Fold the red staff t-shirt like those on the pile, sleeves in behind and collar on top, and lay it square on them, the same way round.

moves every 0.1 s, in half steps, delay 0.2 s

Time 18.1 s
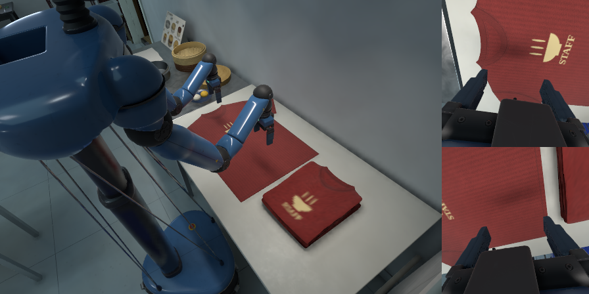C546 R524706459500600500546500411094e475671400 L466713555500600500546500411094e420674493

hold
R498500498500498500500 L498500500500502500500
R497500494500494500497 L494502501500506500497
R495502488500490500500 L486504501500510500500
R494504485500486500494 L482506500500514500494
R492506483500480500500 L478510500500520500500
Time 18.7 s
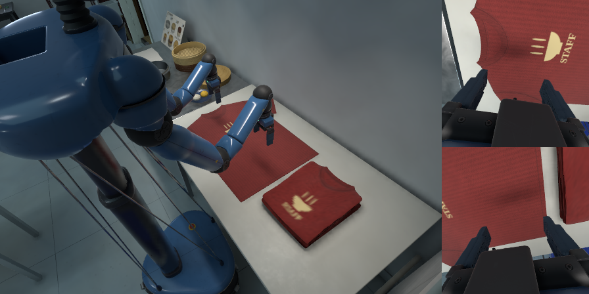C546 R523706458500600500547500412094e475671400 L465713555500600500544500410094e420675493

R490508479500476500497 L472512501500524500497
R489512473500472500500 L468514501500528500500
R489514471500468500497 L466518502500530500497
R489518469500466500500 L464522502500532500500
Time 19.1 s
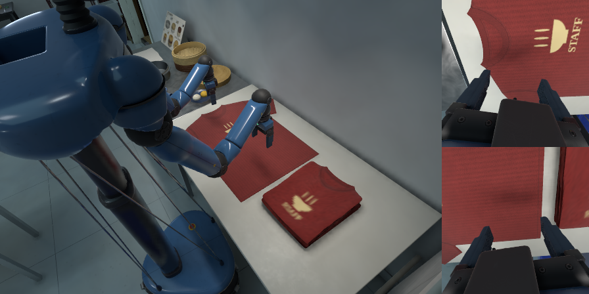C546 R522707454500600500560500420085e473674396 L460716556500600500530500405085e417676491

R489520469500464500496 L464522502500534500496
R489522471500464500500 L466522502500534500500
R489524471500466500497 L466522502500532500497
R489526473500466500500 L468524501502532500500
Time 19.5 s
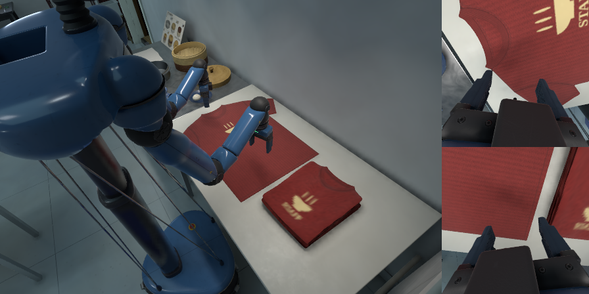C546 R519712447500600500581500441078e469677390 L451721556500600499502499400078e413678489

R491526475500466500500 L470526501502532500500
R491528475498466500500 L472524503500530500500
R491530475500466500495 L474524501500530502495
R492530477500468500500 L476526501500530502500
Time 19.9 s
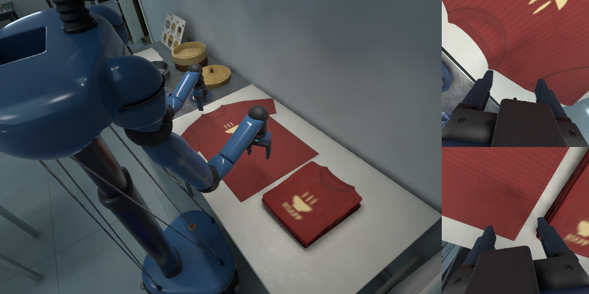C546 R517718441500600500594500465075e465679385 L444726557500600500478500403075e409679486

R492532479500468500500 L478528500500530500500
R494534481500468500500 L480526502500528500500
R494534479500468500496 L480526502500528500496
R494532481500468498500 L482528500500528500500
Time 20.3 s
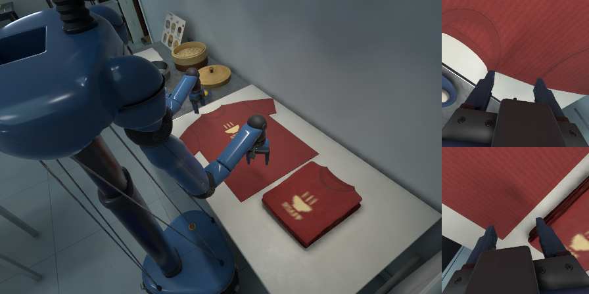C546 R515725436500600500599500490070e461681380 L439732557500600500456500410070e407680484

R494534483500468498500 L486530499500528500500
R496536484500468500500 L488528501502526500500
R494542483500470500496 L486530499500526500496
R494544485500470500500 L488532499500526500500
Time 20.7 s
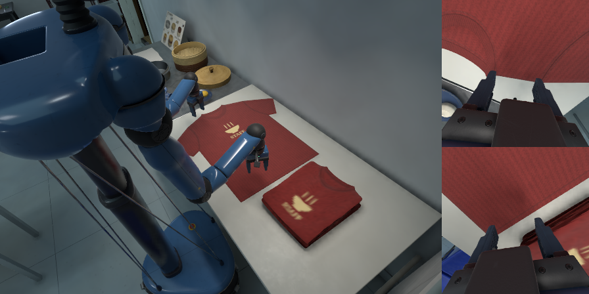C546 R514731432500600500599500512066e458682376 L436738557500600500439500421066e406680483

R497546486500470500500 L490532501502524500500
R499546488500474500500 L492530501500522500500
R499542490500478500500 L494526501500520500500
R499534492500480500500 L496522500500516500500
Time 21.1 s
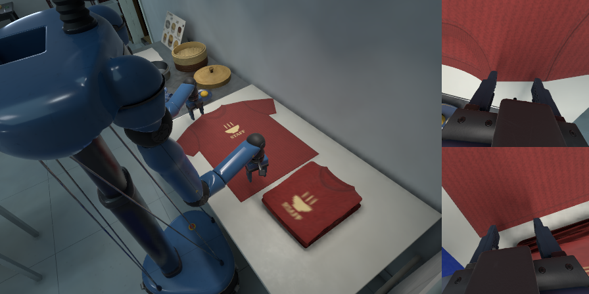C546 R513743429500600500593500537062e456683374 L433746557500600500423500436062e405681483

R497528494500484500500 L496520498500512500500
R498522496500488498500 L498514500502510500500
R500516498500492498500 L498510500500508500500
R500510498502496500500
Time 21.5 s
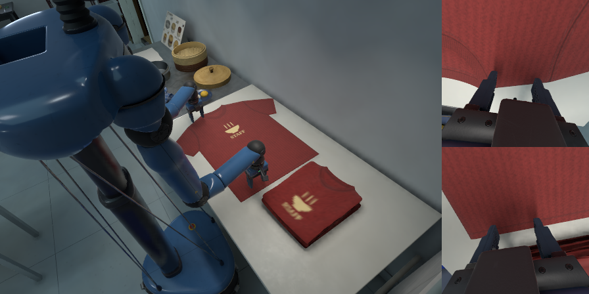C546 R513750427500600500587501550062e455683373 L432751557500600500416500445062e405681483

L500502500
R500500500500500500500
hold
hold
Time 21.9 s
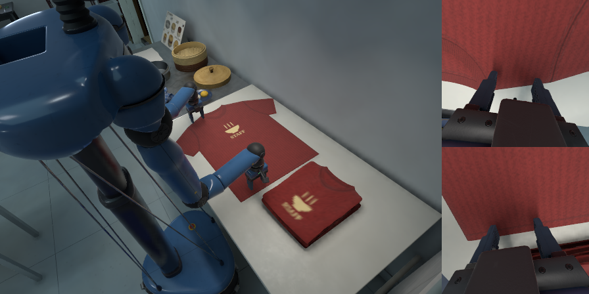C546 R513752427500600500585500552062e455683372 L432752557500600500415500447062e405681483

R500504500 L500504500
R500512500 L498510500
R500516500 L500516500
R500516500 L500518500
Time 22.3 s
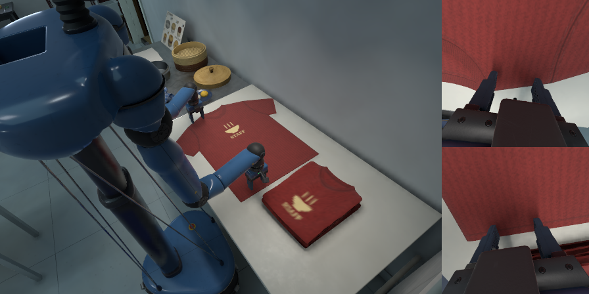C546 R513753427500600500585500552062e455683373 L432753557500600500415500447062e405681483

R500514500 L500516500
R500512500 L500512500
R500510500 L500508500
R500508500 L500508500
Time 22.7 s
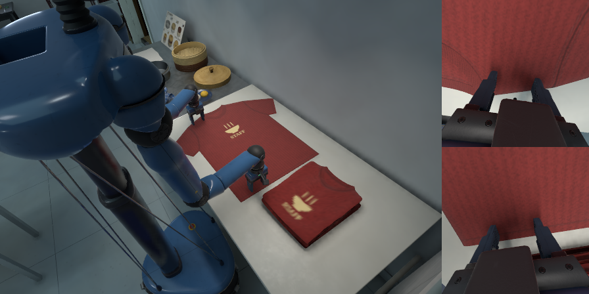C546 R513757427500600500585500552062e455683373 L432757557500600500415500447062e405680484

R500506500500500500497 L500506500500500500497
R500506500 L500506500
R500508500
hold
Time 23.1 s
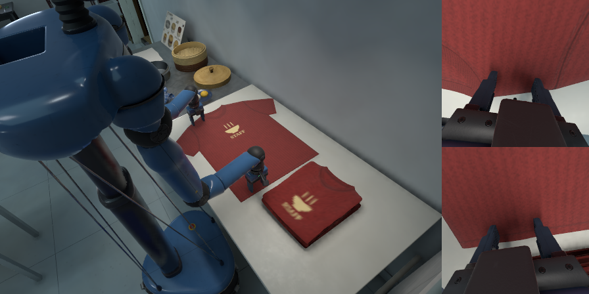C546 R513758427500600500585500552062e456683373 L432758557500600500415500447062e405680485

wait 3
R498508500500500500492 L500506498500500500492
R498506500
hold
hold
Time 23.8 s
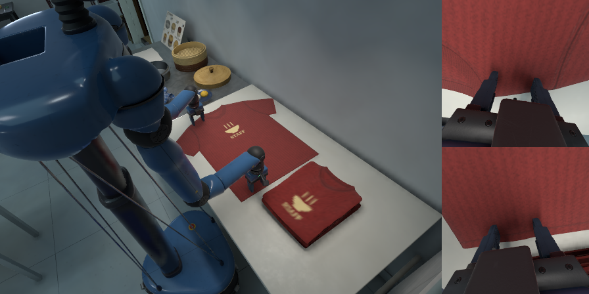C546 R513758427500600500585500552059e456683373 L432758557501600500415500447059e405680485

hold
hold
R500506498500500500493 L500504498500500500493
hold
hold
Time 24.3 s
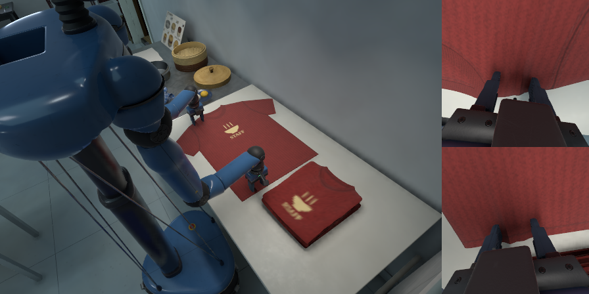C546 R513758427500600500585500552051e456683373 L432758557500600500415500447052e405680485

hold
R498506498500500500492 L500504500500500502492
hold
hold
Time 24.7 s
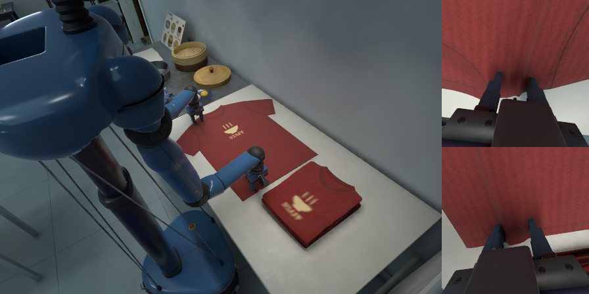C546 R513758427500600500585499552038e456683373 L432758557500600500415500447038e405680484

hold
R500506500498500502493 L498506498500500500494
hold
R500506498500500500500 L500504498
hold
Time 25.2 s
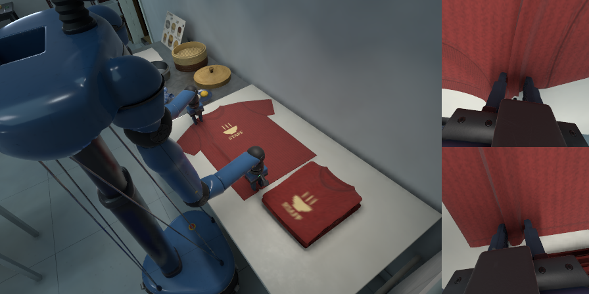C546 R513758427500600500585500552030e456683374 L432758557500600500415500448031e405680484

hold
R498506498500500500495 L500504498498500500494
hold
hold
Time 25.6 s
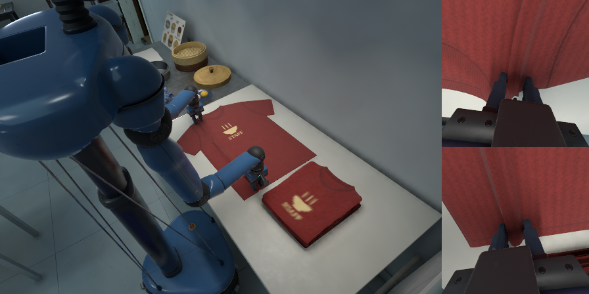C546 R513758427500600500585500552030e456683373 L432758557500600500415500447031e405680484

hold
R500506498498500500490 L500506500500500500490
R500506498498500500490 L500506500500500500490
hold
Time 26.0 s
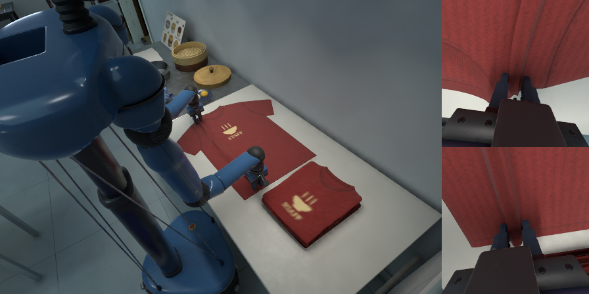C546 R513758427500600500585499552018e455683373 L432758557500600500415500448019e405680485

R498506500500500502484 L498504498500500502484
hold
hold
hold
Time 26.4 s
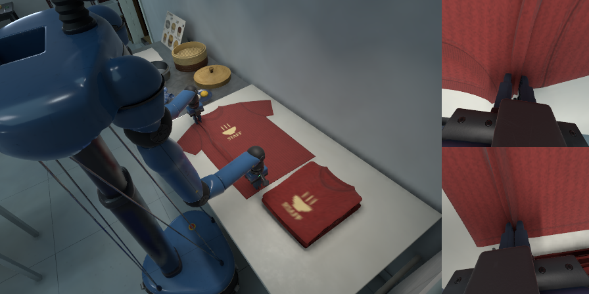C546 R513758427500600500585500552005e456683373 L432758557500600500415500448016e405680484

hold
hold
L500506500
hold
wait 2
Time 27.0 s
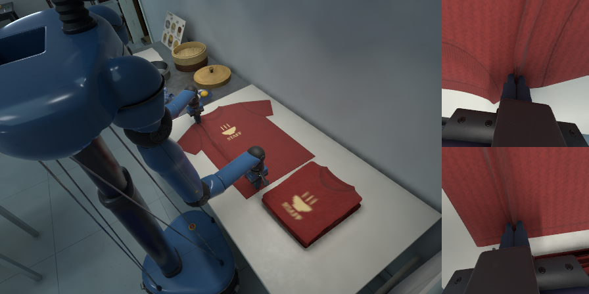C546 R513758427500600500585500552005e456683374 L432758557500600500415500448006e405680485

R500502498 L500502500
R500496498500500500500 L500496500500500498500
R500490500500500498500 L502490500
R502482500 L502482502
R504476502502500498500 L502474502502500498500
R506472501502500498500 L502470504
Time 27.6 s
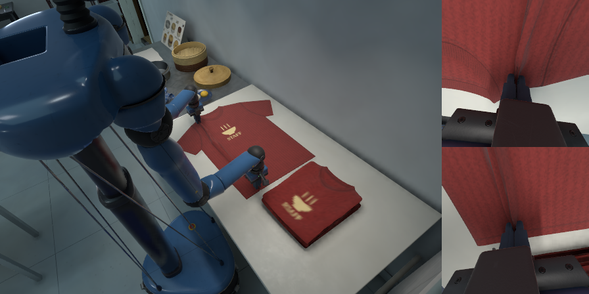C546 R513757427500600500585500552005e455683373 L432757557501600500415501448006e405680484

R506466503502500498500 L504468504502500498500
R508464503502500496500 L509464507502500496500
R511462505502500496500 L511460507502500496500
R513460507504500496500 L511458509504500496500
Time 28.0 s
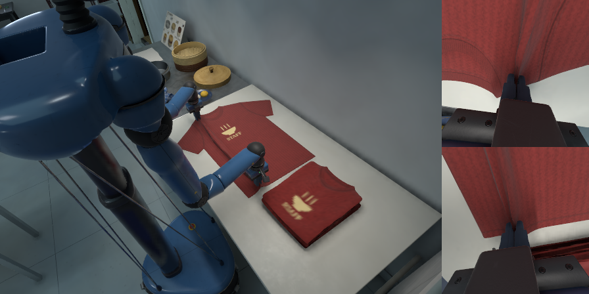C546 R514751427502600501585498552005e455683372 L433751558502600501415502447006e405681483

R515458506504500496500 L513460511504500496500
R515458508504500496500 L515460510504500496500
R519460510503500494500 L517458512503500494500
R521460512503500494500 L519460512503500494500
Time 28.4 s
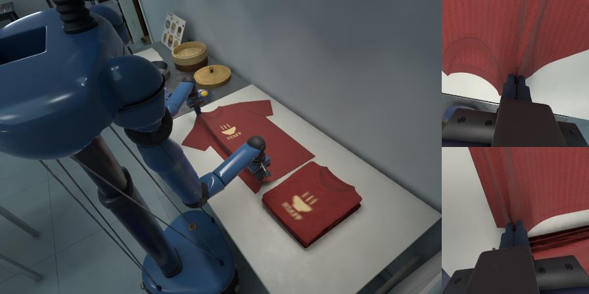C546 R517742429505600504585493552005e455683372 L436742560505600503415506448006e405681483

R521460512501500494500 L520460514503500494500
R521462512501500494500 L520462514503500494500
R521462512504500496500 L522462514504500496500
R521460512503500494500 L522462514504500496500
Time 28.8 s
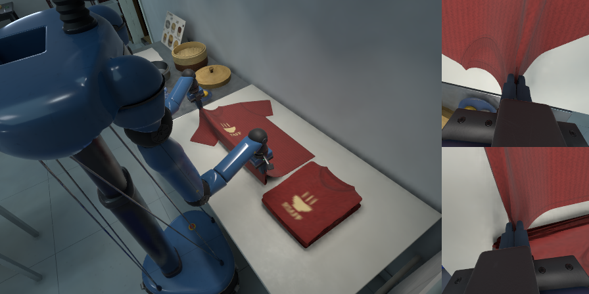C546 R521732432510599506584488552005e457683374 L440732563510599506416512448006e406680485

R521462512503500494500 L522462514503500494500
R521464512504500496500 L519462512503500494500
R522464514504500496500 L522462514504500496500
R522464514503500494500 L522464514504500496500
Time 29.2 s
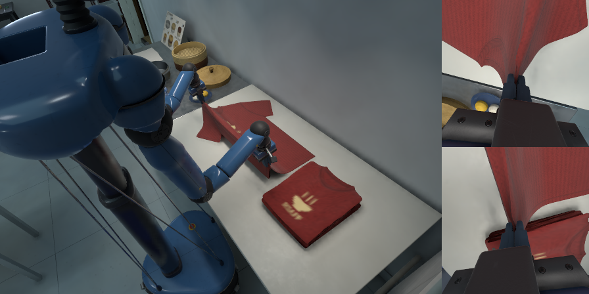C546 R526724434514599508584484552005e460682377 L445724566514599509416516448006e407679487

R524464514503500494500 L522464514503500494500
R526464513503500494500 L524464516
R524464514504500496500 L524464516504500496500
R524464516504500496500 L524466516503500494500
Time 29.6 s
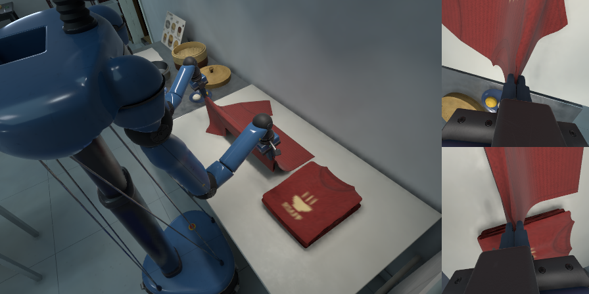C546 R531716438518598511583479551005e463681380 L450716569518598511417521448006e409678491

R526466515503500494500 L526466515503500494500
R526466515 L524466516504500496500
R524468514502500496500 L524468516504500496500
R524470514503500494500 L524470514502500496500
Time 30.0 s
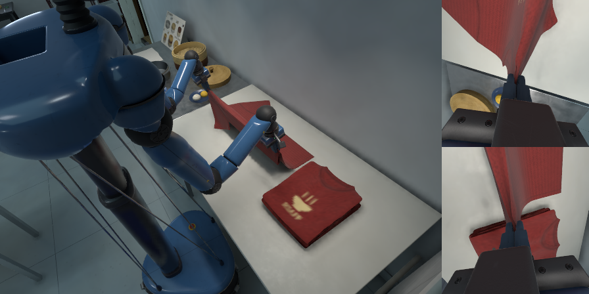C546 R537708441521597514582475551005e468679383 L455708572521597513418525449006e412676495

R521474512 L522474514502500496500
R519478510502500496500 L517476512504500496500
R517482508 L515480510
R513484507502500498500 L513484507502500498500
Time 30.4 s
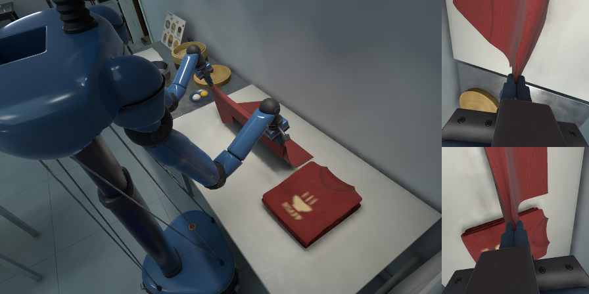C546 R541702444524596515581471551005e472677387 L460702575524596515418528449006e415673499

R509488505502500498500 L509488505
R506492503 L504492504502500498500
L502494502
hold
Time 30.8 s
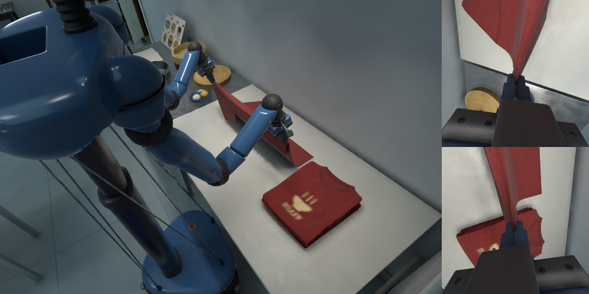C546 R545699446526595516581470550005e474676389 L463699577526595516419530450006e416672501

R500498498
hold
hold
hold
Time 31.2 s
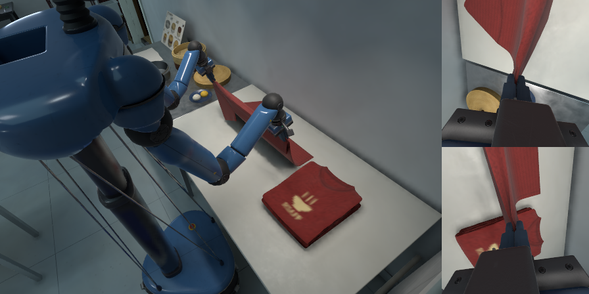C546 R545698446526595516581469550005e475675389 L464698578526595516419531450006e416672501

hold
hold
hold
hold
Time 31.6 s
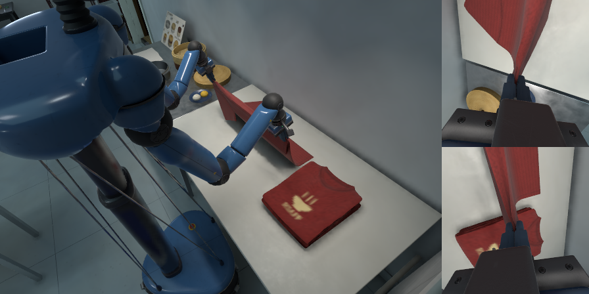C546 R545698446526595516581469550005e475675389 L464698578526595516419531450006e416672501

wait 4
R498500498 L496500498
R494500497 L494500497
R489500493 L491500495
R487500491502500498500 L487502493
R485502492 L483504490
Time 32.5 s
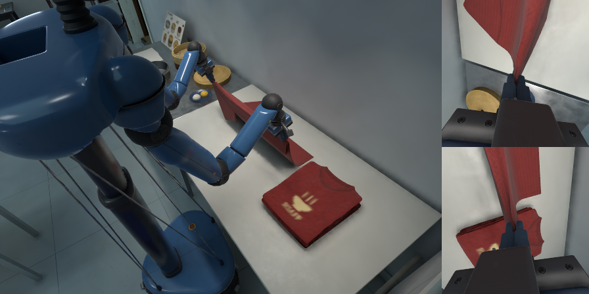C546 R544698446526595516581469550005e474676389 L463698577526595516419531450006e416672501

R483504490 L481504488502500498500
R481506488500500498500 L481504488
R478508484 L478508486
R476510484502500498500 L476512486502500498500
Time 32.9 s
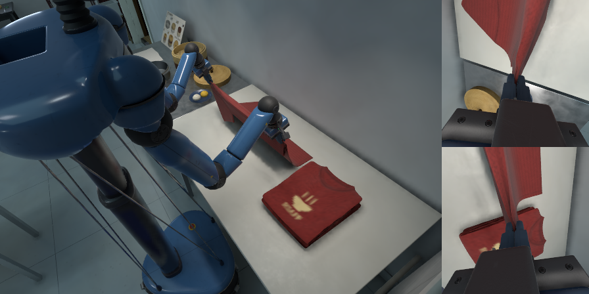C546 R541699444527595517580468550005e471677386 L459699575527595517420532450005e414674498

R476514484502500498500 L476514484
R476518484502500496500 L476518484502500498500
R476522484 L474520487502500496500
R476524484502500498500 L474522487
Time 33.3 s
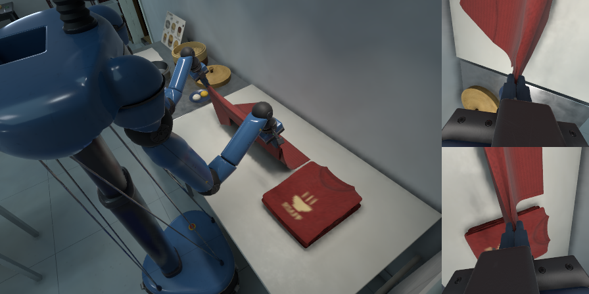C546 R536702440529594518580467550005e466680382 L454702572528594518420533450005e410676494

R476524486504500498500 L476524484502500498500
R476524486502500496500 L478526486
R478526484502500496500 L476526486502500498500
R478526484 L476524486502500496500
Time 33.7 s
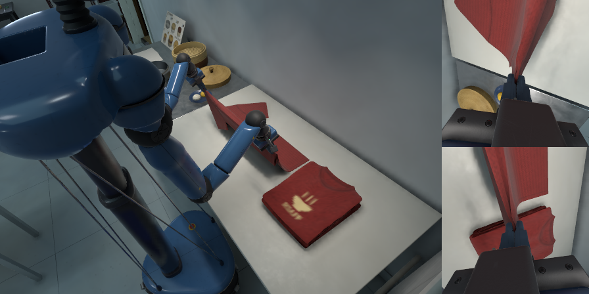C546 R530708437530593519579464549005e459682376 L449707569530593519421536451005e406679488

R478524484502500498500 L478524486504500496500
R478524486502500496500 L478524486
R478524486 L476524486502500498500
R478524486502500498500 L476524486502500498500
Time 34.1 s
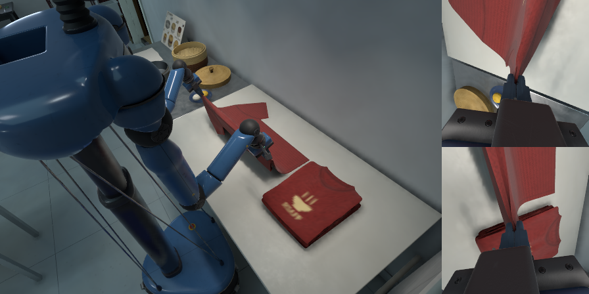C546 R526713434532592520578462549005e452684370 L444713565533592520421538451005e403681481

R478526486502500498500 L478526486502500498500
R478526486502500498500 L479526488502500498500
R478524486502500496500 L479524488502500498500
R478524486 L478524486502500498500
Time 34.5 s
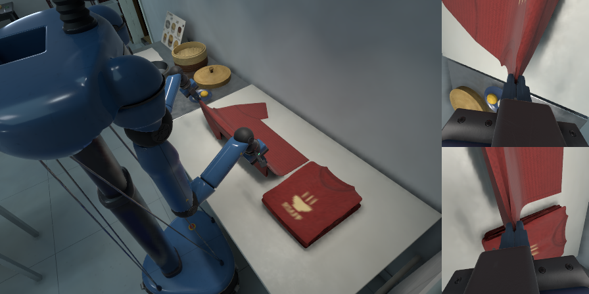C546 R521719431534592521578460548005e446684365 L439719563534592521422540452005e400683475

R478526486502500498500 L478526486502500498500
R478526486502500498500 L478526486502500498500
R478526486502500498500 L479526488504500498500
R480526486502500496500 L479526488
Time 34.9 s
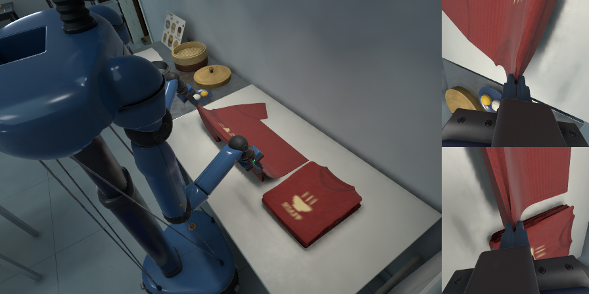C546 R517724429536591522577458548005e441684359 L435724560536591522423542452005e398683470

R480526486502500496500 L479524488502500498500
R478526486502500498500 L478526486502500496500
R478526486504500498500 L478526486
R481524488504500496500 L478526486502500498500
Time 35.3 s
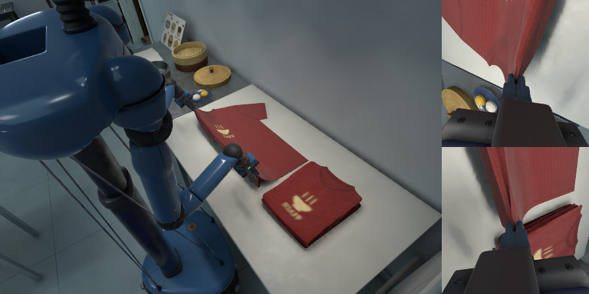C546 R511731425538590523576456548005e436683353 L430731557537590523423544453005e397684465

R479526488502500496500 L479526488504500498500
R478528486502500496500 L479526488504498496500
R480526486 L481526488
R480526486502500498500 L481526488502500498500
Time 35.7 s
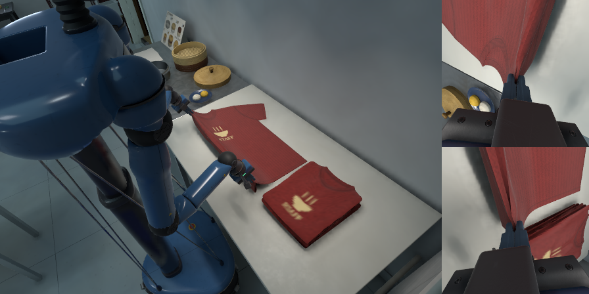C546 R507737422540588525575453547005e432682348 L425737554540588525425547454005e396684460

R479526488502500496500 L478526486502500498500
R478526486 L478526486502500498500
R478524486502500498500 L479524488502500498500
R478524486 L479524488
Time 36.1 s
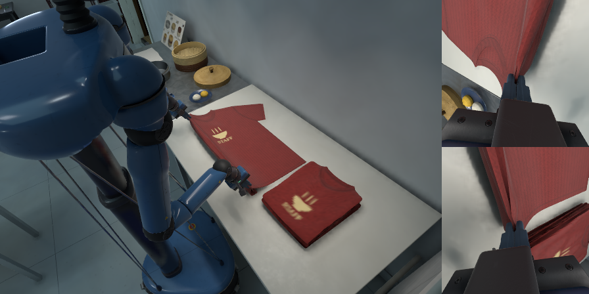C546 R503742420542587525574451546005e429680343 L421742551541587526426549454005e396684457

R478524486 L476524486
R478522486 L476522484
R478522486 L478522486
R478520486 L481520488
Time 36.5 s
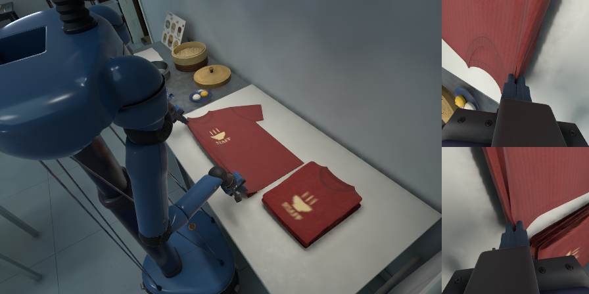C546 R497749417542587526574450546005e427679339 L416749548542587526426550454005e397684455

R481516488 L481516488
R483514490 L483514488
R485512492 L485512492
R487510491 L487510493
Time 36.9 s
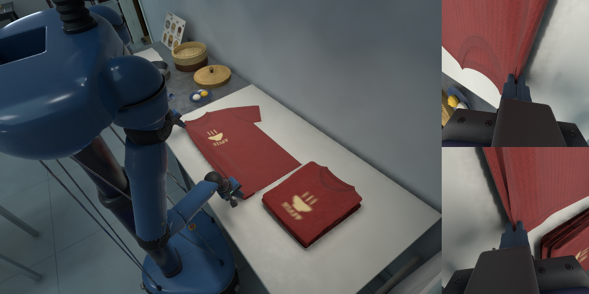C546 R493753414542587526574450546005e427677335 L411753545542587526426550454005e397684453

R489508493 L489508493
R491506495 L493506495
R496504496 L496504496
R498502498
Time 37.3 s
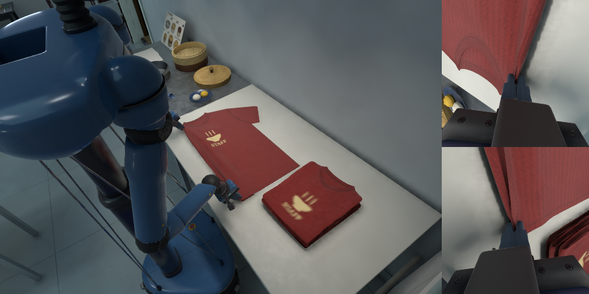C546 R490755412542587526574450546005e427677333 L409755544542587526426550454005e398684452

hold
L500500500
R500500500
R500500500502500500519 L500500500500500498519
R500498500 L498498500
R500496500 L498496500
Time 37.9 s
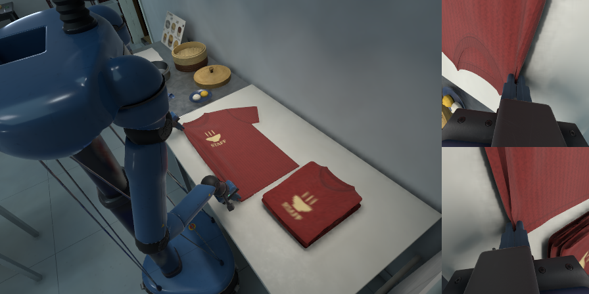C546 R490755412542587526574450546005e427676332 L408755543542587526426549454005e398684452

L500496500
R500498500
R498492498 L498492498
R493482495 L493484495
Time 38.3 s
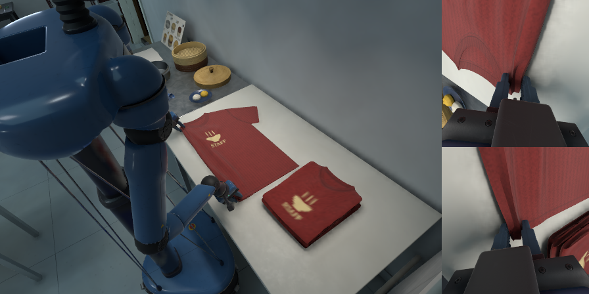C546 R490755412542587527574450546024e427676332 L408755543543587526427550454024e398684452

R489474493 L489474493
R487470491498500500503 L487468493
R489464493 L489462493500500502500
R491460495498500504508 L493460495498500504508
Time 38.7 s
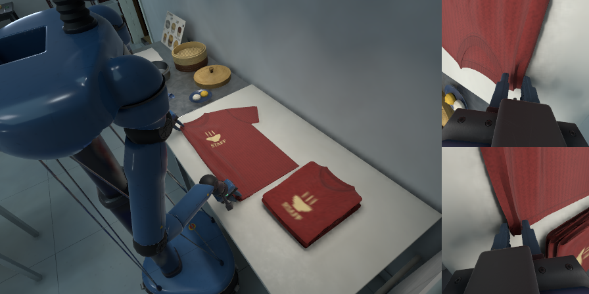C546 R488752411542587527574450546024e426675329 L407752542543587526427550454024e398684451

R498458500495500509500 L500458498495500509500
R505460506493500509500 L506460501493500509500
R505474506497500506500 L504476504497500506500
hold
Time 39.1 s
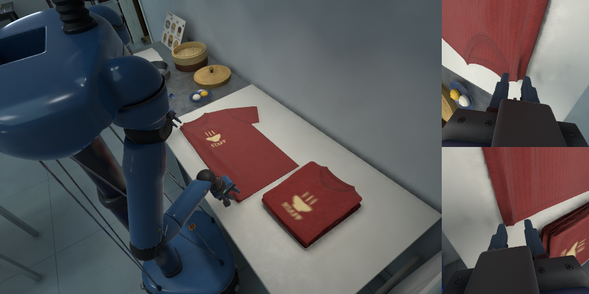C546 R486743410540588525575453547032e425674327 L405743541539588525425547453024e399683449

hold
hold
hold
hold
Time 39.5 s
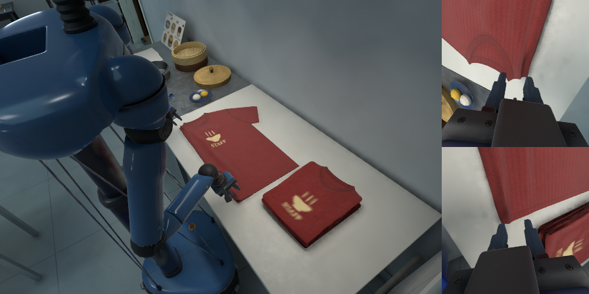C546 R487740411537590523576456547032e425675329 L406740542537590523424544453032e398683449

R507498505498500502503 L509498505498500502500
R515496510496500504506 L517496510496500504506
R526494515497500506500 L526494515495502507500
R534492521495500509512 L534492521495500509511
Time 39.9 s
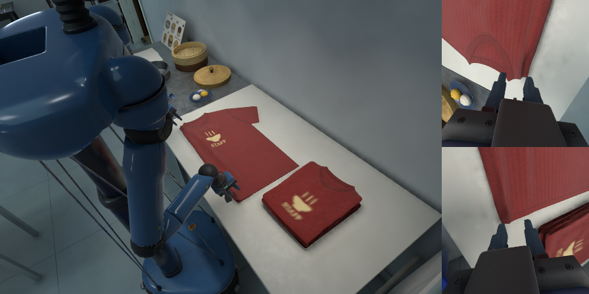C546 R487740411537590523576456548032e425675330 L406740542537590523424544453032e398684450

R545492529493500511500 L543490528493500511500
R552492535491500513505 L552492531491500513506
R558492536490502515500 L560494536491500513500
R562494540490502515504 L564496537491500513504
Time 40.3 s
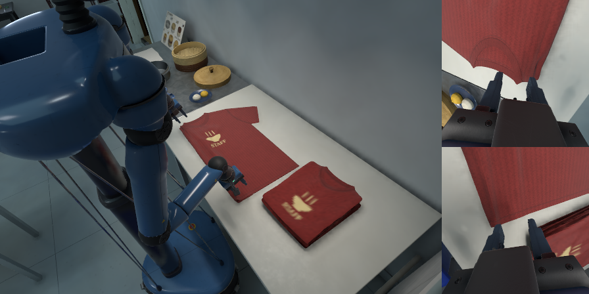C546 R493738415532593520579462549044e428680341 L413738545531593520421537451043e396684456

R565498541492500515500 L564498539492500515500
R564502539491500513504 L564500539492500515503
R564504539489500513500 L566504539491500513500
R565508541490500515500 L566508539491500513503
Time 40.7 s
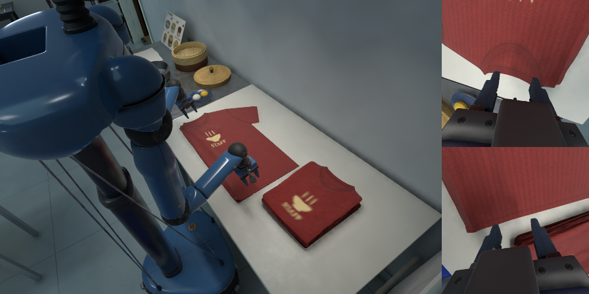C546 R507737423521597513583475551053e441684360 L426737554521597513418525449053e399684470

R565512541492500515500 L564512539491500513500
R562514540493500513503 L562514538491500513500
R560516538495500509500 L560516536493500511500
R556520534495500507500 L558520534495500507500
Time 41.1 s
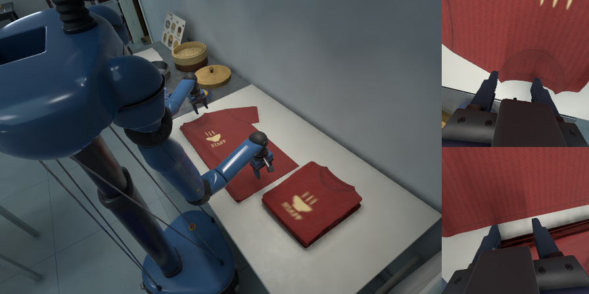C546 R523739434508600505585490552057e459682376 L443739564509599506415510448059e407679486

R550528531497500506500 L552526531496500504500
R543534528498500504500 L543534526498500504500
R535534523498500502500 L534536521
R526532517 L526532515500500502500
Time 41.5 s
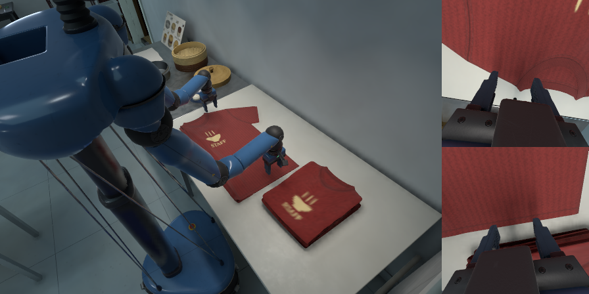C546 R536745442501600501585498553060e475675389 L456744571502600501415502447059e418671501

R517524510 L517524510
R511516505 L513516507
R504508502500500500500
hold
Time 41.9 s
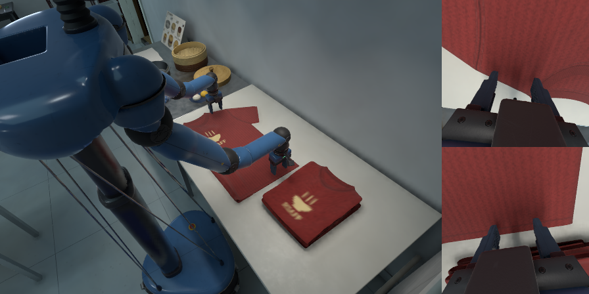C546 R542752446500600500585500553060e484669396 L462752575500600500415500447059e425663511

hold
hold
R500500500 L500502500
R500510500e500510500 L500510500e500508502
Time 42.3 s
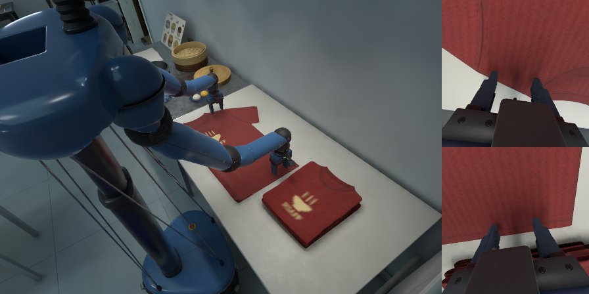C546 R543753446500600500585500553060e485668397 L463753575500600500415500447059e426661512

R500522500e500524500 L500522500e500522502
R500528500e500532500 L500530500e500532500
R500524500e500528500 L500524500e500528500
R500512500e500514500 L500510500e500514500
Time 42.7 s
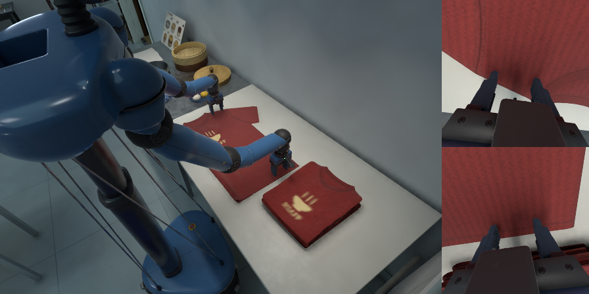C546 R543755446500600500585500553060e485670397 L462755575500600500415500447059e426663512

hold
hold
hold
hold
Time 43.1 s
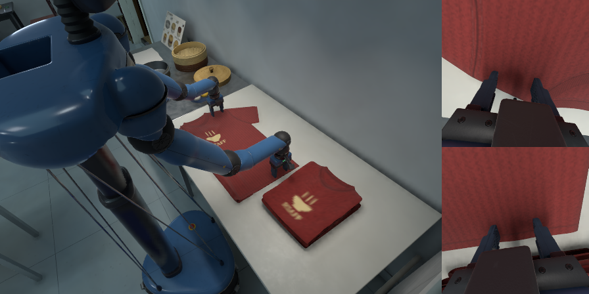C546 R543758446500600500585500553060e485674397 L463758576500600500415500447059e426667512

R496506498500500500490 L496504496500500500492
R494506497500500500490 L493504495500500500490
R491506495500500500490 L491504495498500500490
R489506493 L491506495
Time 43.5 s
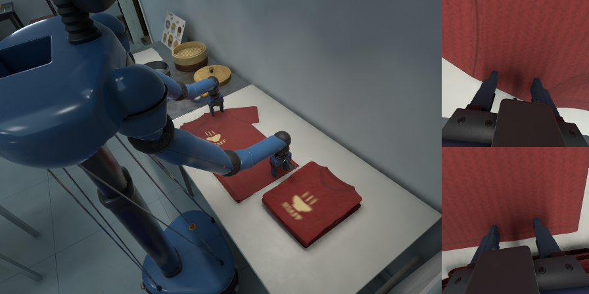C546 R543758446500600500585500553059e485674397 L462758575500600500415500447059e426667512

R489506493500500502490 L491506493
R489506493500500502490 L491504493500500500490
R493506495500500500490 L491504493500500500490
R491506495498500500490 L493506495500500500490
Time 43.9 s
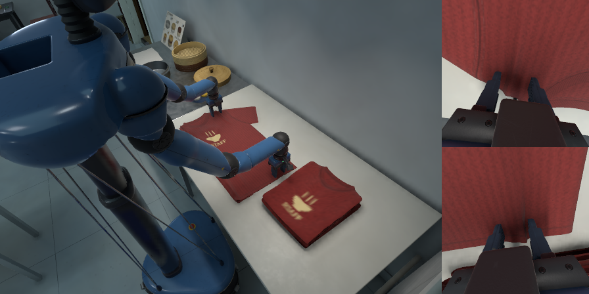C546 R541758445500600500585499553043e483676395 L461758575500600500415500447049e425669510

R491506495498500500493 L491506495500500500490
R491506495500500500490 L491504495500500500490
R491506493500500502493 L491504495498500502490
R491506493500500502490 L491506495500500502490
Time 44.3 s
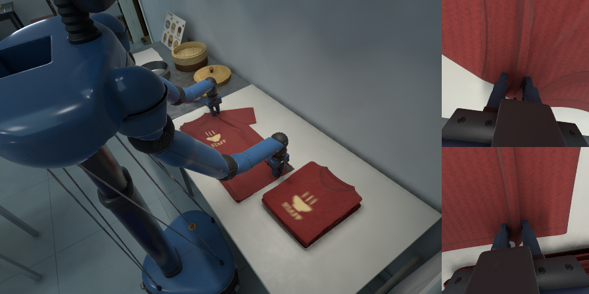C546 R540758444501600500585500553023e481677394 L459758574501600500415501447029e423671508

R491506495500500500492 L491506495500500500490
R491506495498500500495 L491504493498500500495
R491506495 L491504495
R493506495 L494506497500500500500
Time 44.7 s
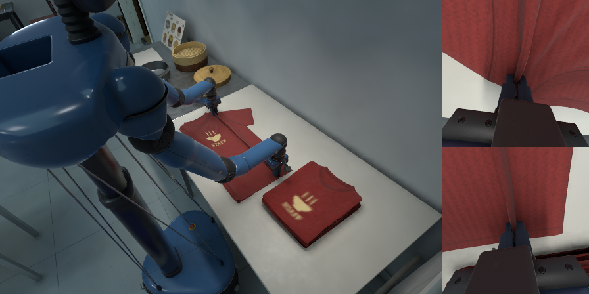C546 R538758443501600501585499553007e479678393 L458758573500600500415500448009e422673506

hold
R496506496
R496506498500500502490
hold
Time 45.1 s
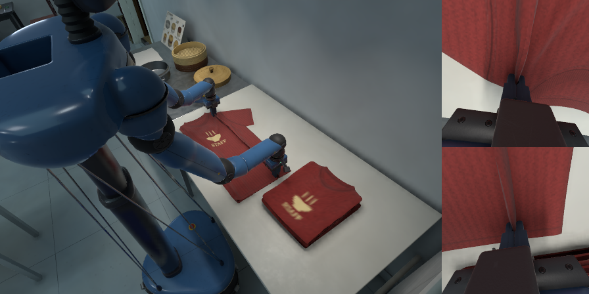C546 R537758443501600500585499553004e478679392 L457758572500600500415501448005e421674505

R498506498
hold
R498504498 L498504498
R498496498e500490500 L498494498e500490500
R498480498e500476500 L498480498e500476500
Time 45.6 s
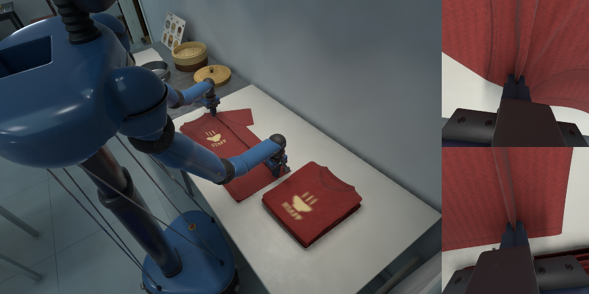C546 R537758443500600501585499553004e478679392 L457758572500600500415501448005e421674506

R500468500e500464500 L500468498e500464500
R498468498e500466500 L500468498e500466500
R498482498e500480500 L498482498e500480500
hold
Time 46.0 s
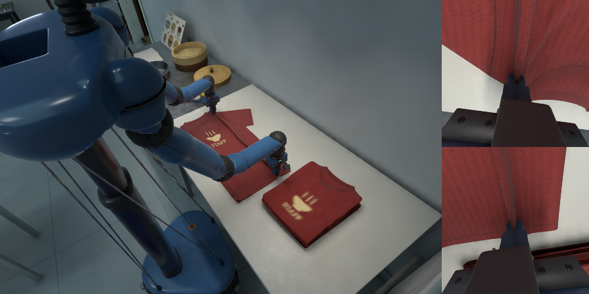C546 R537753443500600500585500553004e478674392 L457753572500600500415500448005e421669505

hold
hold
hold
hold
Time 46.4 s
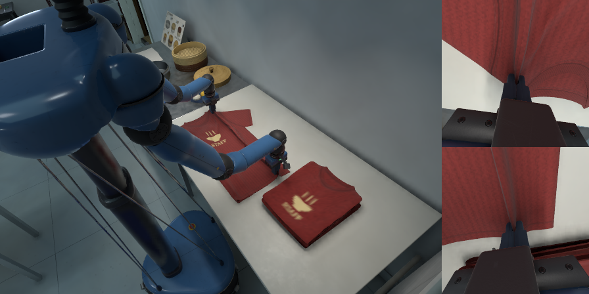C546 R537752442500600500585500553004e478672392 L457752572500600500415500448005e421667505

R498494498 L498494498
R498490496500500498500 L498490498
R496488496 L496488496
R493486495 L492484497502500498500
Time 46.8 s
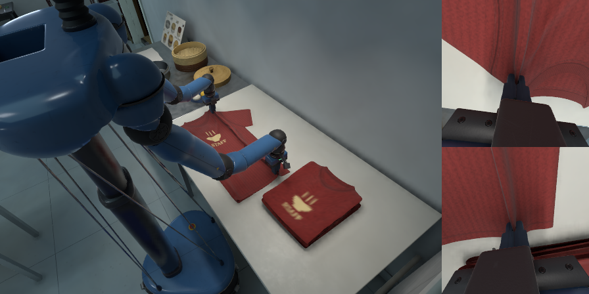C546 R537751442500600500585500553004e478672392 L457751572500600500415500448005e421667505

R491482495502500498500 L490480497
R489478493 L489478493500500498500
R487472491502500498500 L487474493502500498500
R487470489502500498500 L485470492502500498500
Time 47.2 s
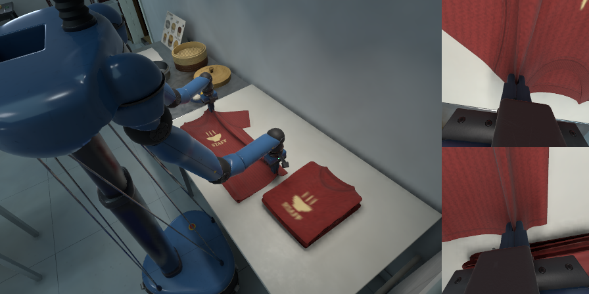C546 R535747441502600501585498553004e475674390 L455747571501600501415502448005e418669502

R483468488502500496500 L483466490502500496500
R483464488502500496500 L479464488504500496500
R480464486504500496500 L479464488504500496500
R478464484504500496500 L479464488501500494500
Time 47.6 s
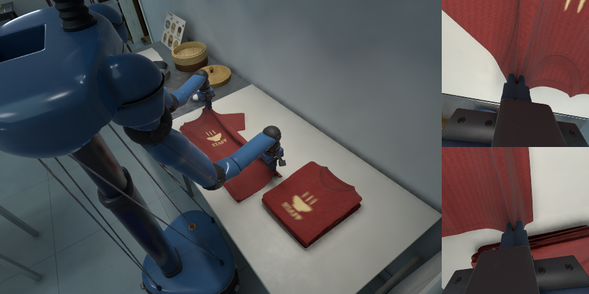C546 R532740439504600503585495553004e470677385 L451740569504600502415505448005e415673497

R478466486504500496500 L479466488503500494500
R478466486503500494500 L476468486504500496500
R478468484501500494500 L476468486504500496500
R478468484503500494500 L476466486503500494500
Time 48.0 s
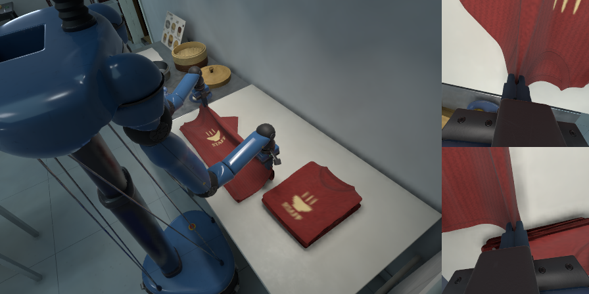C546 R527732436508600506585490552004e464680380 L447732566509599505415510448005e410676491

R476468484503500494500 L474468485503500494500
R474468483503500494500 L472468485503500494500
R474468483503500494500 L474468485503500494500
R474470483505500493500 L474470485503500494500
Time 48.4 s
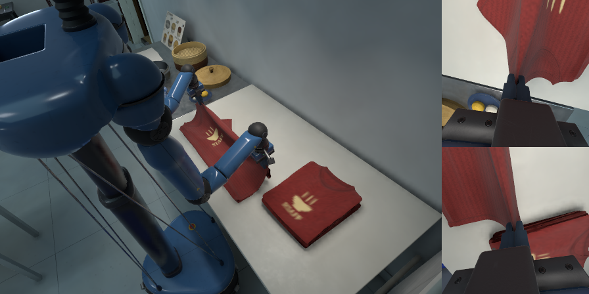C546 R522725432513599508584484552004e457681375 L441725563513599508416516448005e406679485

R474470485505500493500 L472470485505500493500
R474470483503500494500 L472470483505500493500
R474470483503500494500 L472470483503500494500
R472472483505500493500 L472470485503500494500
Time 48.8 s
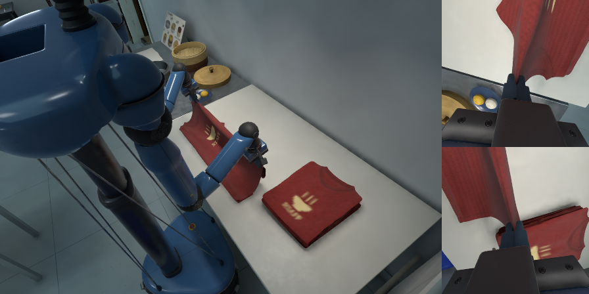C546 R516718429518598512583478551004e451683369 L435718559518598512417522449005e402681479

R472472483505500491500 L474472483503500492500
R472472483503500492500 L472472483505500491500
R472470483503500492500 L470472483505500493500
R472472481505500491500 L472472483505500493500
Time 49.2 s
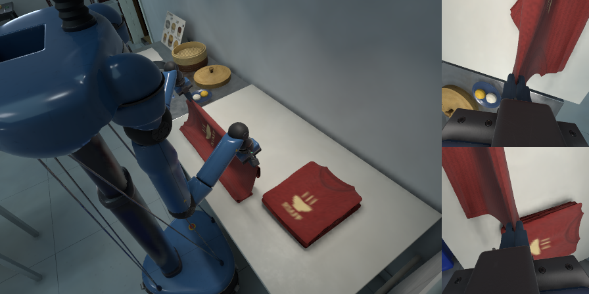C546 R511713425523596515582473551004e444683363 L430713556523596514418527449005e399682474

R472474481505500493500 L472472483503500494500
R472474481505500493500 L470472483503500492500
R470474481505500493500 L470476481505500493500
R470476481503500494500 L470478481503500494500
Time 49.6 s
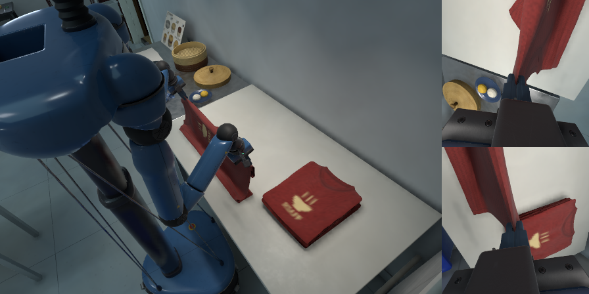C546 R504706421529594518580466550004e438682356 L423706552529594518420534451005e397682469

R472480483503500494500 L470480483503500494500
R474484485 L472482485
R476488484502500496500 L476486486502500498500
R480490486 L481490488502500498500
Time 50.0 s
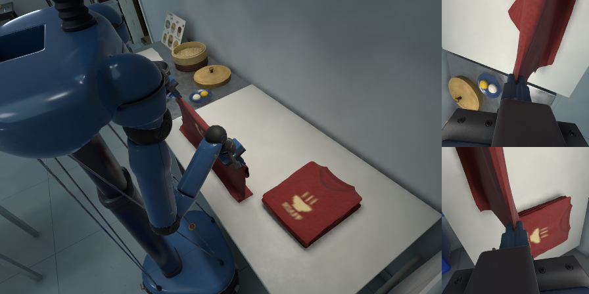C546 R497701417533592521578460548004e433681348 L416701548534592521422540452005e396683464

R483490490502500498500 L483492488
R485492492 L485492492500500498500
R489496493 L489496495
R493498495500500498500 L492496497
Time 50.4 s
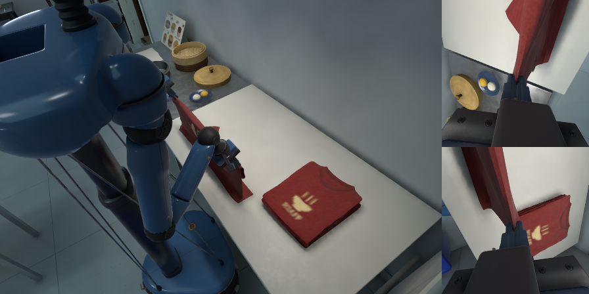C546 R492698414535591522577459548004e430679342 L412698545535591522423541452005e396683462

L496498498502500500500
R500498498
hold
hold
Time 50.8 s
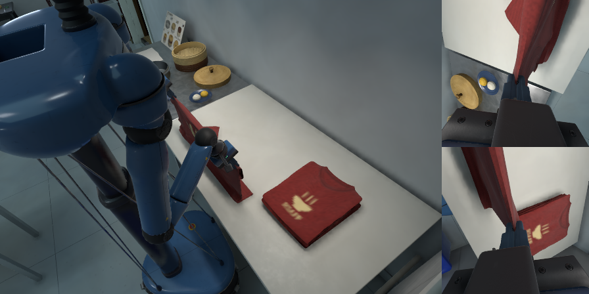C546 R491698413536591522577458548004e430678340 L410698544536591522423542453005e396683461

R500500500
hold
hold
hold
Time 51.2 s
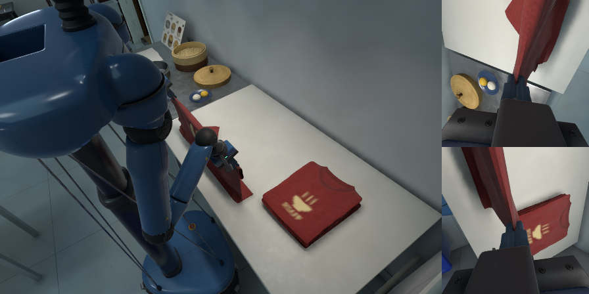C546 R491698413536591522577458548004e430678340 L410698544536591522423542453005e396683461

hold
hold
hold
hold
hold
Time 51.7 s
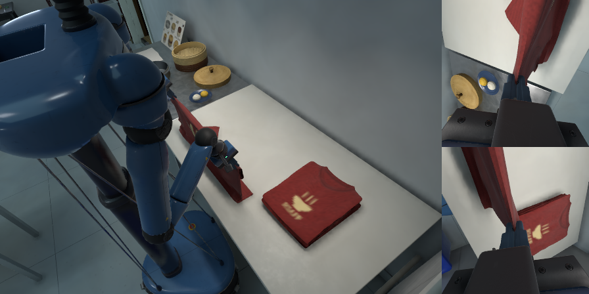C546 R491698413536591522577458548004e430678340 L410698544536591522423542453005e396683461

R502500502
R504500504 L504500502498500502500
R509500505498500502500 L509500505
R513502505498500504500 L513502509498500502500
R515504508 L515504510498500504500
R517504510498502502500 L515506510498500504500
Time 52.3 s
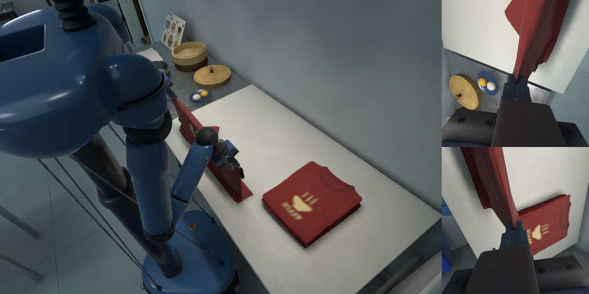C546 R492698414535591522577459548004e430679342 L411698545535591521422541452005e396683462

R517506510496500504500 L517506510498500504500
R519510512496500504500 L519508512496500504500
R521514512496500504500 L522512514496500504500
R522516514497500506500 L522516514497500506500
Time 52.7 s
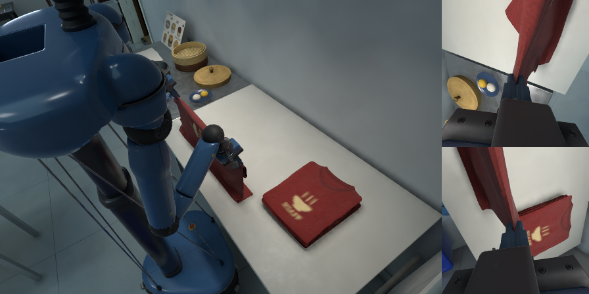C546 R496699416532593520579462549004e433681348 L415700547532593520421538452005e396683465

R522518514497500506500 L519520512497500506500
R521522512496500504500 L519522512497500506500
R519524510496500504500 L519524512496500504500
R517524510497500506500 L517524512496500504500
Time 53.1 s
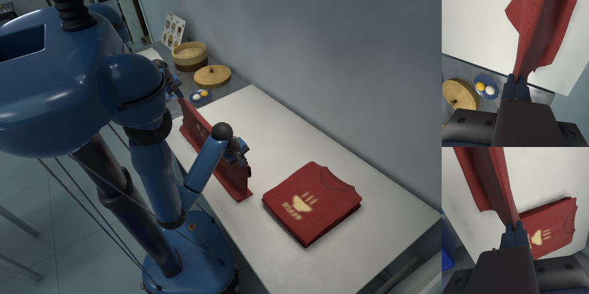C546 R500703419528594517580467550004e437682354 L420703550528595517419533450005e397683468

R517526510497500506500 L519524510497500506500
R519526510496500504500 L519526512499500506500
R519524512496500504500 L519526512499500506500
R519522512497500506500 L517524510497500506500
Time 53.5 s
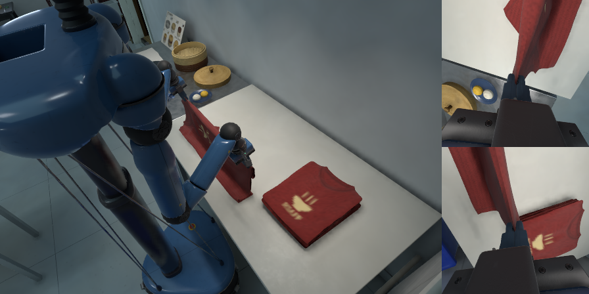C546 R504708421524596515581472551004e441683359 L423708552524596514418528450005e398682471

R519524510497500506500 L517522510497500506500
R519524510497500506500 L519522512497500506500
R519524512495500507500 L519524512497500506500
R519524512495500507500 L517524512497500506500
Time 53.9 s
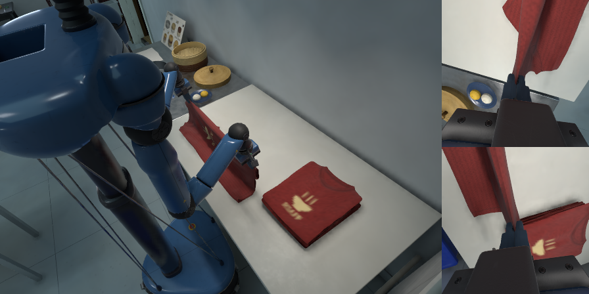C546 R509715424519597512583478552004e445683363 L428715555519598512417522449005e400682474

R517522510496502504500 L517524512496500504500
R517522510496502504500 L517524510496500504500
R517524510497500506500 L517522510497498506500
R517524510497500506500 L517522510497500506500
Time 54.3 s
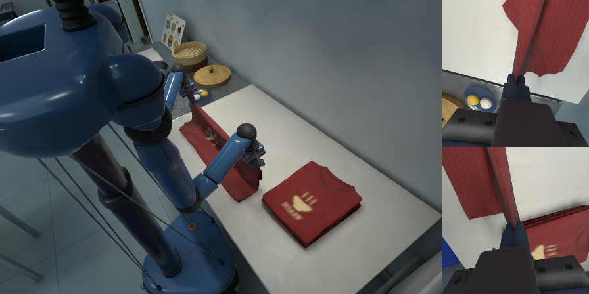C546 R513720427514599509584483552004e449683368 L432720558514599509416517449005e402681478

R519524510497500506500 L519524510497500506500
R519524510495500507500 L519524512497500506500
R519524512495500507500 L517524512497500506500
R519522512497500506500 L517524512497500506500
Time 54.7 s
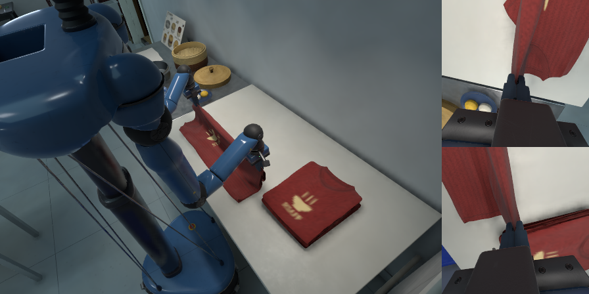C546 R517726429509599506585489552004e454682372 L436726560510599506415511448005e404680482

R517522510497500506500 L519524510497500506500
R517524510497500506500 L519522512497500506500
R519524510497500506500 L517522512497500506500
R519522510497500506500 L517522512497500506500
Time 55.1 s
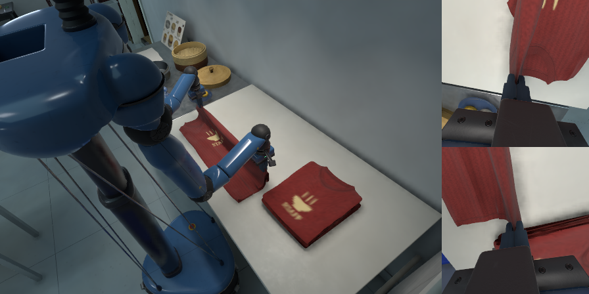C546 R521732432504600503585495552004e460681377 L441732563505600503415505448005e408678487

R519522512497500506500 L519522510497500506500
R519522512494500505500 L519524510497500506500
R517524512494500505500 L519524512497500506500
R517524512497500506500 L517522512497500506500
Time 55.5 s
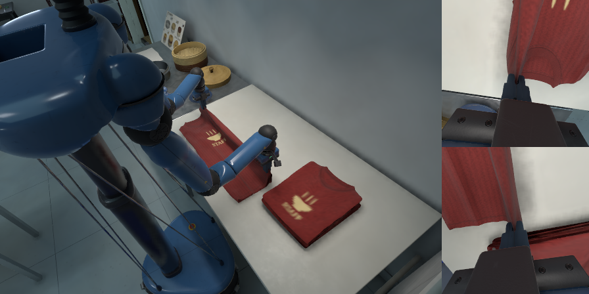C546 R525736434500600500585500552004e466679382 L444736565500600500415500448005e412675493

R519522510497500506500 L517522512497500506500
R519522510497500506500 L519522512497500506500
R519520510497500506500 L519520510496500504500
R517518510496500504500 L517518510496500504500
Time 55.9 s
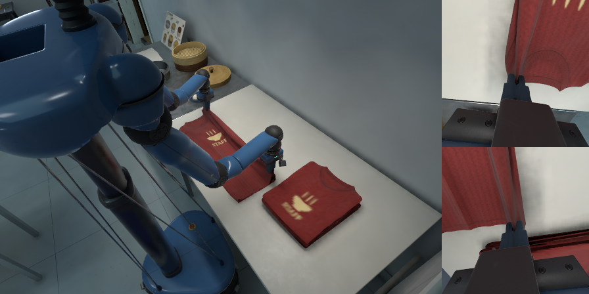C546 R530743437495600497585506552004e473675387 L449743568494600497415493448005e417671500

R515516508496500504500 L513516511498500504500
R511514507 L511514509498500504500
R509512505498500502500 L511512505
R508508503498500502500 L509508505498500502500
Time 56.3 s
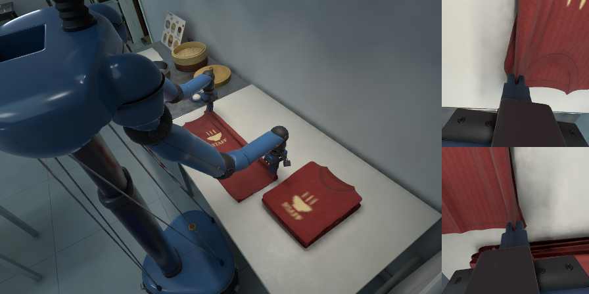C546 R534747440490599494585512552004e480671393 L453747571491599494415489448005e422666507

R506506503 L504506504
R504504504500500502500 L504502504500500502500
L502502500
hold
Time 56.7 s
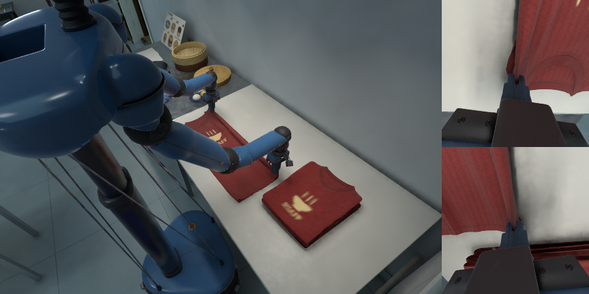C546 R536749441489599493584513552004e484668396 L455749572489599493416486448005e425661512

hold
hold
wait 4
Le498510496
Re498514498 L500498500e495520492
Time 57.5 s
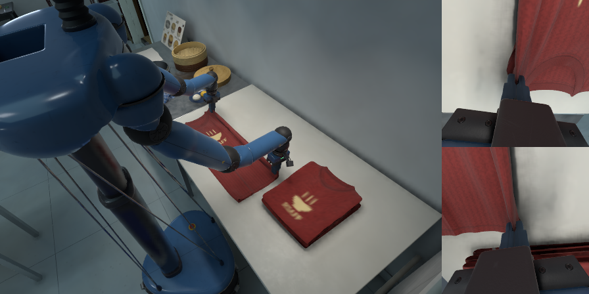C546 R536750441488599493584514552004e484668396 L455750572488599493416486448005e426660512

Re496522496 Le495528490
Re496526496 Le493532491
R500498498e496532496 Le493538489
Re496536496 Le493542489
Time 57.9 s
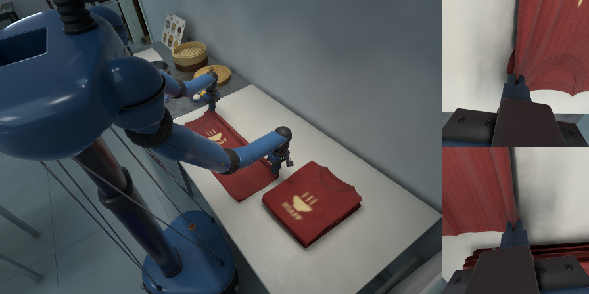C546 R536750441488599493584513552004e484671396 L455750572488599493416486448005e425664511

R500498500e496540496 L498498500e493546491
Re496542498 Le495548492
Re498542498 L500498500e495546494
Re498540498 Le498544496
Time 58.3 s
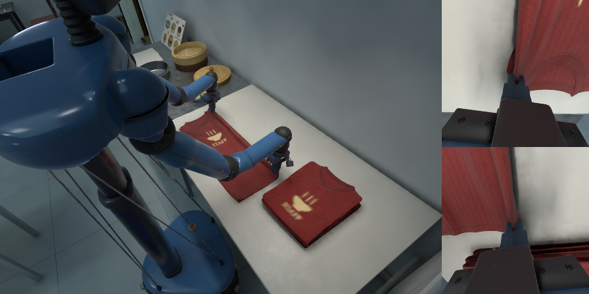C546 R536750441488599493584513552004e482679394 L455750572488599493416486448005e424673508

Re500540500 Le498542496
Re500540500 Le498542498
Re500540502 Le498542498
Re502536502 Le500538500
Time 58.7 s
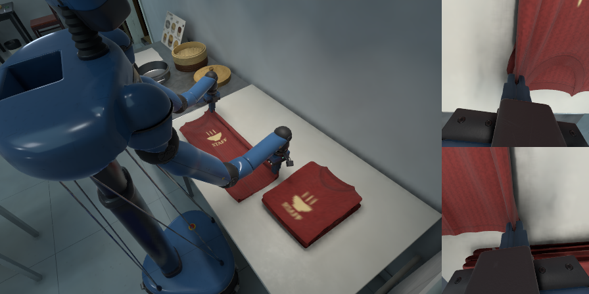C546 R536749441488599493584513552004e481688394 L455749572488599493416486448005e423684507

Re502532502 Le500532502
R500500500e502526502 L500500500e500528502
Re502522502 Le500522502
R500502498e502516502 Le500516502
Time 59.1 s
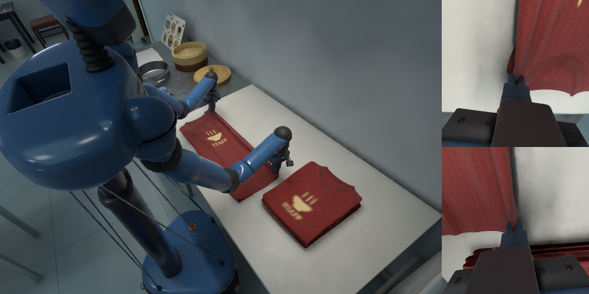C546 R536749441488599493584513552004e482697394 L455749572488599493416486448005e423692506

Re502510502
R500500500 L498502500
hold
hold
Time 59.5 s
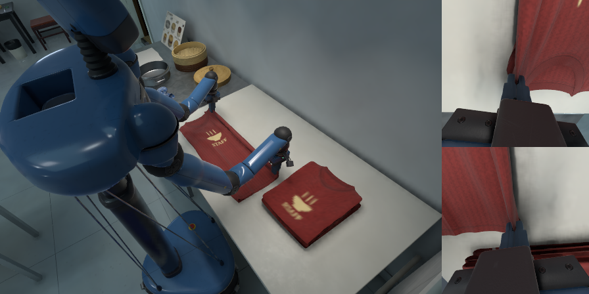C546 R536750441488599493584514552004e482701394 L455749572488599493416486448005e423696507

L500500500
hold
R500500500498500500500
R502502500498500502500 L502502500498500502500
R504504502496500504500 L504504502496500504500
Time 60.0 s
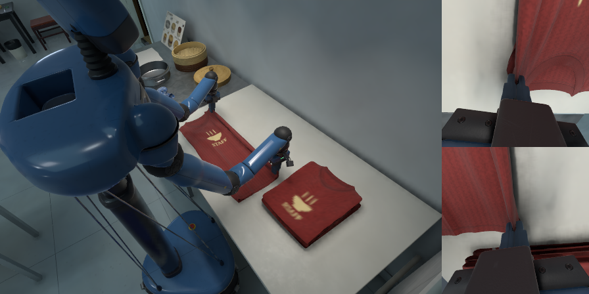C546 R536750441488599493584514552004e482701394 L455750572488599493416486448005e423696507

R506506503497500506500 L507506505497500506500
R509508505495500509500 L509508507497500508500
R511510505495500509500 L511508505495500509500
R511508507495500509500 L511508507495500509500
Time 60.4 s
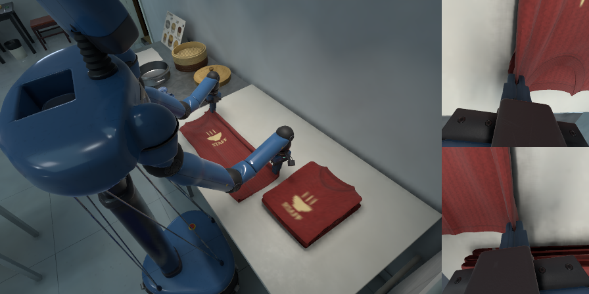C546 R537751442485599491584517552004e484699396 L456751572485598491416482448005e425694509

R509508507493500509500 L509508507495500509500
R511508507493500511500 L509508507493500511500
R511506507493500511500 L511508507493500511500
R511506507495500511500 L513506507495500511500
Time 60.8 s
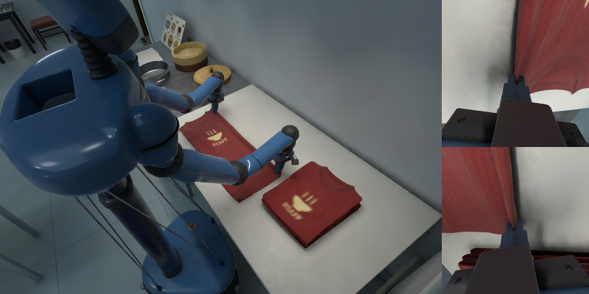C546 R539753443477596486582527551004e490693400 L458753574477596486418473449005e429688514

R509506505495500509500 L511504505495500509500
R506502503495500507500 L508502503497500506500
R504500504496500504500 L504502502496500504500
R502500502498500504500 L502500502498500504500
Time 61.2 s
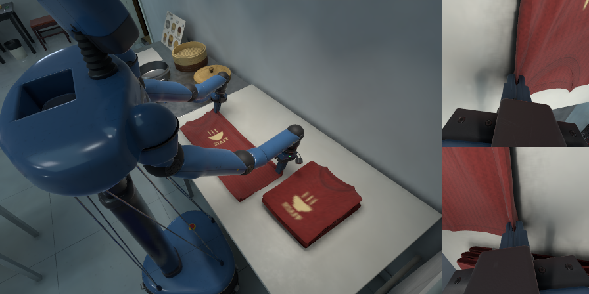C546 R541754445471594482580535549004e497685406 L461754575471594482420465451005e436677521

Le507486507
hold
hold
hold
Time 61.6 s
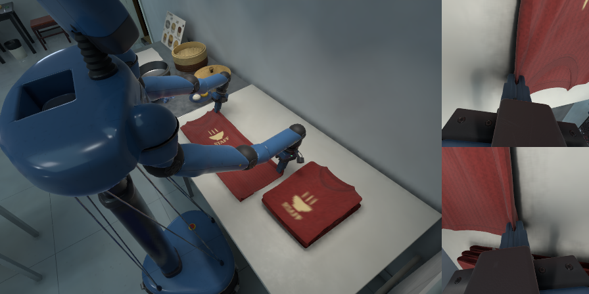C546 R542755445468593480579538549004e500681408 L461755575468593480421462451005e440668526

hold
R500500500500500500518 L500500498500500500517
hold
R500498498 L500498500
hold
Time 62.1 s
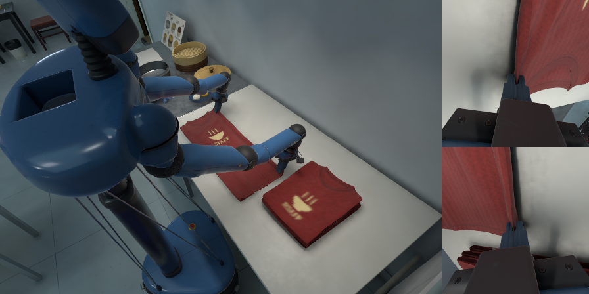C546 R542755445468593481579537549004e500681408 L461755575468593480421462451005e440669525

R500498500
hold
hold
R504498502502500496500 L504498504502500496500
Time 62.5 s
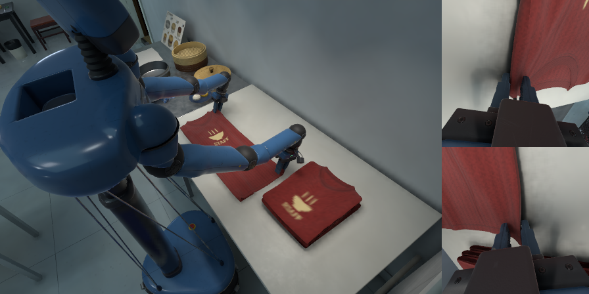C546 R542755445468593480579538549022e500681408 L461755575468593480421462451022e440669525

R511494505505500491500 L511494507505500491500
R515488508507500489500 L515488508507500487500
R519482512508500485500 L519484510508500485503
R519476512510500483500 L519476512510500485500
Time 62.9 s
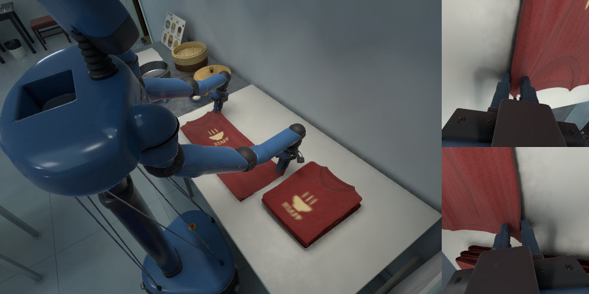C546 R543754446471594482580534549022e499683407 L463754576471594482420466450022e438673523

R517468512512500483508 L517466510510500483508
R507458505512500481500 L509458505512500481500
R494450499512500479516 L496452496514500478516
R483452494512500479500 L485452490512500479500
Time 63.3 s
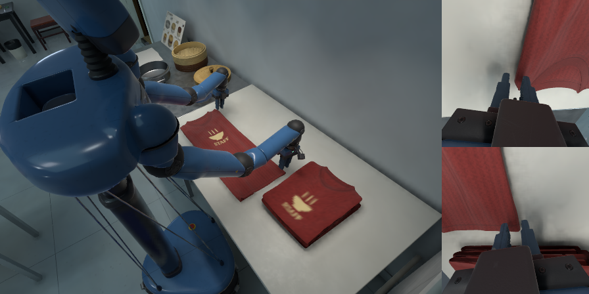C546 R548749449483598490583520551022e496688404 L467748579482598489417479449022e434682518

R477458488510500483500 L480458484510500481500
R481472490507500489500 L483472488507500489500
L491490495502500496500
hold
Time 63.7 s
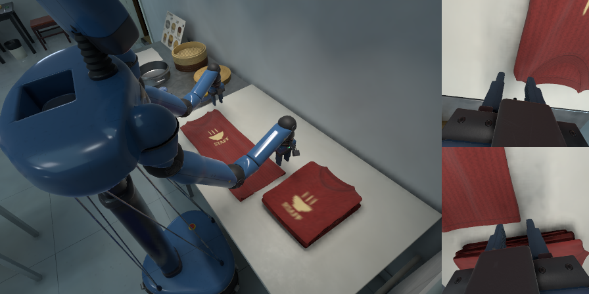C546 R545738447498600499585502552038e486697398 L465738577498600499415498447038e426693510

hold
R500500500
hold
hold
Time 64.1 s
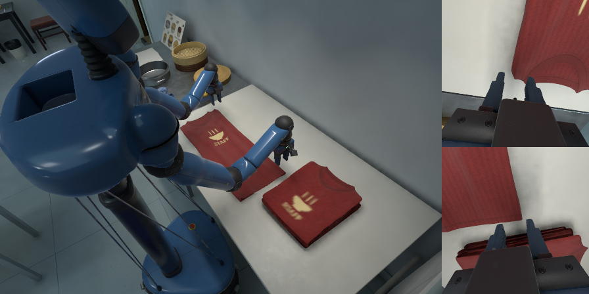C546 R544737447500600500585500552038e485698397 L464737576500600500415500447038e425695509

hold
hold
L500500498
R498500504500502500500 L497500490502496500500
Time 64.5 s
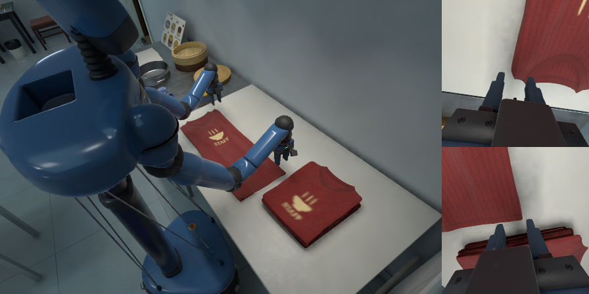C546 R544737447500600500585500552038e485698397 L464737576500600500415500447038e425695509

R493500509500506500503 L494500483502492498503
R489498513500512500500 L489502471502488496500
R488498517500516500504 L484504461503484494506
R485500526500520500500 L483506452503480492500
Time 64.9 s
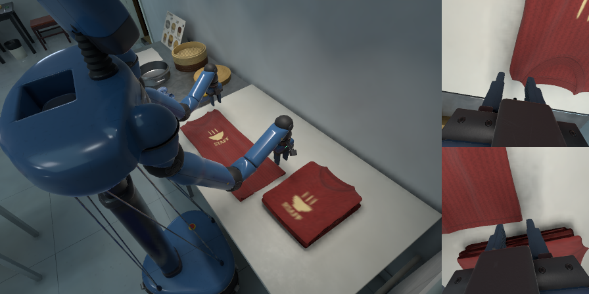C546 R543737448500600500586500551038e485698397 L463737574501600501417501445038e424696507

R479500532500526500506 L480506442503476492509
R476500537500530500500 L477508432503472492500
R474500541502532500503 L476508426501468490503
R474502541502532500500 L478508424501466490500
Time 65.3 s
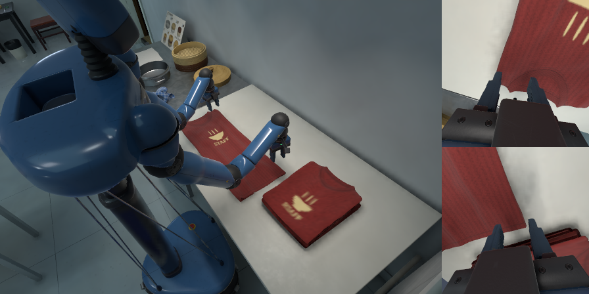C546 R540737453500600500593500536045e484698400 L459738564506600504426507433047e417704496

R472502543500534500500 L478508426499466494500
R472502543500534500500 L481508430496468496500
R472504543500534500505 L485508431496468496505
R473504545500534500500 L485508433496468496500
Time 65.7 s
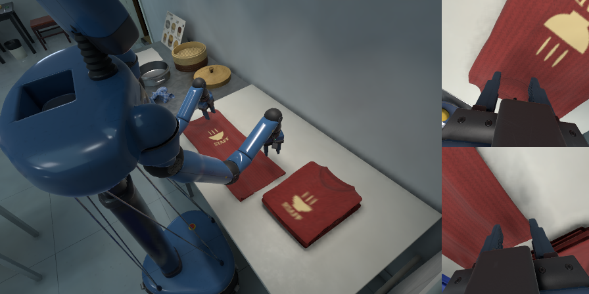C546 R535738461500600500599500515048e482696405 L455740549511599508444513418050e409711480

R472504543500532500500 L485506435496468498500
R470506541500532500500 L485506435494466499500
R468506542502534500505 L485506435494466497504
R466508542502534500500 L487506437496468496500
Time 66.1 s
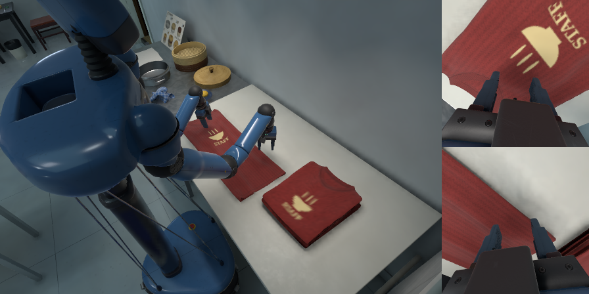C546 R528739472500600499599500485053e480694410 L451742532512599508469511406055e401714467

R466510544500532500500 L491508437496468498500
R467510546500532500500 L493508436496466498500
R467510546500534500504 L495508436496466496504
R465512546502534500500 L499508434494468497500
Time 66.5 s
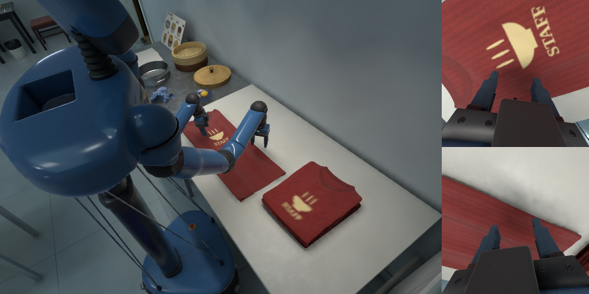C546 R520741482500600500592500460058e478691415 L448743518512599508495508400059e393714456

R463514548502534500500 L501510432494468499500
R461514550500534500500 L505514429494466503500
R461516552500532500503 L508514427492468505500
R463518550502530500500 L513514430491470507500
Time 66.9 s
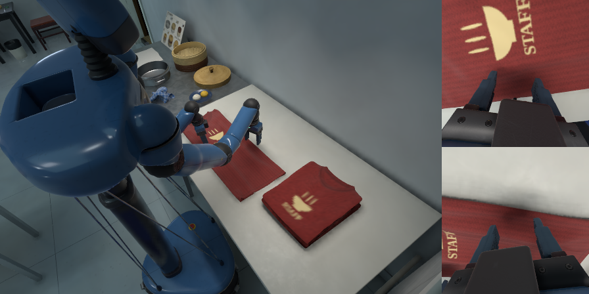C546 R513744493500600500578500438062e476687422 L448745503511599507521505402063e384713449

R467518546502526500500 L514516438489474509503
R472516539500522500500 L513514448491478507500
R477514533500518500500 L510510459493482507500
R483510526502512500500 L507508469494488505500
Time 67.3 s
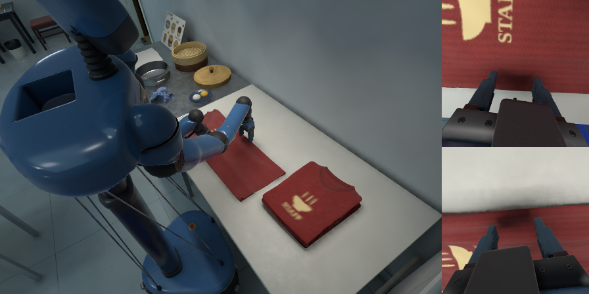C546 R504748504500600500562500421065e474678431 L450748488504600504543501409063e379712451

R488506517502508500500 L506504477496492502500
R493502507 L503502488498496502500
hold
hold
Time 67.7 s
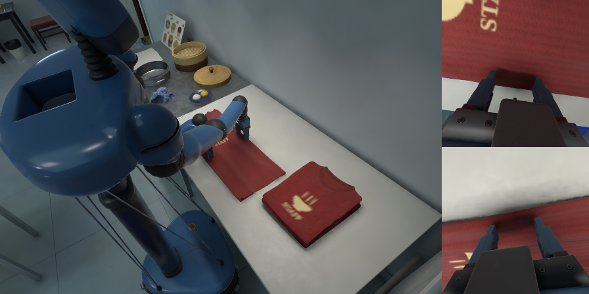C546 R500750509500600500553500415065e473669438 L452750480500600500552500415066e379713453

hold
L500500500
R500510500e502502504 L500510500e500510500
R500526500e502518504 L500526500e500524500
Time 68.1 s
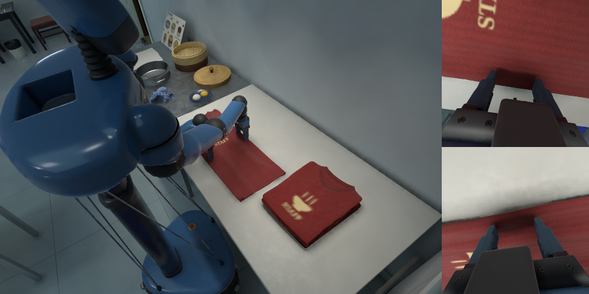C546 R500750510500600500553500415065e473669438 L452750480500600500552500415066e380713454

R500534500e502534502 L500534500e500536500
R502532502e500534500 L500532500e500536500
R502520502e500522500 L500520500e500524500
R500506500
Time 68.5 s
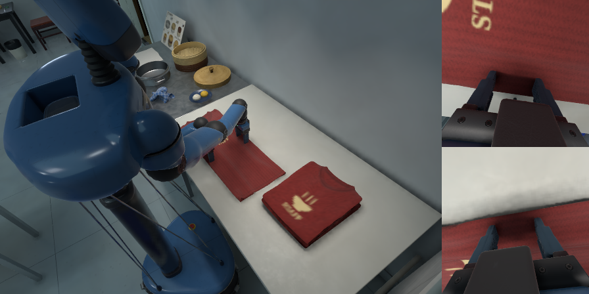C546 R500756509500600500553500415065e473673438 L452756480500600500552500415066e379717454

hold
hold
hold
hold
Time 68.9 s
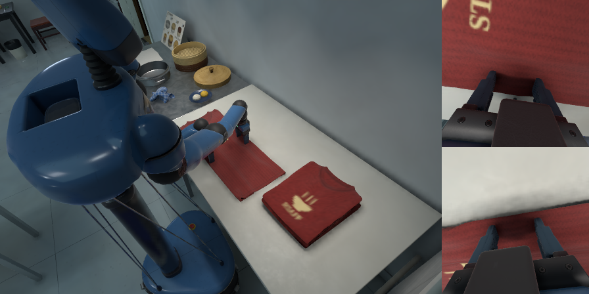C546 R500757510501600500553500415065e473676438 L452757480500600500552500415066e380720454

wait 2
R500506498500500502493 L500504500500500500492
hold
R500506498498500500500
R500506498498500500504
hold
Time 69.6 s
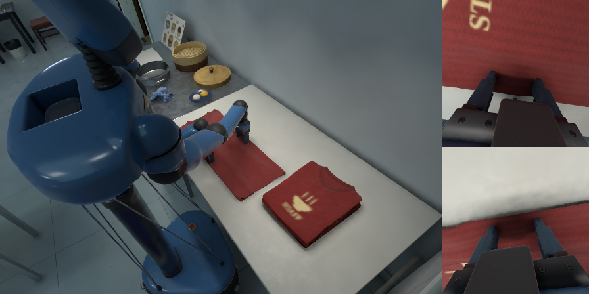C546 R500757510500600500553500415059e473676438 L452757480500600500552500415061e380720454

hold
R500506498500500500494 L500506500500500502495
hold
hold
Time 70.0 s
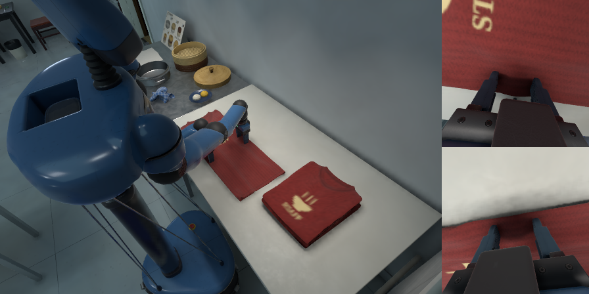C546 R500757510500600500553500415059e474675439 L452757480500600500552500415053e380720454

hold
hold
hold
R498506498500500500494 L500504500500500500493
hold
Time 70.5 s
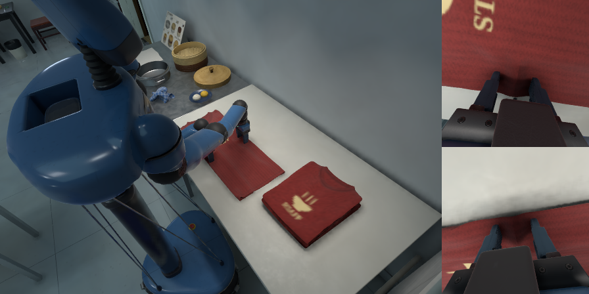C546 R500757510500600500553500415052e473675438 L452757480500600500552500415053e380720454

R500506498
L500506502500500500504
hold
hold
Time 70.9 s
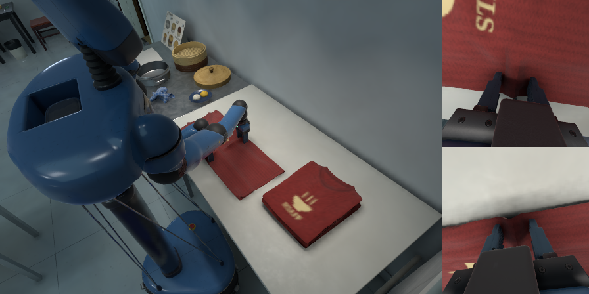C546 R500757510500600500553500415046e473676438 L452757480500600500552500415047e380720454

R500506498498500500494 L500504500500500500494
hold
L500506500500500502493
L500506500500500502504
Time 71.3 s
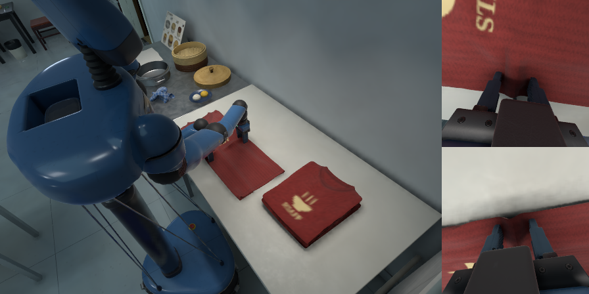C546 R500757510501600500553500415044e473675438 L452757480501600500552500415047e380720454

hold
hold
R500506498500500502493 L498504502498498500494
hold
L500506500500500500500
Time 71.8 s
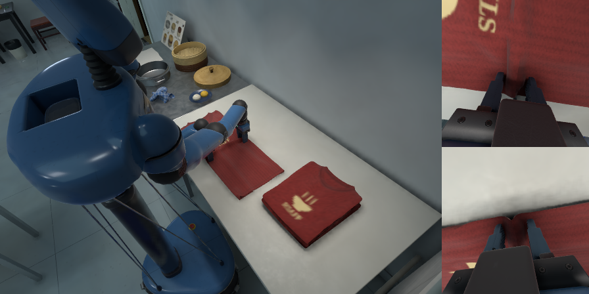C546 R500757510501600500553500415041e473675438 L452757480500600501552500415041e380720454

hold
hold
R500506498500500500494 L500506500500500502494
hold
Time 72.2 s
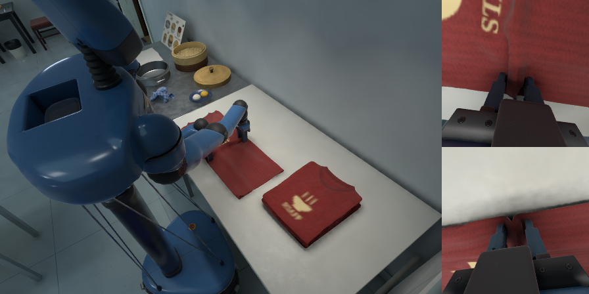C546 R500757510500600500553500415034e473675438 L452757480500600500553500415035e380720454

hold
hold
R500506498498500500494 L498504500500500500493
hold
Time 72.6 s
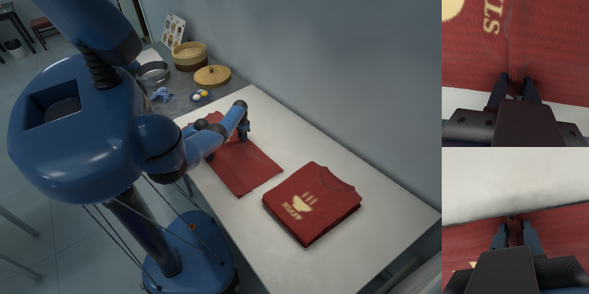C546 R500757510500600501553501415028e473676438 L452757480500600500553500415029e380720454

L500506502
hold
R500506498500500500493 L500504500498500500494
hold
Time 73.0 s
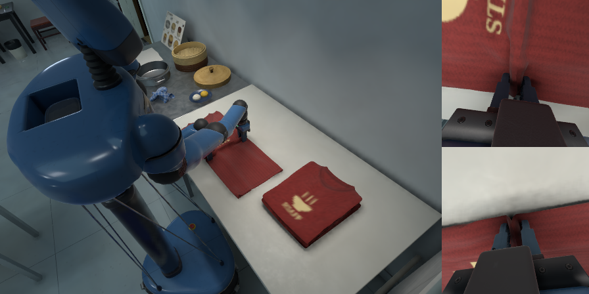C546 R500757510500600500553500415023e473675438 L452757480500600500552500415023e380720454

hold
hold
R500506498500500500492 L500506500500500500491
R500506498500500500492 L500506500500500500491
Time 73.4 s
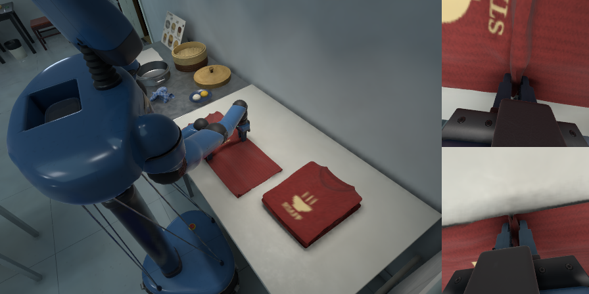C546 R500757510500600500553500415016e473676438 L452757480500600500553500415017e380720454

R500506498500500500495 L498504500500500502495
R500508498498500500495 L498504500500500502495
L500506500
hold
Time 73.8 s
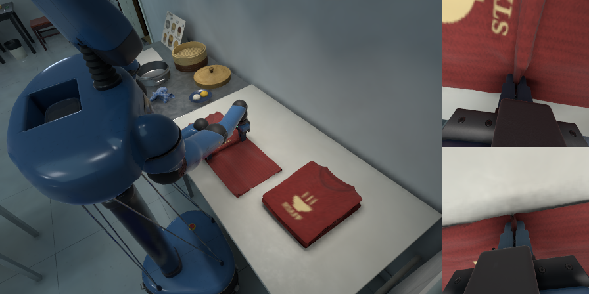C546 R500757510500600501553500415008e473676438 L452757480501600500553500415008e380720454

hold
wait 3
R500504498 L500502502
R500498498e500498496 L500496500e498490498
R500486498e500482498 L500484500e498478498
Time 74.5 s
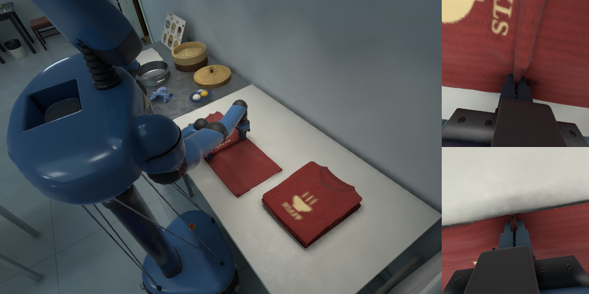C546 R500757510500600500553500415008e473675439 L452757480500600500553500415008e380720454

R500472498e500468500 L498472500e498466498
R498460498e500464498 L498462500e498460500
R498452500e499468494 L500452498e500458500
R500450500e497470494 L500450500e502460502
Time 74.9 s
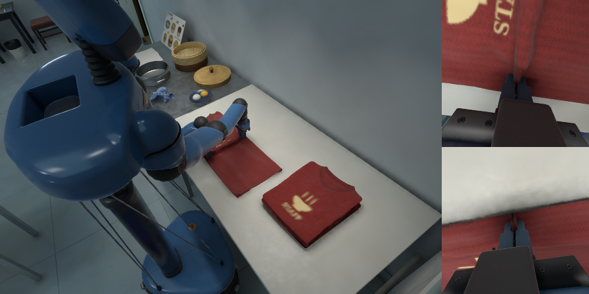C546 R500754510500600500553500415008e473672438 L452754480500600500553500415008e380716454

R500454498e500468496 L500454500e502462500
R500462500e500462498 L500462500e500460500
R500464500e500460500 L502462500e500460500
R500458500e500462498 L500460500e500460500
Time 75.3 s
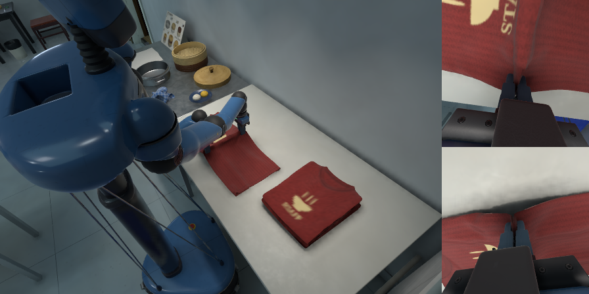C546 R500743510500600500553500415008e473664437 L452743480500600500553500415008e380707454

R500460500e500462500 L500460500e498460500
R500464498e500460500 L500464500e498460498
R500460500e500460500 L500462500e498460500
R500462500e500462500 L500462500e498460500
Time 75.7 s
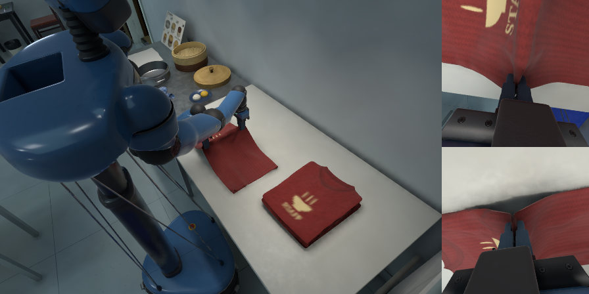C546 R500735510500600500553500415008e473656437 L452736480500600500553500415008e380699454

R500460500e500464498 L500460500e498460500
R500462500e500460500 L500462498e498460500
R500462500e500460500 L500460498e498460500
R500460500e500462498 L498460500e498460500
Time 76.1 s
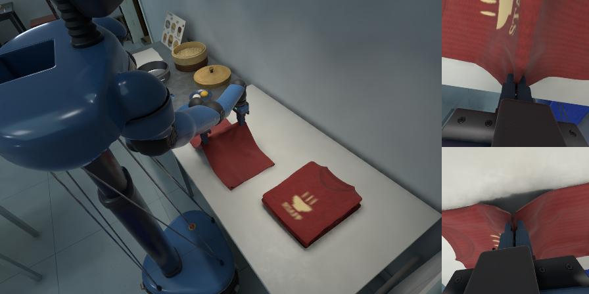C546 R500726510500600500553500415008e473647437 L452726480500600500553500415008e380690454

R498462498e500462498 L500462500e500460500
R498460500e500460500 L500460500e500460500
R500460500e500462500 L500460500e500460500
R500460500e500462498 L500462500e500460500
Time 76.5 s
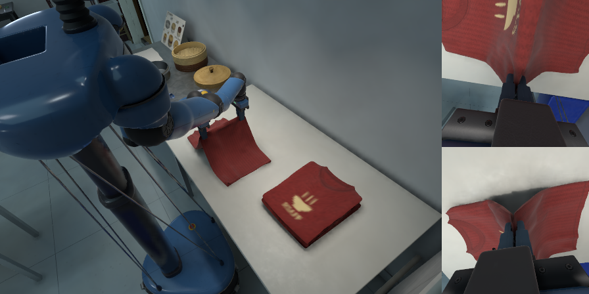C546 R500717510500600500553500415008e473638437 L452717480500600500553500415008e380681454

R500462498e500460500 L500462500e498460500
R500464500e502456502 L500464500e498458498
R500472500e503448506 L500472498e496460498
R500482500e502464504 L500482498e496472498
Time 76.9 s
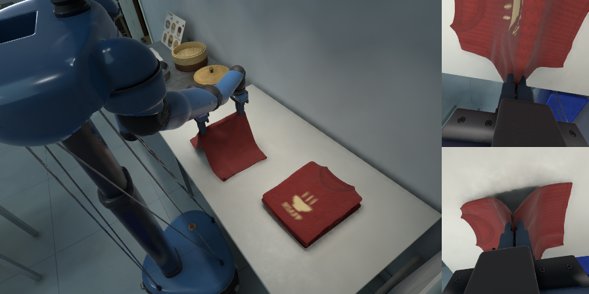C546 R500709510500600500553500415008e473629437 L452709480500600500553500415008e380672454

R500490500e500486500 L500490500e498488498
hold
L500498500
hold
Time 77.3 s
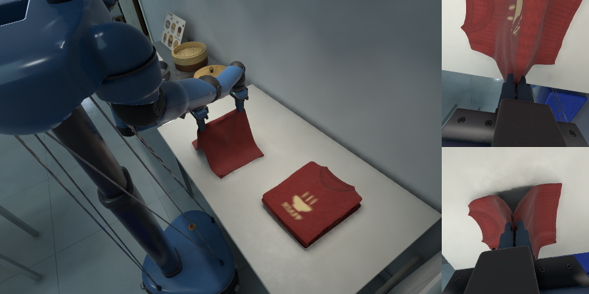C546 R500705509500600500553500415008e473622438 L452705480500600500553500415008e380666454

hold
hold
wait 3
R500496500502502500500 L500494500502500498500
R502492502 L502490502
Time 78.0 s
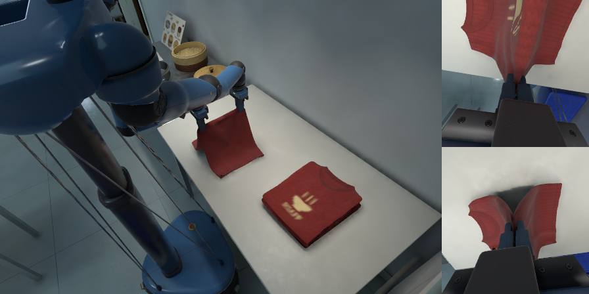C546 R500704510500600500553500415008e473621438 L452704480500600500553500415008e380666454

R504488500502500498500 L502488502502500496500
R504484502 L504486502503500494500
R504484502502500496500 L504482502505500493500
R506478503502500496500 L506480501505500493500
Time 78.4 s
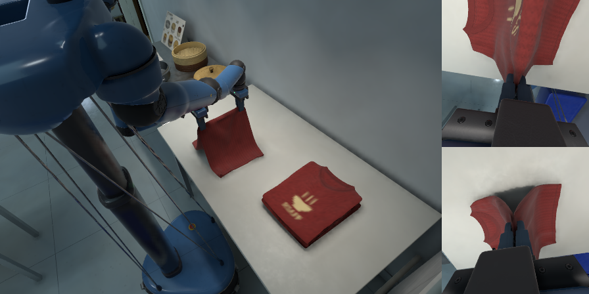C546 R500703510501600501552500415008e473624437 L452703480501600501553500415008e379666454

R506478501502500496500 L506478503505500491500
R510476503504500496500 L508476503505500491500
R510474503503500494500 L510472503505500491500
R513470505503500494500 L514470503505500489500
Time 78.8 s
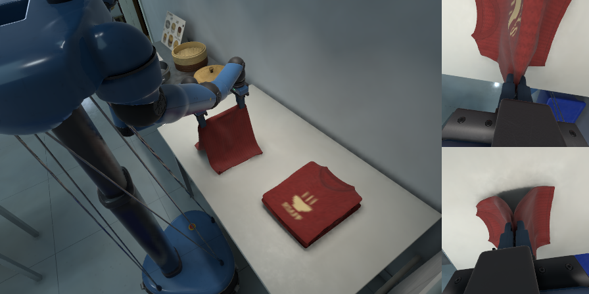C546 R502699510504600502553500415008e472627435 L454699481508600505552500415008e378666453

R515468505503500494500 L515468505507500489500
R517466504505500493500 L517466506507500489500
R521464504505502493500 L519464506507502489500
R526464501507504491500 L521464508509504489500
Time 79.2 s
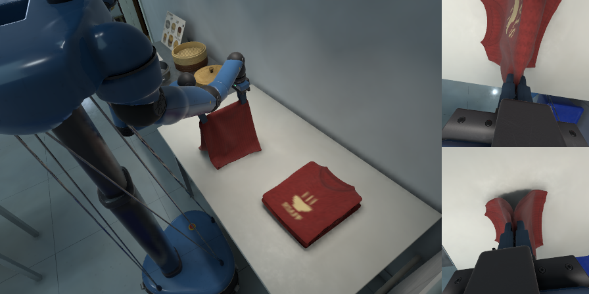C546 R505692511508600505553500415008e472629434 L457692482515598509552500415008e378666454

R532462501509508491500 L525462509511506491500
R536460496511510493500 L529460511513508491500
R540458494512512495500 L530460513515512492500
R543462489512514497500 L532460513515514494500
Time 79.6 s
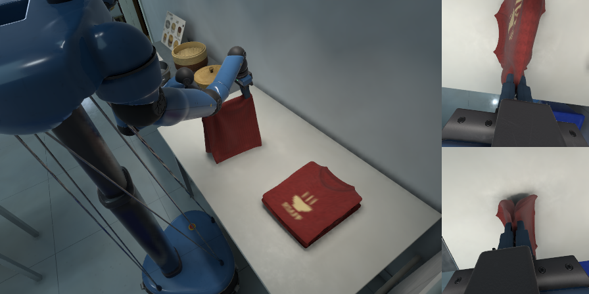C546 R510684512515598510550502413008e472632432 L462684484523596515550502414008e381667455

R545462485514516501500 L531460511514516497500
R544464481514518503500 L531462511514518499500
R548464477514520503500 L533464511516520502500
R549466471517520504500 L535466508519522504500
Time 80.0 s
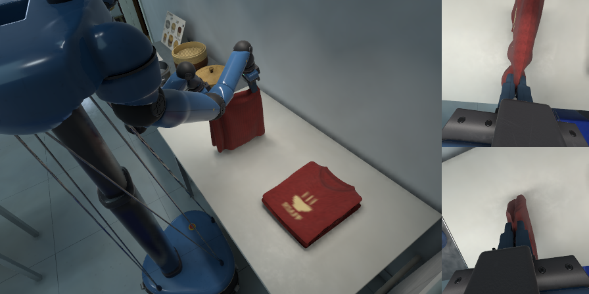C546 R520676510518597518541509409008e476634428 L468676487529593523541509409008e388668458

R549468465521522504500 L537468508521522504500
R550470463521524504500 L539468506522524502500
R548472461521524504500 L539470504522524502500
R546474457521524506500 L539474504523524504500
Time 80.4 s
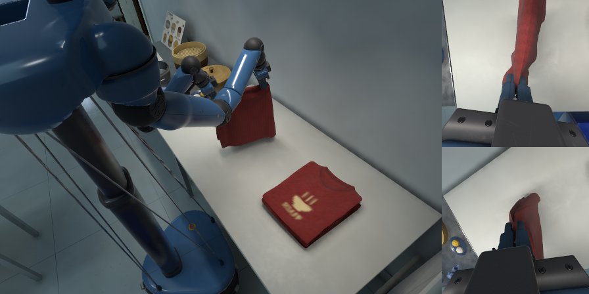C546 R531668504519594528526523406008e480638422 L476668489531590530526523406008e399668460

R546476455523526506500 L539476504523524506500
R545478451525526507500 L541476504523526508500
R545480449525524507500 L544478501525524507500
R545480447525522507500 L546480499527522507500
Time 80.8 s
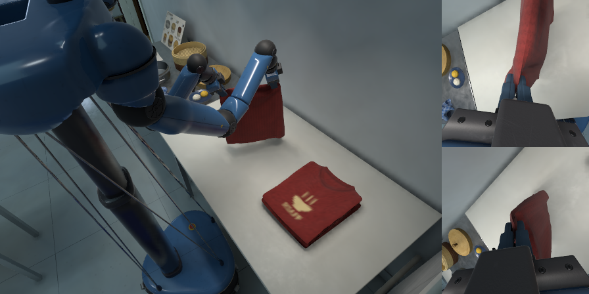C546 R541662494522589539507539408008e484643414 L485662490535585539507539408008e407667461

R542482445525522507500 L546482497525522505500
R539484446523520506500 L546484495523520504500
R537486450521518504500 L546486493521518504500
R537488450516518502500 L545486491518518502500
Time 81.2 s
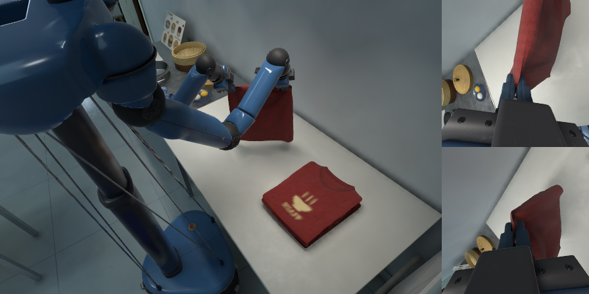C546 R551658482525582552489555417007e486648403 L496658490538579548489555417008e415666460

R537490450516518500500 L547490489516516502500
R535490448516516500500 L547490485514516503500
R533492448514514503500 L546490483514514501500
R535492448512514501500 L548490483514514501500
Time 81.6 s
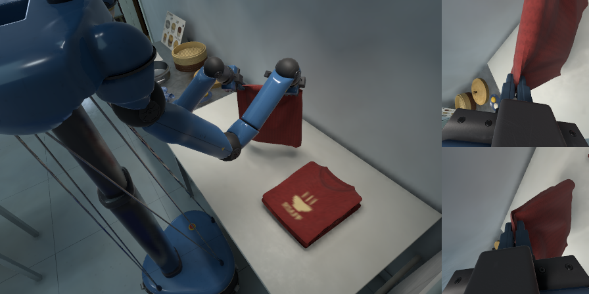C546 R560655471531575559477566428007e487652395 L506656488542573554477566428008e421665459

R533492448512514501500 L548492481512512501500
R533492448512514501500 L548492481512512501500
R533494450512514499500 L548492479512512501500
R533494450512512497500 L548494479512510499500
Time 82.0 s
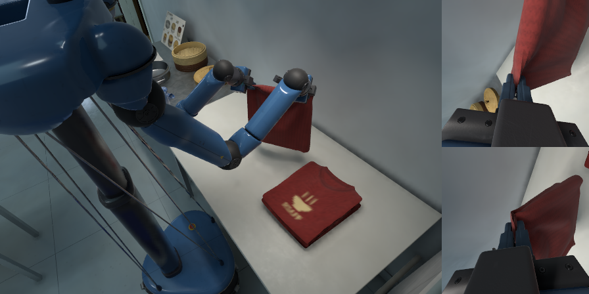C546 R567654459537569562469572438007e487655388 L517654484547568556469572438008e427663457

R531494452510512497500 L548494477510510499500
R533494454508514497500 L548494477510510499500
R533496454508514495500 L550494477510510497500
R534496456508512495500 L550496475510510497500
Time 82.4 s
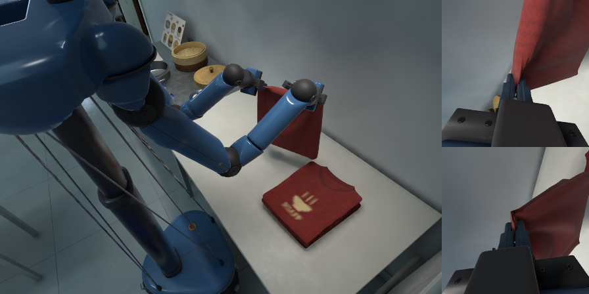C546 R575653448544563564465577448007e486656382 L528653480551563558464577447007e433660455

R534496458506512495500 L548496475508510497500
R536494458506512495500 L548496475508508495500
R536496458506512495500 L548496475508508495500
R534496458505512493500 L550494475508508497500
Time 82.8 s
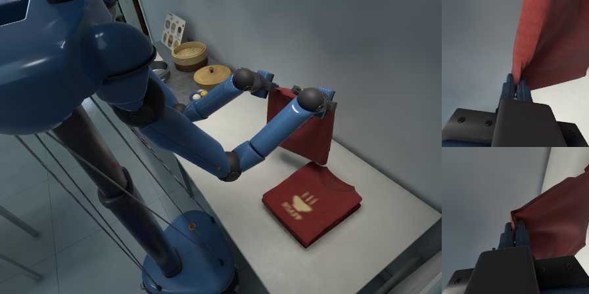C546 R583652439552559562463581455007e487657378 L539652474556559558462581455007e438658452

R534494460505512493500 L550494475508508497500
R536496460506510495500 L547496473506508495500
R536496460506510495500 L547496471506508495500
R536496462506510495500 L547496473506508497500
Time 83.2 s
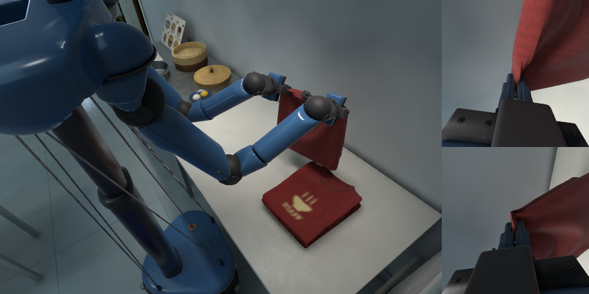C546 R591651429559554560462584461007e488657375 L551651469561554558462584462007e444654449

R536498462506508495500 L547496473506508497500
R536498462504508496500 L547498473506508495500
R536496464504510496500 L547498473504506496500
R535496466504508496500 L546498475504506496500
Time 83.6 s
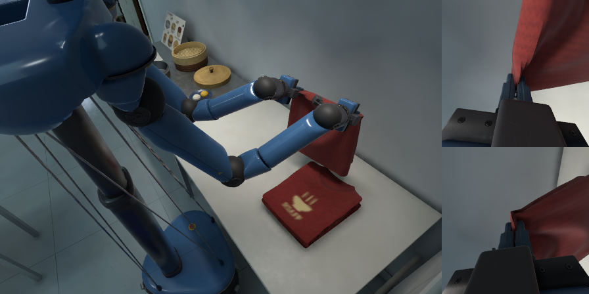C546 R598651422564550558463586467007e490656373 L560651463565550557462586467007e450649447

R533498468504506496500 L542498477504508496500
R531498471504506496500 L540498478502508496500
R529498473502506498500 L536498480502506498500
R528498475502506498500 L534498480502504498500
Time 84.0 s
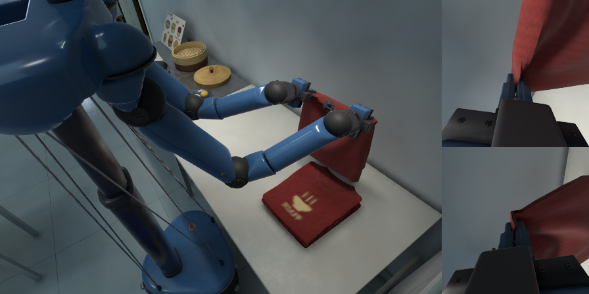C546 R607651413569546555464589471007e493654370 L572651457569546555463589472007e456644444

R524498479502504498500 L532498483502504498500
R522498480502504498500 L528498483502504498500
R522498482502504498500 L525498485502504498500
R518500484502504498500 L523498486502504498500
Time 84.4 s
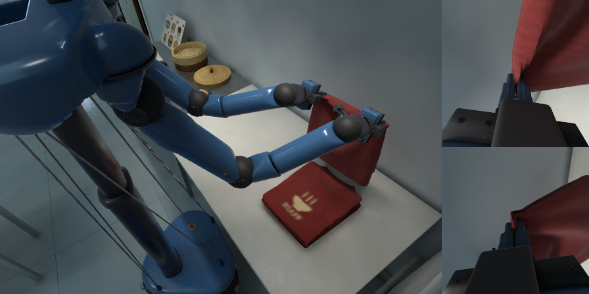C546 R613651408572545553464590473007e496652369 L580651453572545553464589474007e462638442

R517498486 L521498488502504498500
R515498486502502498500 L517498490
R513498489 L515498492
R509498491502502500500 L513498493502502498500
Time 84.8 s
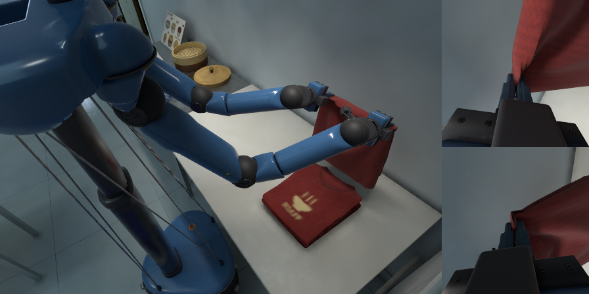C546 R618651404574543552465590475007e499651368 L586651450574543552465590475007e466633441

R507498493 L509498493
R506498495 L506500495
hold
hold
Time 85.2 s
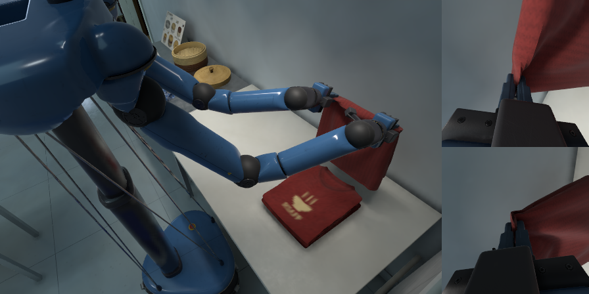C546 R621651402575543551465591476007e501649367 L589651448575542551465591476007e468629440

hold
hold
hold
R498498500 L498496500
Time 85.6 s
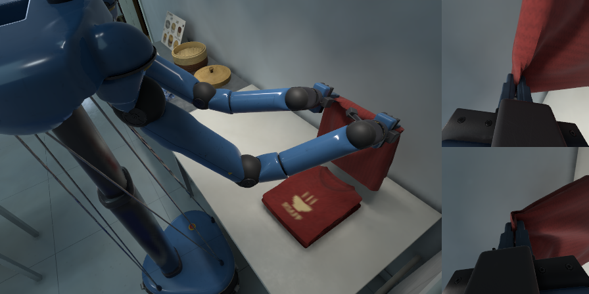C546 R621651402575542551465591476007e501649367 L589651448575542551465591476007e468629439

hold
hold
hold
hold
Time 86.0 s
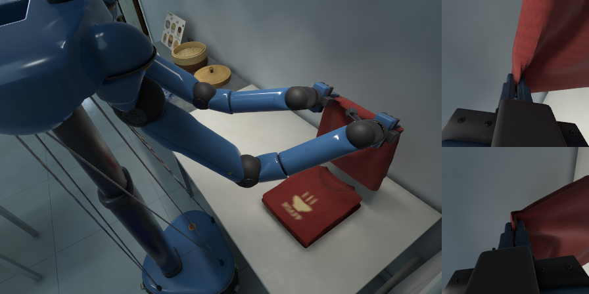C546 R621651402575542551465591476007e501649367 L589650448575542551465591476007e468629439

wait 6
R498502500 L498504498
R498514500e498518500 L498516498e500518500
R500532500e500536500 L500532500e500534500
R500544500e500544500 L500542500e500544500
R500544500e498542500 L502542500e500542500
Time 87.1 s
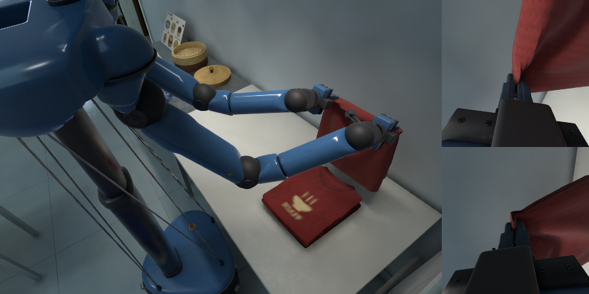C546 R621653402575542551465591476007e501651367 L589653448575542551465591476007e468630439

R500538500e500540500 L500538500e500540500
R498522500e500530500 L498522500e500532500
hold
R498496498 L498498500
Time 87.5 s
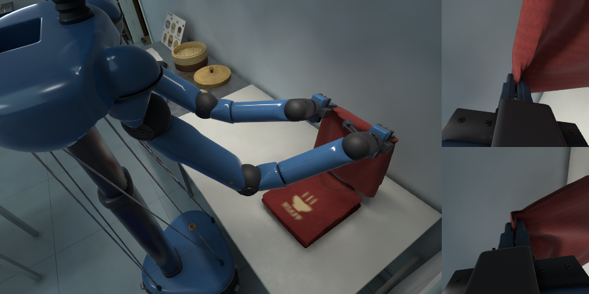C546 R621663402575543551465590476007e501660367 L589663448575542551465591476007e468640439

hold
hold
hold
hold
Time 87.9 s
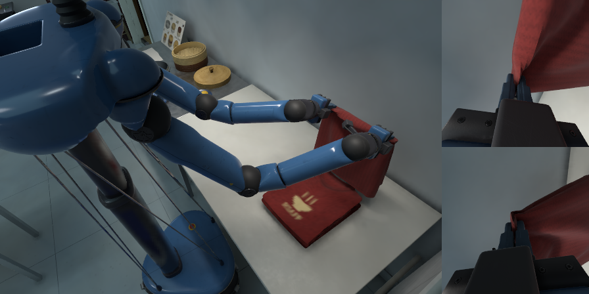C546 R621663402575542551465591476007e501662367 L589663448575542551465591476007e468641439

hold
hold
hold
hold
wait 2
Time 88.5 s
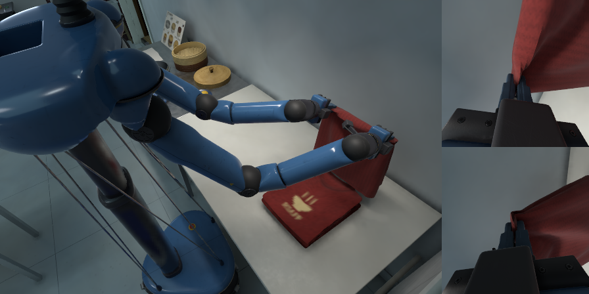C546 R621663402575542551465591476007e501662367 L589663448575542551465591476007e468641439

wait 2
L498498500
R498498504 L496498502 B500500499
R499498510 L497498508 B500500497
R500498516500498498500 L495500515500498500500 B500500495
R498500522 L494500519 B500500494
R499500526502496500500 L494498523502496500500 B500500492
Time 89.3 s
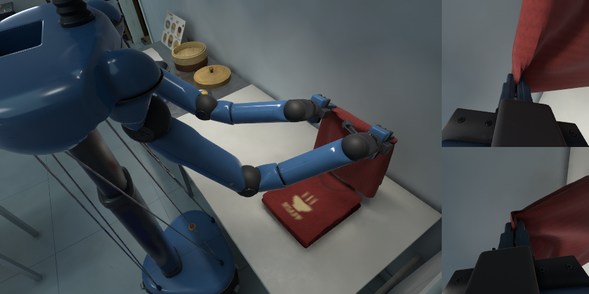C546 R621663402575542551465591476007e501662367 L589663448575542551465591476007e468642440

R497498532 L493498529502494500500 B500500489
R498496536500496500500 L489498533500494500500 B500500487
R498498542500494500500 L488500537500494500500 B500500486
R499498548502492500500 L488498539502494500500 B500500485
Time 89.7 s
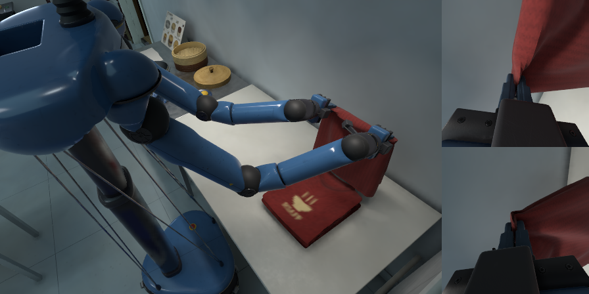C546 R621663402575542551465591476007e500661367 L589663448575542551465591476007e469643440

R498498555502492500500 L487498546502494500500 B500500483
R498498557500494500500 L487498550500492500500 B500500481
R498500561500492500500 L485500552500492500500 B500500480
R499498562500492500500 L486498554502492500500 B500500479
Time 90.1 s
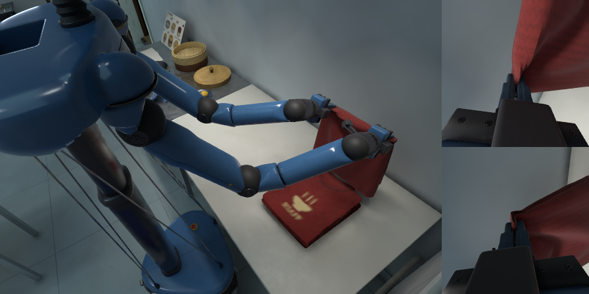C546 R621663402575542552465591476007e500659366 L589663449575542551465591476007e469647440

R497498565500492500500 L484498554502492498500 B500500479
R497498567502490500500 L482498558500490500500 B500500478
R497498569502490500500 L482498560500490500500 B500500477
R497496571500492498500 L484500560502490500500 B500500477
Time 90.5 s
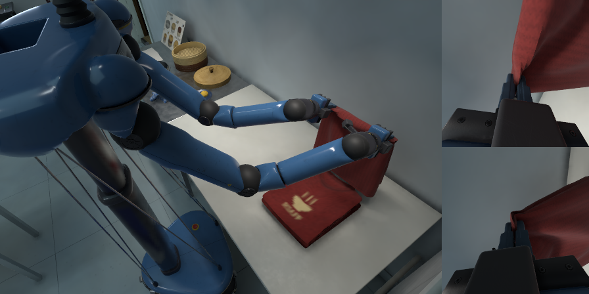C546 R621663402575543551465590476007e500657364 L589663449575542551465591476007e469650441

R497498571500492498500 L484500560502490500500 B500500477
R495500571502490500500 L482498562500490500500 B500500476
R497498571502490500500 L482498560500490500500 B500500476
R497496569500490500500 L484498558502490500500 B500500477
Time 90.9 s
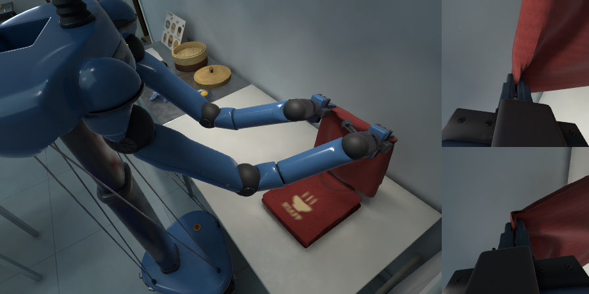C546 R621663403575542551465591476007e499655363 L589663449575542551465591476007e470654441

R497498567500492500500 L484500556502492500500 B500500478
R497498565502492500500 L484498556500492498500 B500500479
R497498565502492500500 L484498554500492500500 B500500479
R498498561500492500500 L485498552502492500500 B500500480
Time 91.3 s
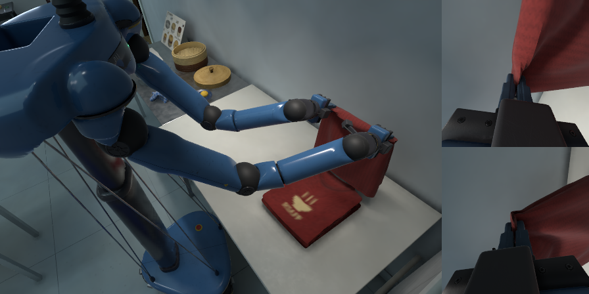C546 R621663402575542551465591476007e499652362 L589663448575542551465591476007e471657441

R498498557500492500500 L487498548502492500500 B500500482
R497498551500494500500 L486500544500492500500 B500500483
R499498546500494500500 L488498539500494500500 B500500484
R498498542502494500500 L490498537502494500500 B500500486
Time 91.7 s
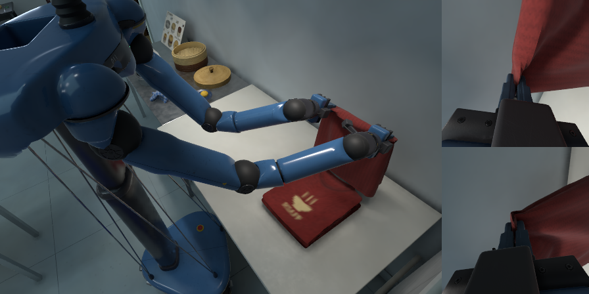C546 R621663403575542551465591476007e499648361 L589663449575542551465591476007e472659441

R498500536502494500500 L491498533502494500500 B500500488
R497498532 L491500527 B500500489
R499496526500498500500 L492498523500496498500 B500500491
R498498520500498500500 L494498517 B500500493
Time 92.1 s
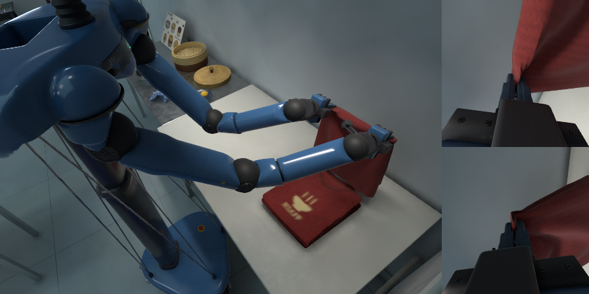C546 R621663402575542551465591476007e498646361 L589663449575542551465591476007e472661441

R499498514 L497498512 B500500495
R499500508500498500500 L499498506 B500500497
L498498502
R498498500
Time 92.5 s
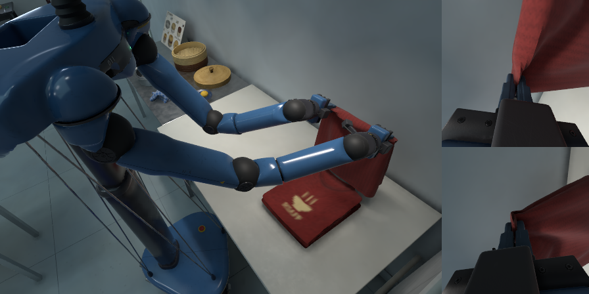C546 R621663402575542551465591476007e498644361 L589663448575542551465591476007e472662441

hold
hold
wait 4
R502498500 L502500502
R504500502 L505500506
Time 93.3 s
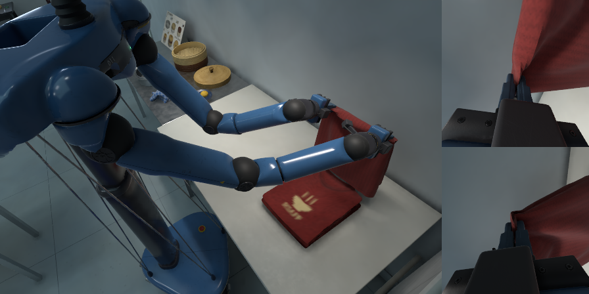C546 R621663402575543551465590476007e498644361 L589663448575542551465591476007e472662441

R508500503 L509500507
R511500507 L511500507
R511500507 L511500507
R509504507 L511502507
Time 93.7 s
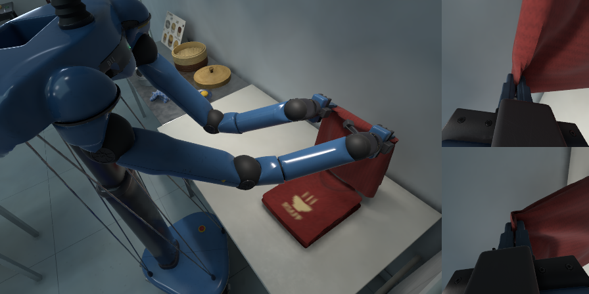C546 R622663402575543551465590476007e499643361 L590663449575542551465591476007e473662441

R511504505 L511506505
R508508503 L509508505
R506514501500502500500 L506514503500502500500
R502520502 L504520502
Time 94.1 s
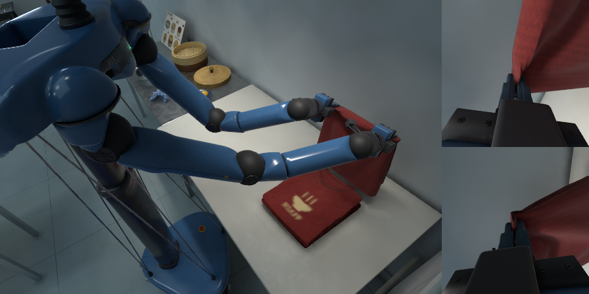C546 R625665404575543551465590476007e502639362 L594664451575542551465591476007e475660442

R494522497 L496522496
R485520490500500502500 L485522492500500502500
R478522486498500502500 L478520486
R478520484498502502500 L476520484498500502500
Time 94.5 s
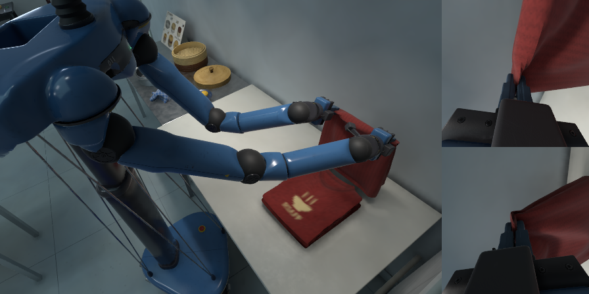C546 R625668404575543550465590476007e502638362 L594668451575542550465591476007e474661442

R476520484 L476520486498500502500
R478520486500500502500 L478522486498500502500
R479522488 L478522486
R478520486498500502500 L478522486500500502500
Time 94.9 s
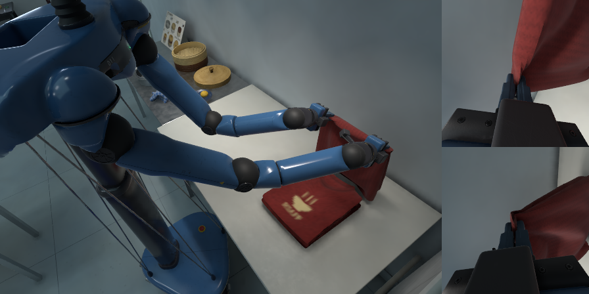C546 R620674400574545549463589475007e498645360 L589674448574545550463589475007e471663442

R478522484 L478522486500500504500
R478520484500500502500 L478520486498500502500
R476522486 L478520486498500502500
R478520486498500502500 L478522486
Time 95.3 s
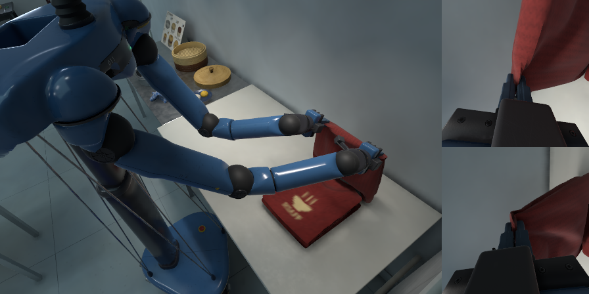C546 R615679397573547549461588474007e493650359 L584679445573547549461589474007e467666441

R478520486 L478522484500502502500
R478522486498500502500 L478522486498502502500
R478522486 L478520486498500502500
R478522486500500502500 L478520486
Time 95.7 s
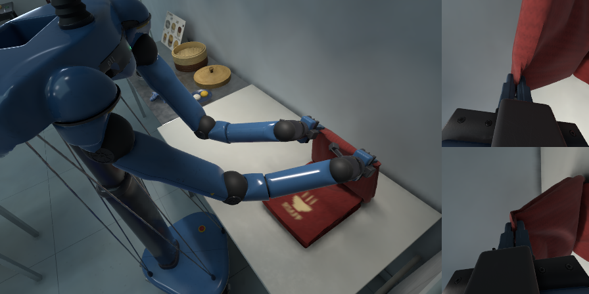C546 R611684394573549549460587473007e489655357 L579684441573548548460588473007e463668441

R478520484500500502500 L476522484500500502500
R478520484498500502500 L476522486498500502500
R478520486 L478520486498500502500
R478522486500500502500 L478520486
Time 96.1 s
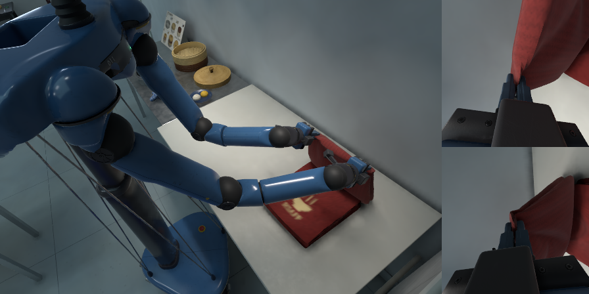C546 R606689391572550548459587472007e485659355 L575689438572550548459587472007e460670441

R478520486500500504500 L478522486500500502500
R478520486 L478522486498500504500
R478520484498502502500 L478522484
R476522484 L478520484
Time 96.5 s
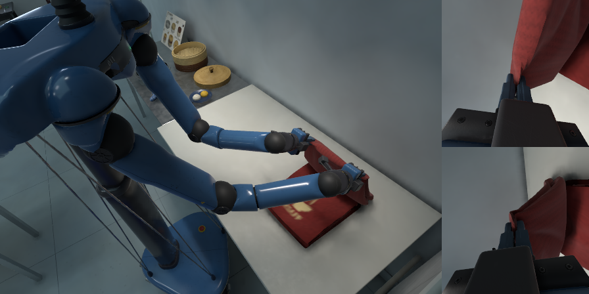C546 R601694388571552548457585471007e480662354 L570694435571551548457586471007e456671441

R478520486498500502500 L478522486500500502500
R478522486 L478522486498500502500
R478522486 L478522486498500502500
R478524486500500502500 L478522486498502502500
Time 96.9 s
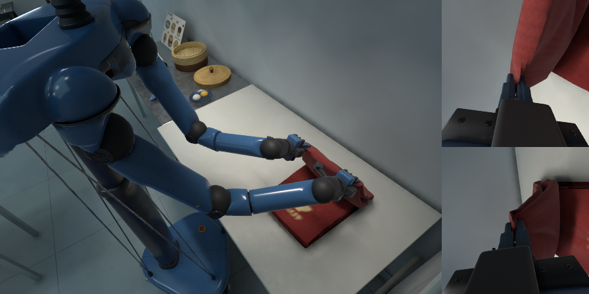C546 R597699384570554547455584470007e476666353 L565699432571553547456585471007e453672441

R478522486498500502500 L478522486498502502500
R478522486498500502500 L478520486498500504500
R478520486498500502500 L478522486
R478522486498500504500 L478522486
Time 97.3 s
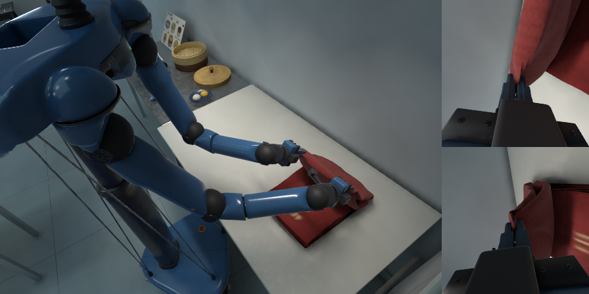C546 R592704381569555547455583469007e471668352 L561704429570555546455584469007e450674441

R478522486 L478522486498500502500
R480520486 L478522486
R478522486498500502500 L478522486498500504500
R478522486 L478522486
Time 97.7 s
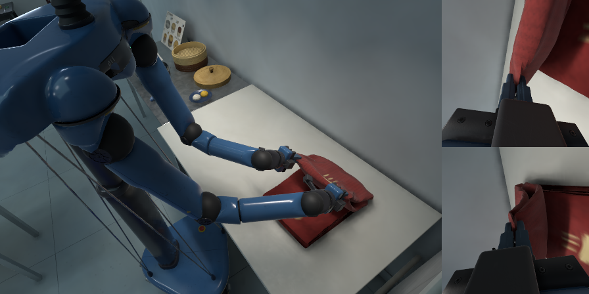C546 R588708379568557546453582468007e468670351 L556709426569556546454583469007e448674441

R478524486498502504500 L478524486
R478524486 L478524486498502502500
R480520486498500502500 L480522486498502504500
R478522486498500502500 L480522486498500504500
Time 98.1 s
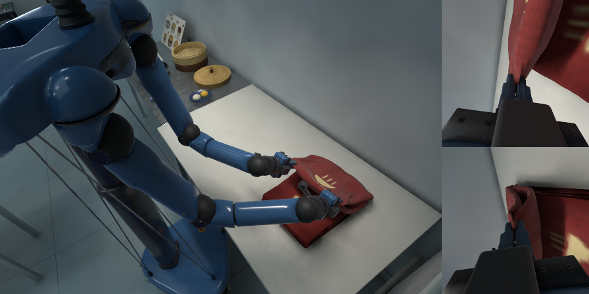C546 R582714375567559545451581467007e464672350 L551715422568558545452582468007e445675440

R478522486498500502500 L478522486
R478522484498500502500 L478522486498500502500
R478522484 L478522486
R478522486500500504500 L478522486498500502500
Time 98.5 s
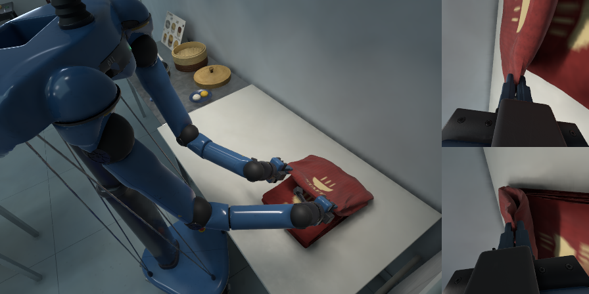C546 R578719372566560544450580466007e460674349 L547720419567560544450580467007e444676440

R478522486498500504500 L478522486498500504500
R478522486 L478522486
R478522486498500502500 L478522486498500502500
R478522486 L478522486
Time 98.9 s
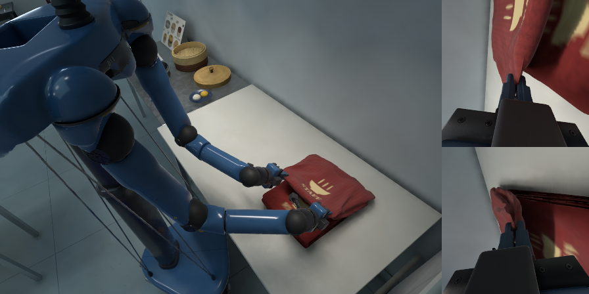C546 R573725369565562544449579465007e456675348 L542725416566562544449579466007e442676440

R478522486 L478522486
R478522486500500502500 L478522486498502502500
R480520486 L478520486
R481518488498500502500 L481518488500500502500
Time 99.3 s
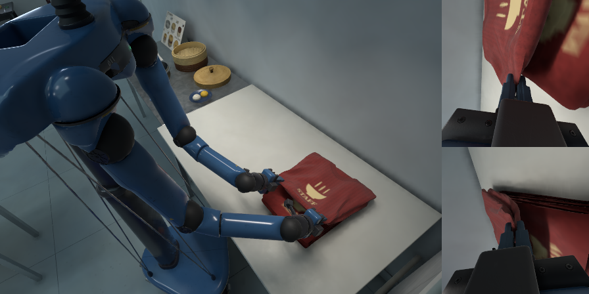C546 R568730366565563544448578465007e453676348 L537730413565562543448578465007e441676439

R483518488 L483518490
R485516490 L485516490498500502500
R485514490 L487514489
R485512490498502502500 L487512491
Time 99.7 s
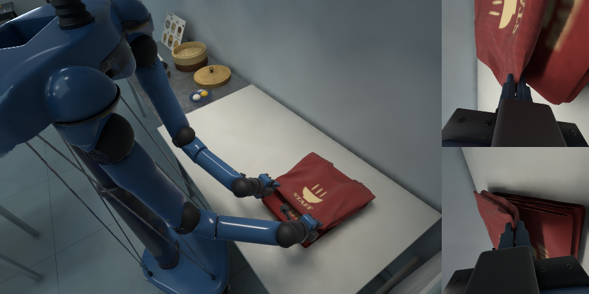C546 R565734363564564543447577464007e450677347 L533734410565563543447578465007e440676439

R487512493 L487510491
R489510495 L489510493
R491508495 L491508495
R493506495 L493506495
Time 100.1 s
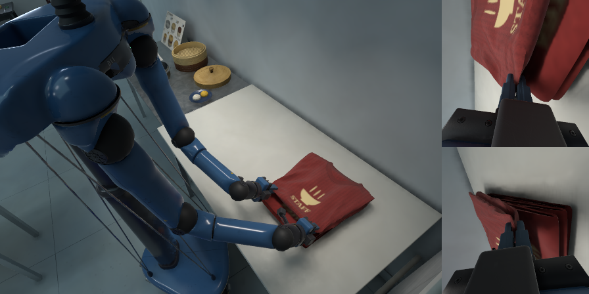C546 R562736361564564542447577464007e448678347 L531737409564564543447577464007e439676438

R495504494 L494506497
R496504496 L496504496
hold
hold
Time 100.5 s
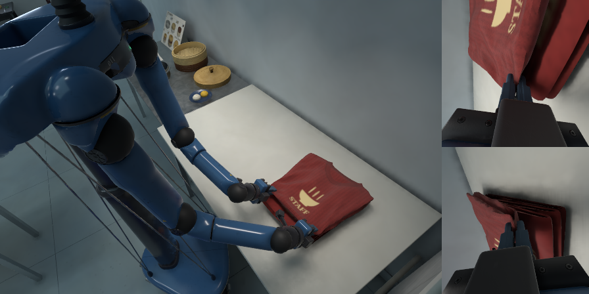C546 R561738360564564542447577464007e447678347 L529739408564564543447577464007e439676438

hold
hold
hold
R500500498
L500500498
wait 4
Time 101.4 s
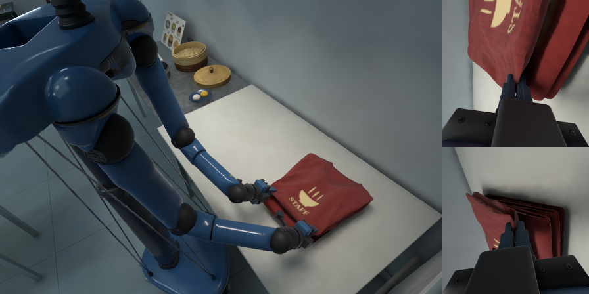C546 R560738360564564542447577464007e447678347 L529739407564564542447577464007e439676437

R498500498 L498500500
R496502496 L496502498
R491506495 L491506495
R489508495 L491508493
R489506493 L491506493
R489506493 L489506493
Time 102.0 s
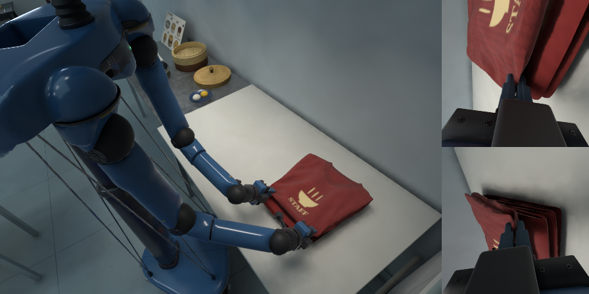C546 R559739359564564542447577464007e446678347 L528740407564564542447577464007e439676437

R489506493 L487506493
R489506493 L487506493
R489506491 L489506493
R489506491 L489506493
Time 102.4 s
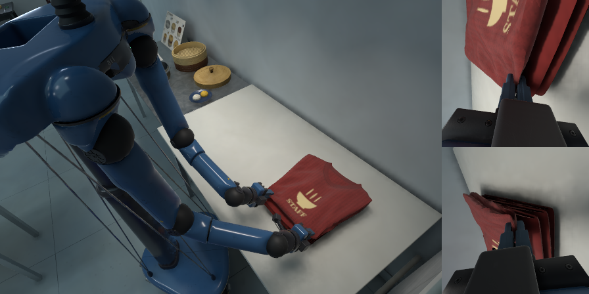C546 R557740358564564542447577464007e445678347 L526741405564563543447577464008e439676437

R489506493 L491506493
L491504495
R496504498
hold
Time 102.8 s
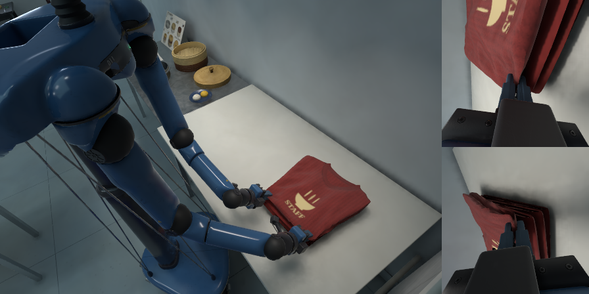C546 R555741356564564542447577464008e443679347 L524741404565563543448578465008e438676436

hold
hold
R498496498 L498496498
R498490498500498502513 L498490498498500502513
R498490498 L500490500
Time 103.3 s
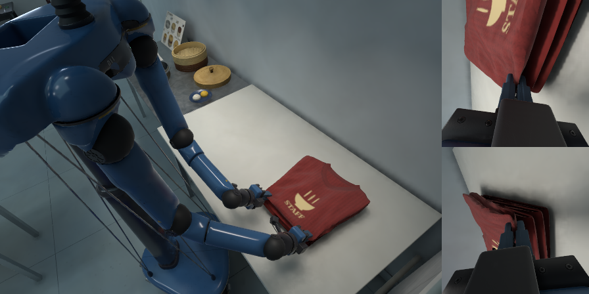C546 R555741356564564542447577464007e443679347 L524741404565563543448577465008e438676436

R500492500 L500492500
R500494500
R500496500
R493498495498502502500 L493498495500500502500
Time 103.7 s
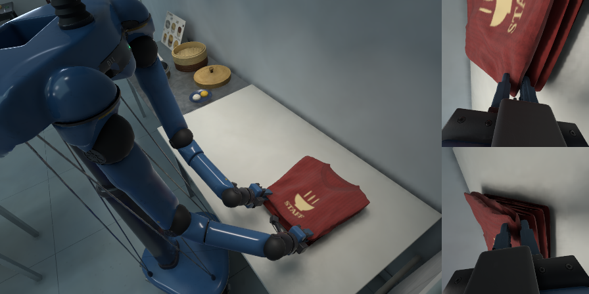C546 R555739356563564543447577464021e442679347 L523740404564564542447577464021e437676437

R485498490496502504500 L485496490498500504500
R476494484495500509500 L476494484495500509500
R472492483491500513500 L472492485491500513500
R472490485488500517500 L474488485488500517500
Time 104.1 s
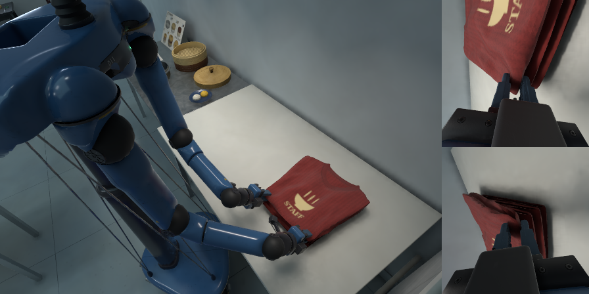C546 R553739355562567541445574463021e441679347 L521739402563566541445575463021e437676437

R476484486486498522505 L474486485484500522505
R479476488484498524500 L478476486484500524500
R483466488483500526513 L483468490485500526513
R489456491481502526500 L487458493483500528500
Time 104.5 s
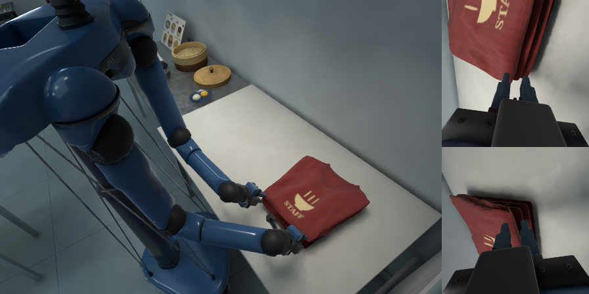C546 R547736351551578535435562456021e439680347 L515736398552578534435562456021e435677439

R496452496483500526500 L494454497483500526500
R498470500490500517500 L498468498490500515500
R500488500
hold
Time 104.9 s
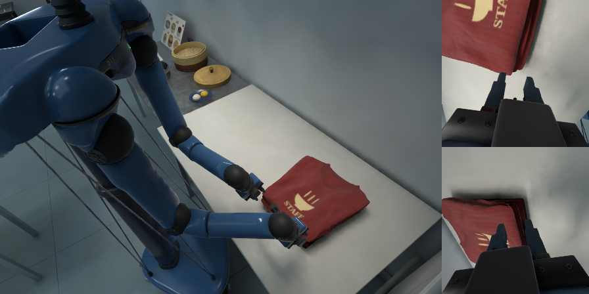C546 R545726349536590524425543450034e444679347 L513727397536590523425543450034e436677441

hold
hold
R500500502
hold
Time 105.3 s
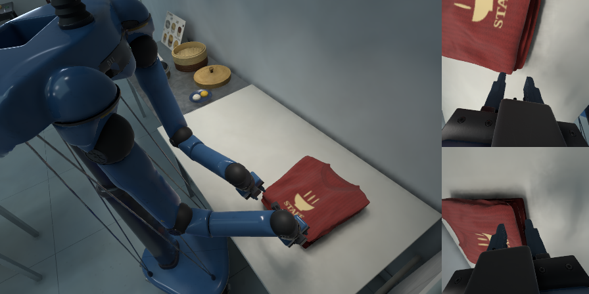C546 R544726349535591523424542450034e445678347 L513727397535591523424542450034e436677441

hold
hold
R504492504500500498500 L504492504
R509486507500500496500 L509484509498500498500
R515478512500500496500 L516476514
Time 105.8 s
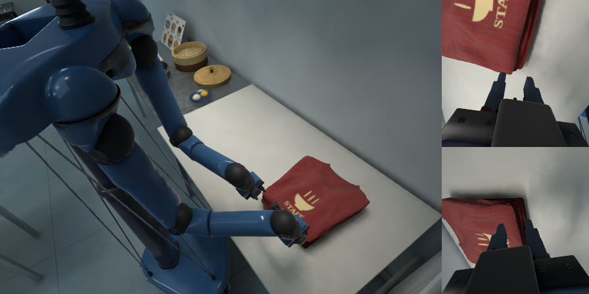C546 R544726349535591523424542449034e445678347 L513727397536591523425542450034e436677441

R522468516502500496500 L522470522
R530460521502500496500 L531460527
R535454524504500496500 L536452532
R541450530503500494500 L542446538
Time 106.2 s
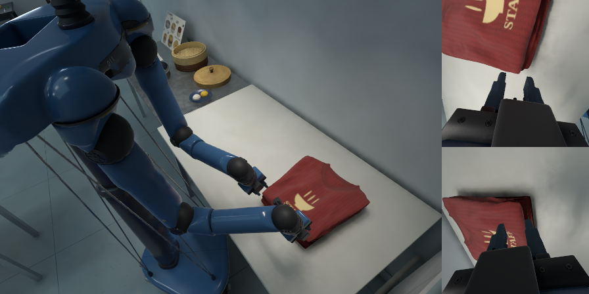C546 R547722351537590523426544449034e447678348 L516723399536591522425542450034e437677441

R546450533503500494500 L548446539
R548452535505500493500 L549450543
R550456535505500493500 L551454545
R552460537505500491500 L553458547
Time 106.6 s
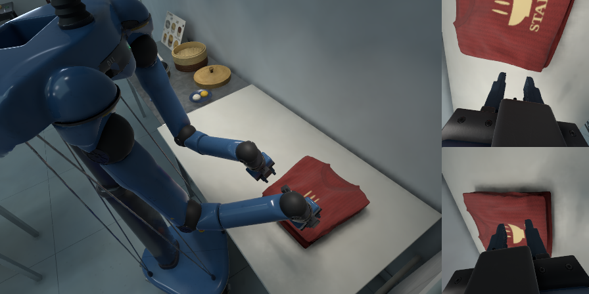C546 R555712357541588525427548451034e454676348 L524712407536591522425542449034e442676441

R552464539505500491500 L553462547
R552468539503500494500 L553466549
R554468539503500494500 L555466548
R554470539505500493500 L555466548
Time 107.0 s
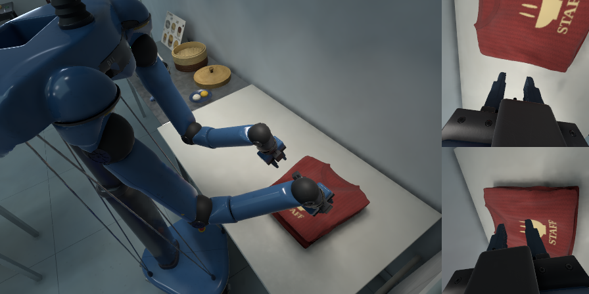C546 R568702367546584529430554453034e464672350 L537701418536591522425542450034e450674441

R557470540505500491500 L557468548
R557472542505500491500 L560470550
R557474544503500494500 L560470552
R559476542503500494500 L560472552
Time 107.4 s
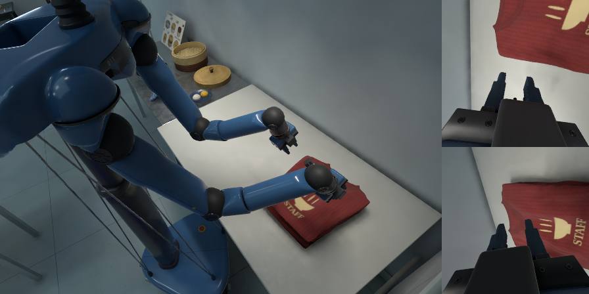C546 R581695375550581531433559455034e474667353 L550694429536591522425542449034e459670443

R561476544505500491500 L560474554
R561478546505500491500 L562476554
R561482546503500494500 L564480554
R559486542503500494500 L560484550
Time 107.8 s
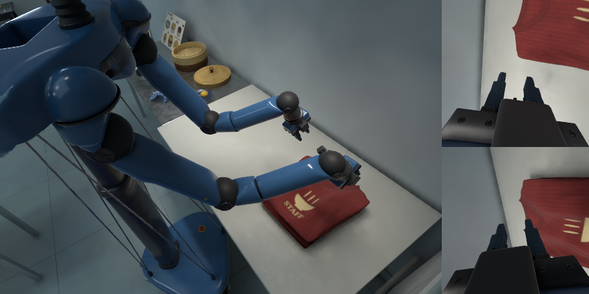C546 R594690385554577534437564457034e484659356 L564688441536591522425542450034e470664445

R554490539503500494500 L553486547
R544492534503500494500 L544490540
R535494526504500496500 L536492532
R524498518 L527494523
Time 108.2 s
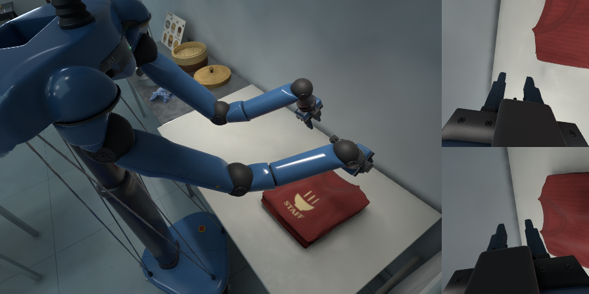C546 R606687394557574536439568458034e495648361 L576685451536591522425542450034e481657449

R517498512502500498500 L518496516
L507498507
R502498502500500498500
hold
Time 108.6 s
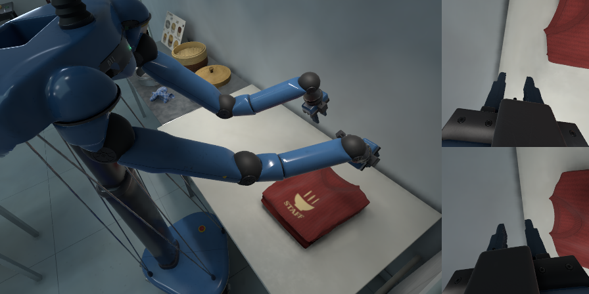C546 R613686399559572537441570459034e500641363 L583683458536591522425542450034e486652452

hold
R499498494500500500494 L496500498500500498494
R501498486500502502488 L492500499500500498488
R502496478500502504500 L486500497500498498500
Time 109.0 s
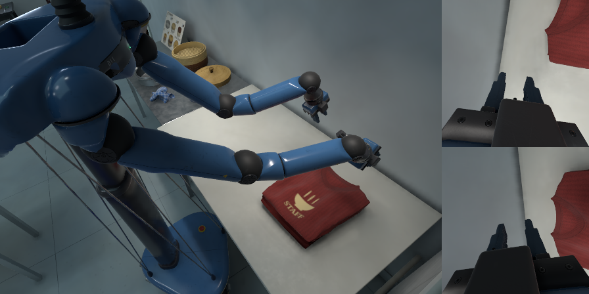C546 R614686400560571537442571459034e500640364 L584683459536591522425542450034e486652452

R505494469498502504489 L480500498502498498482
R504494461498502504500 L474500497502498496500
R506492457499502506484 L472498497502496496484
R506490457499502506500 L470498497502496496500
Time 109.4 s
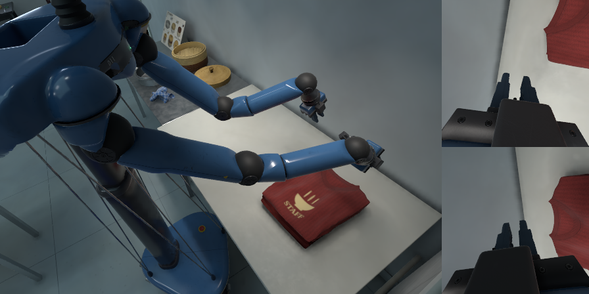C546 R615686395559572536440569460016e501639362 L581683458538590523426544449016e483655452

R505490455501502506500 L470500497500496496500
R505494455501502506500 L470500499500496496500
R507492455498504504500 L472498499502498496500
R504494461498502504500 L476500499502498496500
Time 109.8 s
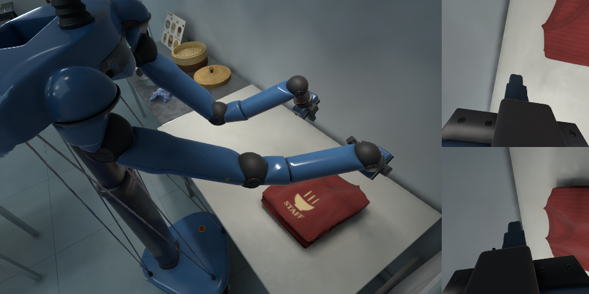C546 R616684387556575535437566460000e504637357 L575683458540588524429547448000e477660451

R503496468498502504500 L478500498
R504496477498502504500 L484500498500498498500
R503496486 L490500499
R499498492
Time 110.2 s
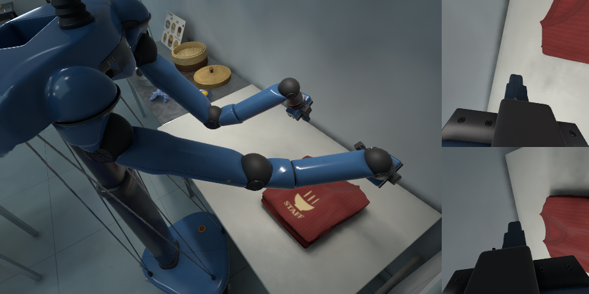C546 R617683377554577533433564461000e506633354 L569683457542587526431549446000e471664451

L498500500
hold
hold
R500500500
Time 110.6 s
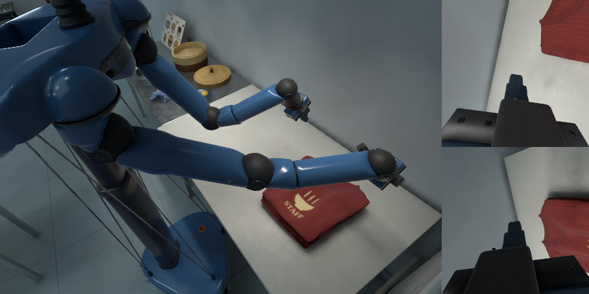C546 R618683375553578533432563461000e506632353 L568683457543587526432550446000e470665451

R500504500 L500504500
R500512500e500512500 L500512500e500514500
R500522500e500526500 L498522500e500528500
R500532500e500536500 L500532500e500536500
R500538500e500538500 L500540500e498540500
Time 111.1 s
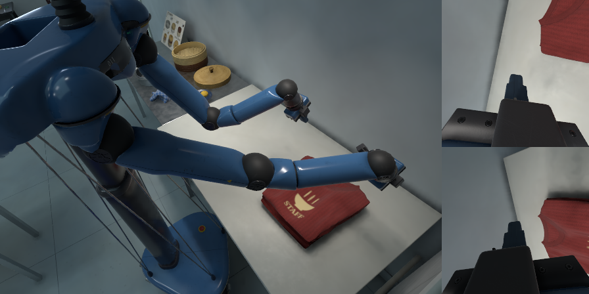C546 R618684375553578533432563461000e507633353 L568684457543587526432549446000e470666451

R500546500e502538500 L500546500e496542500
R500548500e502536500 L500548500e496542500
R500542500e500538500 L500542500e498540500
R498538500e500540500 L498538500e498540500
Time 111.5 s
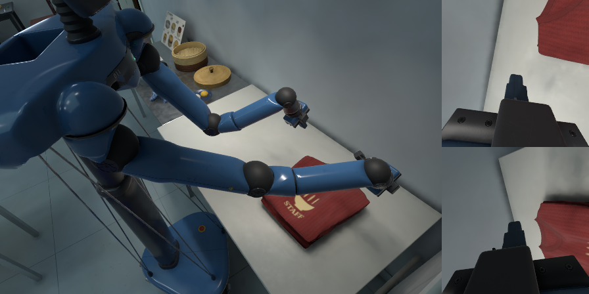C546 R618693375553578533432563461000e507641353 L567694457543587526432549446000e470675451

R498538500e500538500 L498538500e498540500
R500536500e500538500 L500536500e500538500
R500538500e500538500 L500538500e500540500
R500538500e500540500 L500538500e500540500
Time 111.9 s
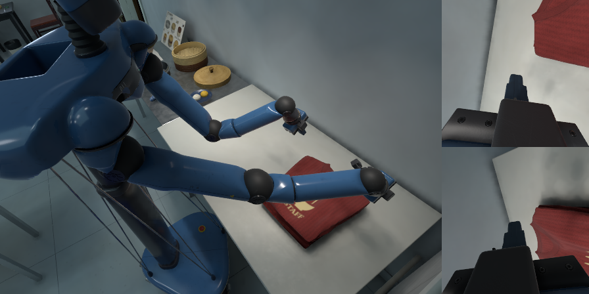C546 R618701375553578533432563461000e507650353 L567702457543587526432549446000e469684451

R500538500e500540500 L500540500e500540500
R500538500e500540500 L500538500e500540500
R498540500e500540500 L498538500e500542500
R498536500e500540500 L500536500e500540500
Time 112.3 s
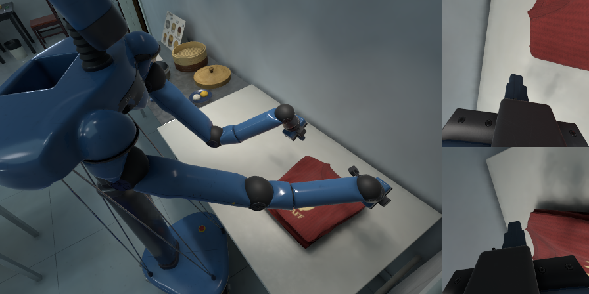C546 R618711375553578533432563461000e507659353 L568712457543587526432549446000e470692451

R500538500e500538500 L500538500e500540500
R500540500e500540500 L500540500e498542500
R500540500e500542500 L498540500e498542500
R500538500e500542500 L500538500e500540500
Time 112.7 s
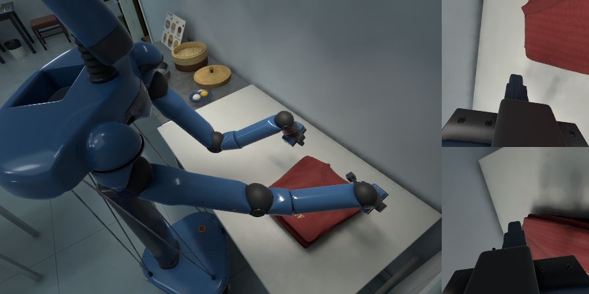C546 R618719375553578533432563461000e507667353 L568720457543587526432550446000e470701451

R498538500e500542500 L500538500e500540500
R498538500e500540500 L500538500e498540500
R500538500e500538500 L498538500e498540500
R500538500e500538500 L498538500e500540500
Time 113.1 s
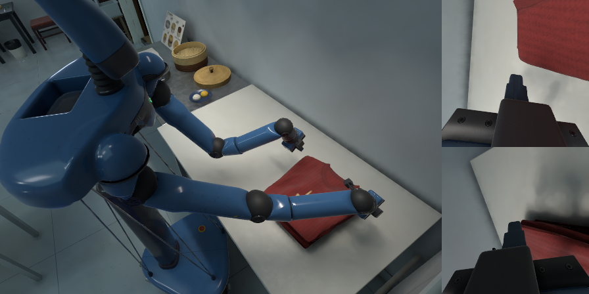C546 R618728375553578533432563461000e507677353 L568729457543587526432549446000e470710451

R500536500e500540500 L500538500e500540498
R500532498e500542500 L500532500e502540498
R498524498e500538500 L500524500e504534498
R498514500e500524500 L500514500e502520498
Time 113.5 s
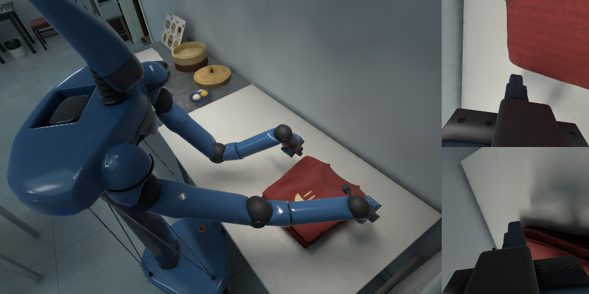C546 R618738375553578533432563461000e507686353 L567739457543587526432549446000e470719451

hold
hold
hold
hold
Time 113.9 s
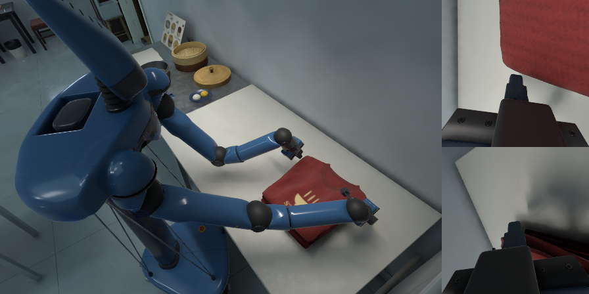C546 R618741375553578533432563461000e506691353 L568742457543587526432550446000e470724451

R500502500
L500500498
R498500502
R498500504 L502500496
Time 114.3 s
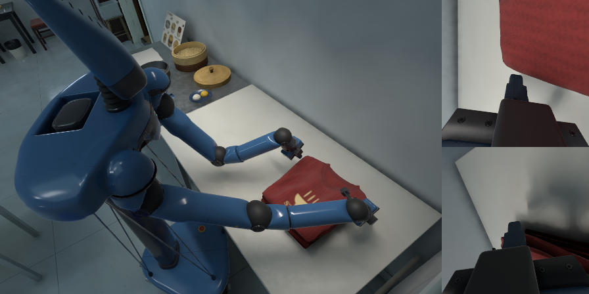C546 R618742375553578533432563461000e506691353 L567742457543587526432550446000e470724451

R499500506 L504500496
R499500508 L505500493
R497500510 L505500493
R497502512 L505500491
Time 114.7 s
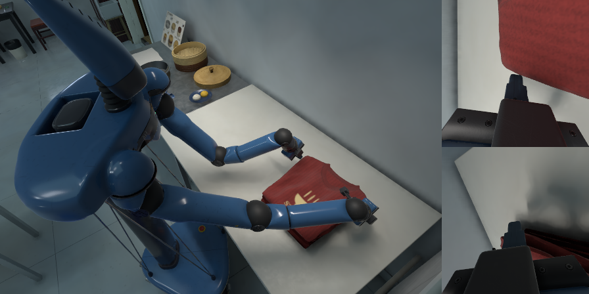C546 R618742376553578533432563461000e506691353 L568742456543587526432549446000e471724451

R497502512 L505500491
R497500512 L505502491
R497500510 L505502491
R497500510 L505500491
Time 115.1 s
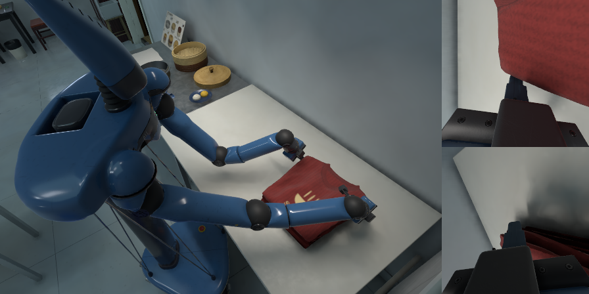C546 R617742378553578533432563461000e506692354 L569742455543587526432549446000e472723450

R497500510 L505500491
R497500512 L505500491
R497500512 L505498491
R497500510 L505498491
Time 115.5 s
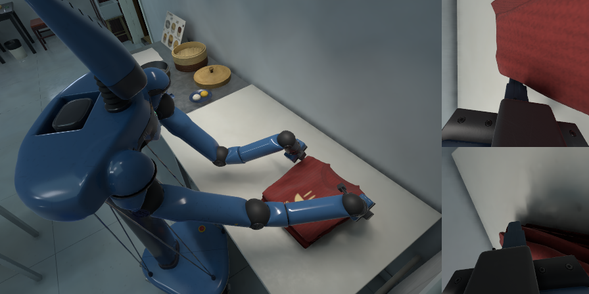C546 R617742381553578533432563461000e505693356 L571743453543587526432549446000e473722449

R499500510 L505500493
R499500508 L503502494
R499500508 L503502494
hold
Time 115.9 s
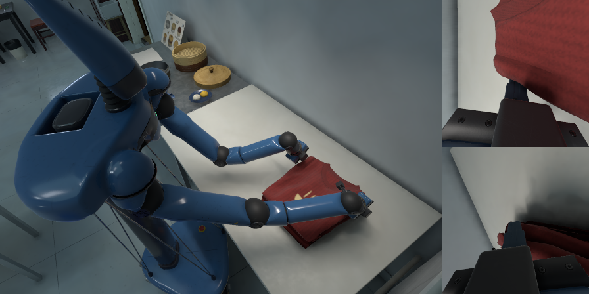C546 R616743383553578533432563461000e505693357 L572743451543587526432550446000e474721448

R498500504
L500498498
hold
L500500500
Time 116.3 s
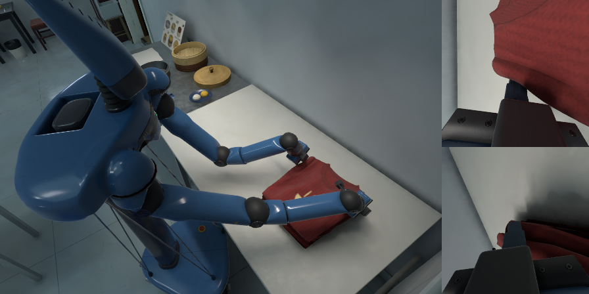C546 R616743384553578533432563461000e505693357 L572743450543587526432549446000e474721448

hold
hold
R500498498 L498498502
R499498494
R501498492 L496500504
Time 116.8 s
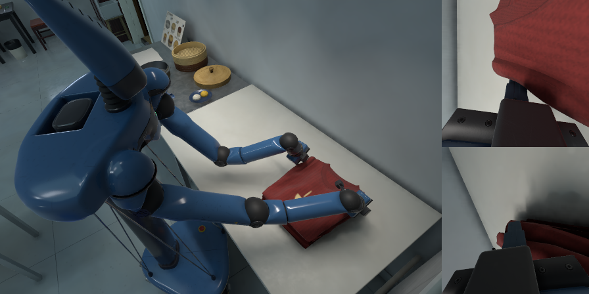C546 R616743384553578533432563461000e505693357 L572743450543587526432549446000e474721448

R501500490 L493500507
R503500488 L493500511
R503500486 L491500511
R503498486 L491500511
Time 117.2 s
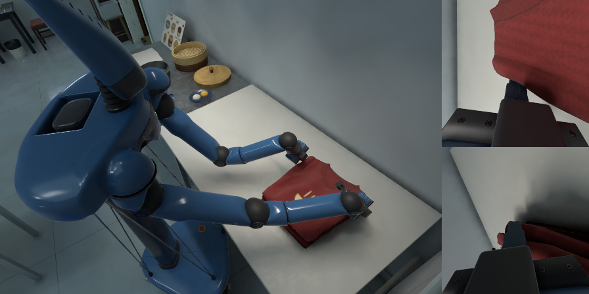C546 R616743382553578533432563461000e505693357 L571743451543587526432550446000e473721448

R501498486 L493500511
R502498484 L493500511
R502500484 L491500511
R503498488 L493500509
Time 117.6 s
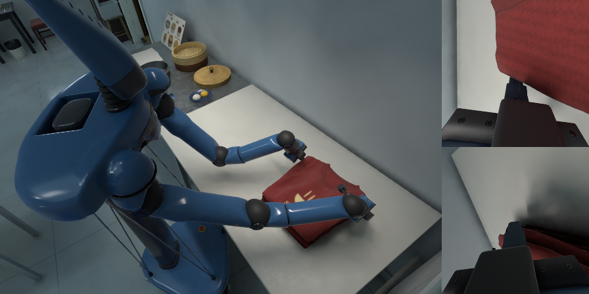C546 R617743379553578533432563461000e506692355 L570743454543587526432549446000e472723450

R501500490 L495500509
R499500492 L495500507
R499500494 L496500504
hold
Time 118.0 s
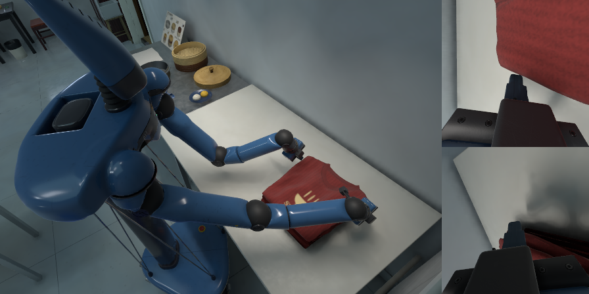C546 R617743376553578533432563461000e506691354 L568743456543587526432549446000e471724450

hold
hold
R500498500 L500496500
R500490500e500490500 L500488500e500492500
R500478500e500480500 L498480500e498482500
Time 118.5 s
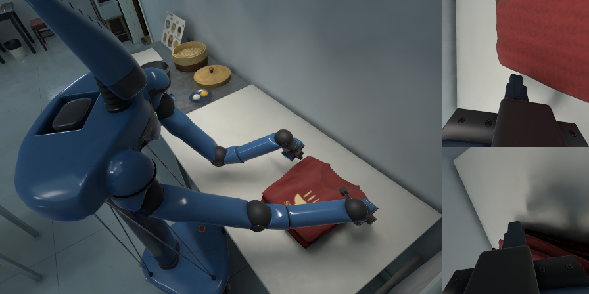C546 R617743376553578533432563461000e506691353 L568743456543587526432549446000e470724451

R498468500e500470500 L498470500e498470500
R498462500e500462500 L498462500e498462500
R498454500e500458500 L500452500e502458500
R498446500e500460500 L500446500e504456498
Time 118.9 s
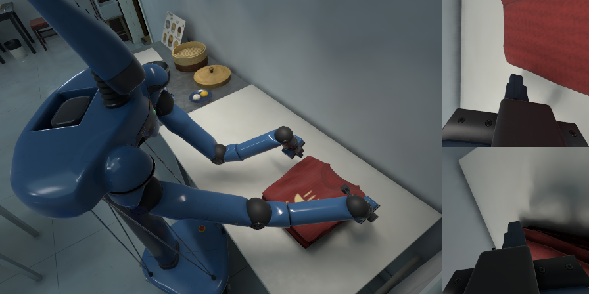C546 R617737376553578533432563461000e506688353 L568738456543587526432549446000e470720451

R500452500e500460500 L500452500e502458498
R500458500e500458500 L500458500e500460500
R500460500e500458500 L498462500e498460500
R500458500e500458500 L498460500e498460500
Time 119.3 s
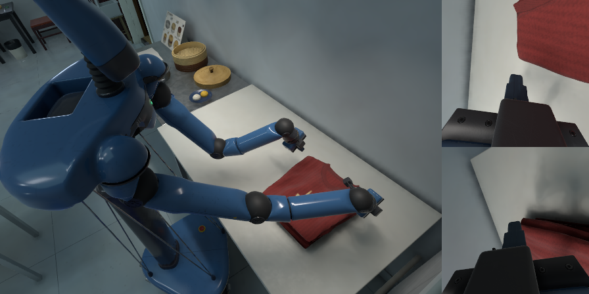C546 R617727376553578533432563461000e506678353 L568727456543587526432550446000e471710451

R498458500e500460500 L500458500e500460500
R498456500e500460500 L500456500e500460500
R500460500e500458500 L500460500e498460500
R500460500e500458500 L500460500e498460500
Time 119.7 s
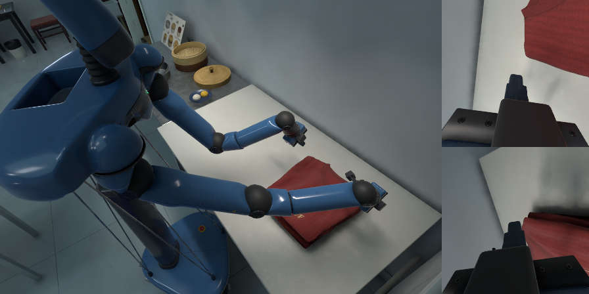C546 R617717376553578533432563461000e506669353 L568718456543587526432550446000e471701451

R498458500e500460500 L498458500e500460500
R498458500e500460500 L498456500e500460498
R500458500e500458500 L500458500e500460500
R500458500e500458500 L500460500e500460500
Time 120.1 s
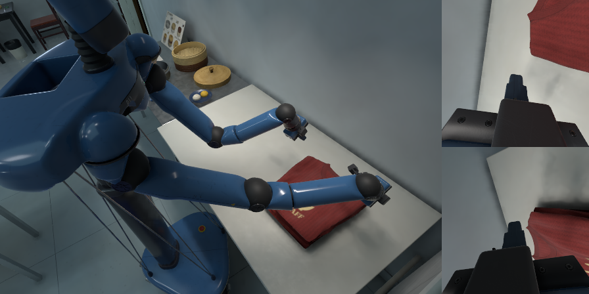C546 R617708376553578533432563461000e506660353 L568709456543587526432549446000e471692451

R500462500e500460500 L500462500e498460500
R498462500e500460500 L500460500e498460500
R498458500e500458500 L500458500e498460500
R500456500e500458500 L498456500e498460498
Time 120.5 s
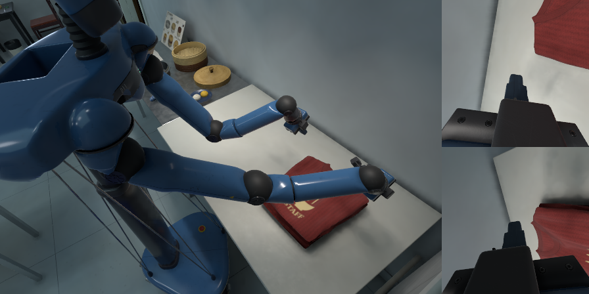C546 R617699376553578533432563461000e506651353 L568700456543587526432549446000e471683451

R500458498e502458500 L498458500e498462498
R500464498e500460500 L500464500e498462500
R500474500e500460500 L500474500e494464501
R498484500e500472500 L500484500e494478501
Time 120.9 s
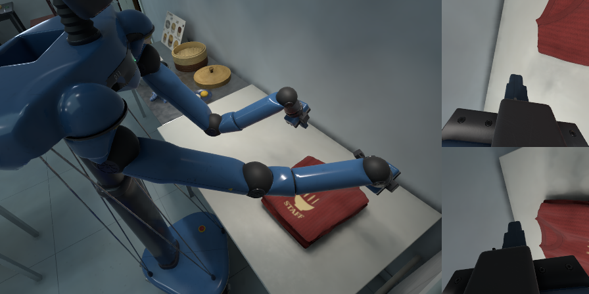C546 R617690376553578533432563461000e506642353 L568690456543587526432550446000e471674451

hold
R500498500
hold
hold
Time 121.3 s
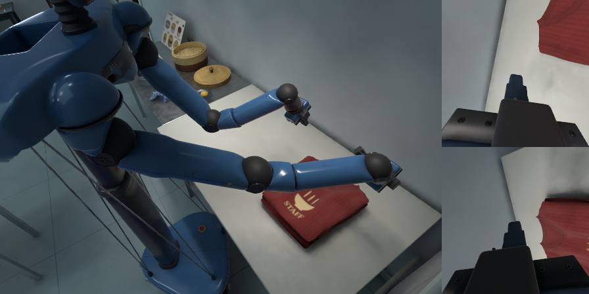C546 R617687376553578533432563461000e506636353 L568688456543587526432549446000e470668451

hold
R492498497500500500514 L492498499500498498514
R481500494500500502528 L484498500500498498528
R471502491498498502500 L474500499498498500500
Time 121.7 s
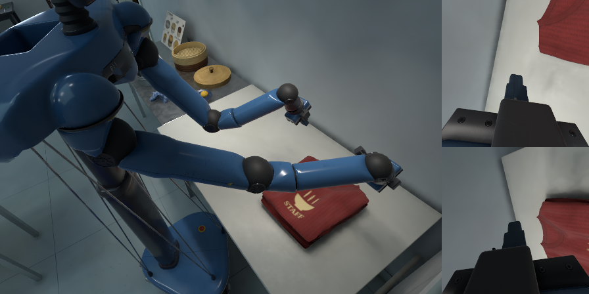C546 R617687376553578533432563461000e506636353 L568688456543587526432550446000e470668451

R463500488496498502536 L466502498498496500540
R450502483496498502500 L455500497498494500532
R440502480494498505521 L447500497496494500531
R435502479494496505500 L443502498494494501500
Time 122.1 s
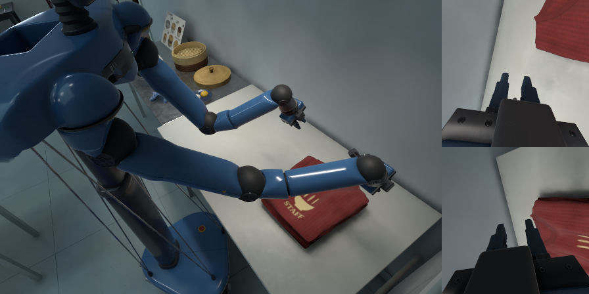C546 R610688373552579532432561460041e501644352 L562688456543587526434549443032e466671451

R435502479494496505514 L441502496496492500516
R433504477494496505500 L441502496496492500500
R433504477494496505515 L441502498496492500515
R433506477494496505500 L441502498496492500500
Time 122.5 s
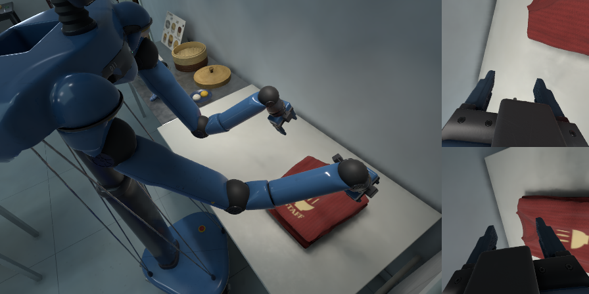C546 R596688368549582530431557455069e491657351 L549688455541588525437547438070e457676451

R433506477494496505510 L441502498494492501510
R433504477495496507500 L441502496494492501500
R435504479495496507500 L441502496496494500500
R437504478496496504500 L443502498496494502500
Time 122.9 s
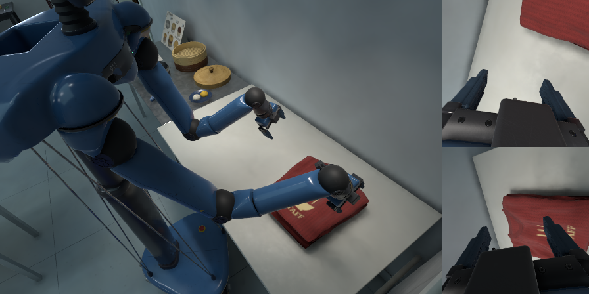C546 R581689363545585527430553451093e480666349 L536689454540589524441545433094e448679453

R439504478496496504500 L445502498496492502500
R448504481496496504500 L453502497496494500500
R458502486496498504500 L464502498498496500500
R469502491 L474502499498496500500
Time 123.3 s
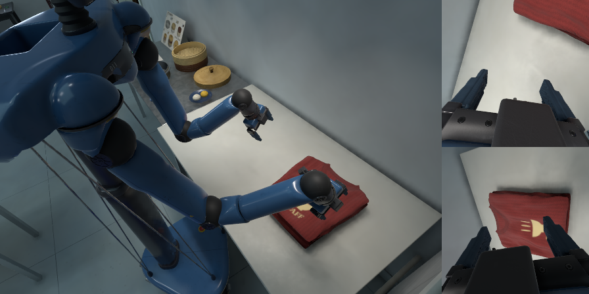C546 R567690358542587526430549448093e471672347 L524689454538589523445542428094e438682454

R481502494498498502500 L484502500
R492502497 L492500501
hold
hold
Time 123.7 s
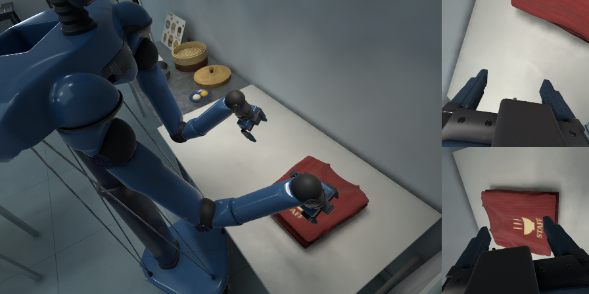C546 R561691356540588525430547446093e466674347 L518690453538590523446542427094e433683455

R500498500
hold
hold
hold
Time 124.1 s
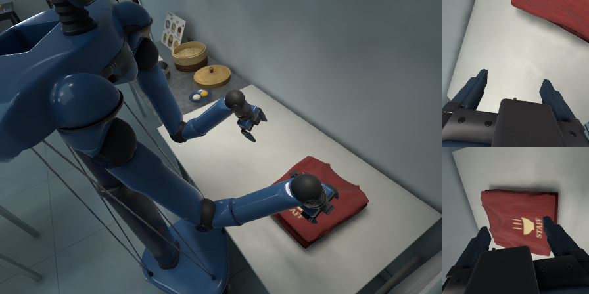C546 R561691356540588525430547446093e466674347 L518690454538590523446541427094e432683455

hold
hold
hold
hold
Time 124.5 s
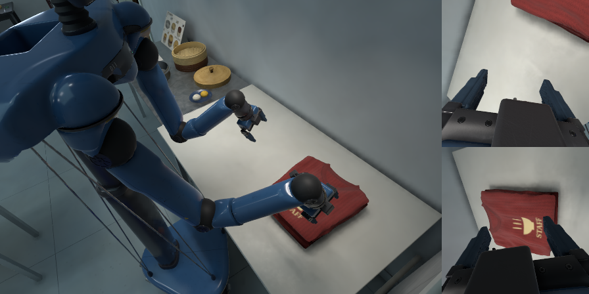C546 R561691356540588525430547446093e466674347 L518690454538590523446541427094e432683455

done
